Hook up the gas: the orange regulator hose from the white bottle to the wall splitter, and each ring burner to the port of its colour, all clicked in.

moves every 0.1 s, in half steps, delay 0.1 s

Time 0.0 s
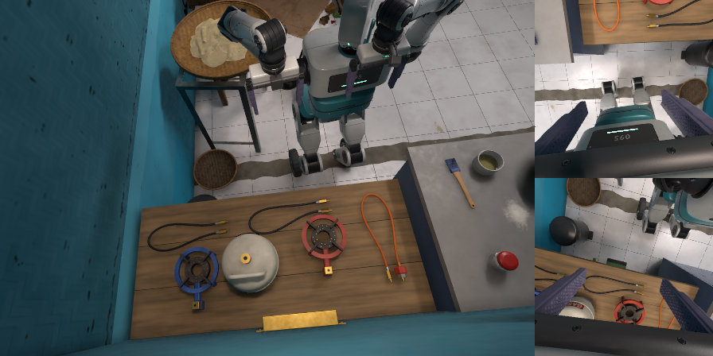C566 R491684394500600500598500519128e460652452 L565686406500600500402500481128e617646453

hold
R498500500
R492504500500504498500
R480510502499510496500
R468516503501516494500
R458522503502522491500
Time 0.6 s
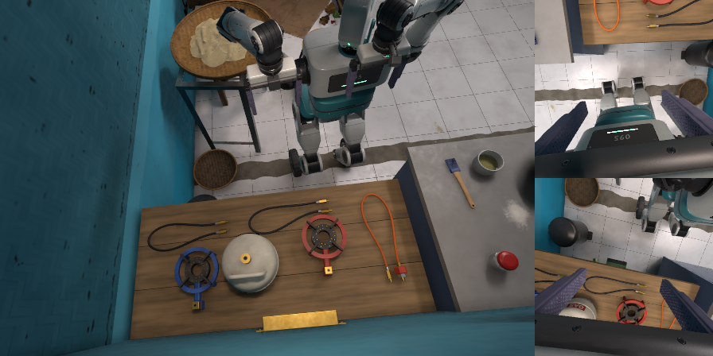C566 R488685394502600500599498514128e456654454 L565686406500600500402500481128e617646453

R450532504501526487500
R446544505503530485500
R444556505507532484500
R448568507509532482500
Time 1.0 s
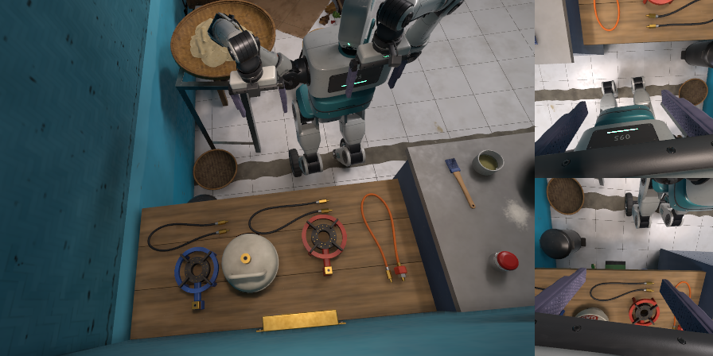C566 R477694395513599501599487492128e444664457 L565686406500600500402500481128e617646453

R458578505510532481500e436578507
R472588502514530481500e440586496
R490596500518528480500e445592491
R510600498518524480500e453596481
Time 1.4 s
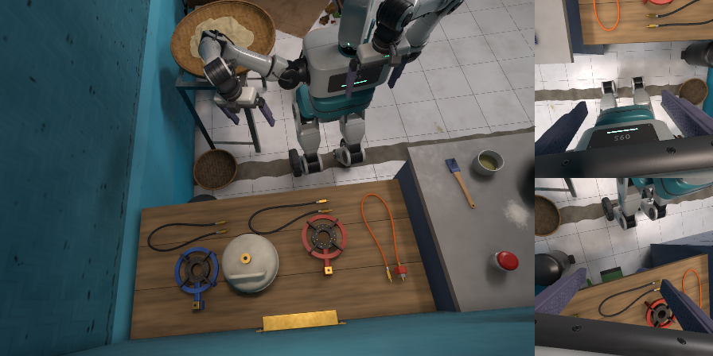C566 R469712396529596505591474467128e431683457 L565686406500600500402500481128e617646453

R528602496519518484500e461600471
R547598498521510485500e473598457
R567590498520506488500e484596444
R580580500518502490500e493590438
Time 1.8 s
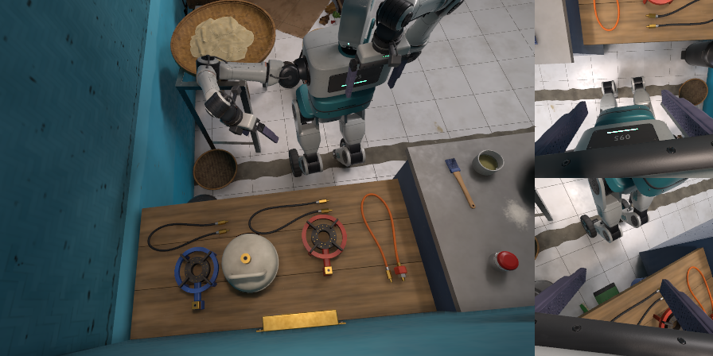C566 R477734396542589516582469452128e424706448 L565686406500600500402500481128e617646453

R589568504517496494500
R594558509514492497500e512572428
R595550513512492500500e520556428
R592538518509490502500e528544429
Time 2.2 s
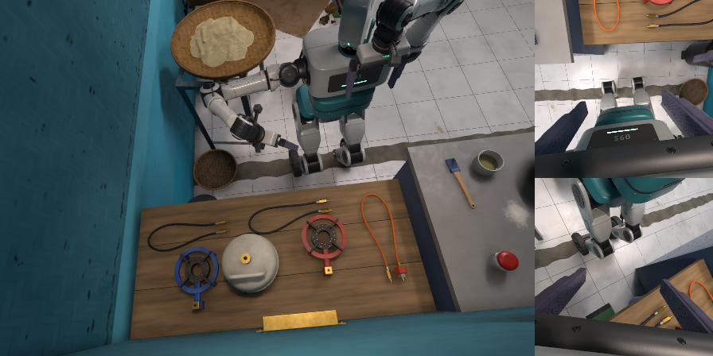C566 R497749397544585528583473451128e427722432 L565686406500600500402500481128e617645453

R582528522505488503500e533534432
R572524524503488504500e531524443
R562518524501490504500e529516451
R552514522501492506500e528510455
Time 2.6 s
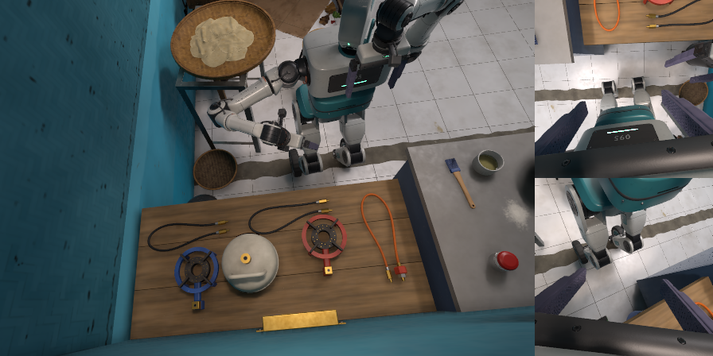C566 R515756402538585535588478458128e435728418 L565686406500600500402500481128e617646453

R539512519501492504500e525508464
R528508515498494502500e519504476
R517504511e512502487
R507502505500498500500e503500495
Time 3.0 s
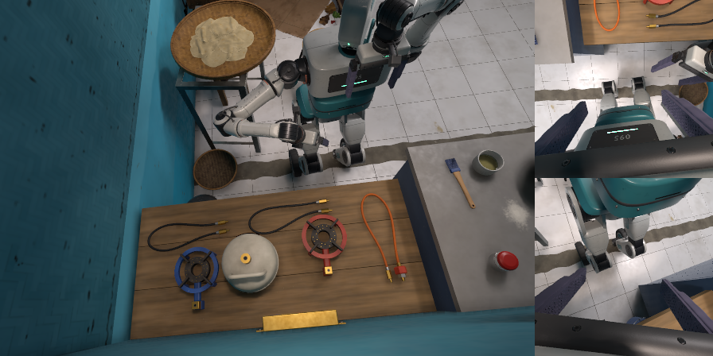C566 R523758406533587537591481463128e439730412 L565686406500600500402500481128e617645453

hold
R500498500500500500500
hold
R500500500
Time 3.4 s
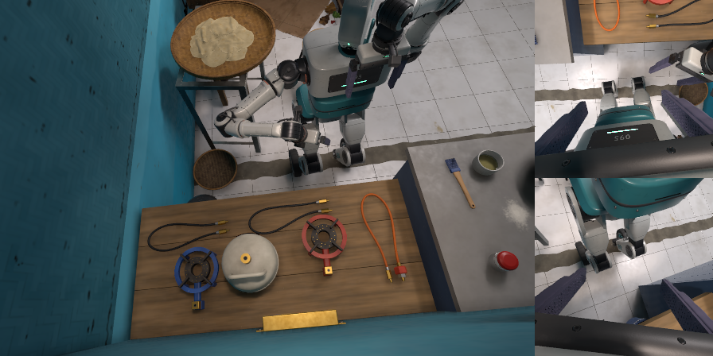C566 R523758406533587537591481463128e439729412 L565686406500600500402500481128e617646453

B500500498
B500500493
B500500485
B501500476
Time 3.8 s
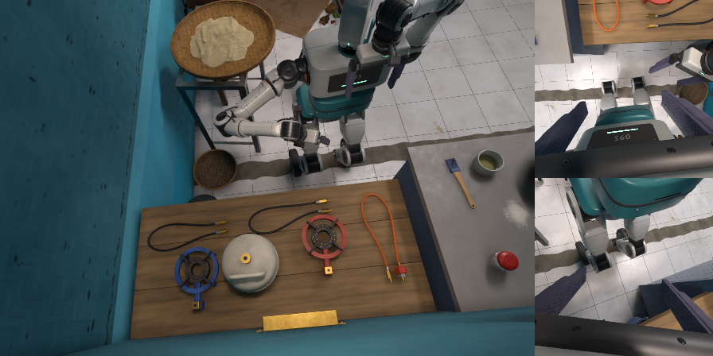C566 R522758407534587536590481462128e438729415 L564686406500600500402500483128e616646452

B501500469
B501500462
L498500500 B501500454
R498500500 B501500448
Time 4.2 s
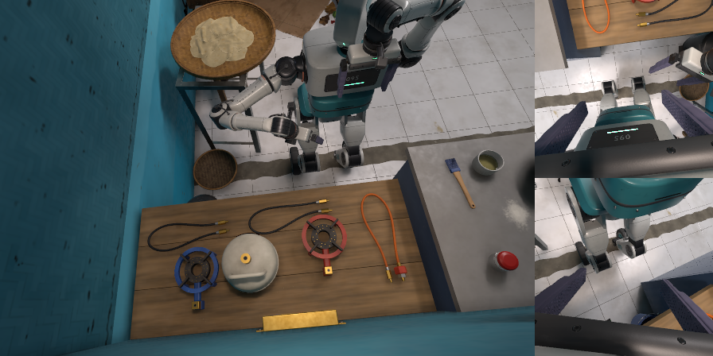C566 R515758410537587533586481452128e431729429 L556686405500600500400500493128e612646445

R498500500 B501500442
B501500437
B501500432
B501500428
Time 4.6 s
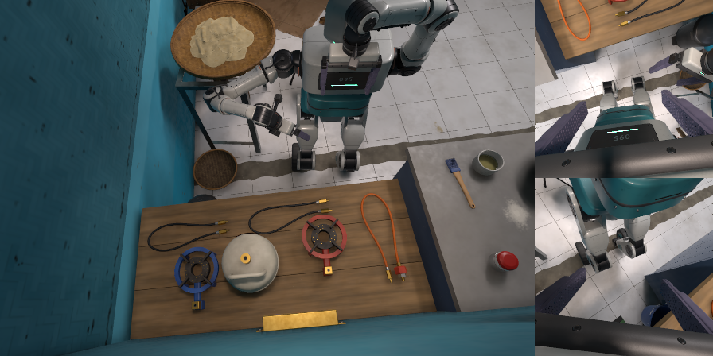C566 R502758419543587525576481437128e423729454 L541686407500600500401500512128e604646435

B501500425
B502500423
B502500421
B502500419
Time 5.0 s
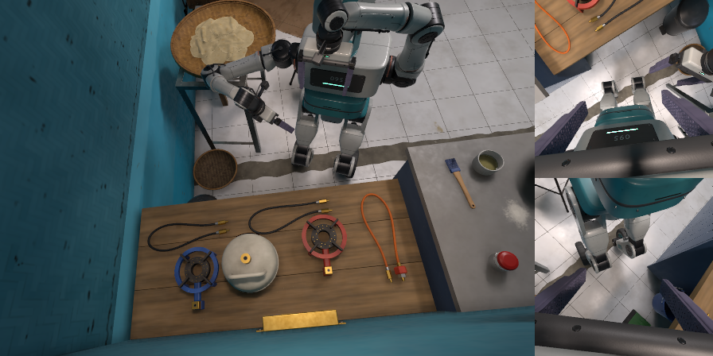C566 R489758433547587514559481421128e420729486 L524686412500600500406500535128e591646424

R500500502 B501499419
B501499420
B501500422
L500500500 B502500424
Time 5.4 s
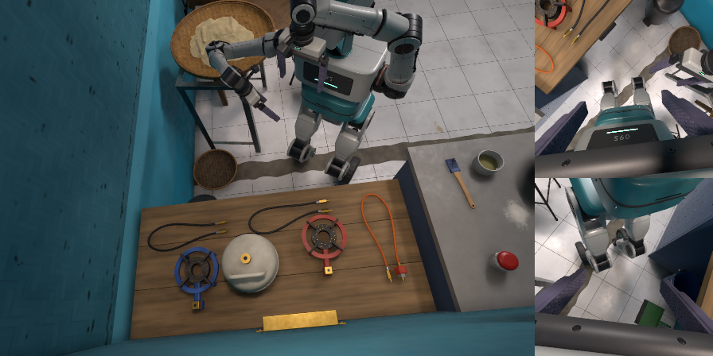C566 R479758452549587502537481409128e425729520 L507686422500600500418500557128e576646417

B502500427
B501500431
B501500435
B501500440
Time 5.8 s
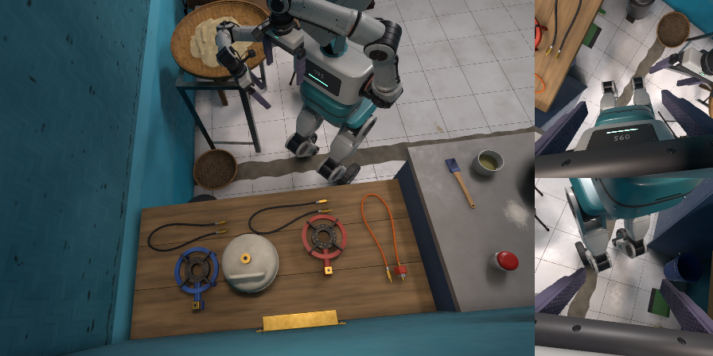C566 R474758469549587491516481403128e437729547 L495686434500600500433500574128e561646414

B501500446
B501500453
B501500460
R500500498 B501500467
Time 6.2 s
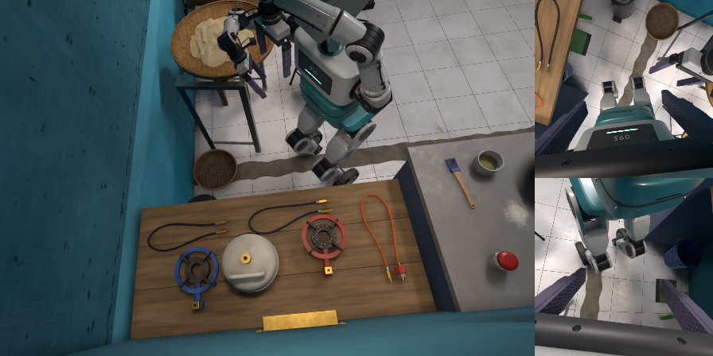C566 R473758482547587483500481402128e448729564 L488686444500600500445500584128e551646414

B500500474
L502500498 B500500482
B500500490
R500500498 B502500497
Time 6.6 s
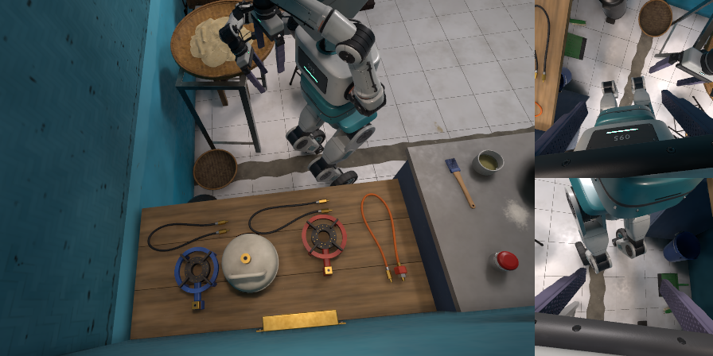C566 R473758488545587480493481402128e453729570 L486686449500600500451500587128e547646414

B508500502
B518500507
B528500511
B538501514
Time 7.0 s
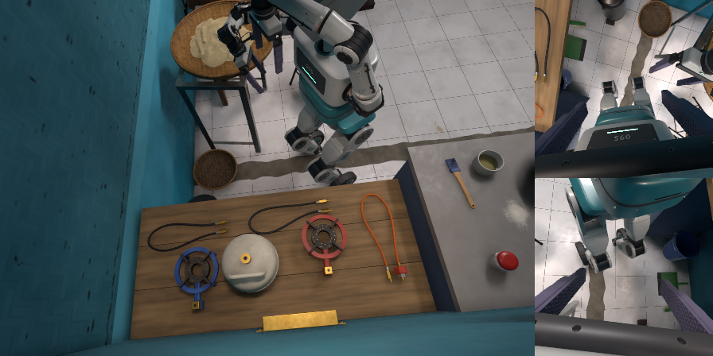C566 R469758484545587480494481402128e445729564 L482686445500600500450500587128e542645410

B546501516
B553501518
B558501521
B562501523
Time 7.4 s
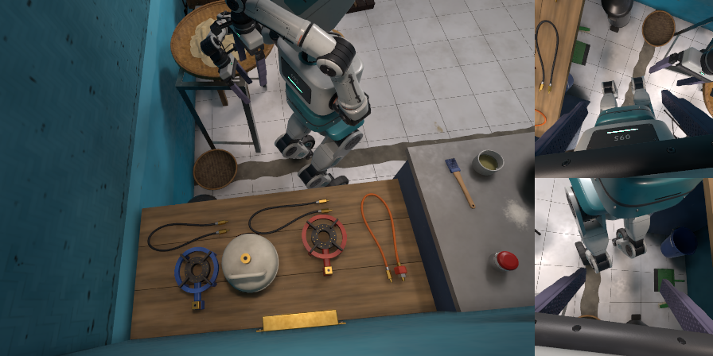C566 R450758469546587483500481402128e420729546 L465686431500600500446500584128e526645398

L500500498 B565501524
B566501524
B564502523
B561502522
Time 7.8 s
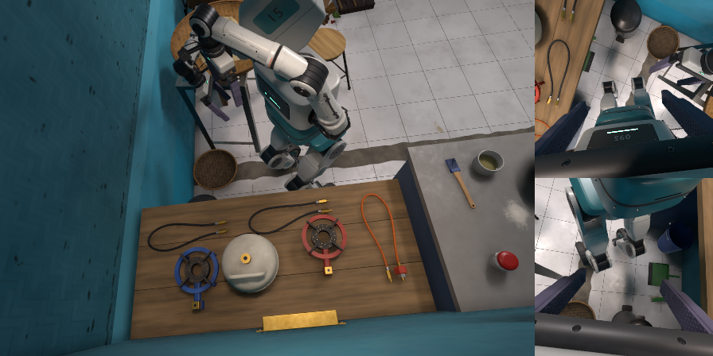C566 R426758446548587487507481402128e391729521 L444686409500600500440500580128e507646381

B557501521
B552501519
B545501516
B536500513
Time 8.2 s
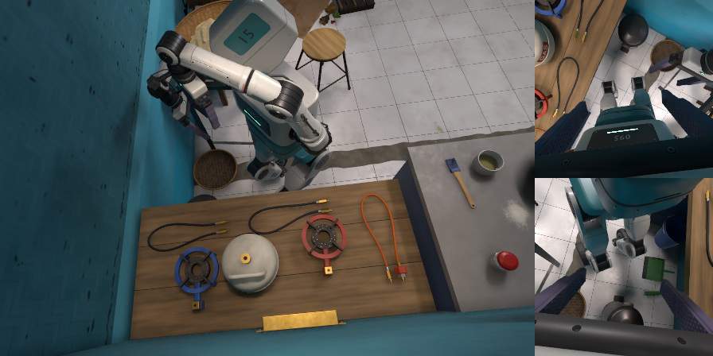C566 R407758425549587490513481403128e368729499 L427686389500600500435500576128e493646366

B527500510
B517500506
B507500503
hold
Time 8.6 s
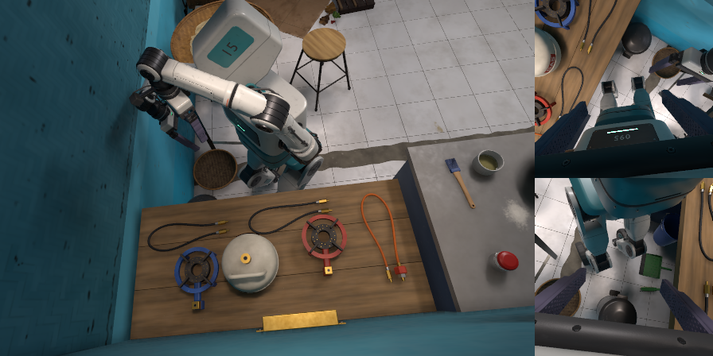C566 R399758416549587491516481403128e360729491 L420686380500600500433500574128e488646361

hold
hold
hold
hold
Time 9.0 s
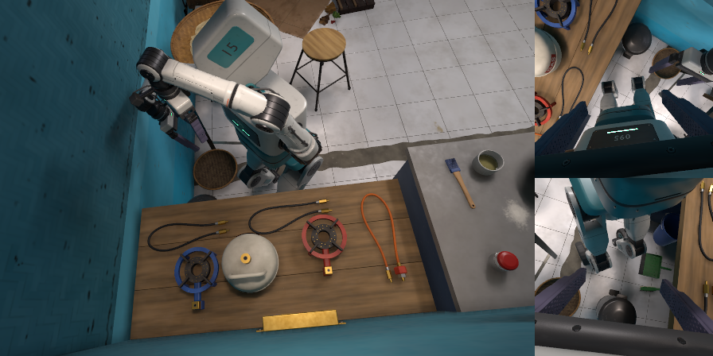C566 R399758416549587491516481403128e361729491 L421686381500600500433500574128e488646361

hold
R501504487502502500460 L500522480500482500460e505502476
R503508473502502498460 L498546460498460502460e514504458
R502510461503502495460 L496562442496446503460e518508449
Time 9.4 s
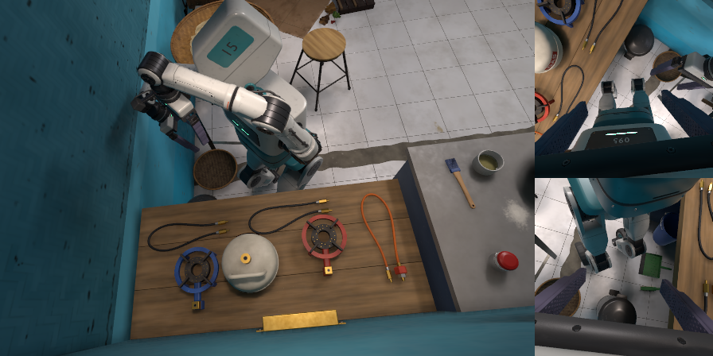C566 R400759413549587491515482403128e360730488 L421691376499600499423500563128e490646356

R502510459503504495500 L495570436496438503500e516510448
R502510461504504497500 L495576436495434503500e507516443
R502510461504504497460 L495578436492434502460e502518451
R502510461503502495460 L493578436490434502460e494518460
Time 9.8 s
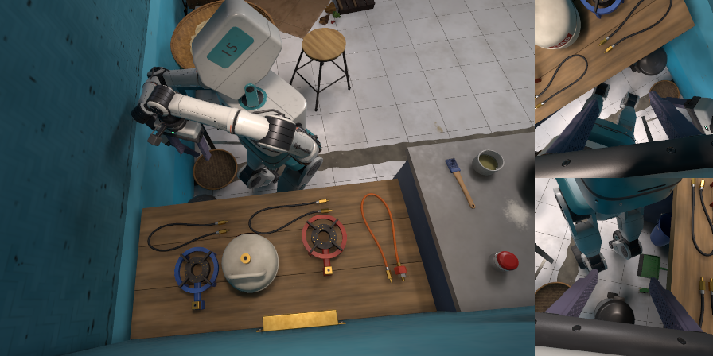C566 R400761404552585493512485402069e357733478 L420708362499600495402500519088e492649344

R502510461503502495470 L493578438488434500460e490514473
R502510461503504495500 L496578440487434499460e481516479
R502510463503504495500 L496580444487434497460e472518485
R502510463503502495500 L497582446485436495474e462524485
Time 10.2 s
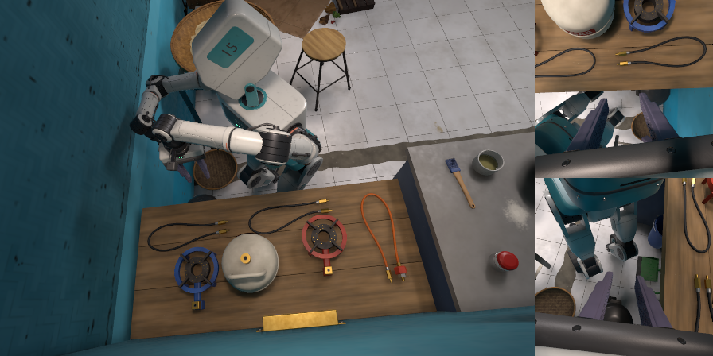C566 R401763396555583494509487401039e357736469 L419725349506599486405501468048e487653339

R502510463501502496500 L497582447484436493500e454526493
R504510460501502496500 L497582447484436491500e443532493
R504510460503502495500 L498582449485436487500e436546485
R502512459503504495500 L498584453487436484500e431564473
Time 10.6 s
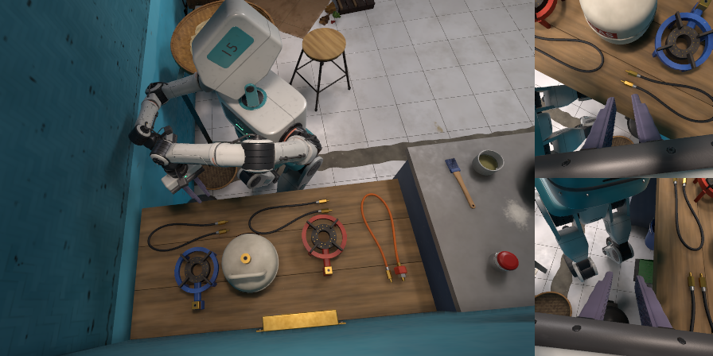C566 R402766387558581496508489401039e357737460 L418744337522596481432502427028e475661336

R501512457503504495500 L499586455486438482500e432580467
R503512456503504495500 L501588457488438480500e433588473
R504514452501506496500 L502590459489438478500e438600476
R503514444502508498500 L502594463491440477500e441612482
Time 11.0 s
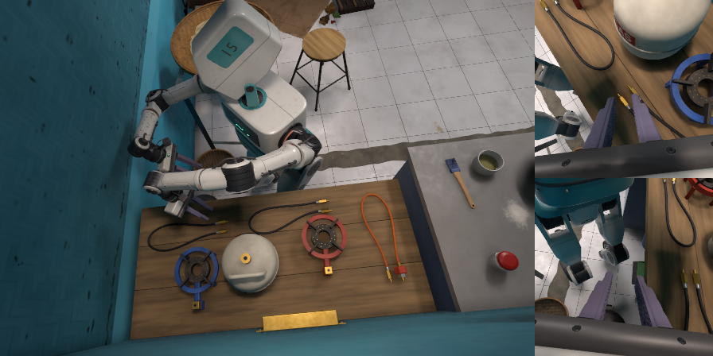C566 R402769377561579495504491400039e358739451 L418764327545589490475502403028e460681330

R502516438504508497500 L503596467493444477500e450626484
R503516436504510497500 L507586474496458482500
R502516442502510498500 L511568483500474488500
R501508467 L507536493499488496500
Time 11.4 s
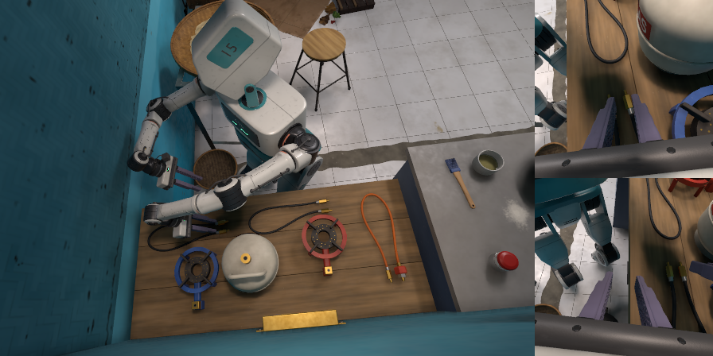C566 R403772363563578494497494400039e361740440 L420782322559581505508500400028e451705328

R500502490500502500500 L500512498
R500500500
hold
L500504498500502500503
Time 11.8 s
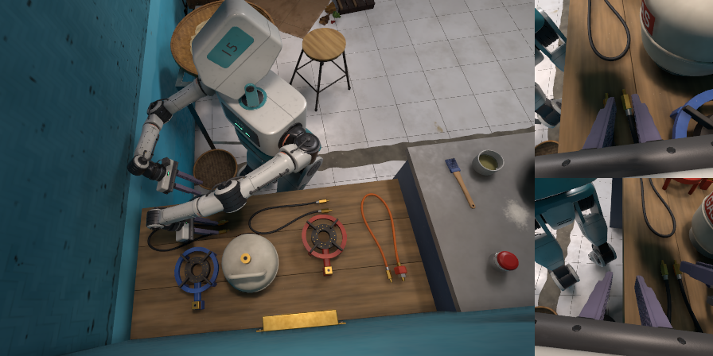C566 R403772362563578493496494400039e361740439 L420784321558581506509500400028e451706328

L493522497500508500500
L491542498500512500500
L502548498500510500500e495534497
L514544497
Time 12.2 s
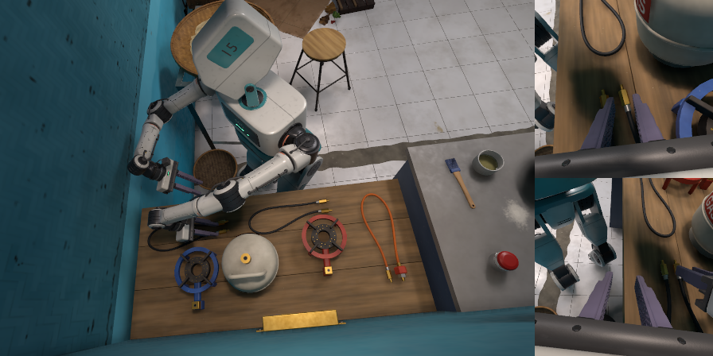C566 R403772362563578493496494400039e361740439 L419791321559581502503500400031e450711329

L520538500
L521532502
L512518500
hold
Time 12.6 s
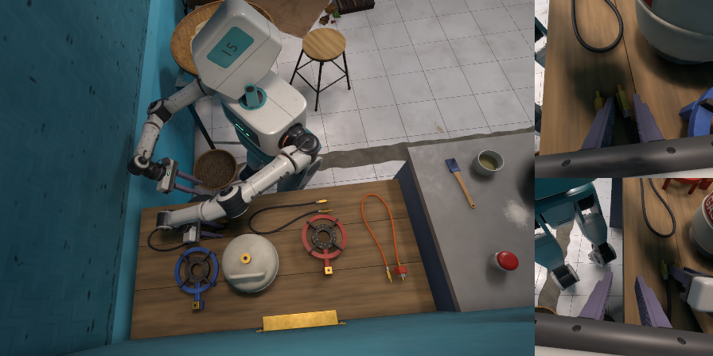C566 R403772362563578493496494400039e361740439 L423798321559581501503500400031e452713325

L500500500
hold
L500500500500502500469
hold
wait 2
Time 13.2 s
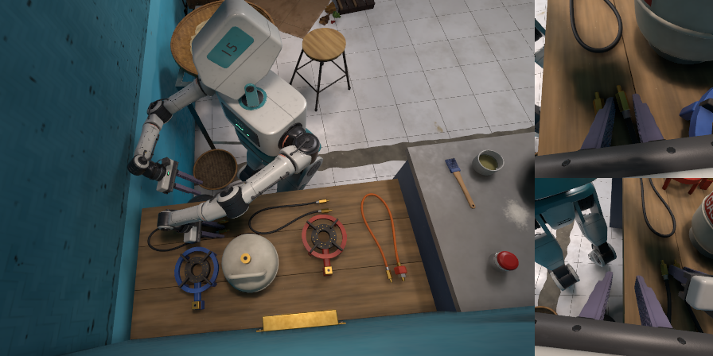C566 R403772362563578493496494400039e361740439 L423798321559581501502500400016e452713325

hold
hold
R503514465501504496500 L499468496507498507500
R505526425504510491500 L500438492519496512500
R509532398506512489500 L499438484533494522500
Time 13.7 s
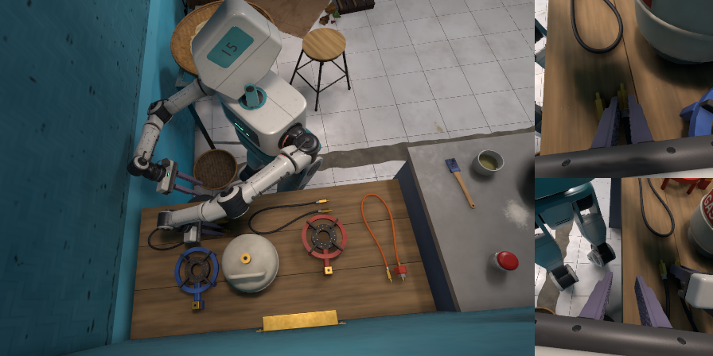C566 R403775357564576492494495400039e364740433 L423793320556583505503504400015e456707321

R511532387504512489500 L498454480546496527500
R521536404502508491500 L499470476548498525500
R529536433501506496500 L501486475543498520500
R519526465 L501494484525500511500
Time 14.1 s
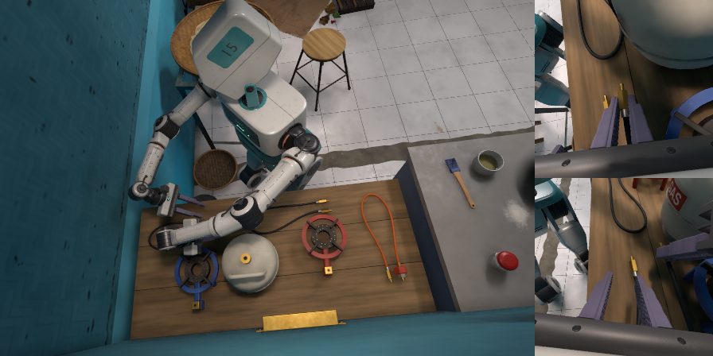C566 R407782336570571491487500401039e376740414 L423784315540585534502536407015e467709311

R506510489 L501498494509500504500
R500500498
hold
R502502500500500500495
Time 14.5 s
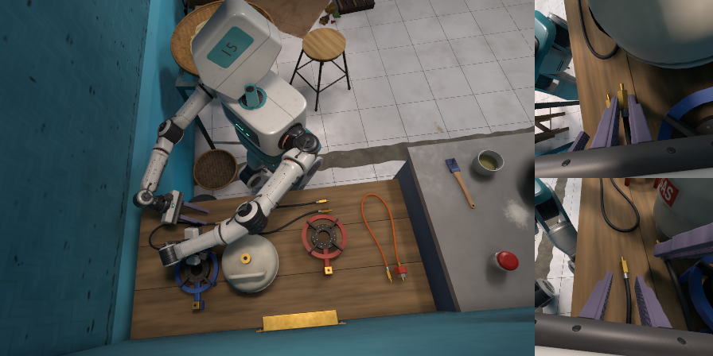C566 R409784333570571490486500401039e377740413 L423784314537584541500544410015e467710311

R518518498500504500500
R538536494500506500500
R543544493500506500500
R543544493500506500500
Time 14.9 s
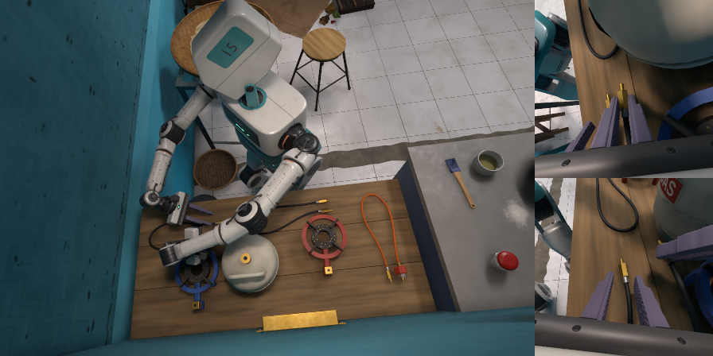C566 R415791332569571488482500402034e377745415 L423784314537584541500544410015e467710311

R540538494
R531530494
R518516496
R506506499
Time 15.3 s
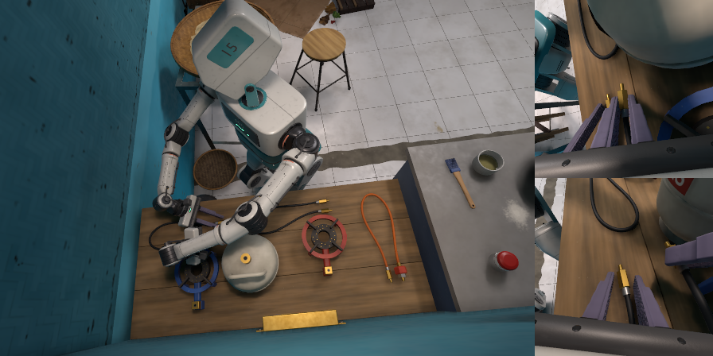C566 R422797331569571487481500402034e380749415 L423784314537584541500544410015e467710311

hold
hold
R500498500500500500466
hold
hold
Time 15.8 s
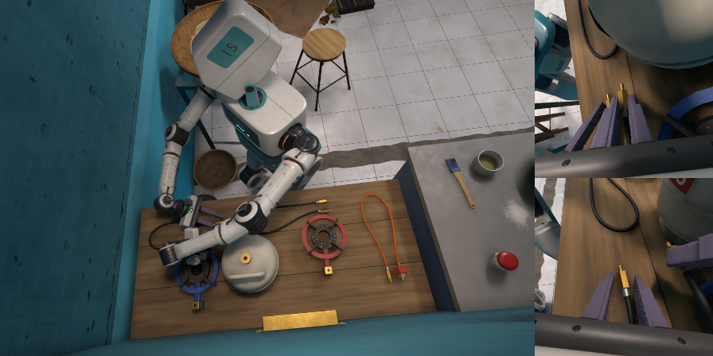C566 R422797331569571487481500402034e380749415 L423784314537584541500544410015e467710311

hold
hold
hold
hold
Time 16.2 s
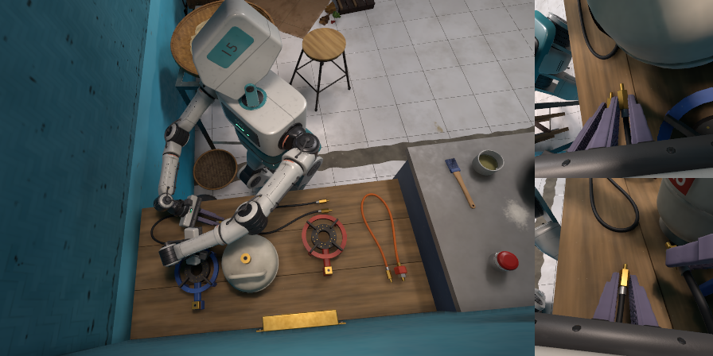C566 R422797331569571487481500402017e380749415 L423784314537584541500544410015e467710311

hold
R493468514 L491468498490518502500
R484436532501498504500 L483434495482538504500
R467430566502496508500 L475408497477552507500
R454444595502492512500 L471398498473560508500
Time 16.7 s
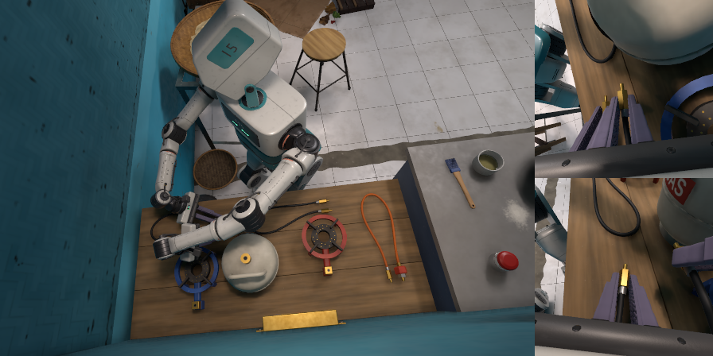C566 R419788336567573487482500402017e373746422 L421774313541587525482535408015e464701316

R444462612503490516500 L467392501473562510500e491414545
R436474617504490518500 L462392506474560514500e501414545
R435480618504488518500 L461392508477560517500e514418538
R433482612504488520500 L459392510479558519500e523426532
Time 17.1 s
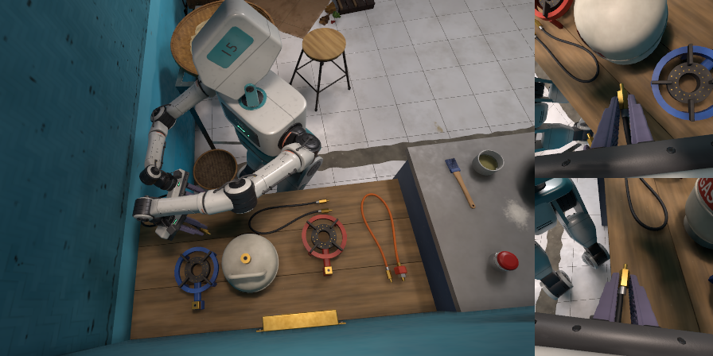C566 R406781360558581492488499401017e361741441 L413751314536592487439513422015e464682325

R440480594504490518500 L463404510483552518500e526438525
R451480571504492511500 L469424506487542515500
R473488538503496505500 L482458502494522509500
R490496512 L494486501
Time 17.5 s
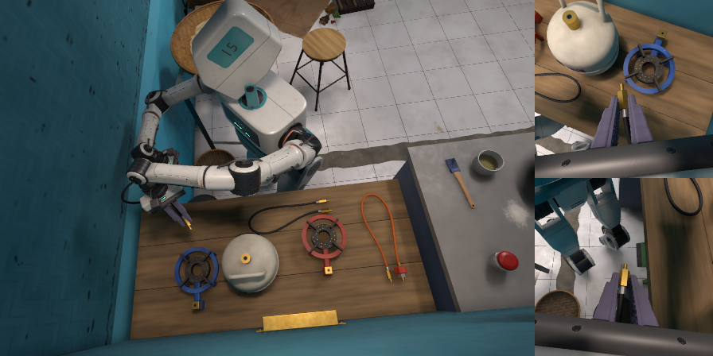C566 R395776379549587497494500400017e357737454 L405731316516593466414496448015e469672329

L500500500
hold
hold
L500500500500502500500
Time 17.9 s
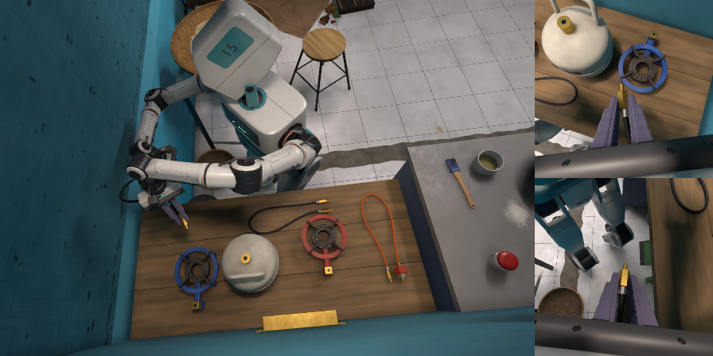C566 R394776379549587497495500400017e357737454 L405731316516593466414496449015e469672329

hold
hold
B500500503
B500500513
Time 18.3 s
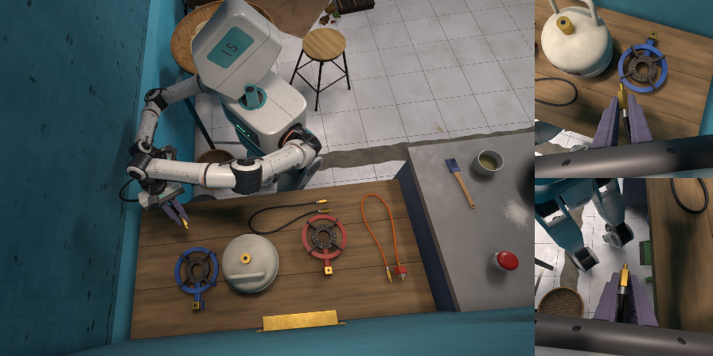C566 R394776379549587497495500400017e357737453 L405731316516593466414496449015e469672329

B500500526
R502500498 L502500498 B501500538
L504500497 B501500548
B502500557
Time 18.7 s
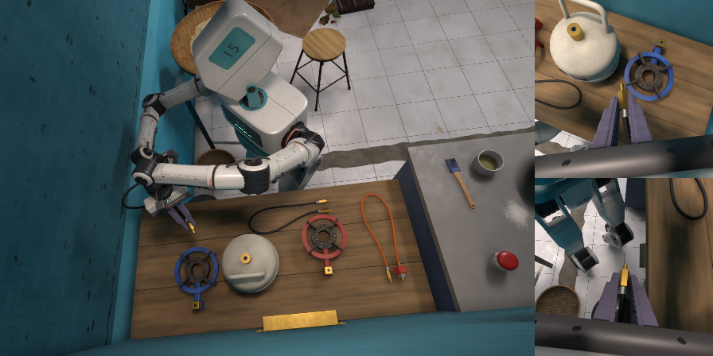C566 R399776371549587502504500400017e355737439 L416731309519593467419496442015e480672328

B502500565
B502500570
B502500573
B502500574
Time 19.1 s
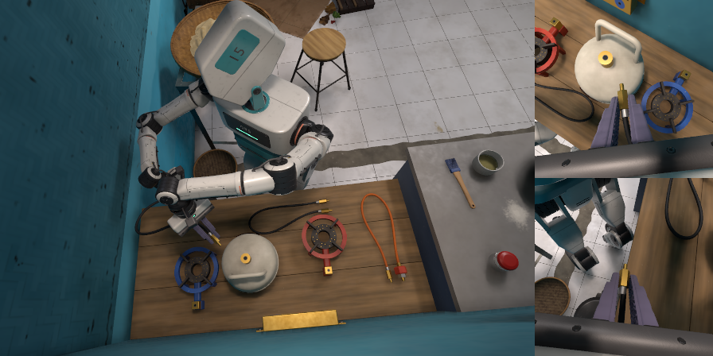C566 R411776355548587512524500403017e355737411 L441731297525593472433496426015e501672329

B502500573
B502501570
B502501564
B501500556
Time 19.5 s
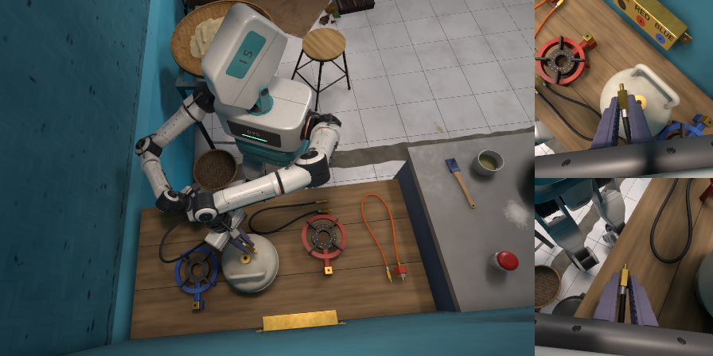C566 R429776340544587522545500411017e361737383 L470731290531593478451496413015e521672335

B501500546
B501500535
L498500500 B501500524
B500500511
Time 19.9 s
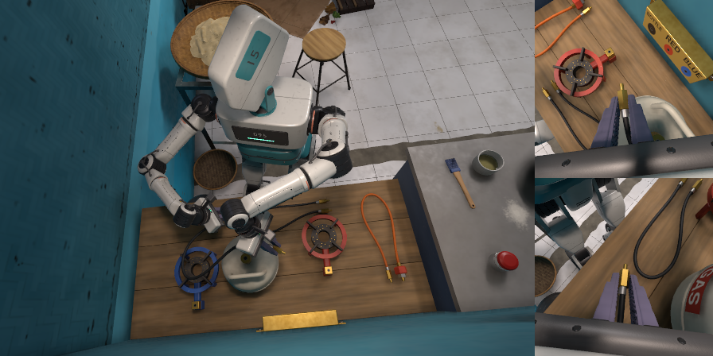C566 R440776333540587528557500418017e366737369 L488731290533593482462496407015e531672340

hold
hold
R498500500 L498500500
hold
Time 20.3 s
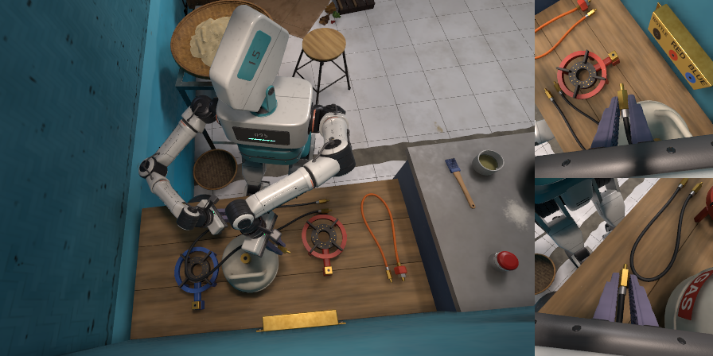C566 R441776333540587528557500418017e366737369 L489731290534593483463496407015e531672340

hold
hold
hold
hold
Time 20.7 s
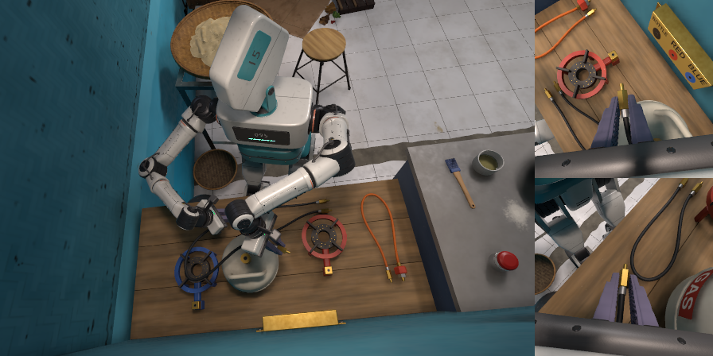C566 R441776333540587528557500418017e366737369 L489731290534593483463496407015e531672340

R480486472490492512500 L506508472493516506500
R459472439481484526500e523442463 L512520440484534510500
R447462413471478537500e526402458 L519530423479546515500
R440460396463472540500e529402463 L518536419475554519500
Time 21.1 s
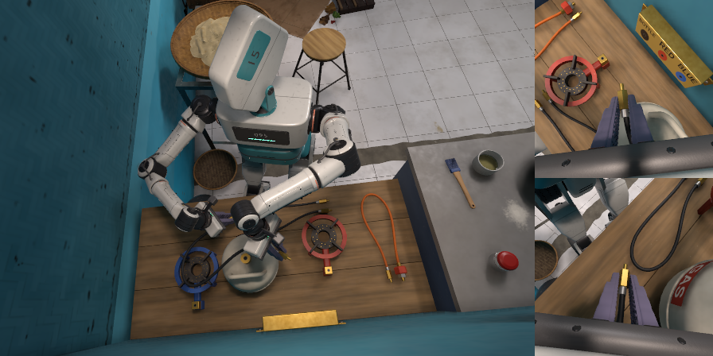C566 R435773324526594522564500423017e370725363 L490734281525592470449487415015e541673339

R437462384458470541500 L513538426474556524500
R440470378453470540500 L507540437474554524500
R445480371451472539500 L498542451475550526500
R448486368450472535500 L491546465475546526500e591552506
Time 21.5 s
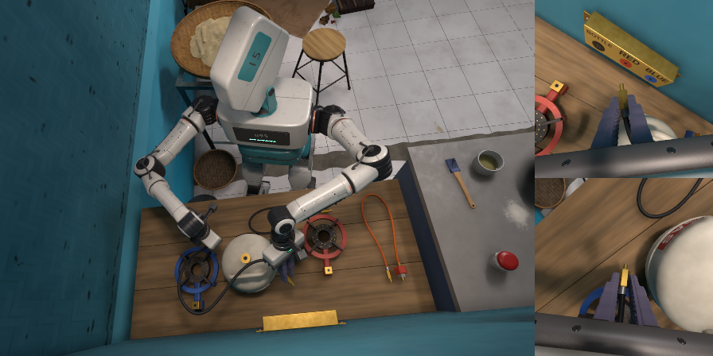C566 R422765298494600493580500440017e377713358 L493743266493586449424462447015e565683339

R454492367451472531500 L483550475477540525500
R458498368450472525500 L472552483481536524500
R462504367451472520500 L463556487480532522500
R464510375455474518500 L455554489482528522500
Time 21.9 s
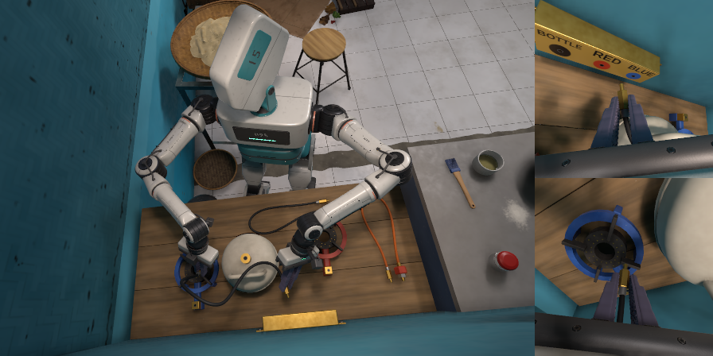C566 R411763269479587455591501458017e378713357 L488754260462572442422441478015e578695339

R471522402464482514500 L460546484485520517500
R482530432475488507500 L469534478490512510500
R493524465486492503500 L483518485495506505500
hold
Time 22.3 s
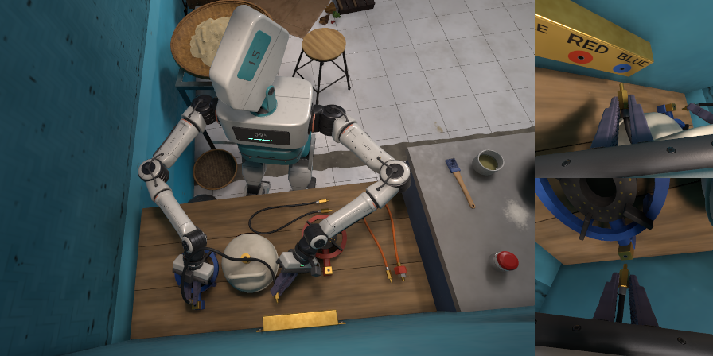C566 R406768250478572434595501469017e378719356 L481763257447561441428431493015e577703336

hold
hold
hold
hold
R495518495
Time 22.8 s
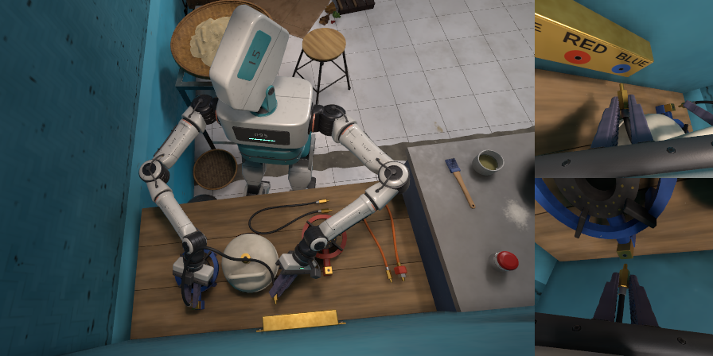C566 R406768249478571433595501470017e378719357 L480764257447561441428431494015e577703336

R492534489500500498500
R492536491
R498526498
R501514504
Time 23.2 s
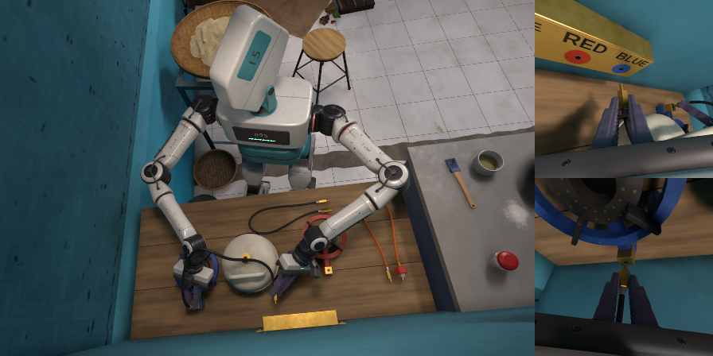C566 R404774247479571432595500470017e378722357 L480764257447561441428431494015e577703336

R502512510504500499500
R502512512 L498502498500502500500
R502516512
R501520504504500499500
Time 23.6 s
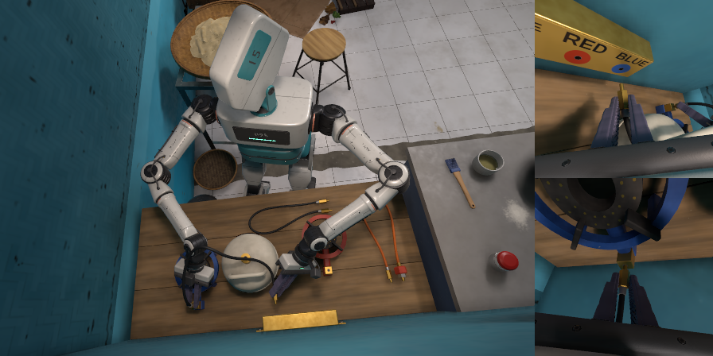C566 R405775249479570432595500470017e378722357 L480764257446561442428431494015e577703336

R498532498506500499500
R497532496
hold
hold
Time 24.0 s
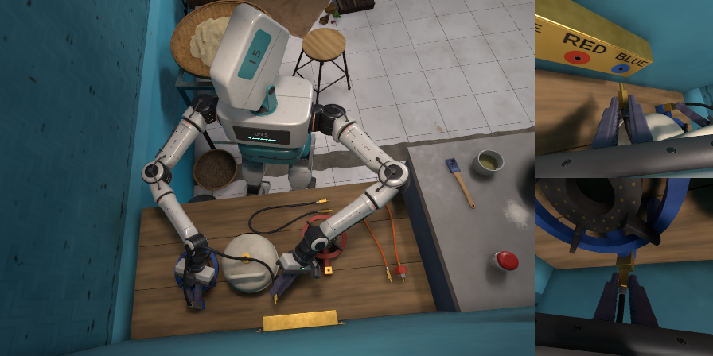C566 R405776249479571433595500470017e378723357 L481763257446561442428431494015e577703336

R496544503510500498500
R495560505514500497500
R495572507518502496500
R494576509518502498500
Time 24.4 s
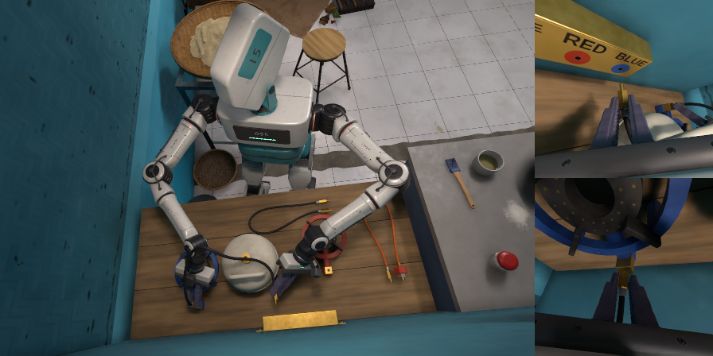C566 R405779249479572434595500470016e379724356 L481763257446561442428431494015e577703336

R494566511512502500500 L497504496
R497560513508500500500
R500532508504500499500
R501502504502500500500
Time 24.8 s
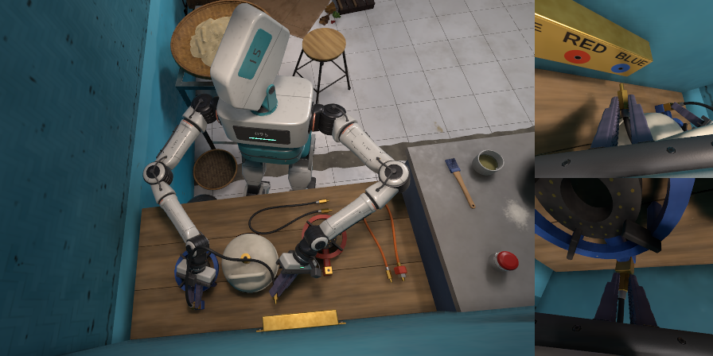C566 R405779249478570432595500470015e378724357 L480763257446561442428431494015e577703336

R502488502502500500500
R502480500500500500500
R502478500498500498500
hold
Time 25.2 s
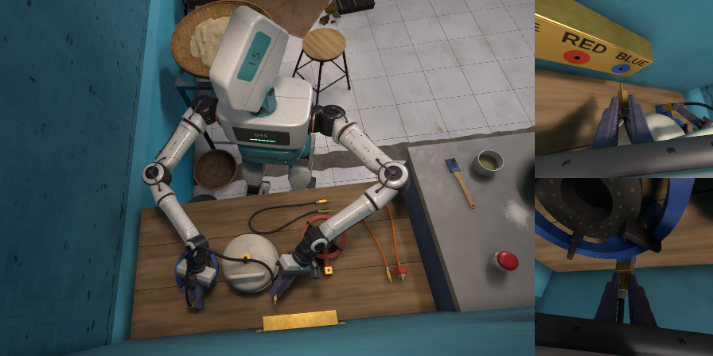C566 R405779249479571433595500470015e378724357 L480764256446561442428431494015e577703336

hold
hold
R500514500506500499500
R496542501514500497500
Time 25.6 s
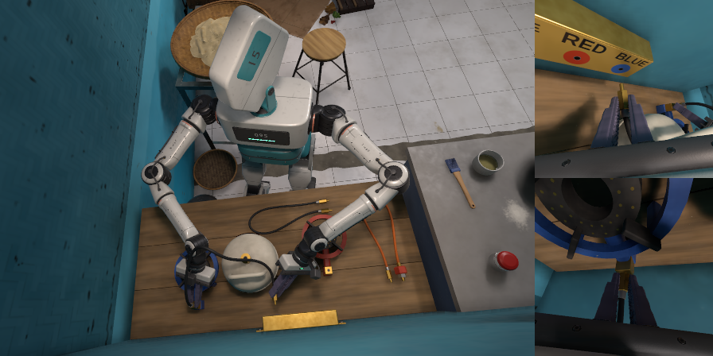C566 R405779249479572434595500470015e379724356 L480763256446561442428431494015e577703336

R495556505516502497500
R493574507518502498500
R494578511514500499500
R495578515508500500500
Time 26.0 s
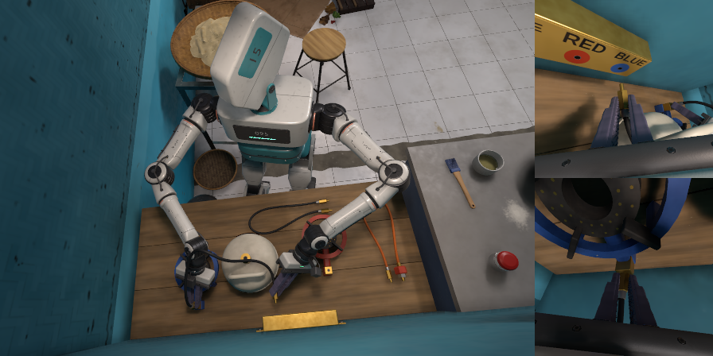C566 R405779249479572434595500469015e380724356 L481763257446561441428431494015e577703336

R496578519506500501500
R498572519508500500500
R499544513510500498500
R501514506510500498500
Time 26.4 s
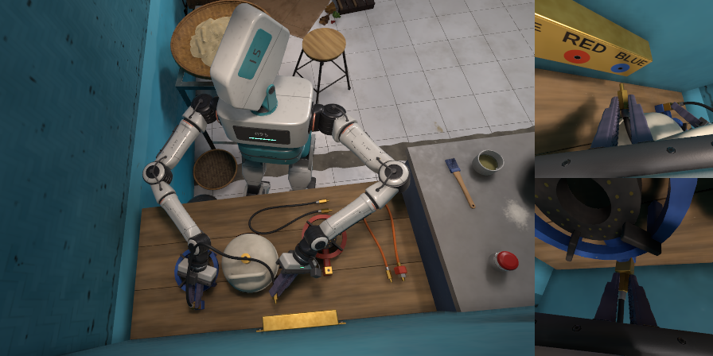C566 R405779249478568430595500469015e378725357 L480763257446561442428431494015e577703336

R503500504508500498500
R502492502504500497500
R502490502
hold
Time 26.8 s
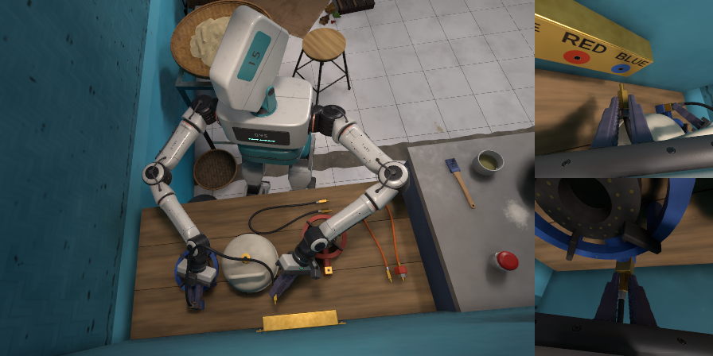C566 R405779249478570432595500469015e378724357 L480764257446561442428431494015e577703336

hold
L498502480496500499500
L494504462
L497502464
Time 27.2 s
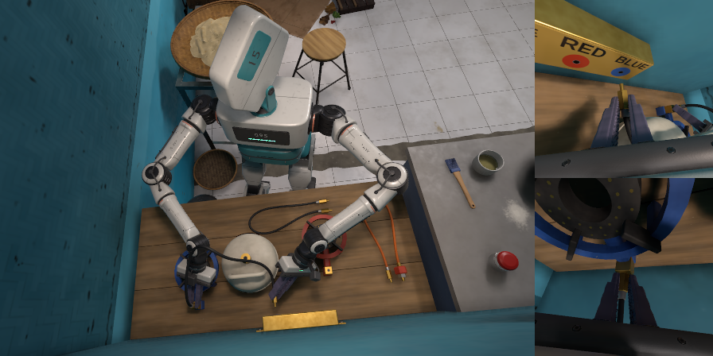C566 R405779249478570432595500469015e378724357 L480764252446561441428431495015e575704335

L503498475496498501500
L507494486e496496499
L507492494
L508490500
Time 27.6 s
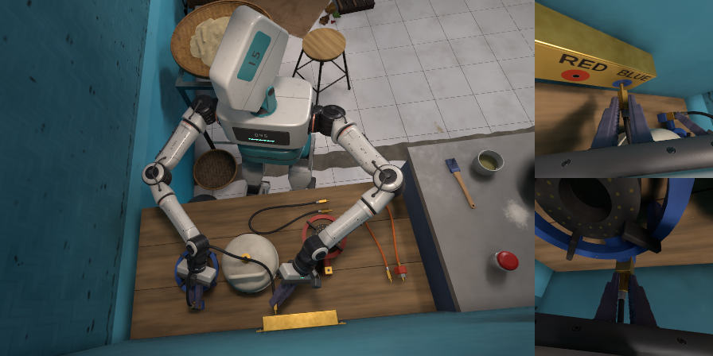C566 R405779249478570432595500469015e378724357 L480764249446560440428431495015e573703334

L510492498
L504498489
L499502478498498498500
L501502475
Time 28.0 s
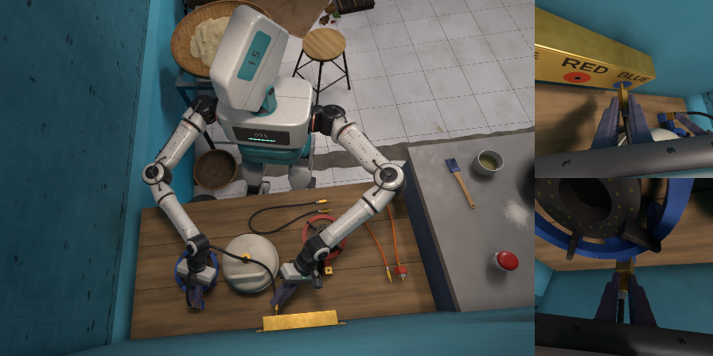C566 R405778249478569432595500469015e378724357 L481763249447560441428431495015e573703334

hold
hold
hold
L511498463496496501500
L516494450494494499500
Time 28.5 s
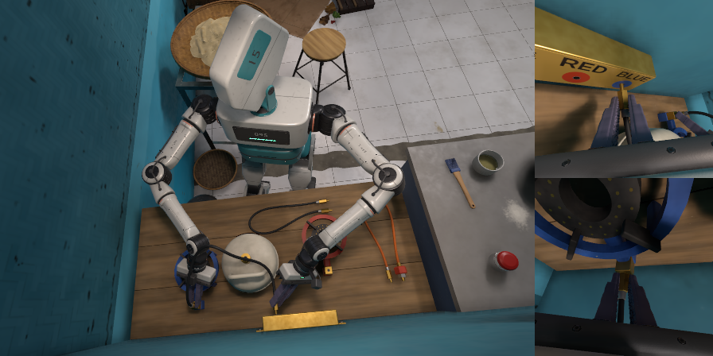C566 R405778249478570432595500469015e378724357 L481763249447561441428431495015e573703334

L520492441
L525492434490490500500
L523494436486486501500
L517496452487486499500
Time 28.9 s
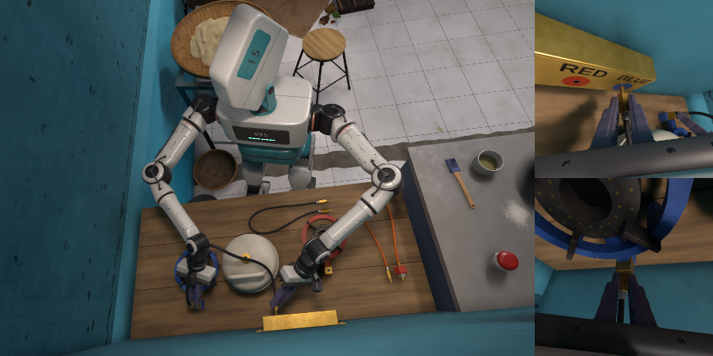C566 R405778249478570431595499469015e378724357 L481763246446560441428431495016e572704334

L509498476494494499500e489490496
L503498495500502500500
L498498502502502500500
L495500507502500500500
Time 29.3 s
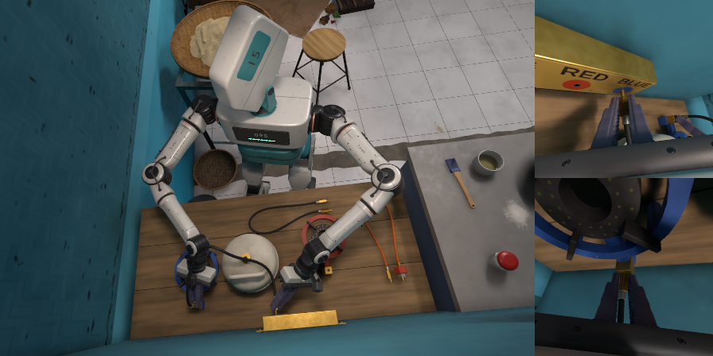C566 R405779248478570432595500469015e378724357 L481763246446560441428431496015e572701334

L495500507
hold
hold
hold
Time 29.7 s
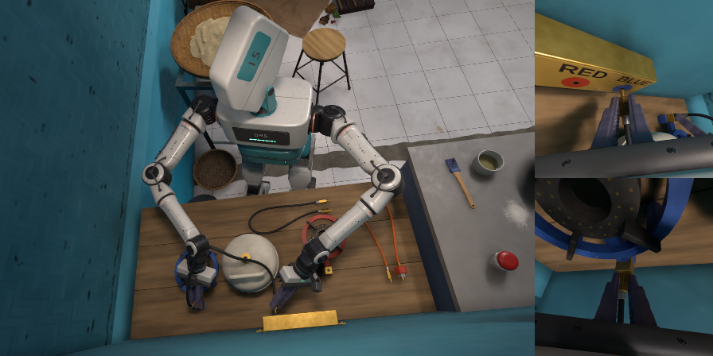C566 R405779249478570432595500469015e378724357 L481764247447561441428431495015e572701334

hold
L500496502
L501496504
hold
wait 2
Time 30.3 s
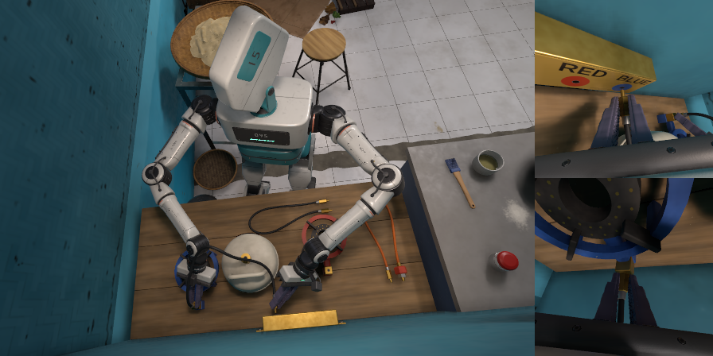C566 R405779249478570432595500469015e378724357 L481763247446561441428431495015e572701334

L500498502498500498510
L500498502498500498509
hold
L499498504
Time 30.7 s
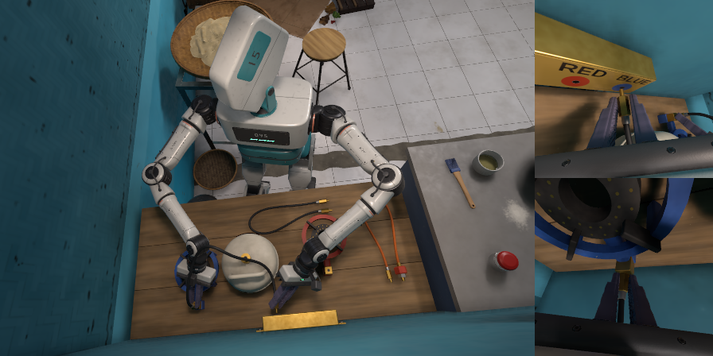C566 R405779249478570432595500469015e378724357 L481763247447561441427432495025e572701334

L497498517
L494500530
L493502536
L495504536
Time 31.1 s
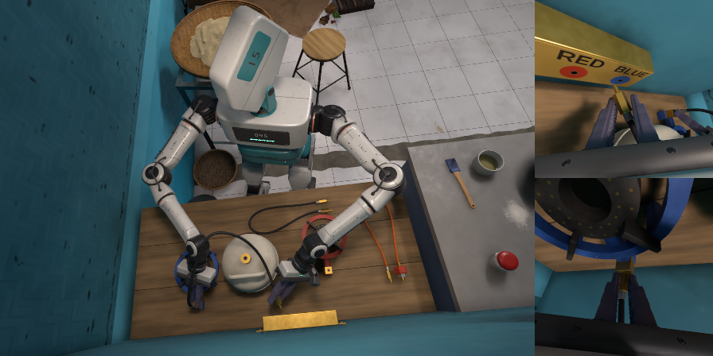C566 R405779249478570432595500469015e378724357 L479764253447560441427432495024e574701335

L497502523
hold
hold
L500498502
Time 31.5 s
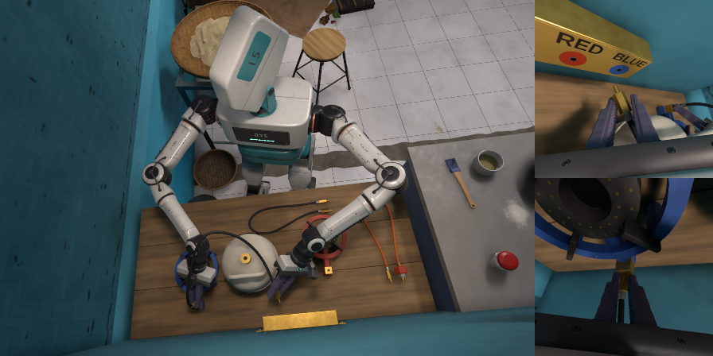C566 R405779249478570432595500469015e378724357 L479764255447561441427432495024e575702335

L500498502500500502490
L500498502500500502490
L500498502498500500490
hold
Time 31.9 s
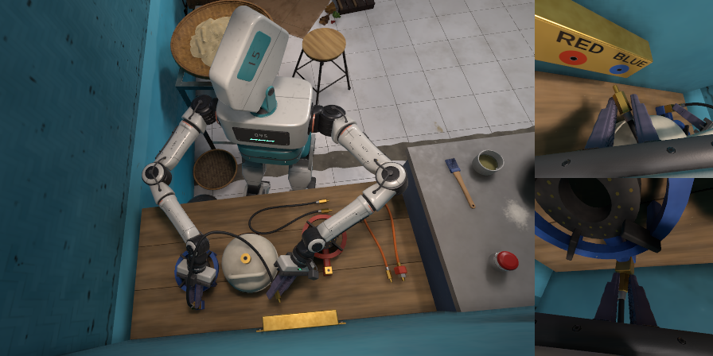C566 R405779249478570432595500469015e378724357 L479764255447560440428431495016e575702335

L500498502500500500492
L502498502500500500492
L502498502500500500492
hold
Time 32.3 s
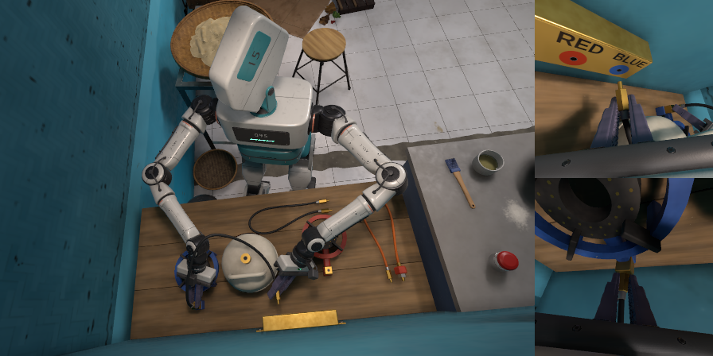C566 R405779249478570432595500469015e378724357 L479764255447560440428431494015e575702335

hold
L510494478498500498500
L519490453498498498500
L520490451498496500500
L516492460498496500500
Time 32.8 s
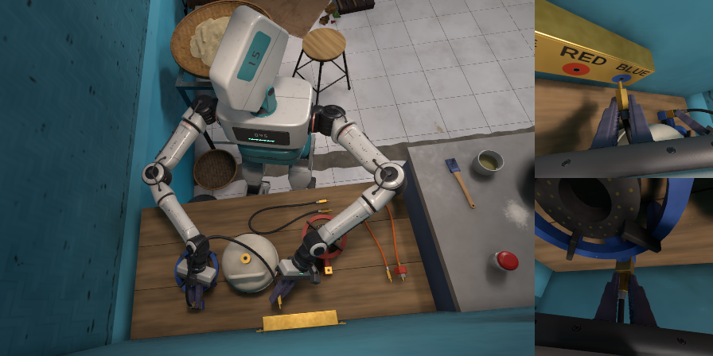C566 R405779249478570432595500469015e378724357 L481763248448560439427431494015e573702334

L509500476496494499500e487494495
L507504474489492498500e489500494
L503508475489490498500e493514493
L498508480492494500500e493514493
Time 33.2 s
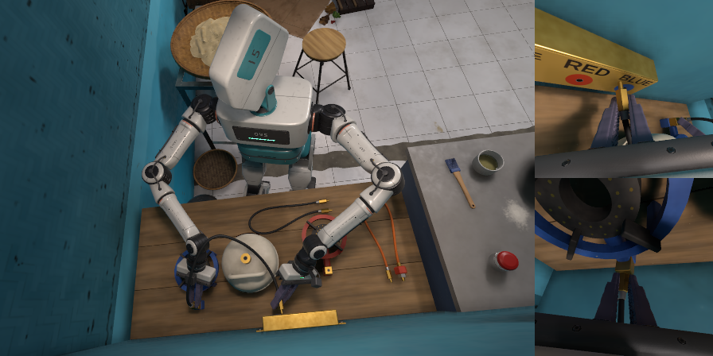C566 R405778249478570432595499469015e378724357 L482764247451558435427432494015e572703334

L493504504502504502500
L488502529511514502500
L485500536510514500500
L491496526
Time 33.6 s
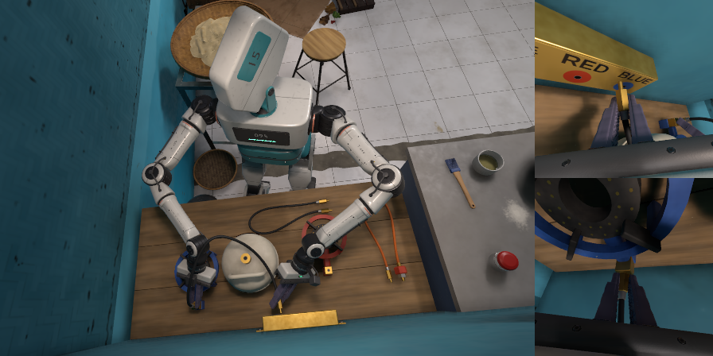C566 R405779248478570432595500469015e378724357 L479764250448559438428431495015e572699334

L497498513502502502500
L501500506
hold
hold
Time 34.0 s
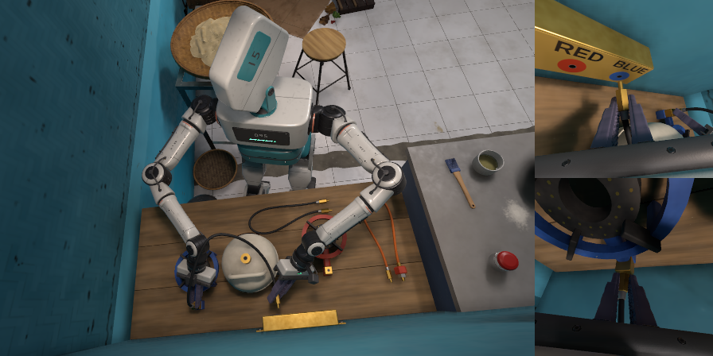C566 R405779248478570432595500469015e378724357 L479764252447560440428431494015e572699335

hold
hold
L511498483496500499500
L519498465491498498500
L521498463491498498500
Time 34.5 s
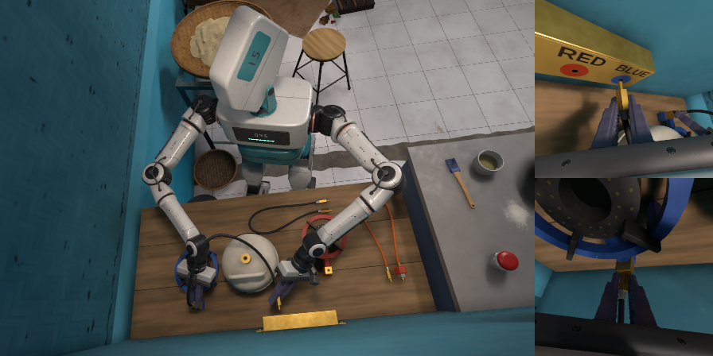C566 R405779249478570432595500469015e378724357 L481764248448559438427431496015e572700334

L515496472492498500500
L509492476496494501500
L505490476500490500500
L501488477502488500500
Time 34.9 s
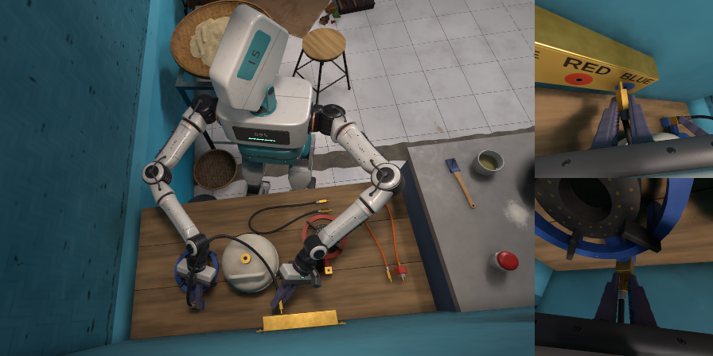C566 R405779249479570432595499469015e378724357 L481765247450559436427432494015e571701334

L498486480502490502500
L493490504500504502500
L489494525498516502500
L489506535500514502500e509492506
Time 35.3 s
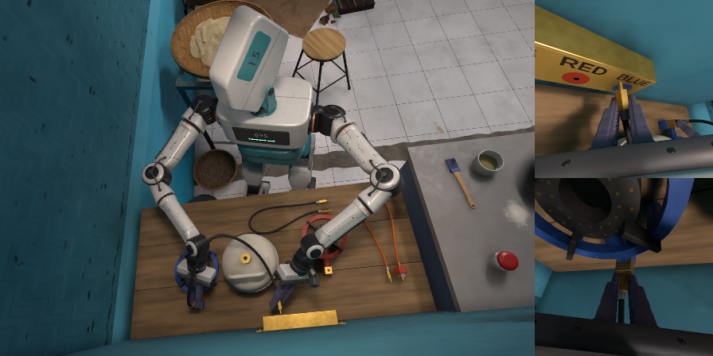C566 R405779248478570432595500469015e378724357 L480764249448560438428431494015e572700334

L493500524502506500500e503492504
L497498513e500496502
L499498506e500500500
Le500498500
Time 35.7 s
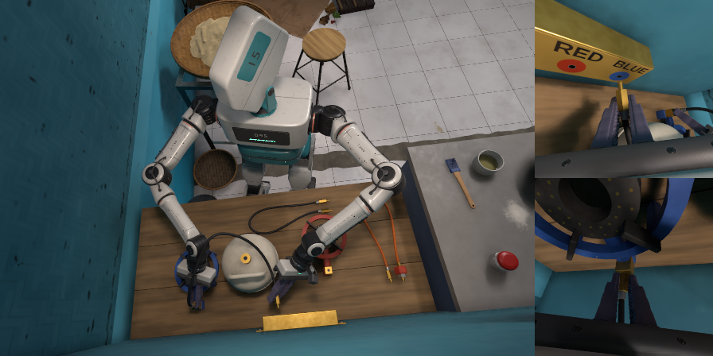C566 R405779248478570432595500469015e378724357 L479764252447560440428431495015e572699334

hold
hold
L506500480494494499500
L510500459487488499500
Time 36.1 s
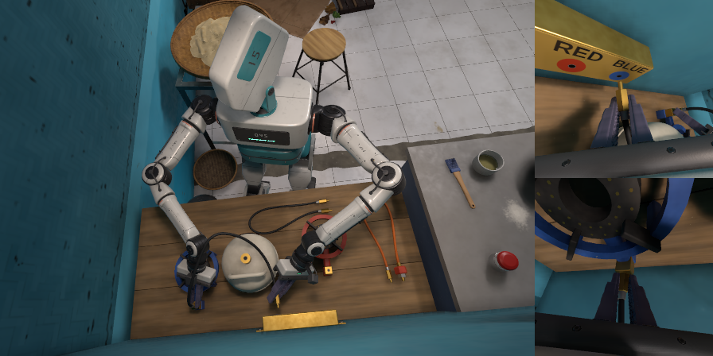C566 R405779249478570432595500469015e378724357 L479764250448560438427431494015e572700334

L510500459487486499500
L510500469489490498500
L517496474498498498500
L522488477506504501500
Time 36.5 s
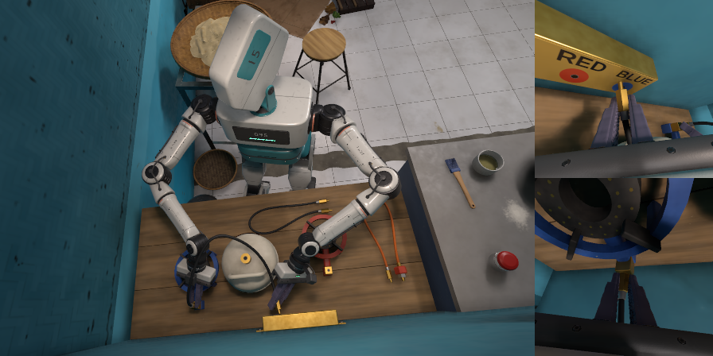C566 R405778249478570431595499469015e378724357 L479765247452557433427432494015e570704333

L526484476508506500500
L526480478506504499500
L510486500500500500500
L490498522496498501500
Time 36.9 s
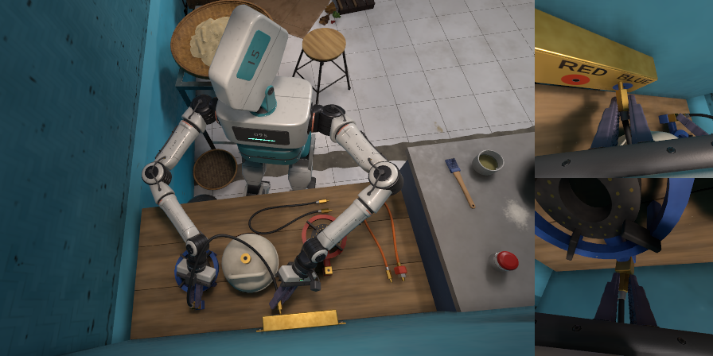C566 R405779249479570432595499470015e378724357 L481763247448561440427432494015e570697334

L480506533498502500500
L487502525
L497500513
L499498504500502500500
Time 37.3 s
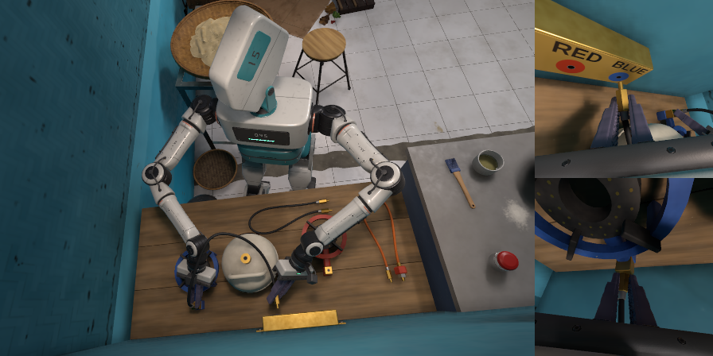C566 R405779248478570432595500469015e378724357 L478764252448560440427432494015e571698334

hold
hold
L510492480500496500500
L518486459500492500500
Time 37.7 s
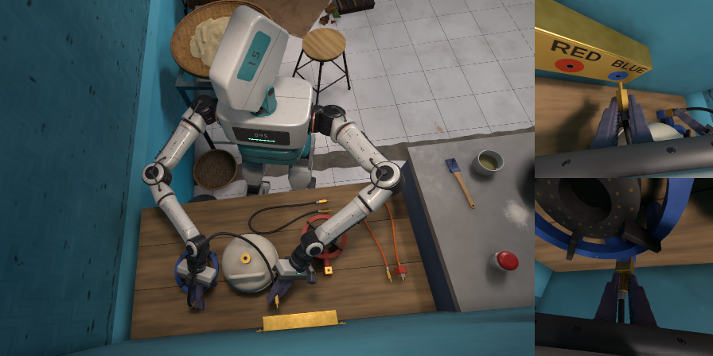C566 R405779249478570432595500469015e378724357 L479764250448561439427432493015e570698334

L518486458500492500500
L515490466500492498500
L519496463491494498500
L517502464484496499500
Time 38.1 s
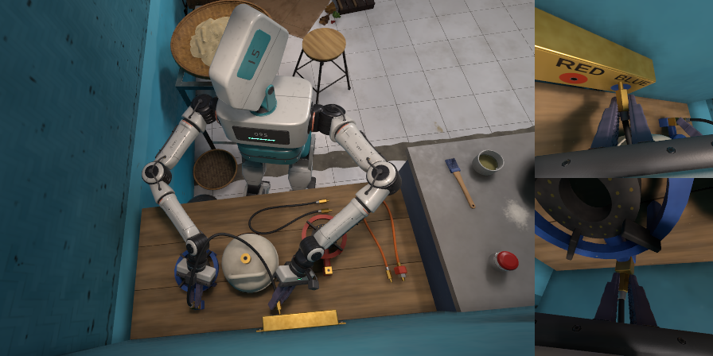C566 R405778249479569431595499470015e378724357 L480763247451561438427432491015e568697333

L517508464481498498500
L516512470485498497500
L504506499502502500500
L491502526516506501500
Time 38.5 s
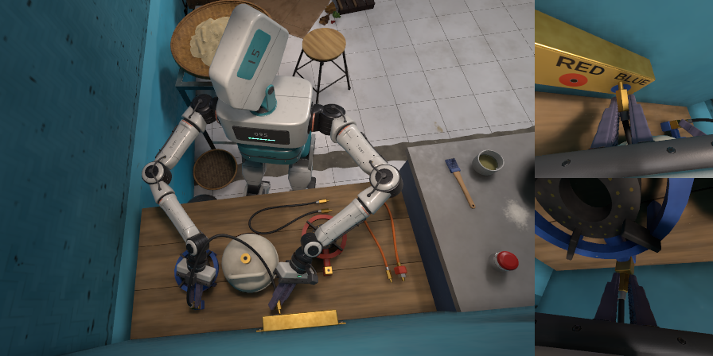C566 R405779249478570432595500469015e378724357 L480764247450556434427432497015e571702334

L483498536515508501500
L488496529506506501500
L497500513
hold
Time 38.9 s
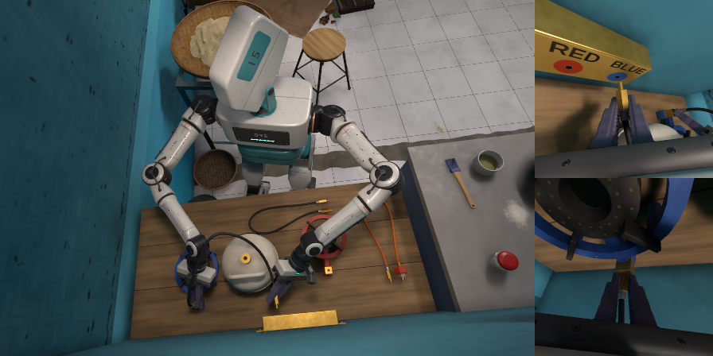C566 R405779248478570432595500469015e378724357 L478764252447560440427432495015e570697334

hold
L494514493506504501500e488510492
L488526482511508502500e481522486
L491516486
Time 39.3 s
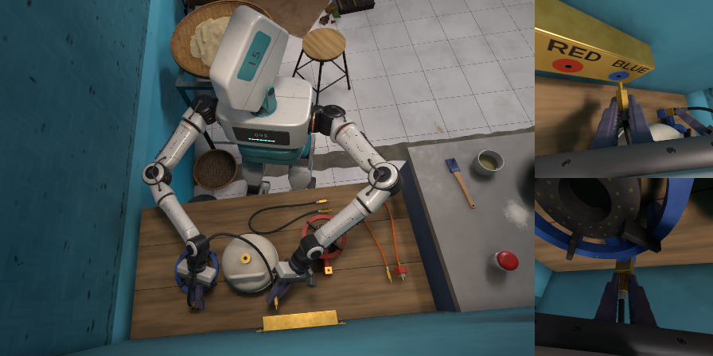C566 R405779248478570432595500469015e378724357 L476768250445563445428431494015e568700333

hold
L500498502
hold
L500498500
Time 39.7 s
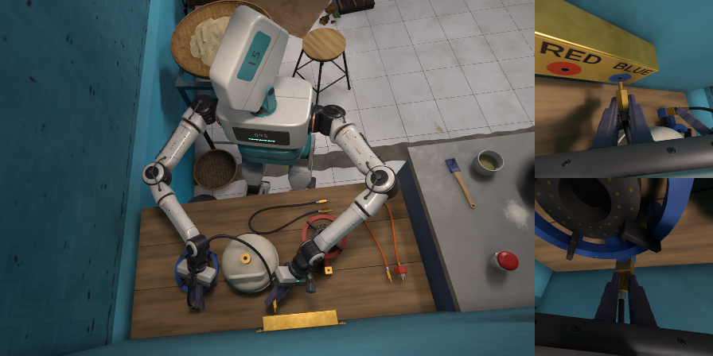C566 R405779248478570432595500469015e378724357 L476768249445563445428431494015e567700332

L501498494500502500500
L503498487
L506498480
L505498476
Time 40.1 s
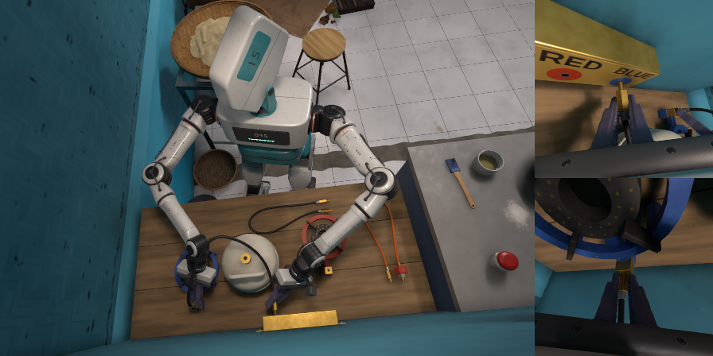C566 R405779249478570432595500469015e378724357 L476768247444563446428431494015e567703331

L506498480
L507498484498498500500
L506498489
hold
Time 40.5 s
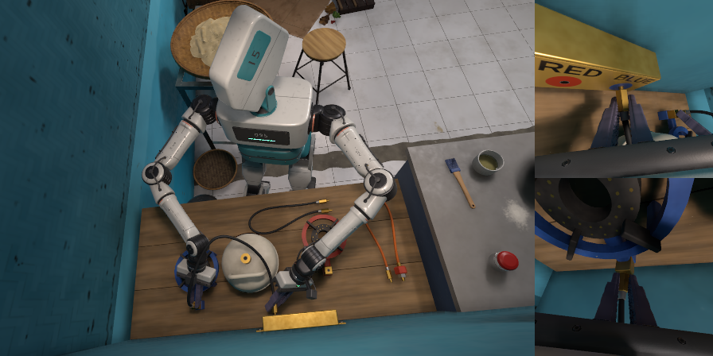C566 R405779249478570432595500469015e378724357 L476768246444563446428431494015e567704331

L507498486
L510496478
L513494465
L516492458
L518492451496494501500
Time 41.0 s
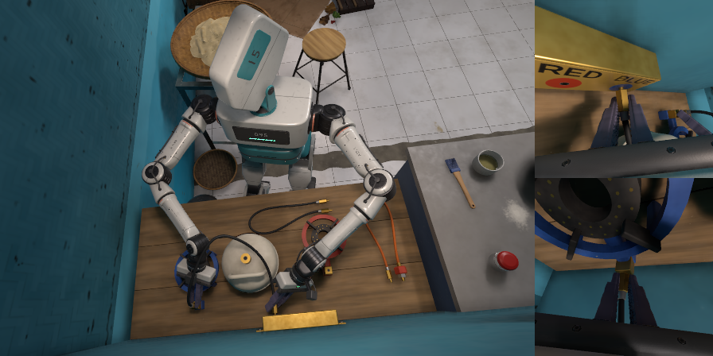C566 R405778249478569431595499469015e378724357 L476768245444564448427431494015e566706331

L516494450492492502500
L512496461490490502500
L508496478494496501500
L503498495500500500500
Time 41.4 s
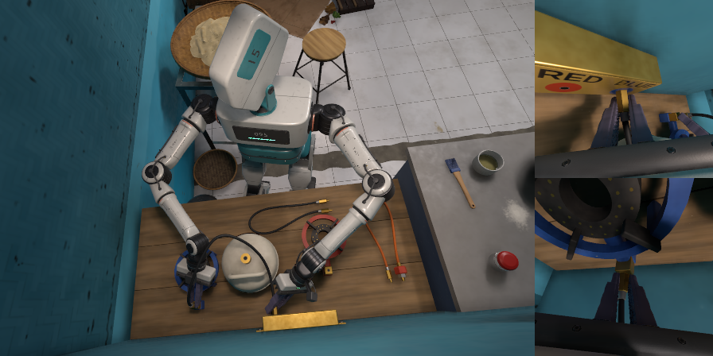C566 R405778249479569431595499470015e378724357 L476768244445563445428431494015e566705331

L502498500
R500492502498500500500
hold
hold
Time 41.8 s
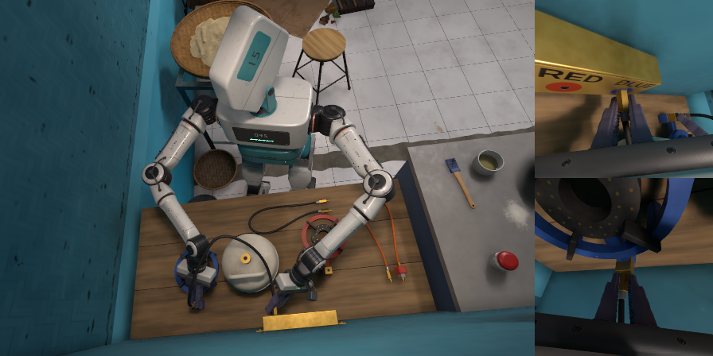C566 R405779249478570432595500469015e378724357 L476768244444563445428431494015e566704331

L500498502500502500500
L497500507
L498500509
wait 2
R500496502498500500510
R500500500500500500509
R500502500
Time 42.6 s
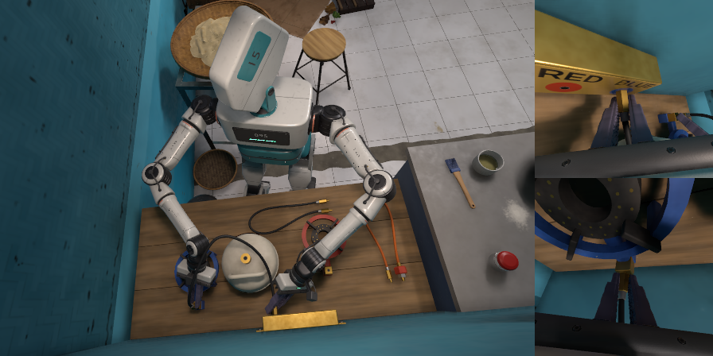C566 R405779248478570432595500470015e378724357 L476768244444563446428431494015e566704331

R500500500
R498490498
R497478495
R496470491
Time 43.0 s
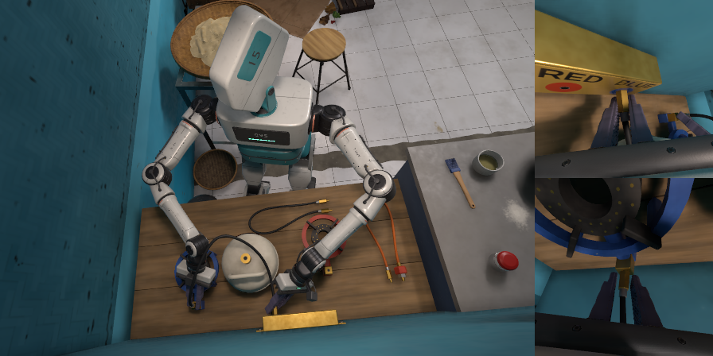C566 R404777247478570432595500469024e379723356 L476768244444563446428431494015e566704331

R498472490
R499482494
R500494500
hold
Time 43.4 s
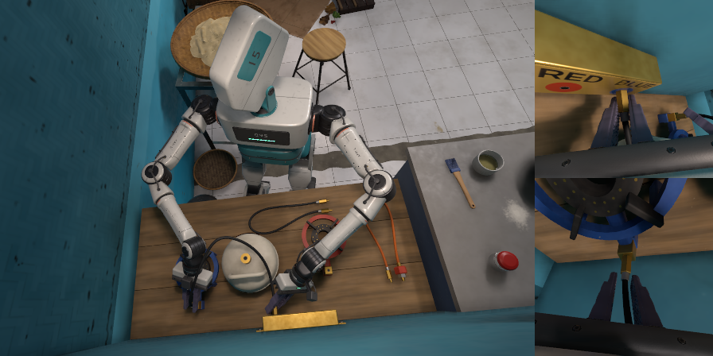C566 R404772246478570432595500470024e380721356 L476768244444563446428431494015e566704331

hold
hold
R500498502
hold
R499496504
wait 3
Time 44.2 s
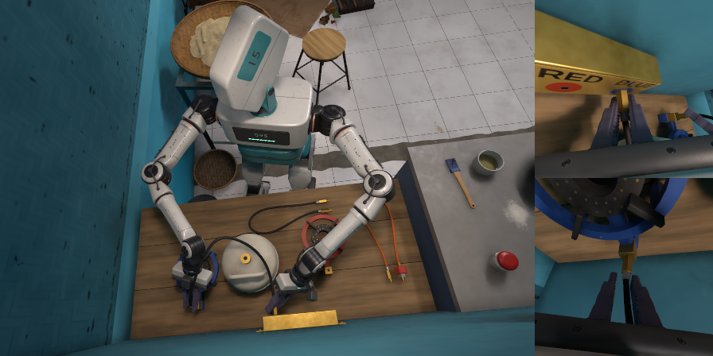C566 R404772246478570432595500470024e379721356 L476768244444563446428431494015e566704331

R502498500500500500476
hold
R500498502
hold
hold
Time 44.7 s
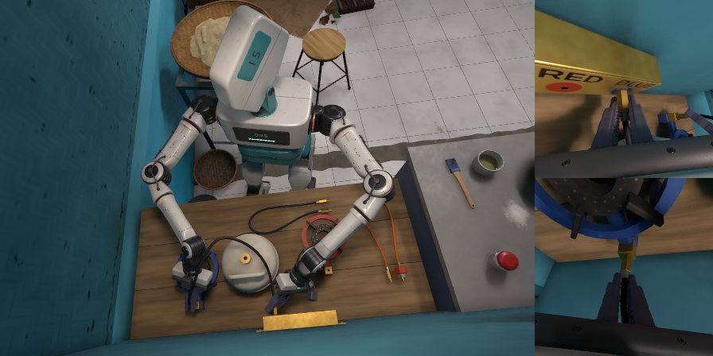C566 R404772246478570432595500470012e379721356 L476768244444563446428431495015e566704331

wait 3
R496526503508502498500
R493552504514502497500
R491572506516502499500
R490586510518502498500
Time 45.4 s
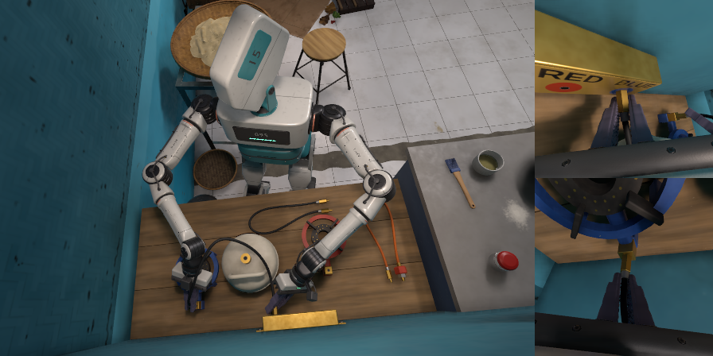C566 R404772245479571433595500469012e381721355 L476768244444563446428431495015e565705330

R490590512514502499500
R497506496500500500500 L497506495
R497508495
hold
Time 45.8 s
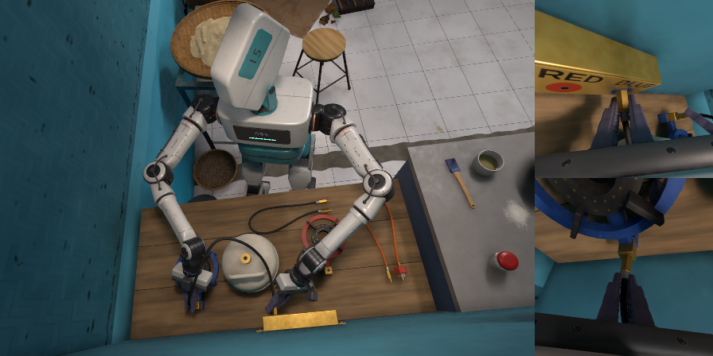C566 R404772245478571433595500470012e381721355 L476768244444562445428431495015e566705331

hold
hold
R499508496502500500527 L499506496502500500513
hold
hold
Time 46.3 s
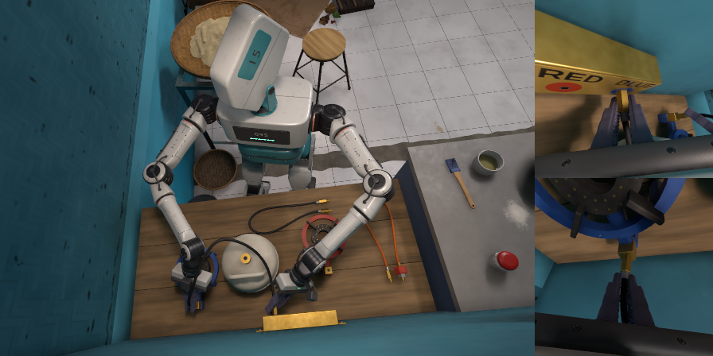C566 R404772245479572433595500470012e381720355 L476768244444563446428431494015e566705330

R497508496
L498502500
hold
hold
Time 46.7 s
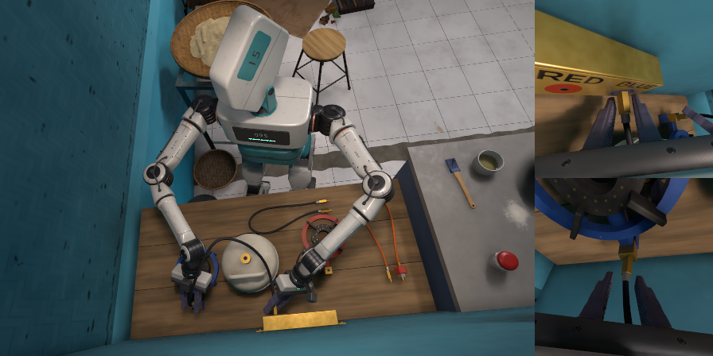C566 R403773245479572434595500470039e381721355 L476769243444563446428431494028e565705330

R503496514 L507492507
R507494533 L520478518
R496488560 L533462532
R475486585 L539454541
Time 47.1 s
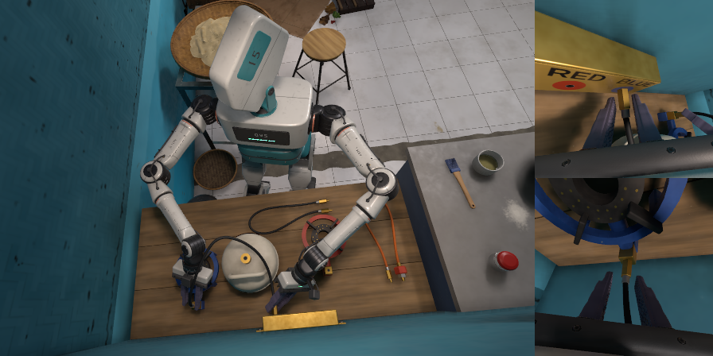C566 R404772252479572434595500470039e375720358 L480764247444563446428431494028e571702333

R452472594502504498500 L538452553501494494500
R434450587505506497500 L532456565503484487500
R446420554508508498500 L519462584506472478500e504434528
R478394511512512498500 L509466602510458469500e468430513
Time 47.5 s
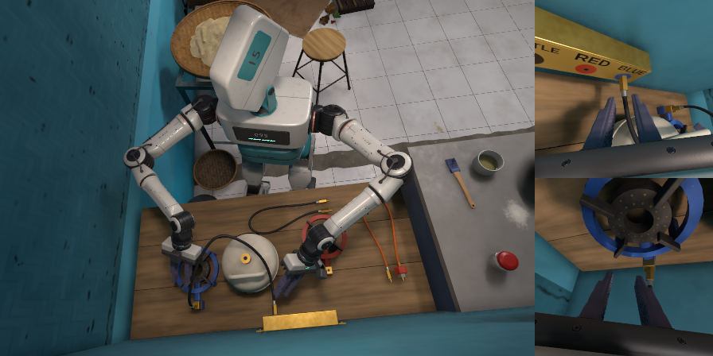C566 R392761269477573436594500466039e361714371 L487754262457569441423438484028e577690341

R506382478513514495500 L498466609511448463500e418414501
R519380465511514496500 L488470611512444461500e373406498
R514394470509514496500 L481472604513448467500e360420503
R507412484507512496500 L478474590515456472500
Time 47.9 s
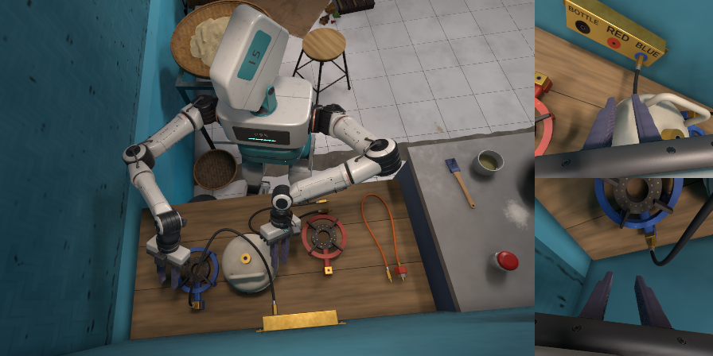C566 R394735263474580445590500456039e374701362 L485747285501579439423461449028e555672341

R501442494 L484482561510472481500
R498476498500502500500 L491494526505488493500
L497500507
L500500500502500500500
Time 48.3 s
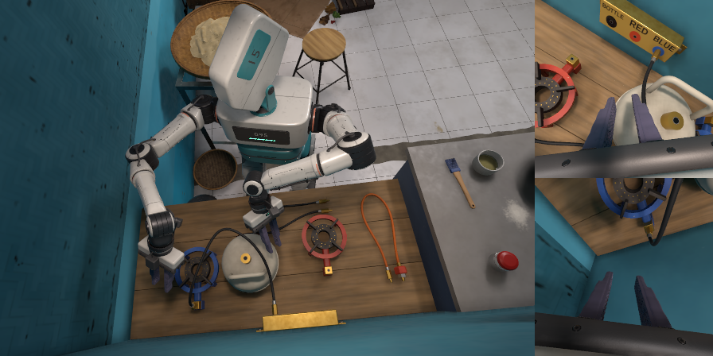C566 R395728263473581448589500454039e378696360 L483745293515582444428470437028e544668342

hold
hold
hold
L500502500
R499504496 L500504498
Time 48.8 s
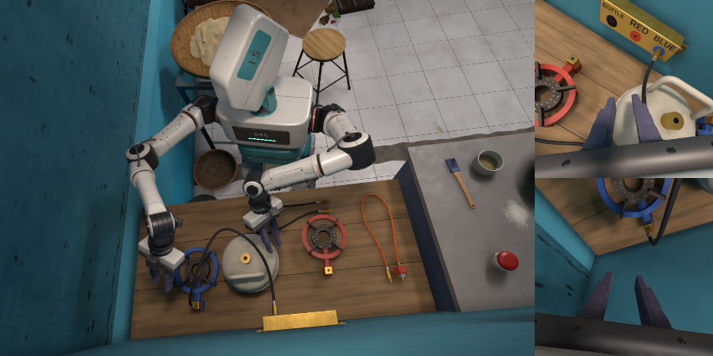C566 R395728263473581447589500454039e378697360 L483745293515582445428470437028e544668342

hold
hold
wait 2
B499500504
B495500516
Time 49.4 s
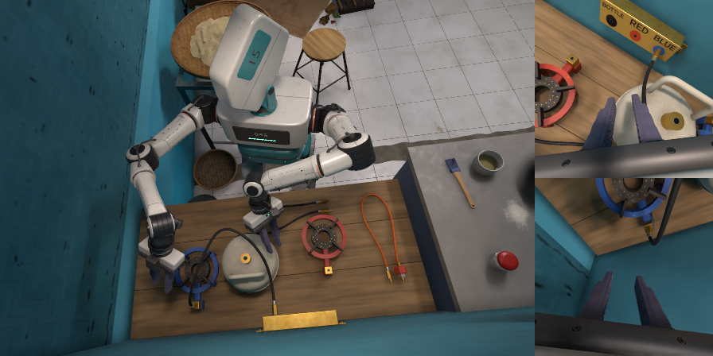C566 R395728262473581447589500454039e378697360 L483745293515582445428470437028e544668343

B490500533
R504498501 B485499547
R506498501 L504498501 B482499558
B480499565
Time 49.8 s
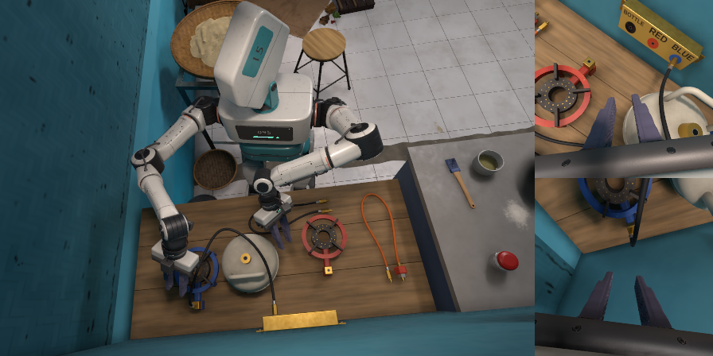C566 R414728258479581445593500464039e389697352 L498745299521582447436471429028e555668358

R502498500 B480499568
B480499566
B482499560
B485499551
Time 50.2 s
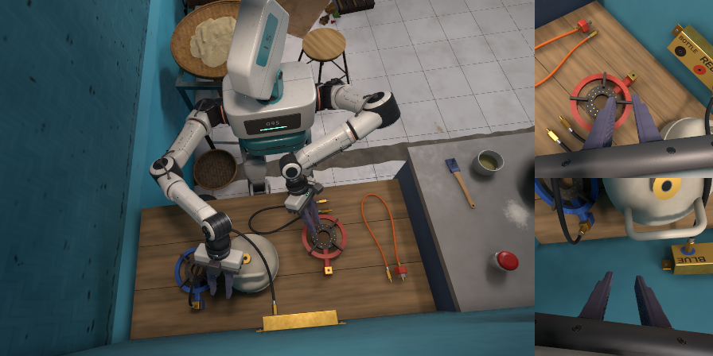C566 R451728257491581442599500484039e406697344 L525745314531582452451470418028e568668383

R498502498 B489499538
R498502498 L498502498 B493500523
R496502499
R496500499 L498500498
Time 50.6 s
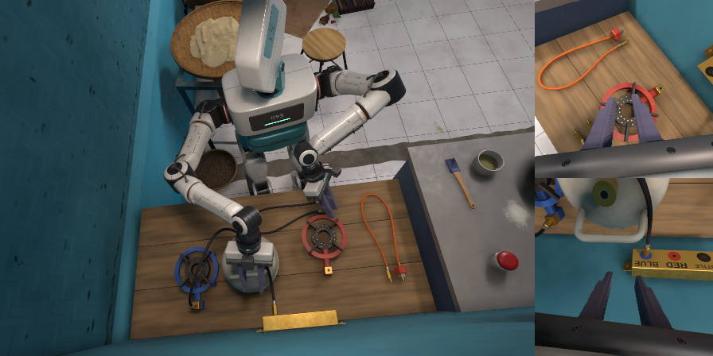C566 R469728260496581441600500494039e413697342 L536745324536582455460470413028e571668394

hold
hold
R500500502
hold
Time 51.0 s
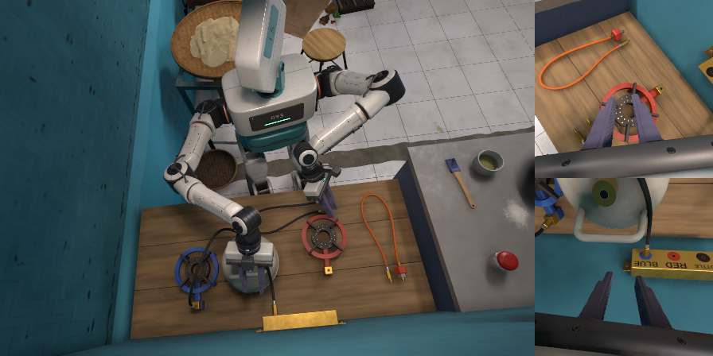C566 R468728259496581441600500494039e412697342 L535745323536582455460470413028e571668393

hold
hold
R502504502502502500500 L490532522505488497500
R503508505504504499500 L479566545512474491500
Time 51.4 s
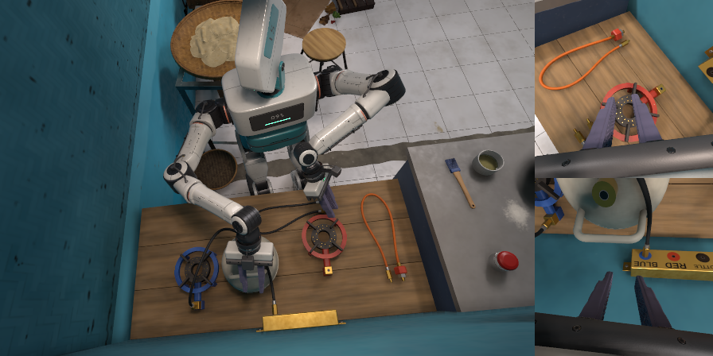C566 R468728260496581441600500493039e413697342 L535748325538582458463472411028e569669392

R504512507506506499500 L464586561520464488500
R504514507506508499500 L454594573524458487500
R506514509506508501500 L449596580524456489500
R506512511508508500500 L451594578525458491500
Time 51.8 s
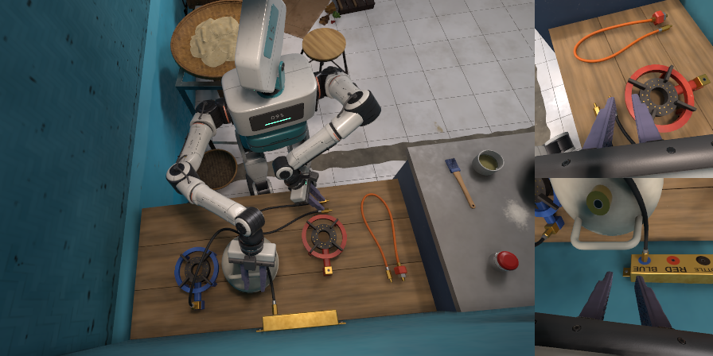C566 R469731261494584445599500488039e416697341 L525768341555582487490490401028e549678378

R506510511506508499500 L472586561519468494500e442562465
R506508511504506499500 L494572540511480496500
R504504507504504499500 L502540520506490499500
L501512506
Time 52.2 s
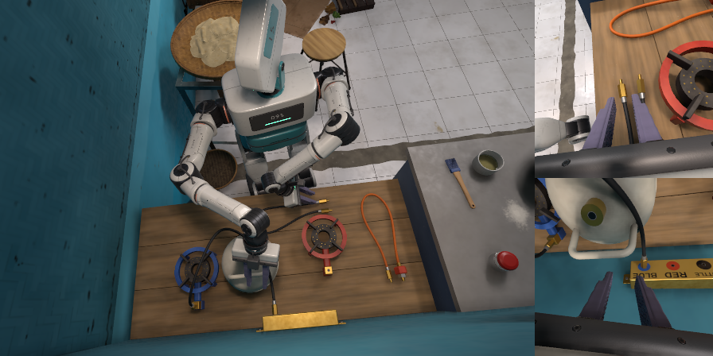C566 R470733263491586449599500483039e418697341 L522783351559580505508501400028e540689373

hold
hold
hold
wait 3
L516522501500498500500
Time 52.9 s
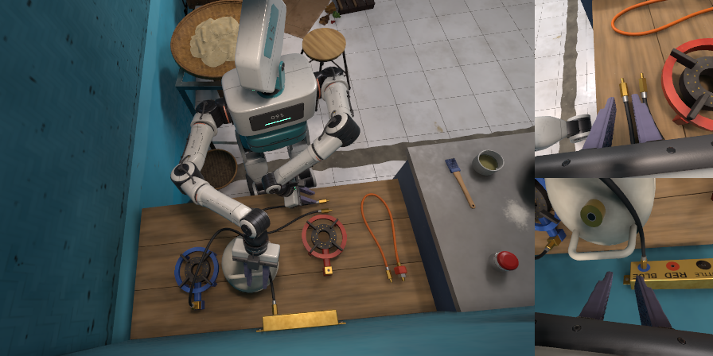C566 R470733263492586449599499483039e418697341 L522783350559581505508501400028e541689373

L531544502498496500500
L537552502
L535548503500498500500e537536490
L529542504e535538491
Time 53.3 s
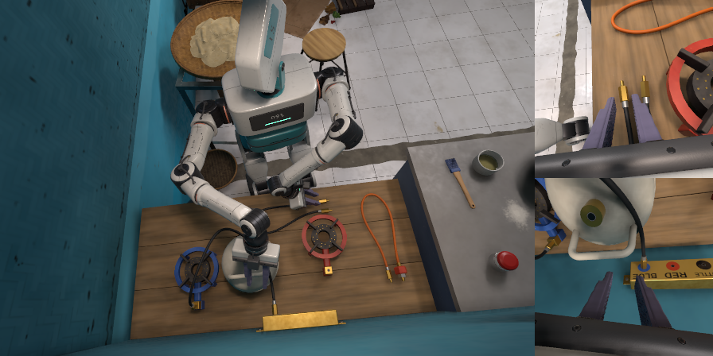C566 R470733263492586449599499483039e418697341 L528792351559581506510500400028e546695371

L525534503
L513518501
hold
L500500500
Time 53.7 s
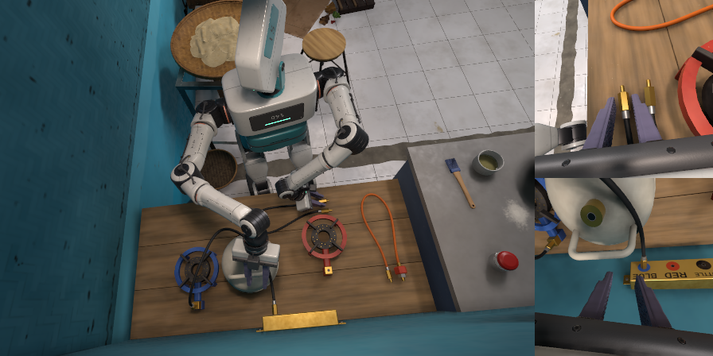C566 R470733263492586449599499483039e418697341 L532798352559581507510501401028e549699370

hold
L500500500498500500472
hold
hold
hold
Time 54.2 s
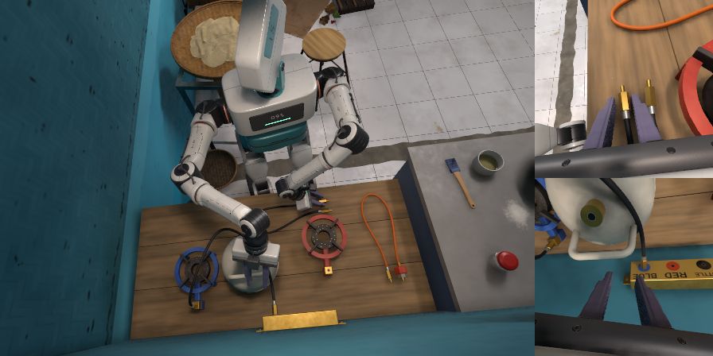C566 R470733263492586449599499483039e418697341 L532798352558581506510500401024e549698370

hold
hold
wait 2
R516502538509516496500 L500488500
R532506577522536489500 L500476502
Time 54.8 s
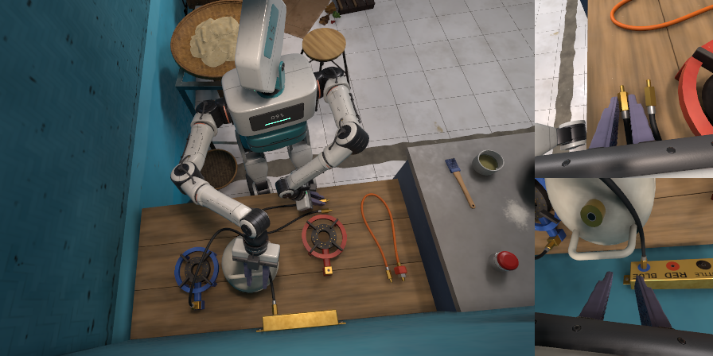C566 R471734267491587453598499478039e419697341 L532797352558581506510500401017e549698371

R546508603529548484500 L501472506498500502500
R550514614533554481500e536484505 L500474510496500503500
R552522614534558477500e520476508 L499478515496502503500
R555528607533558471500e499482506 L500480518495502503500
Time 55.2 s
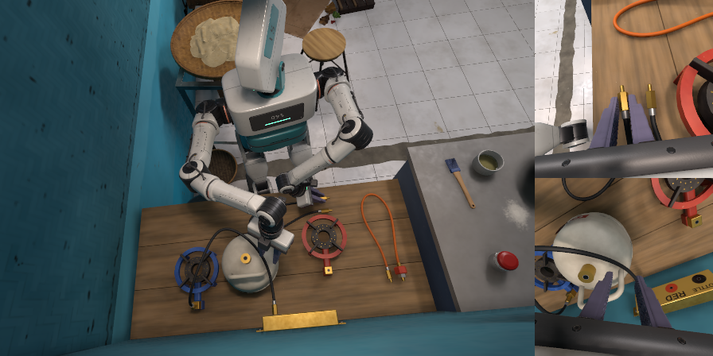C566 R482736290490597478580495441039e426693342 L532791354557582503509498400017e552693372

R556536601532558467500e477506499 L501484522493502504500
R554544593529558463500e458528492 L499488525491504504500
R557554586524556460500e445548489 L498490529489504504500
R556562582522556459500 L499490533489502506500
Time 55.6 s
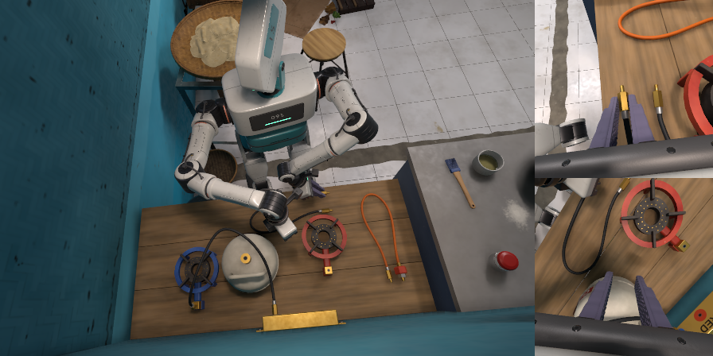C566 R494746311512599498546493411039e419698341 L532788359554584496507490401017e555687375

R557570578519556455500 L499490535487502507500
R559576576515556452500e423578504 L499492537487504505500
R558582574511554453500 L498492537487504505500
R558584572507550454500 L498492537487502505500
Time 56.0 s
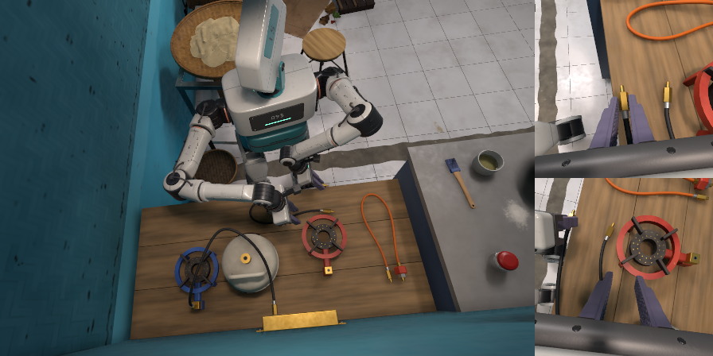C566 R506763328544590496502495400039e403713341 L532786367550585485505480402017e557682378

R553578569504542458500 L499492535487502505500
R548574564501536463500 L501492535487502505500
R547568551498530470500 L501490533487502505500
R547558539497524478500 L499488533488502502500
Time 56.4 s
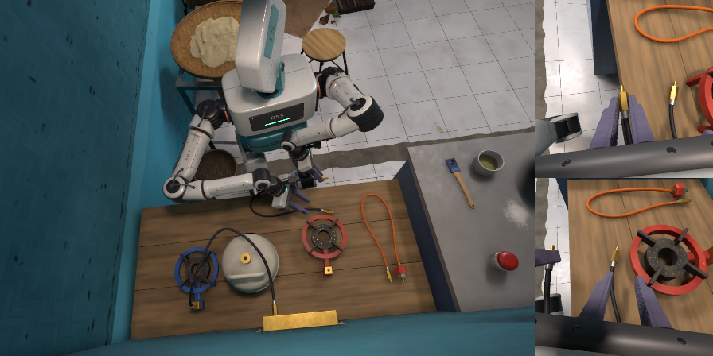C566 R517780341563575481473499404039e400729343 L532784375547585475504469405017e556678380

R534540524499514486500 L499490525492500502500
R514516507499506494500 L500496510496500501500
hold
hold
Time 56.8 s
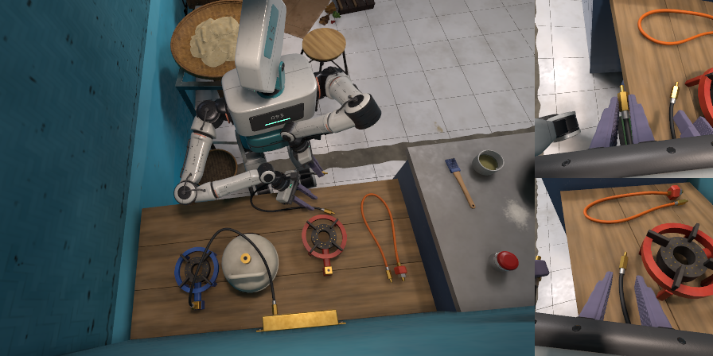C566 R522785345566571476466500406039e404737343 L532783378546584471504466406017e555677380

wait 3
L498500500
hold
hold
R504504499500500500490
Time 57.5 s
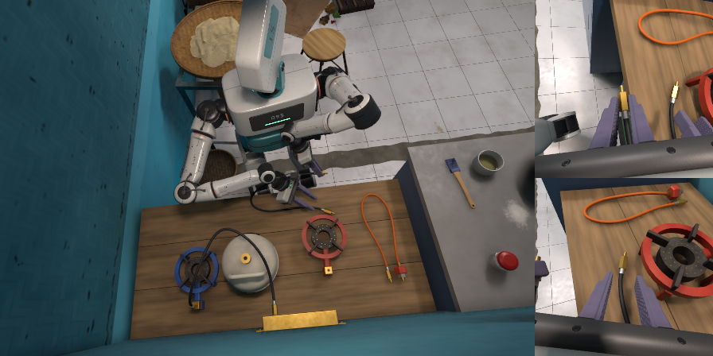C566 R522785344566571476467500406039e404737343 L531783378546584472504466406017e554677380

R524518495500504500500
R545534489502506500500
R554542485502506500500
R552542483500506498500
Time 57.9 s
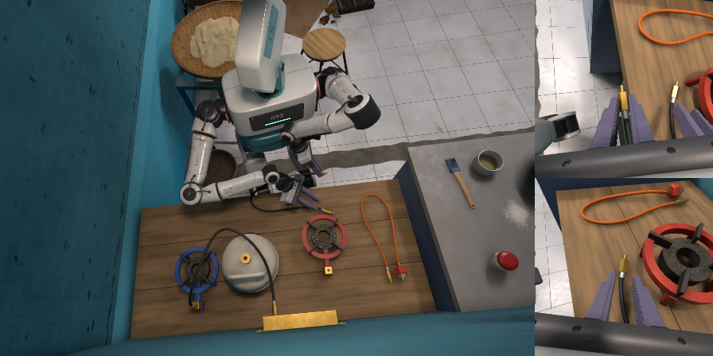C566 R529790343566571475464500407029e412742343 L531783378546584472504466406017e554677380

R544538487
R532532489
R515518493
R504504497500500500500
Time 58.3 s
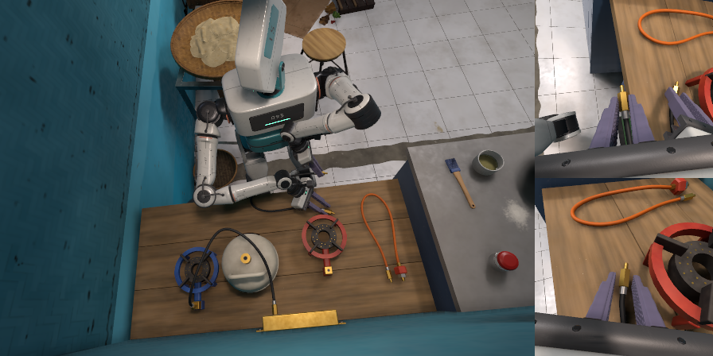C566 R537798340566571473462500408029e419747344 L531783378546584472504466406017e554677380

hold
hold
R500500500500500500472
hold
hold
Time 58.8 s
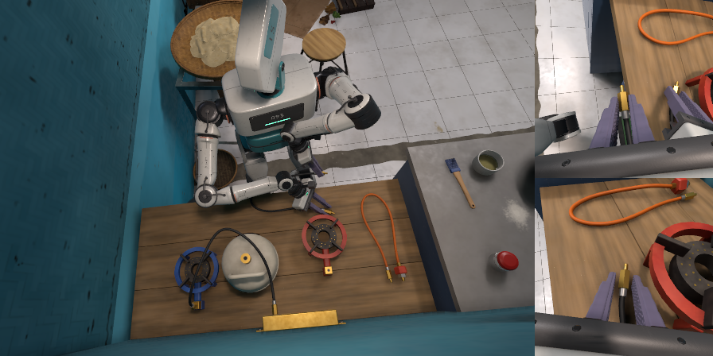C566 R537798340565571473462500408017e419746344 L531783378546584472504466406017e554677380

hold
hold
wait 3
R495462497e496472491 L497484495499500504500
R489422494e489450484 L492466489500502510500
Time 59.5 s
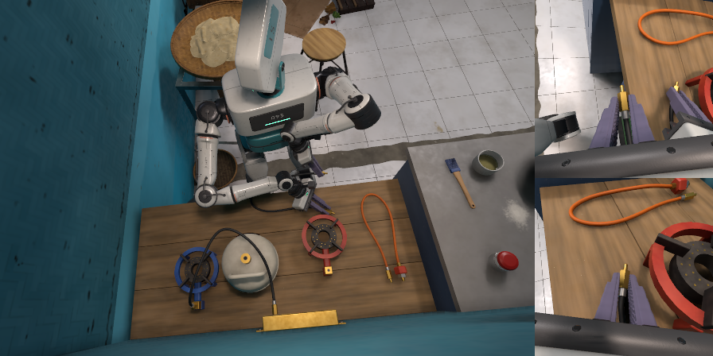C566 R537794339566570473462500408015e419744343 L531782378545584471505466406017e556676381

R473396489502498498500e468436484 L487454486501502514500
R458388482501496496500e447434491 L482450483501502514500
R439388474501498496500e426432499 L473448479499502516500
R425400464504502497500 L466450474500502520500
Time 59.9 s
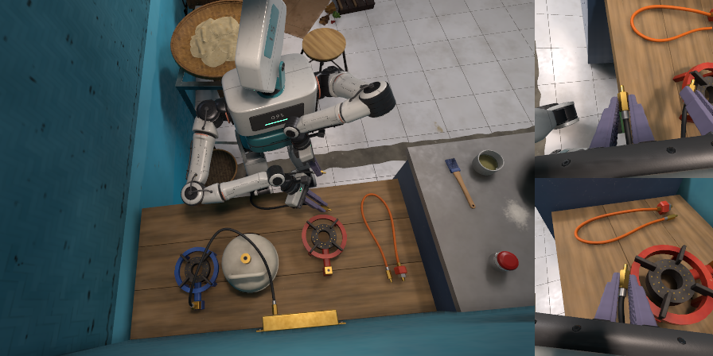C566 R528771335568569475463502407015e408730341 L527771374535589471507467406017e567671388

R410424451506510499500 L450460465501502526500
R400446439509520502500 L438472456503500532500e533510510
R392462431511528504500 L439484443503498534500
R392470431511532504500 L447490433503496534500
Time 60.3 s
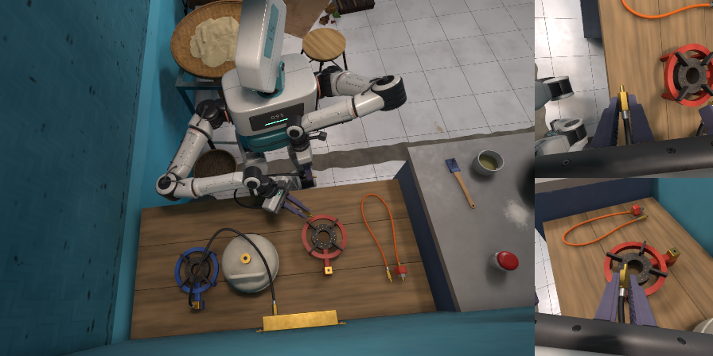C566 R506757323564571470451508413015e389722347 L515764364514595473514471405017e575673391

R411468443509526502500 L465488440502496528500
R435462460504516501500e460474523 L482486455499496523500
R465474479502506502500 L493490477499498513500
hold
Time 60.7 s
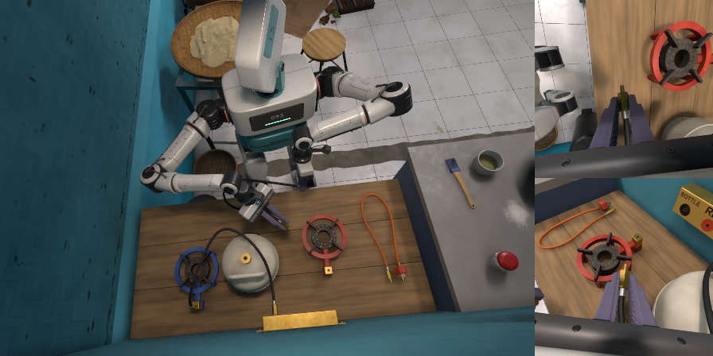C566 R491750314559573465440511421015e380717352 L510762354499597474521475405017e581679391

R500500498
hold
hold
L500500500
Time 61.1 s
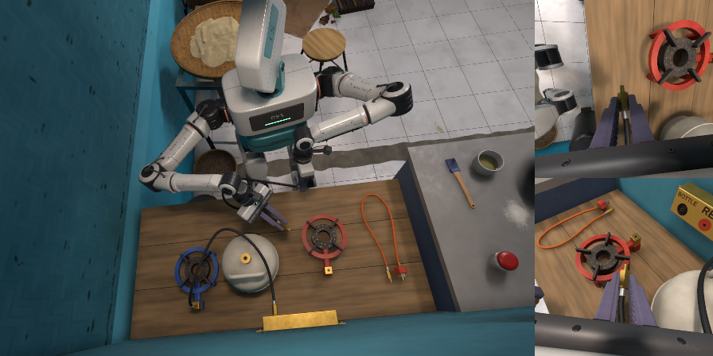C566 R491750314559573465440511421015e380717352 L510762354499597474521475406017e581679391

hold
hold
B503500506
B511500520
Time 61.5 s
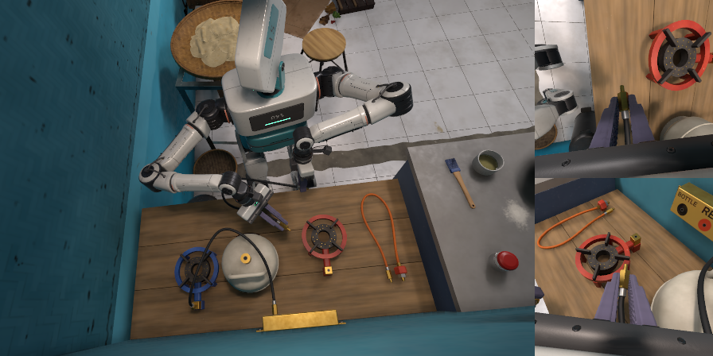C566 R492750313559573466440511421015e381717351 L510762354499597474521475406017e581679391

B520501537
R504502497 B528501551
L504500499 B533502560
R502500500 B535502563
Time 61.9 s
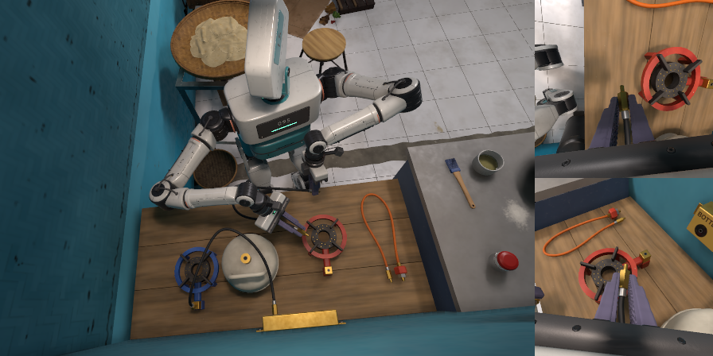C566 R514750306563573475452511413015e399717327 L527762348503597474535475410017e592679396

B533502560
B528501552
B521501540
R496498503 B512501523
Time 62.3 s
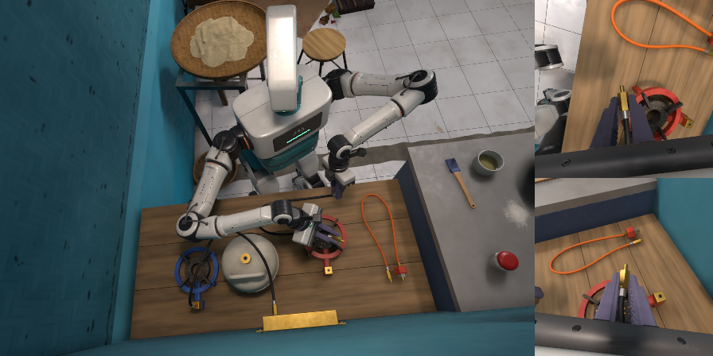C566 R541751301566573485467511406015e423717303 L546762345507597475549475417017e602679402

hold
R494498501 L496498501
hold
hold
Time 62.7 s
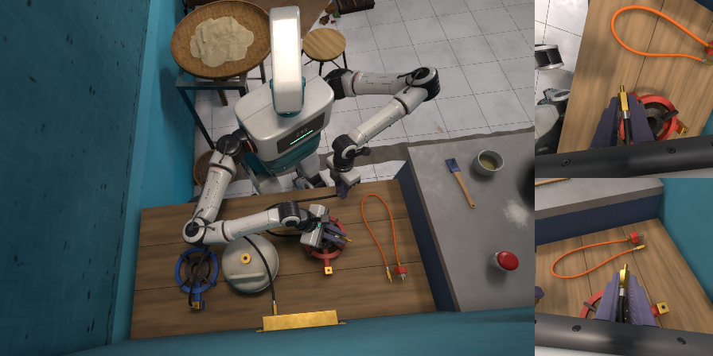C566 R542750301567573486468511406015e424717302 L547762345507597475550475417017e602679403

R502500500
hold
hold
hold
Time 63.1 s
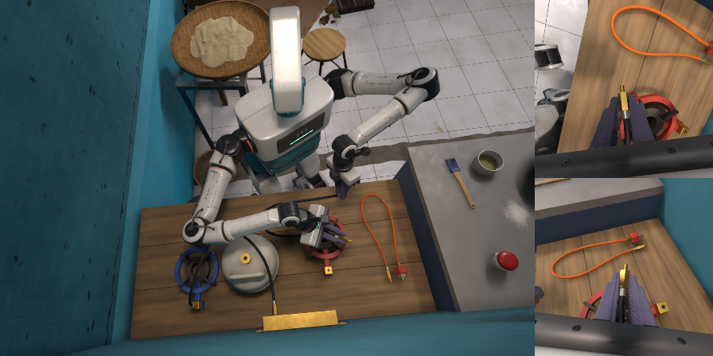C566 R542750301567573486468511406015e424717302 L547762345507597475550475417017e603679403

R481506475498516502500 L491504467497502513500
R459514451498534502500 L481506428494504528500
R443520434499548504500 L475506401490504539500
R429524425497558507500 L472502385487506546500
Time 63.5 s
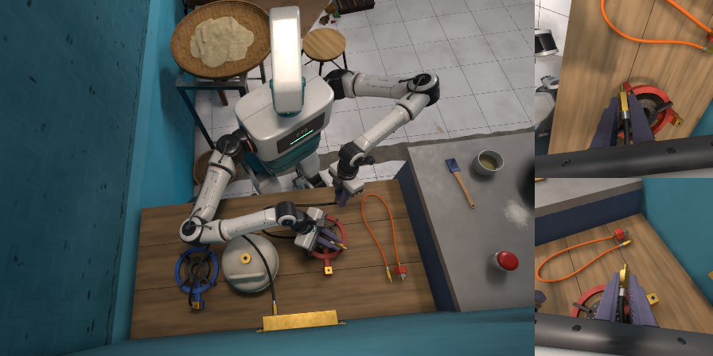C566 R534753291560574471447509415015e420718303 L543763332490595471552481417017e606687400

R423524426497562507500 L471498379486506550500
R422524428497562507500 L471496377486506550500
R423524432498560509500e504496497 L471496377484506550500
R423524432500560508500e509494496 L471496377483506548500
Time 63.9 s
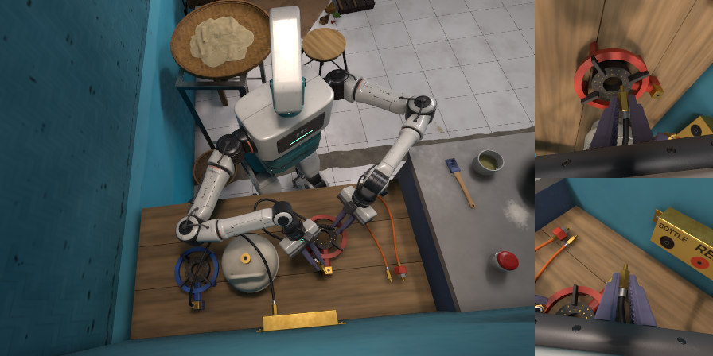C566 R517759275536576446415504448015e419718304 L537763305454582465553493415017e607707393

R425520434499558506500 L471502381485506546500
R429520435499554506500 L473508387484506542500
R446516438501542504500 L478522413487504533500
R467510441500528502500 L486534442490502522500
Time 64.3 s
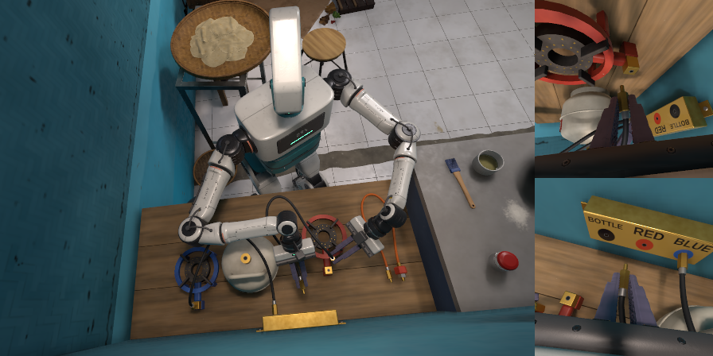C566 R502763260510577437401501486015e421719303 L532766282431560461549500413017e596726381

R484504464500514502500 L492524469
R496500489 L496508489
hold
L498498502500500502500
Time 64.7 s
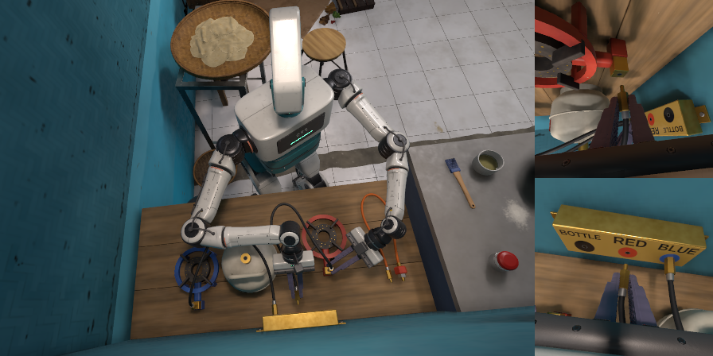C566 R500763256505578437400500492015e422719302 L531769278428557459549499413017e592730379

hold
hold
hold
hold
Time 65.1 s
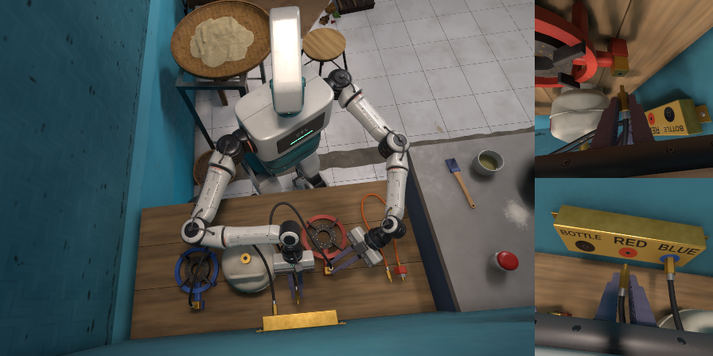C566 R500763256505578437400500492015e422719302 L531769278428556459549500413017e592731379

R500498502
hold
hold
hold
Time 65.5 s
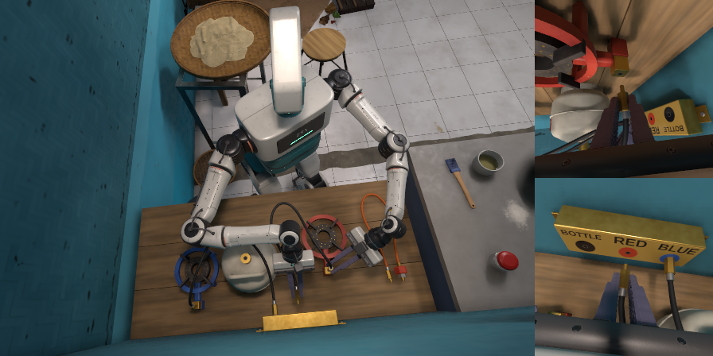C566 R500763256505577437400500492015e422719302 L531769278428556459549500413017e592731379

hold
hold
L498516498502498502500
L495534497
L496536499
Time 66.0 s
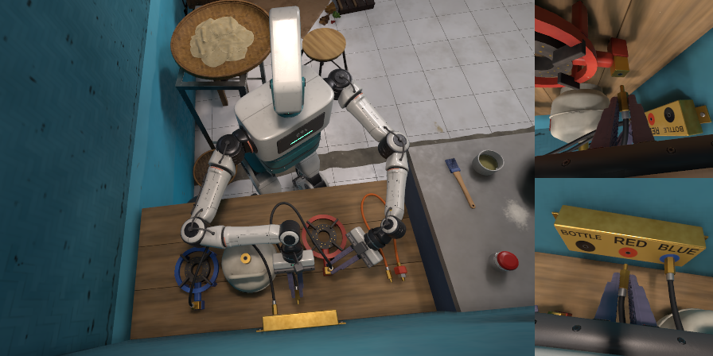C566 R500763256505577437400500492015e422719302 L530771278428556460549501413017e591732379

L498524500
L502512502502500500500
L505508503
L505504505
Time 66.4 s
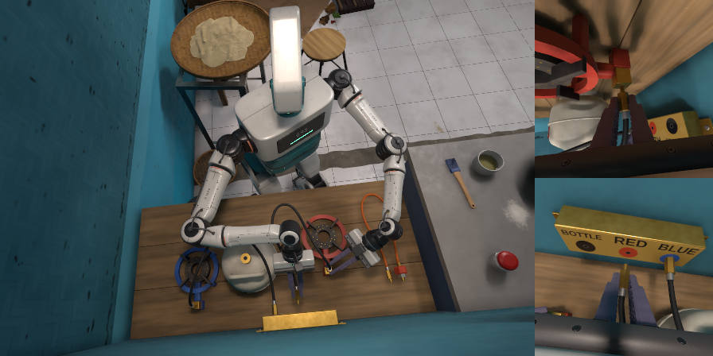C566 R500763256505577437400500492015e422719302 L530776278428556460549501413017e591734379

L507506507
L505516505504500499500
L502528502505500497500
L502528502
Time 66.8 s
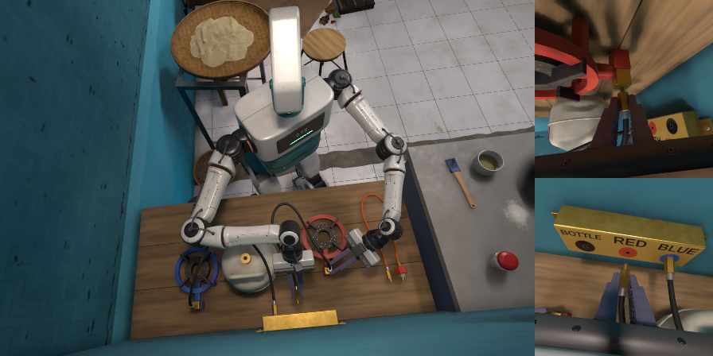C566 R500763256505577437400500492015e422719302 L530776278427555459549501413017e591735379

hold
hold
hold
hold
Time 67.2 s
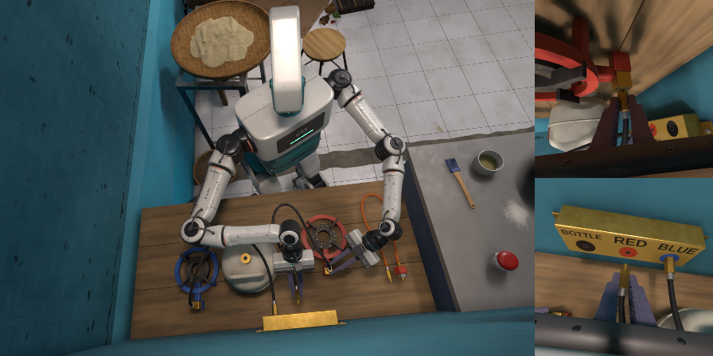C566 R500763256505577437400500492015e422719302 L530777278427556459549501413017e590735379

hold
hold
hold
L505536505505500495500
L507550507507500494500
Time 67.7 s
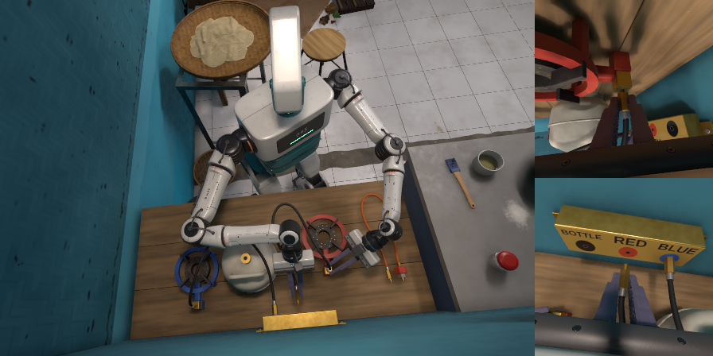C566 R500763256505577437400500492015e422719302 L530777278427555459549501413017e590735379

L510560508509500492500
L510568510512500489500
R501506496500500500500 L508568509514500487500
L506556507513502485500
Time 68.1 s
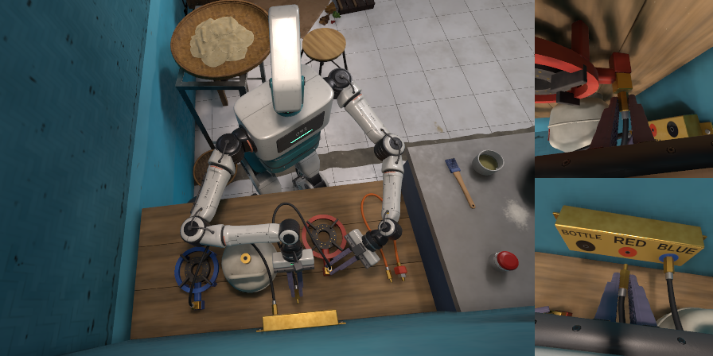C566 R500763257505577437400500492015e422719302 L530778278427554459550501413017e590737379

L503532504510500490500
L500508502504500497500
L500498502500500500500
L498494500500500502500
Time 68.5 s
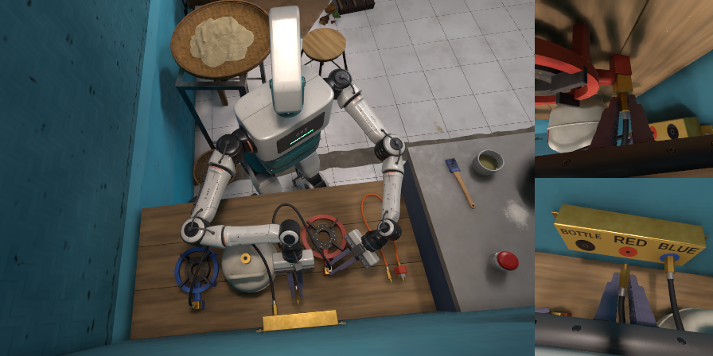C566 R500764256505577437400500492015e422719302 L530779278428556459550501413017e591736380

L498492500
hold
hold
R501498484
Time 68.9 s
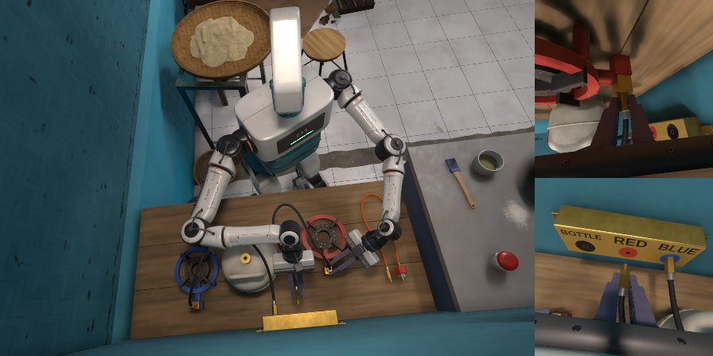C566 R500763256505577437400500492015e422719302 L530779278428556459550501413017e591736380

R499498467
R500498469500498500500
R501498477
R499498478498500498500
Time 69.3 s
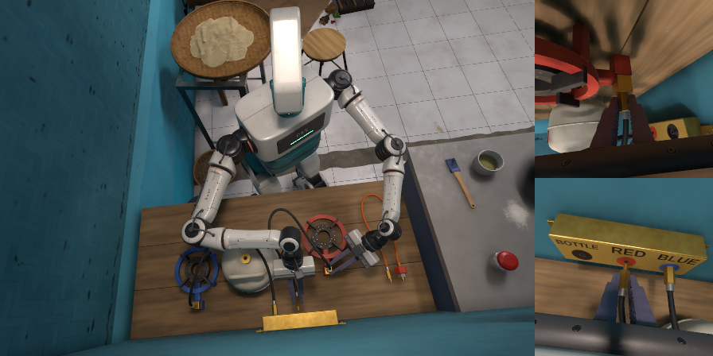C566 R501763250506578437400500491015e423719302 L530779278428556459550501413017e591736380

R499498476496502499500
R498498480494502499500
hold
hold
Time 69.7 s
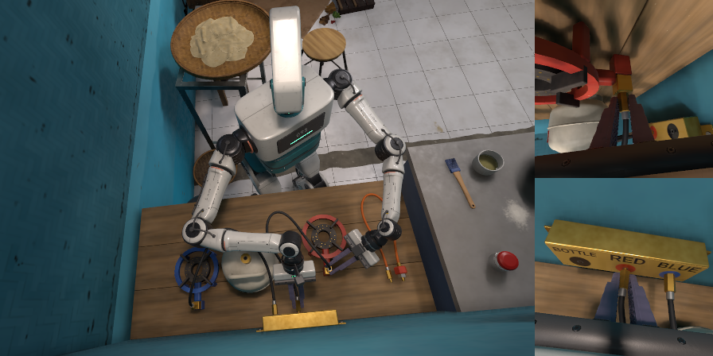C566 R501763248505577437400500491015e423719302 L530778278428556459550501413017e591736380

hold
R497496476493502497500
R497498466489502498500
R495498458487502499500
R495496454487504499500
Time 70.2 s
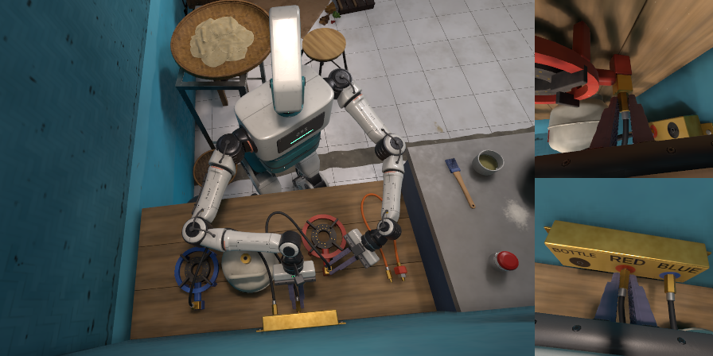C566 R501763246506576435400500491015e423720302 L530778278428556459550500413017e591736380

R494494460493504497500
R495492464496504499500
R496494480498502498500
R499496496498500498500
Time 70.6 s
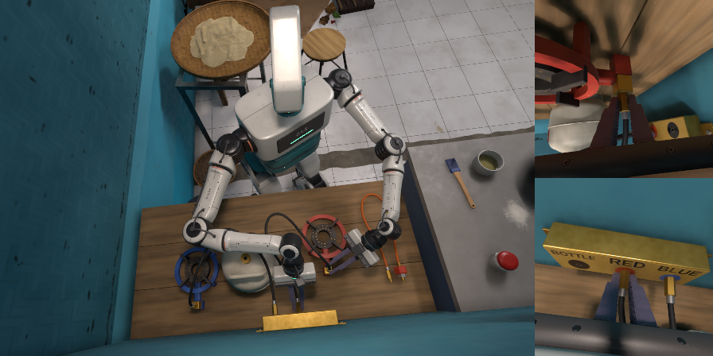C566 R501763246505578437400500491015e424719302 L530778278428556459550501413017e591736379

R501498504
R502498508500500500500
hold
R502498508
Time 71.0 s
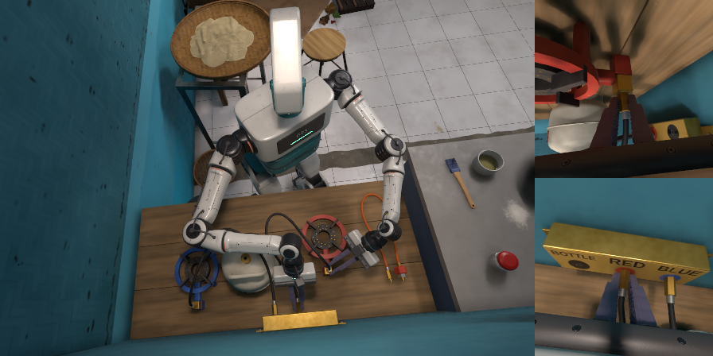C566 R501763246505578437400500491015e424719302 L530779278428556460550502413017e591735379

hold
hold
R502498508500500500529 L500492500496500503536
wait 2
R499498506 L500492500498500502500
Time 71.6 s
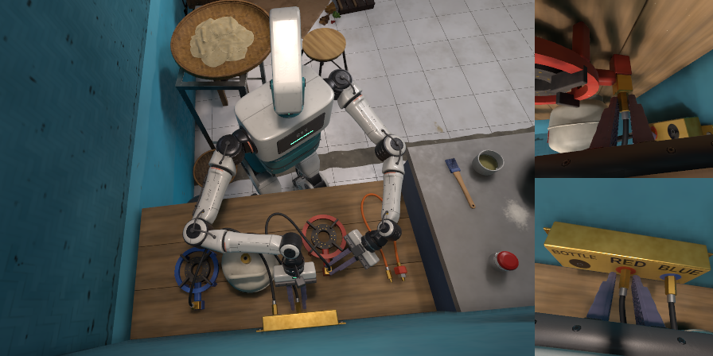C566 R501763247505578437400500491044e424719302 L530778278428556459550501413018e591736379

R498500502
hold
hold
hold
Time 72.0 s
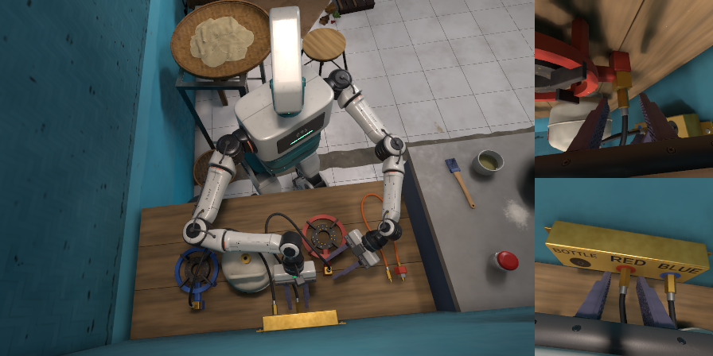C566 R501763247505578437400500491044e424719302 L530777278427555459549501413053e591736379

R499490506 L509498506
R498476519 L526486515
R506462531500498500500e500478500 L545476529504508491500e519496510
R521454543500496500500 L563472546509524476500e513438495
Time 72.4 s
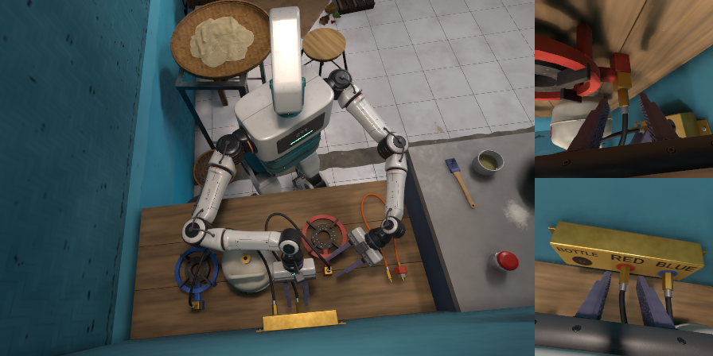C566 R501758251506577437400500490044e423717302 L536774281428558461547500412053e594735382

R536462544500496500500 L571480555512540461500e488410472
R544478534498494500500 L572490550513548452500
R546492525498494500500 L562506544510552449500
R545498521500494500500 L563508538504554448500
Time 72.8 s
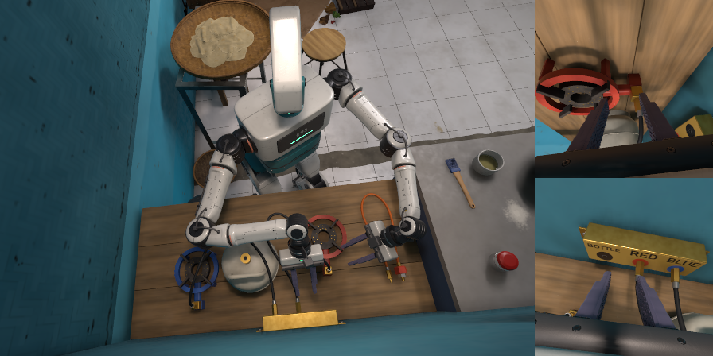C566 R510753259508577437401500486044e431714300 L551772292443581489515497401053e587719374

R545500519500494498500 L562508534500556449500
R545502519498494498500 L563512526496556450500
R544506517498494500500 L563514520489554449500
R544508517498492500500 L564514515484554452500
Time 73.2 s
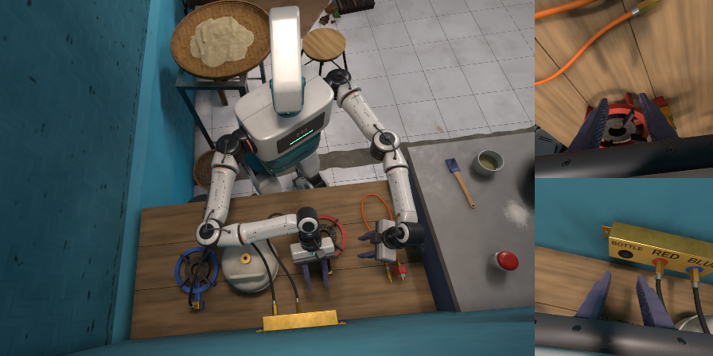C566 R520753263512576436402500482044e439715299 L564775298476597503472496404053e580712371

R542510518498492500500 L566514511480554455500
R542512518500494498500 L562514503477554458500
R542514516500494498500 L561514500473554461500
R542514516498492500500 L560512496470554463500
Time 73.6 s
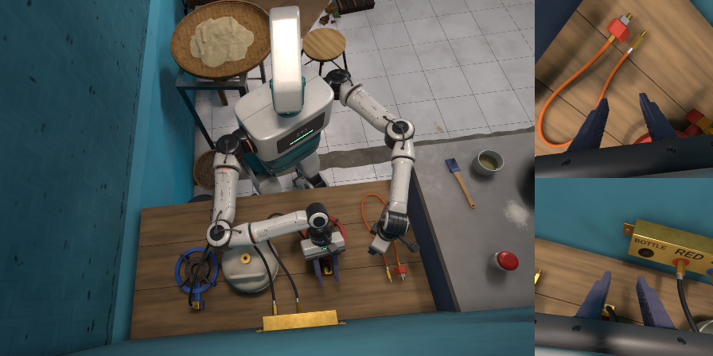C566 R530756267515576436403500477044e446716299 L579778299508599488434496425053e593706380

R544516517498492500500 L560510492464554467500
R545518519498492498500 L557510488461554469500
R547522521498492498500 L554510483458554474500
R549524520498492498500e535504503 L550508477457552480500
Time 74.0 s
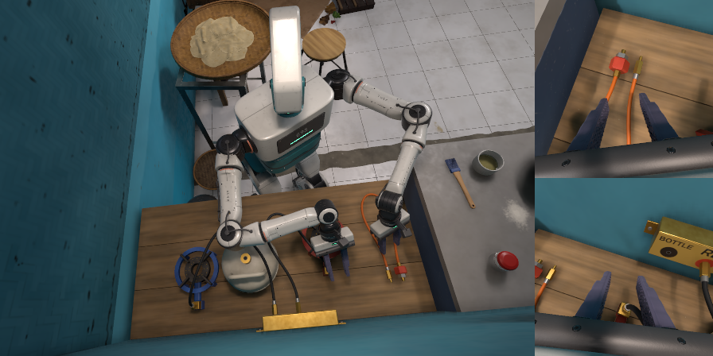C566 R540760272519574436404500471044e454718299 L592780296519586453409498460053e609706395

R552526524498490498500 L543510473460546486500e548528566
R553526528498488498500 L534516468467538490500
R542522524 L519514474478524494500
R520512510500496500500 L510508488491510498500
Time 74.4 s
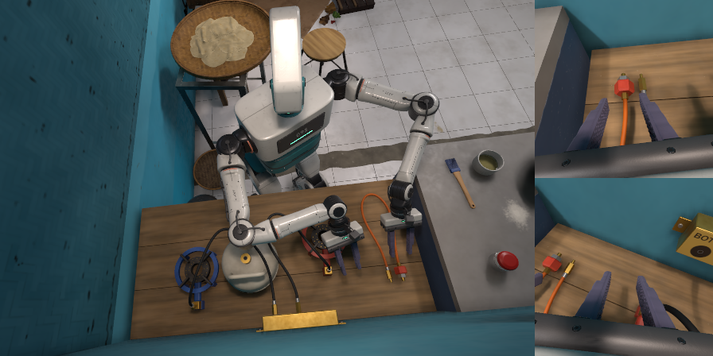C566 R551766277524573436406500465044e462719300 L600783290509571430401500487053e616713405

hold
hold
hold
hold
hold
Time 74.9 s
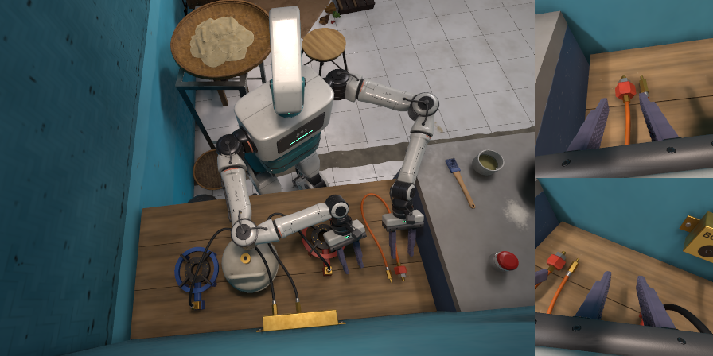C566 R551766277525573437407500464044e462720300 L600783290508571430401500489053e616713406

L500502498
hold
hold
hold
L500518480500500500495
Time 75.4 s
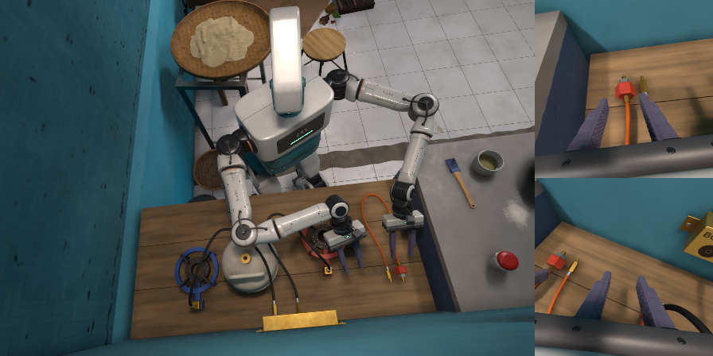C566 R551766277525573437407500464044e462720300 L600783290508571430401500488053e616713405

L502538459
L504546452
L505542456
L504536462
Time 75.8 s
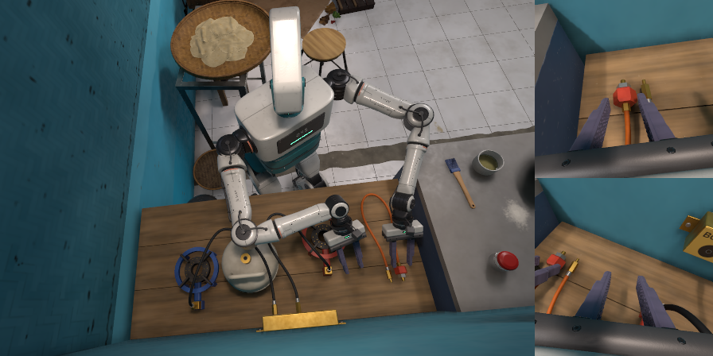C566 R551766277525573437407500464044e462720300 L601792280508571430401500489048e611719396

L504528471
L503516483
hold
L500500500
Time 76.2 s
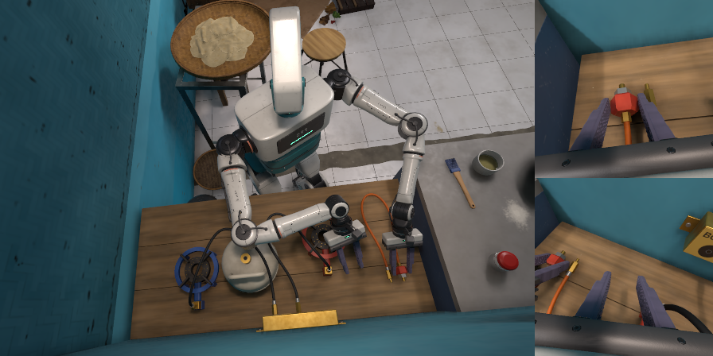C566 R551766277525573437407500464044e462720300 L601796276508571430401500489048e608722393

hold
hold
hold
L500500500500500502460
L500500500500500502460
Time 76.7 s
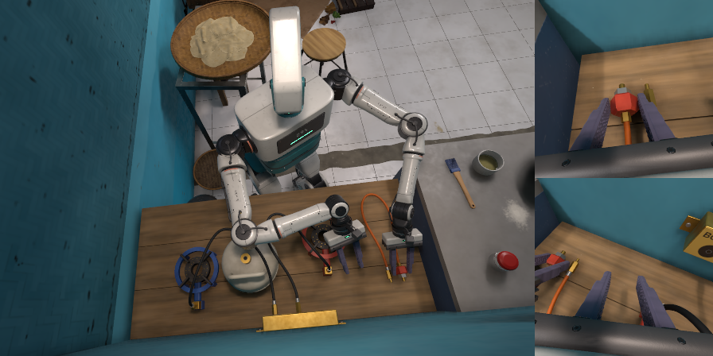C566 R551766277525573437407500464044e462720300 L601796276508571430401500488048e608722393

L500500500500500500460
L500500500500500498460
L500500500500500500490
L500500500500500500490
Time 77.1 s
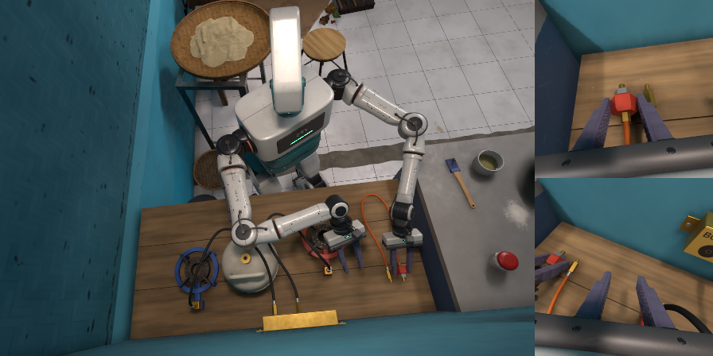C566 R551766277525573437407500464044e462720300 L601796276508571430401500488045e608722393

L500500500500500500490
hold
hold
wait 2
R524514509500496500500 L502484502500500502500
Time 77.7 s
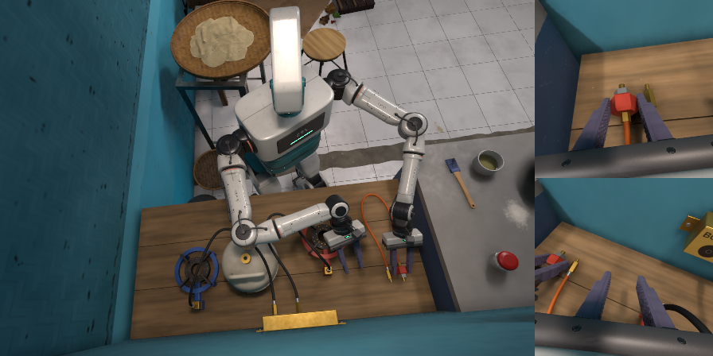C566 R551766277525573437407500464044e462720300 L601796276508571430401500488045e608722393

R553528520498490498500 L505466505499500504500
R573536528496486499500 L510452508498498511500
R587540535498484498500 L513444514499498516500
R591546536498482498500 L520440518498498519500
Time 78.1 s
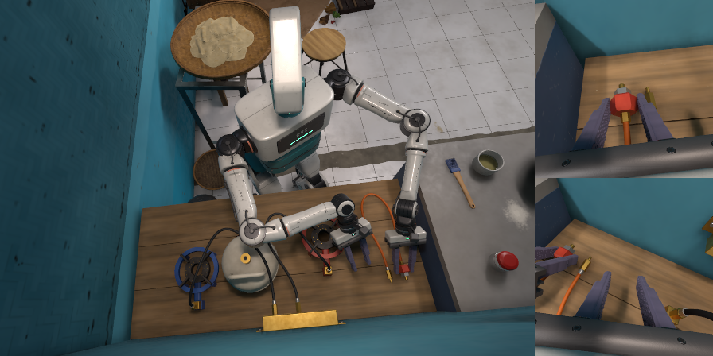C566 R564772282530572438410500456044e473724304 L603789277505571429401494487045e611717397

R588546529497482496500 L526440519496498519500
R570544512498488498500 L526448517495498517500
R548538494498492498500 L521458514497498513500
R525522491 L512476508497498507500
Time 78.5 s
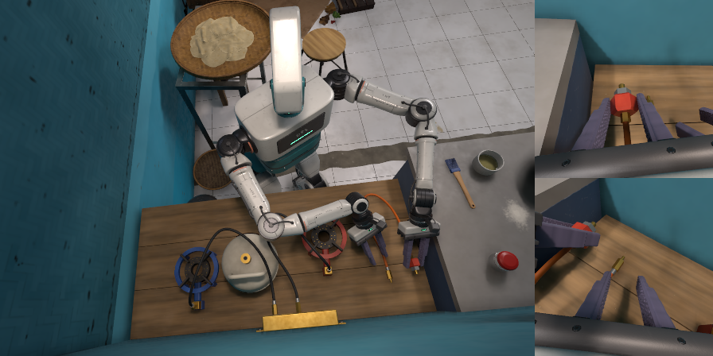C566 R581782286537571440415499447044e484729309 L608777282496569427403480486045e616715405

R505508497
hold
hold
L500498500
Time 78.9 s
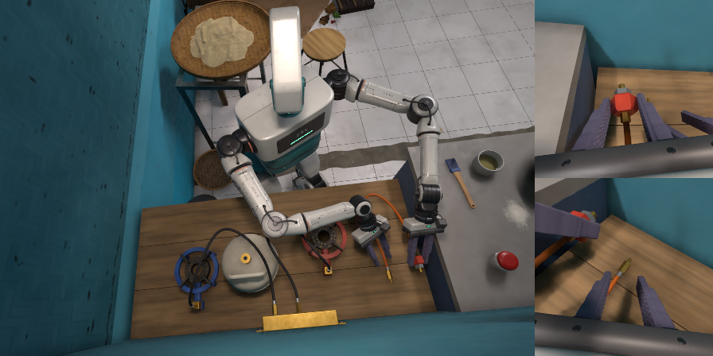C566 R583784286538571440416500446044e484730309 L609775282496568427403478486045e616715405

hold
R506510491500502500493
R517528474500506500500
R523542463500508500500
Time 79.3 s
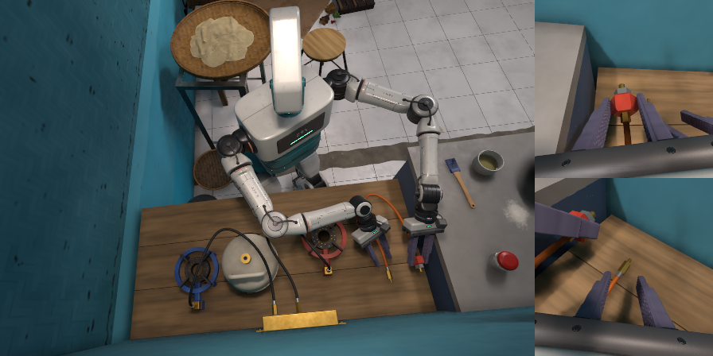C566 R584786284537571440415500447044e486731311 L609774282496568427403478486045e616715405

R524544460500506500500
R521540465
R518532470
R512522479
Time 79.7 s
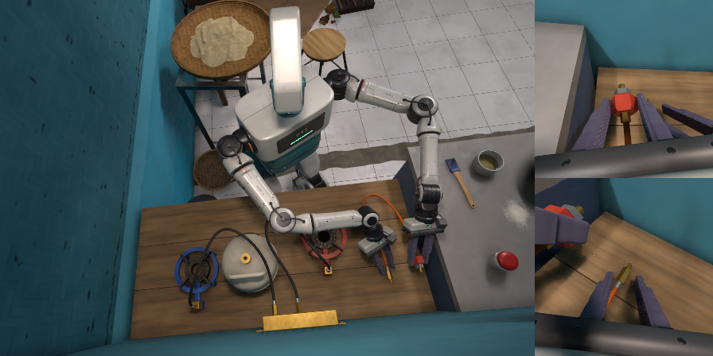C566 R589795276535571439413500450037e492736316 L609775282496568427403478486045e616715405

R505510493
hold
R500500500500502500500
hold
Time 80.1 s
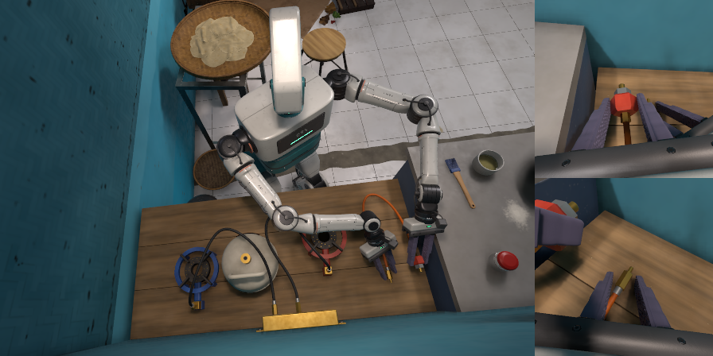C566 R590798274535571439413500450037e493736316 L609774282496568427403478486045e616715405

R500500498
R500500498500500500463
hold
hold
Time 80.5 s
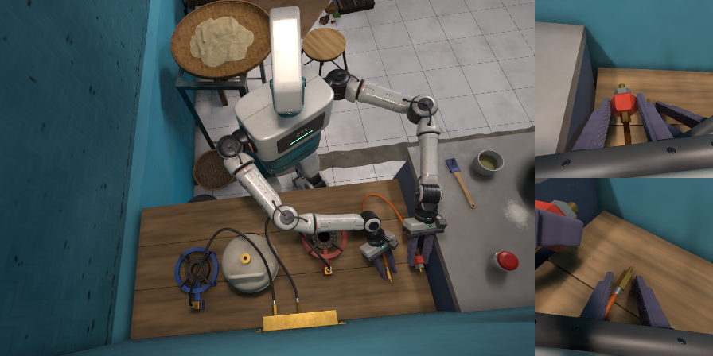C566 R590798274534571439413500451037e493736317 L609775282496568427403478486045e616715405

hold
hold
hold
hold
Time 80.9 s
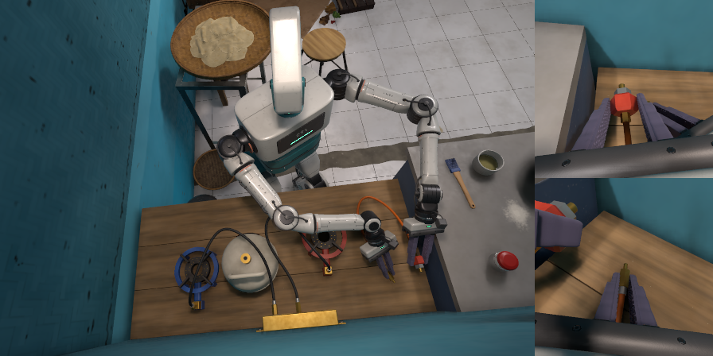C566 R590797274534571438413500451015e493736317 L609775282496568427403478486045e616715405

hold
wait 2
R498474502502498498500 L500476518509484504500
R497446505 L500452541518464509500
R492426512503498495500 L500432559523450512500
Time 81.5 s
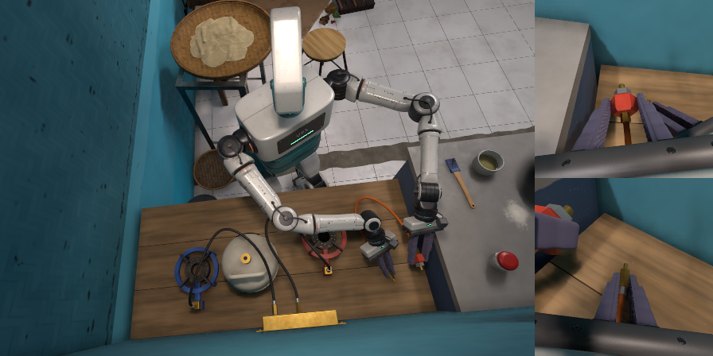C566 R590792274536571439413501450015e491733315 L609769286503572431407477472045e616709406

R488420521505496495500 L500428569524442517500e490422512
R485416526507494493500 L495428577525440523500e486426511
R486418530508494488500 L488432580524440526500
R487420535508494488500e465466477 L483440583520440528500
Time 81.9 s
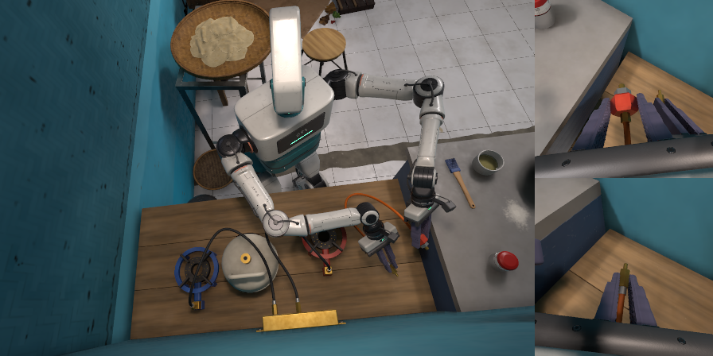C566 R587774280543571444416509447015e483726308 L608754302518585450434472430045e614693409

R488422539510492488500e463468479 L478444582517440531500
R490422541509492486500e466474483 L476448583513438532500
R490424541509492486500e470474486 L474452581511438532500
R494426542507492486500 L473454579507438533500
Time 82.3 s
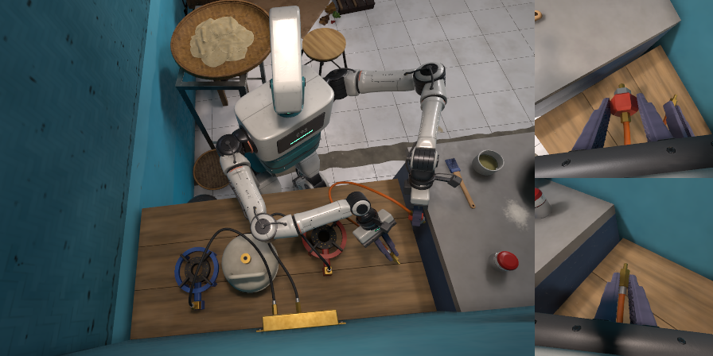C566 R584756289553570452420522443015e476720304 L603742320517593466480469407045e613685415

R498428539507494486500 L473454575501438533500
R499428537507494486500 L474450571496438531500e507476554
R499432537508494488500 L477450568494440530500e505478556
R500442529506496491500 L483456557495448526500e504486550
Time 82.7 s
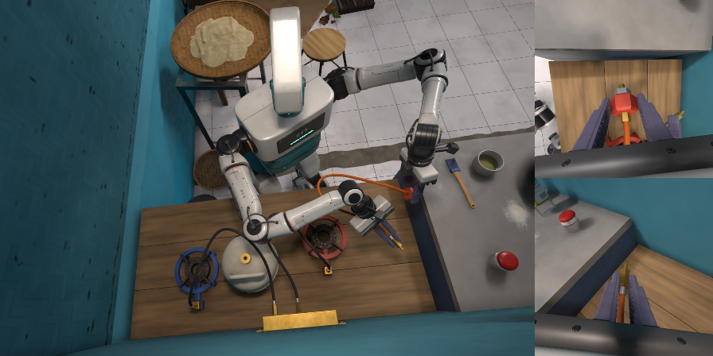C566 R584740297562566458426533441015e472715303 L597731336510595470531468410045e614680427

R502454520505496493500 L488466541494460520500
R502474510 L492480520496476511500
R500492502500500498500
R500500500
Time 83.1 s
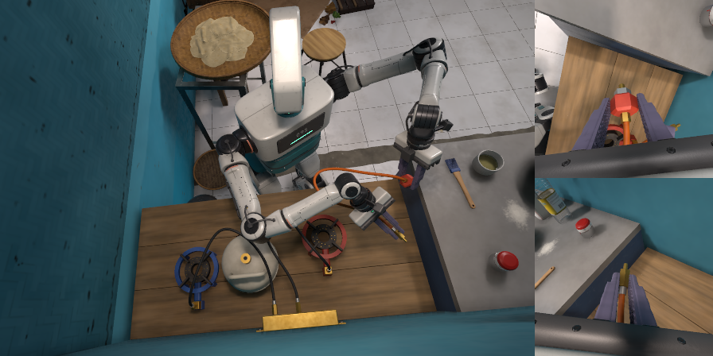C566 R584734300565565461428536440015e472713303 L596727342508595469550469419045e614679432

L500500500500500502500
hold
hold
L500498500
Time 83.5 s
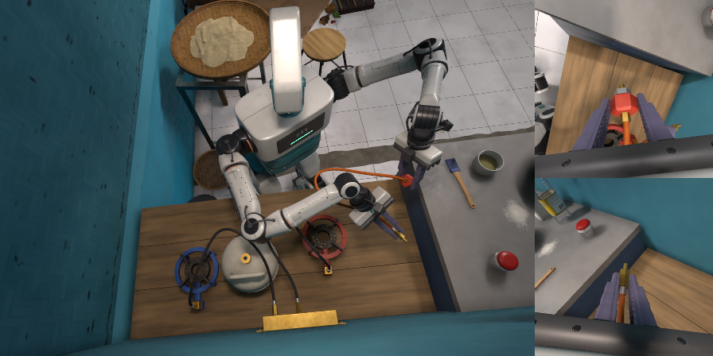C566 R584734300565565461428536440015e472713303 L596727342508595469551470419045e614679432

hold
hold
B500500499
B500500493
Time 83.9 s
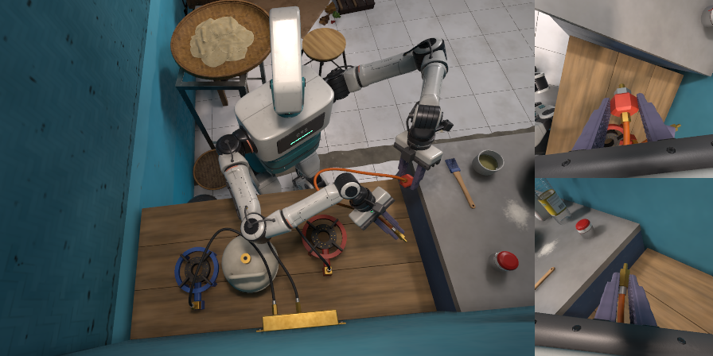C566 R584734300565565461428536441015e472713303 L596727341508595469550470419045e614679432

B500500481
B500500468
R498500498 L497498496 B500500456
R498500498 B500500446
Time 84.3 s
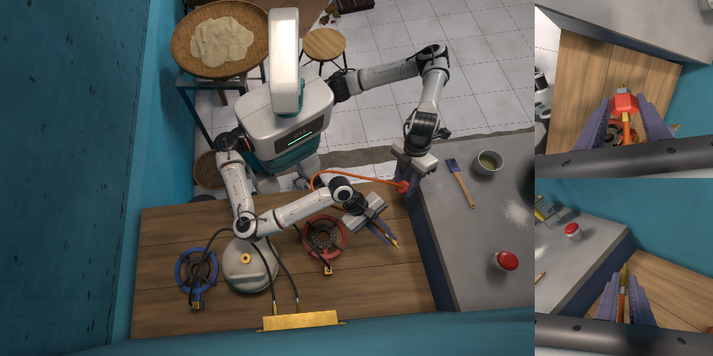C566 R572734292561565455423536447015e461713305 L588727332505595468543470415045e615679420

R498500498 B500500437
L498500500 B500500431
R498498500 L498500500498500502500 B500500428
B500500427
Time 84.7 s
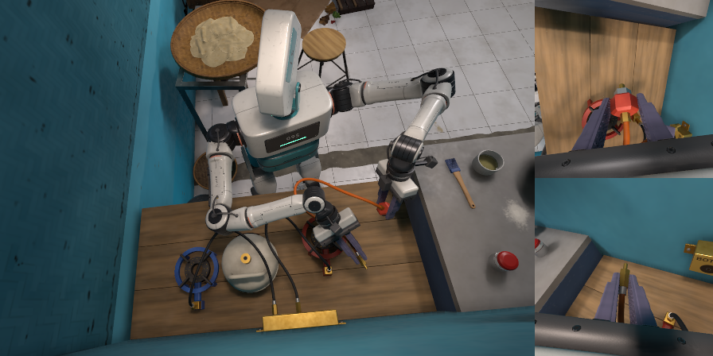C566 R544734278551565443414536464015e438713314 L567727313498595468524470408045e612679394

B500500428
B500500432
B500500438
B499500447
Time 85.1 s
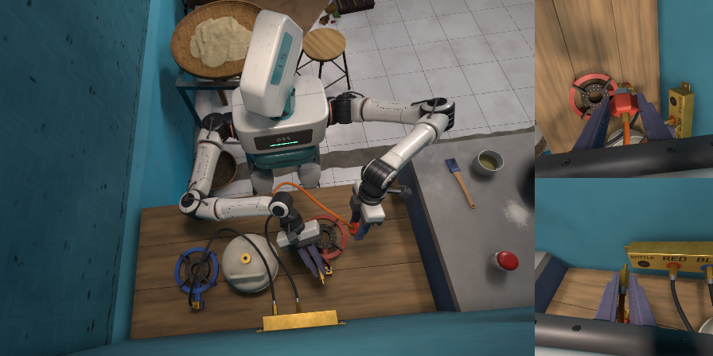C566 R512734270538564434408537483015e416713327 L543727300491595469504470405045e605679369

B499500457
R502500502 B500500469
L502498502 B501500482
hold
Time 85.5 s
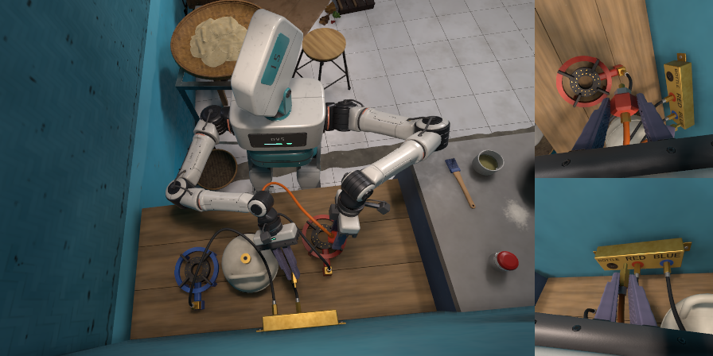C566 R497734268531564430407537493015e408713335 L531727295488595470495469405045e599679358

R504500499
hold
L500498500
hold
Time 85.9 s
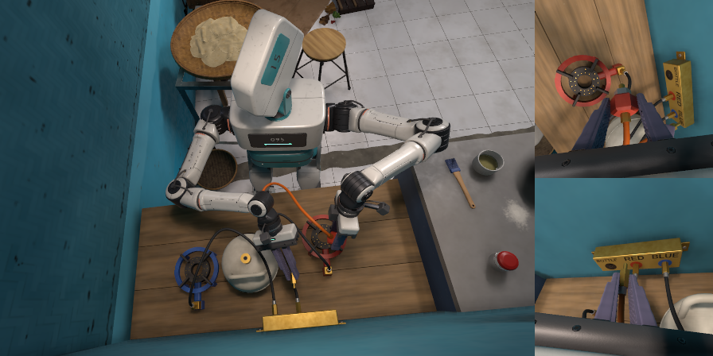C566 R498734268531565430407536493015e408713335 L531727295488595470495469405045e599679358

hold
hold
hold
R490488492504490499500 L462500504502482512500
R478476484505480497500 L420502508505462525500
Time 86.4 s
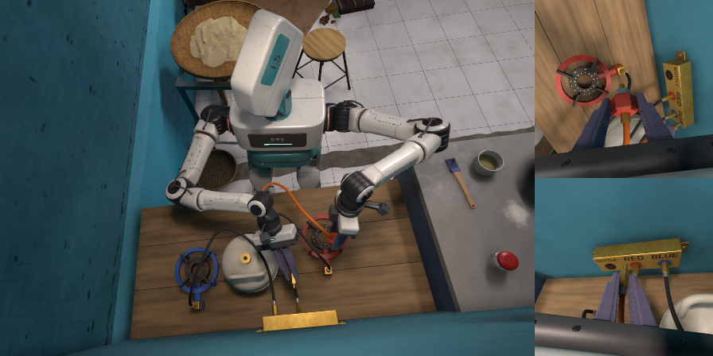C566 R498734268531565431407536492015e407713335 L530727295487595470497469405045e598679357

R469466478507472494500 L389502507506450531500
R466462474509468496500 L376500503506442538500e446472476
R466460474509466496500 L370498494502438540500e437468480
R466462476509466496500 L369494486498438539500e427466481
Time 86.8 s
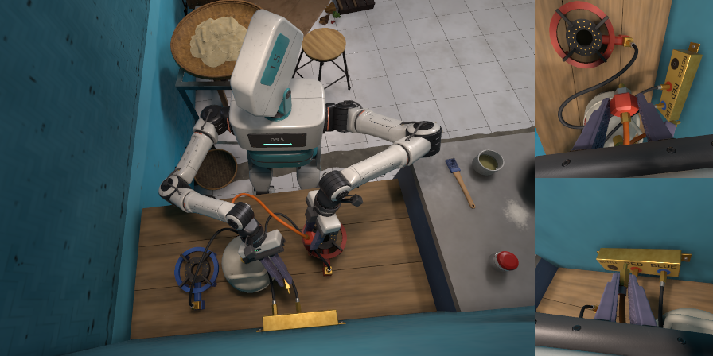C566 R491726263547568444412540474015e401712337 L506727296477591466541478412045e586673352

R465468479508468498500 L369490478496438538500e413462483
R466472483508470498500 L370484472492438538500e398458491
R469478486508472498500 L372482465485440536500e380460500
R467484488508474498500 L380482464480444531500
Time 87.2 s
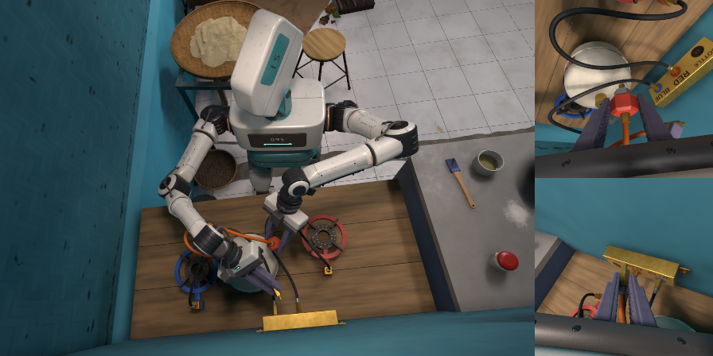C566 R483720258561570463422545457015e405709336 L477726291472582450581492442045e562664349

R466490493506476499500 L402496469480454522500
R468496494506480499500 L430508476483466516500
R481498496 L464508485490482510500
R496500499500498502500 L493500493495494505500
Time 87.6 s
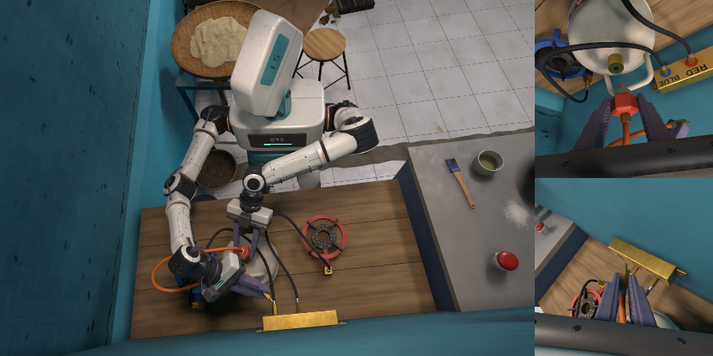C566 R476718257567571478431548446015e411705335 L457726285479572433595499470045e541662351

L504496497
hold
hold
hold
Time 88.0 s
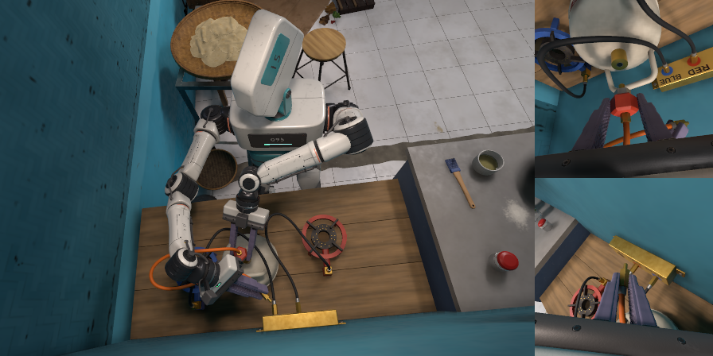C566 R476718257566571478431548446015e411704335 L457726284479571432596500471045e541662351

R500500498
hold
hold
hold
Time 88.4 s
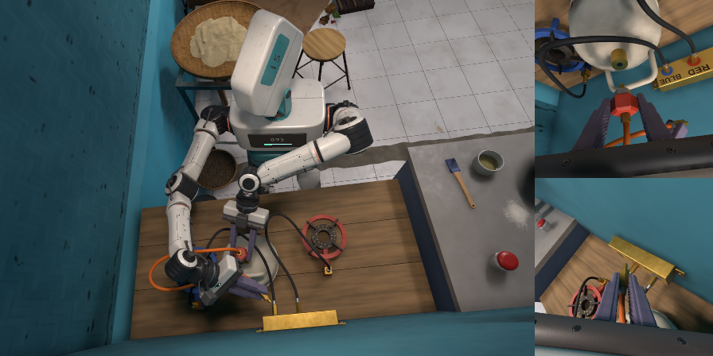C566 R476718256566571478431548446015e411704335 L457726284479571432596500471045e541662351

hold
hold
L502520498
L502542498500498498500
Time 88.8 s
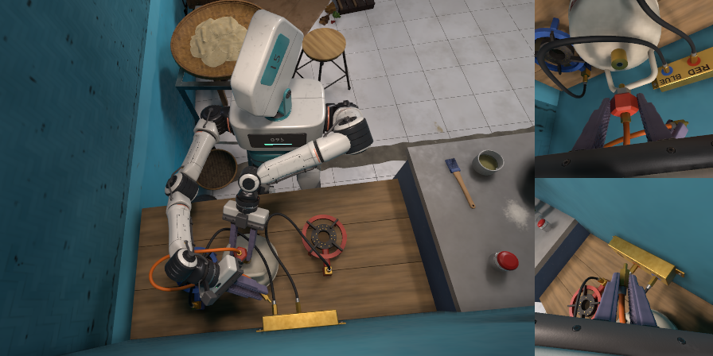C566 R476718256566571477431548446015e411704335 L457726284479571432596500471045e541663351

L500550498
L500546498
R500498500 L502534500500500500500
L502522500502500500500
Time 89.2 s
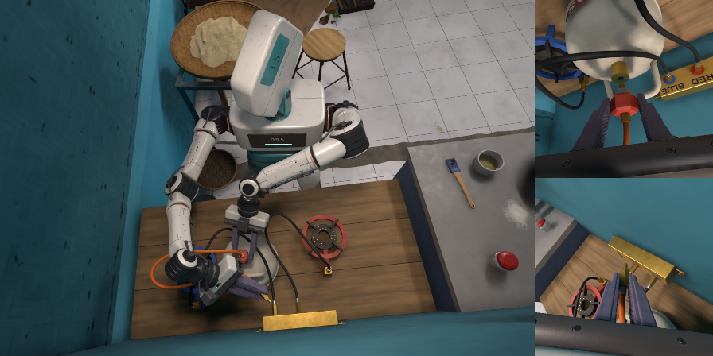C566 R476718256566571477431548446015e411704335 L457737284481571432596499471045e539665348

L501510504
L502506508
L502506510
L503506505
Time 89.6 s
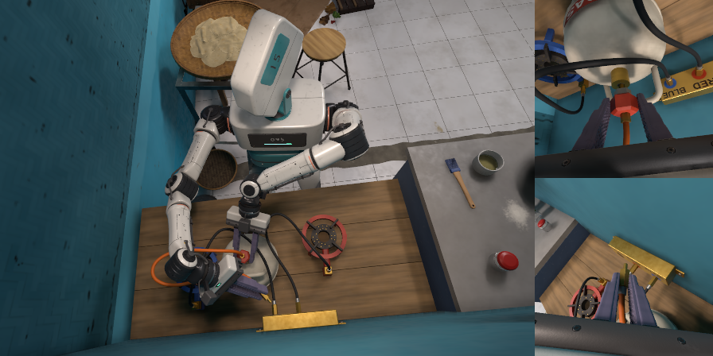C566 R476718256566571477431548446015e411704335 L457739284480571432596499471045e539665348

L503518504
L502528500505500497500e491508496
L504524499
hold
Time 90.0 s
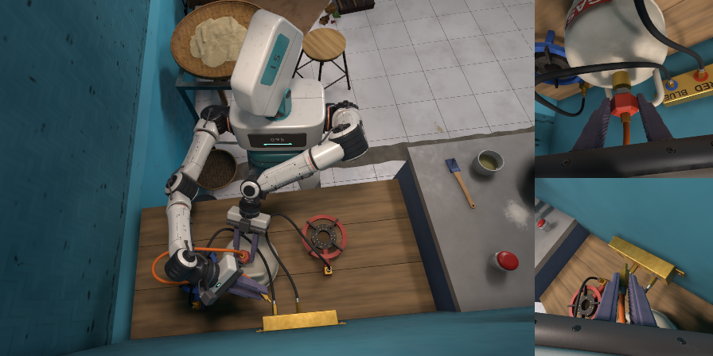C566 R476718257566571477431548446015e411704335 L457740284480571433596499471045e538666348

hold
L505530503
L507544505505498497500
L507552505
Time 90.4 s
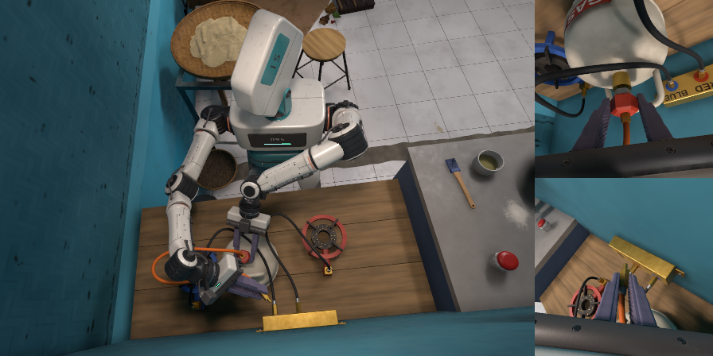C566 R476717257566571477431547446015e411704335 L457741284480570432596499471045e538666348

L507554507511500494500
L507556505515500493500
L506552501517500492500
L504530501509500494500
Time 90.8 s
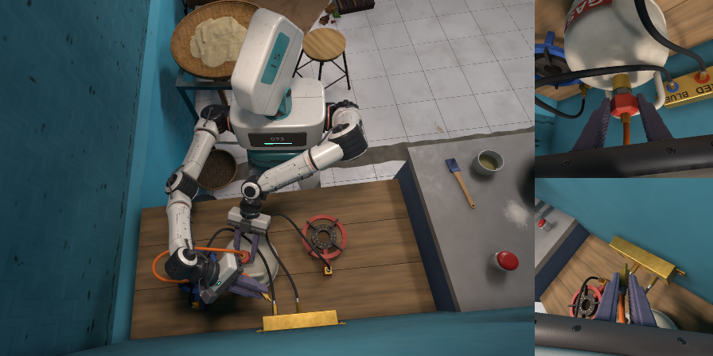C566 R476717257566571477431547446015e411704335 L457742284480571433596500471045e538667347

L502508500500500498500
L502498500498500498500
L502492498496500501500
L502490498
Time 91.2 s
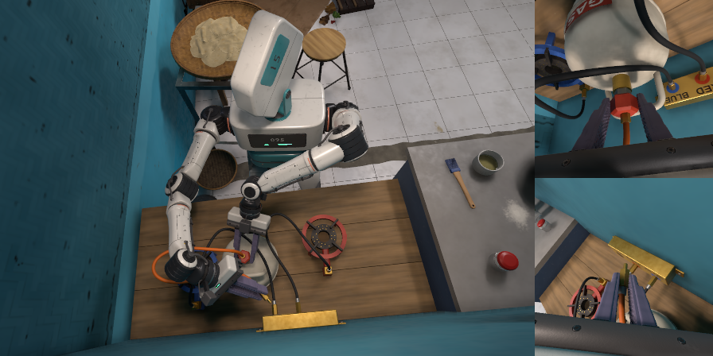C566 R476718256566571478431548446015e411704335 L457742284480571433596499471045e539666348

hold
hold
L502490498498500498513
hold
hold
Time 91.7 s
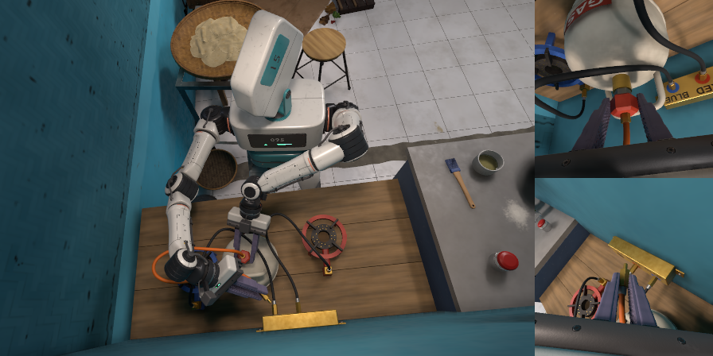C566 R476718256566571477431548446015e411704335 L457742284480572433595499470045e538666348

hold
hold
hold
R509502496496502499500 L501496506
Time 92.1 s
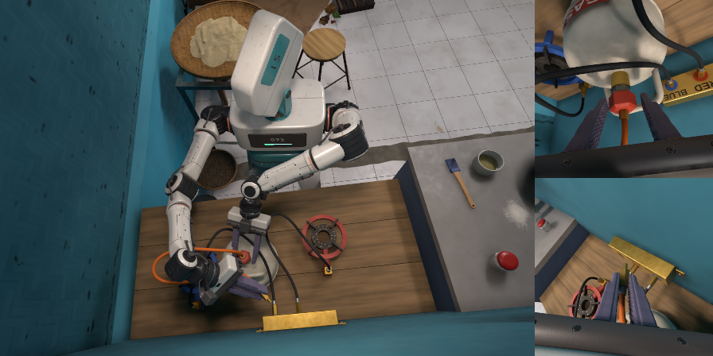C566 R476718256566571477431548446015e411704335 L457740284480571432596499471058e539666348

R529504490487506499500 L504488518
R554510487479510498500 L514470536
R577516486471516496500 L527448560502502502500e540458535
R586524492471520496500 L541438577502508502500e568454543
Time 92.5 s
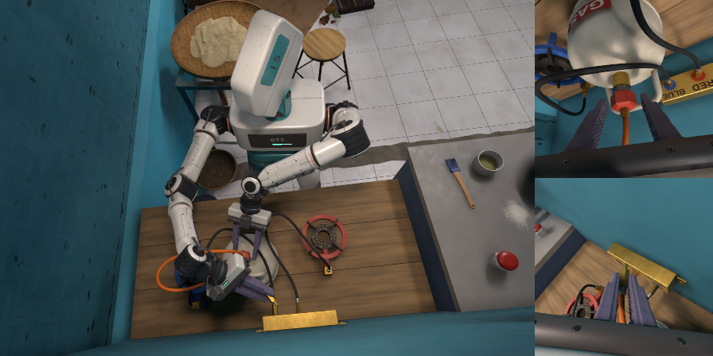C566 R485719254565567465428542445015e408711335 L459735290480571432595499470058e544660353

R584530503477520497500 L555442587504516499500e592464542
R578542512485522499500 L569448588504520499500e615478542
R572554520494524501500 L577452586504524501500e629494543
R562566524500526502500 L585458585506526501500
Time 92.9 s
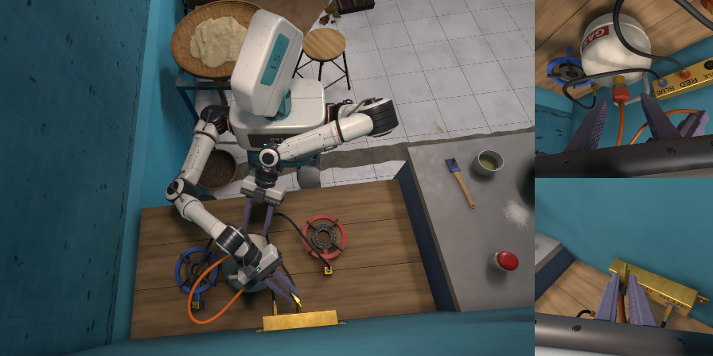C566 R503728255558560445420534451015e409716335 L472723309471571436591500458058e568655363

R552576526506528501500 L590462579506528501500
R544584526510530500500 L595466574506530499500
R539590522512532498500 L600468569508530498500
R533590513512532498500 L603470564508530498500
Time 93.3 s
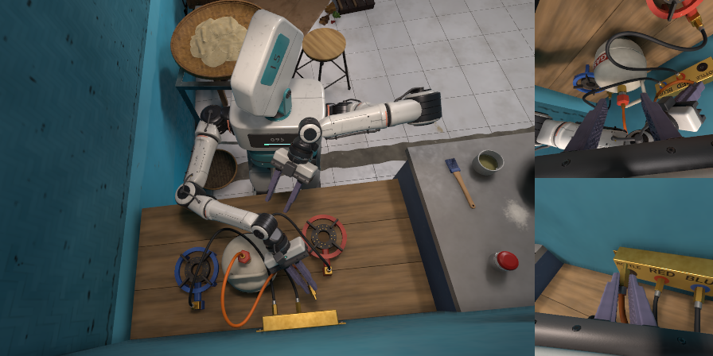C566 R514745261546563437411535471015e418721333 L492714326457573447580503440058e600667372

R527582501510530498500 L607470562506530499500
R518564490506522499500 L597472555506528499500e583590556
R510540481502514500500 L581476547506524499500
R504518481 L553482530504516497500
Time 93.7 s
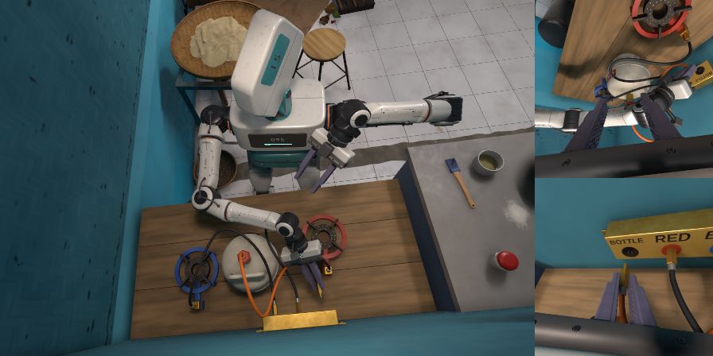C566 R520761260534567434408537490015e428727332 L514707339447575460565505424058e619687384

R500508490500502500500 L523492514
hold
L500502500502500500500
R500498500
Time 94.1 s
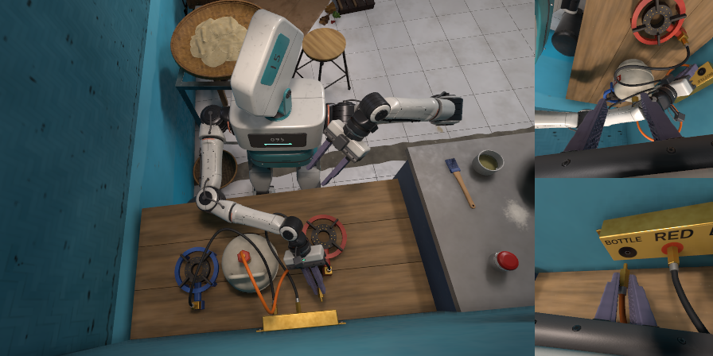C566 R520763258533567433408537492015e429727332 L519706342446575463561505421058e620689385

hold
hold
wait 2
R500498502
hold
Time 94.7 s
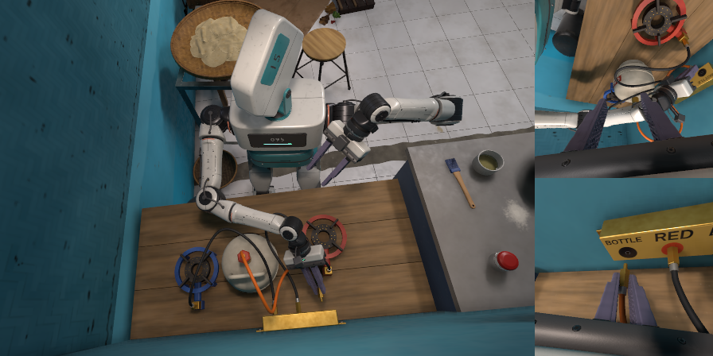C566 R520763259533567433408537492015e429727332 L519706342446576463561506421058e620690385

hold
R500500498
R499500496500502500500
R500500482
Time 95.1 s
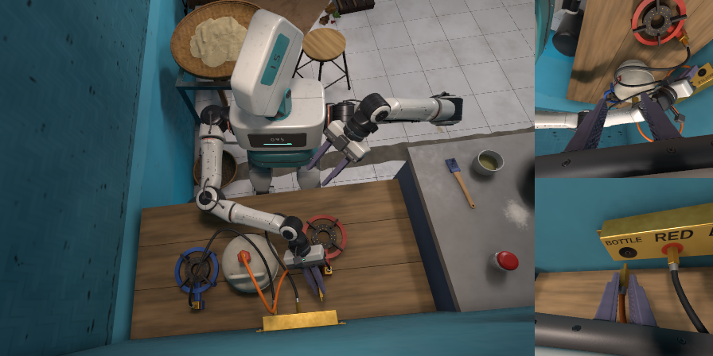C566 R520763258533567433408537492015e430727332 L519706342446576463561506421058e620690385

R501500465500502500500
R499500465
R501500473498502500500
R499500476
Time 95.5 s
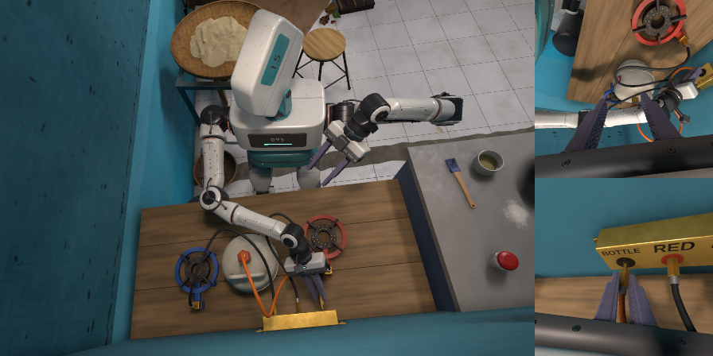C566 R521763252532567433407537493015e433726332 L519706342446576463561506421058e620690385

R495500475496504501500
R494500479
L500500498
hold
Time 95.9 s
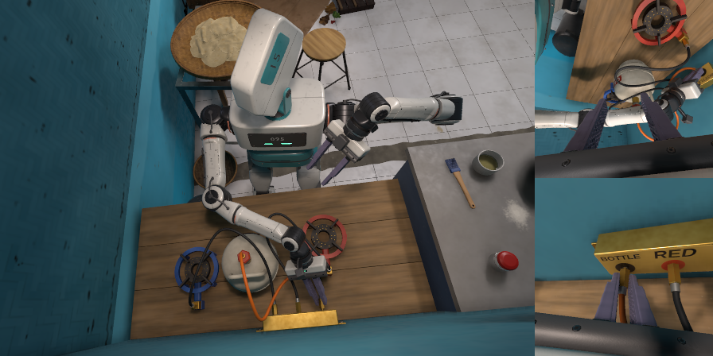C566 R521763250531567433407537493015e435726332 L519706342446576463561506421058e620689385

hold
hold
R490500473494504499500
R488502462490506500500
R485502458490508500500
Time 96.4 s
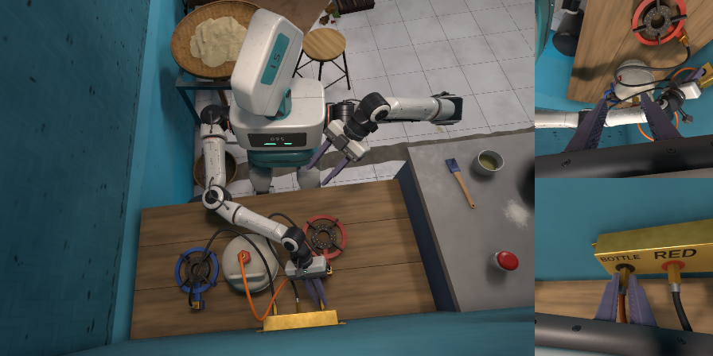C566 R521763249532567432407537493015e435726333 L519706342446576463561506421058e620689385

R483502459490508502500
R483500457494506501500
R484498460496506501500
R489498476496504501500
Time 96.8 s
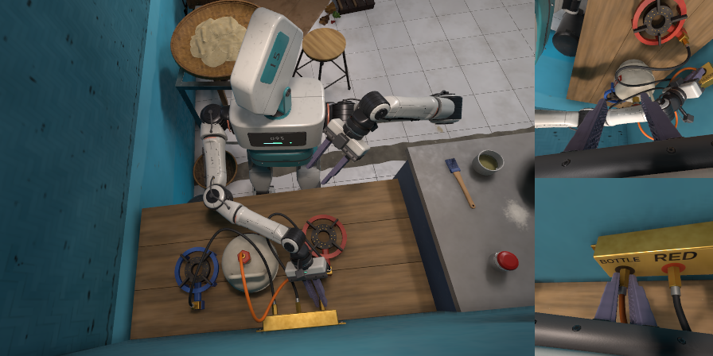C566 R521763249532567433407537493015e436726333 L519705343446575463561506421058e620689385

R496500493498502500500
R500500500
R501500506500500500500
hold
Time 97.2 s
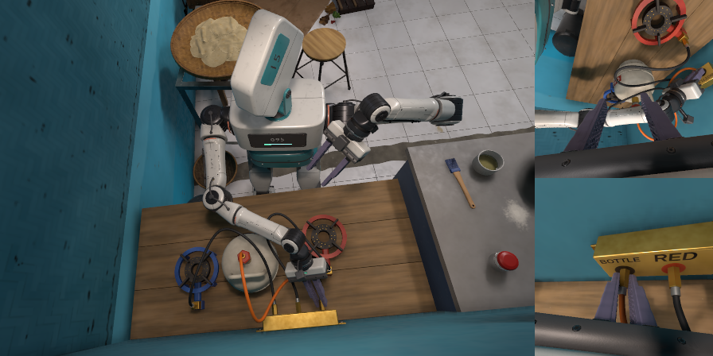C566 R521763249532567433407537493015e435726332 L519706341446576463561506421058e620689385

R501500506
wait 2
R501500506502500500513
hold
R501500506500500500500
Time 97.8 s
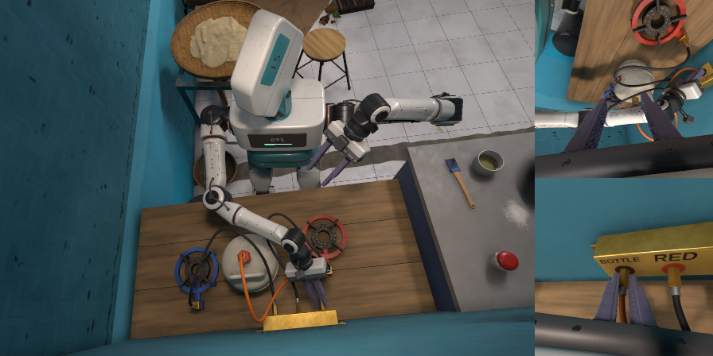C566 R521763249532567433407537493015e435726332 L519706341446576463561506421058e620689385

hold
hold
hold
R495494507
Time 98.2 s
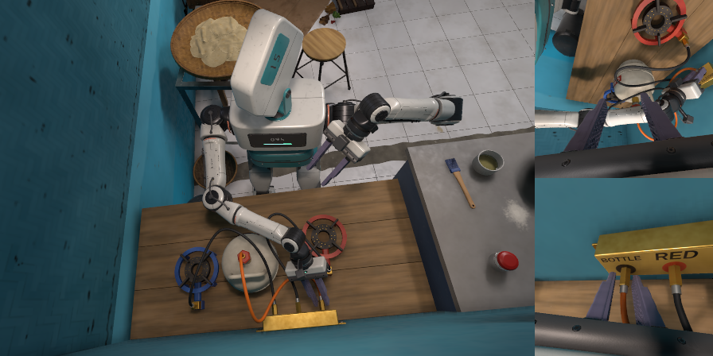C566 R521763249532567433407537493028e435726332 L519706342446576463561506421058e620689385

R490480520
R482458541
R474436563500500502500
R470424580
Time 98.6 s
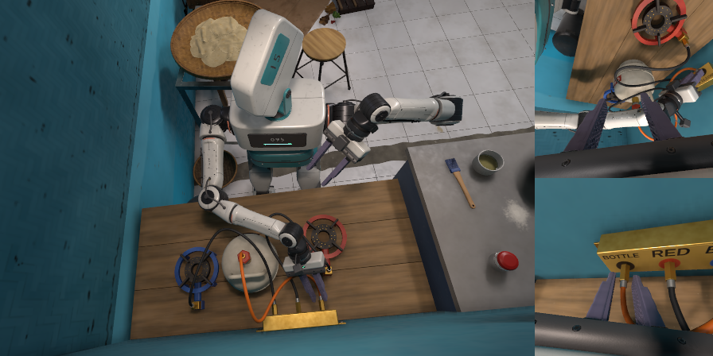C566 R518756256532567433407537493028e428723332 L519706342446576463561506421058e620689385

R470420590503502504500
R472420594503502505500
R475420595501502506500
R475420597503502505500
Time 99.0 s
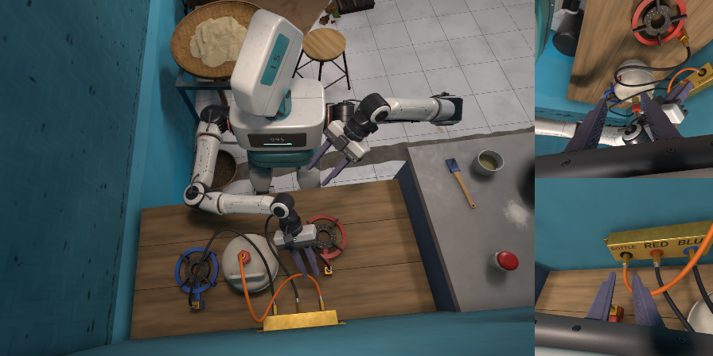C566 R511739276529568433406534494028e420713333 L519706342446576463561506421058e620690385

R474418599503502505500
R476426591503502505500
R481440573503502505500
R488460550
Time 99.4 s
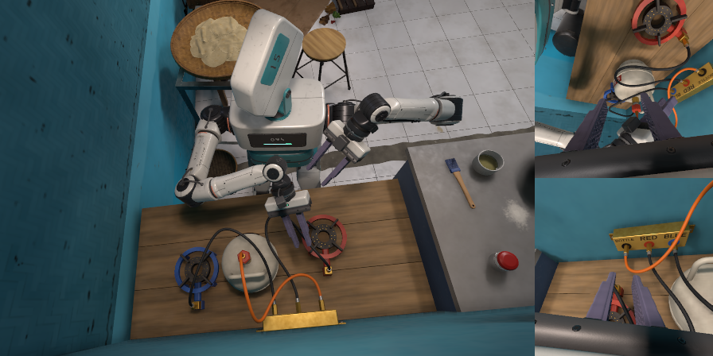C566 R506722296526570433405531495028e419702334 L519706342446576463561506421058e620690385

R495482524
R499496504500500502500
hold
hold
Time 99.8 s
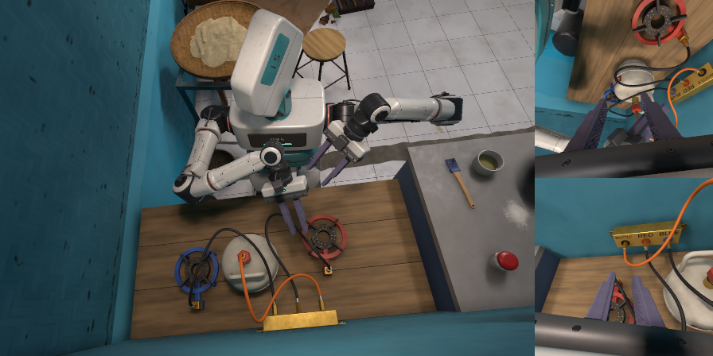C566 R505718300525570433405530496028e420700334 L519706342446576463561506421058e620689385

hold
hold
hold
hold
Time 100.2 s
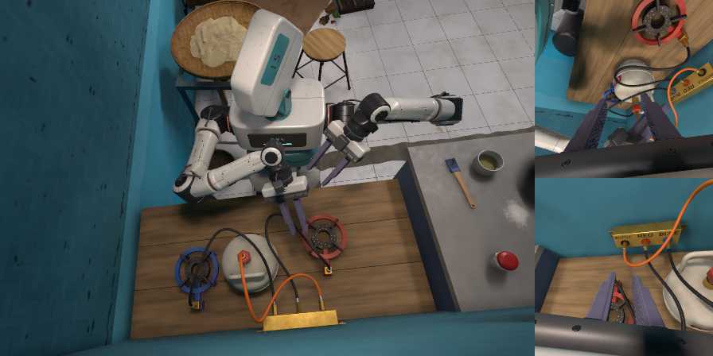C566 R505718300525570434405530496028e420700334 L519706342446576463561506421058e620689385

hold
hold
hold
hold
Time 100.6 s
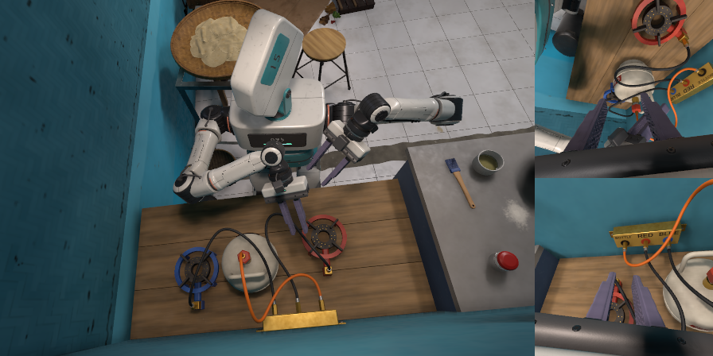C566 R505718300525571434405530496028e420700334 L519706342446576463561506421058e620689385

done
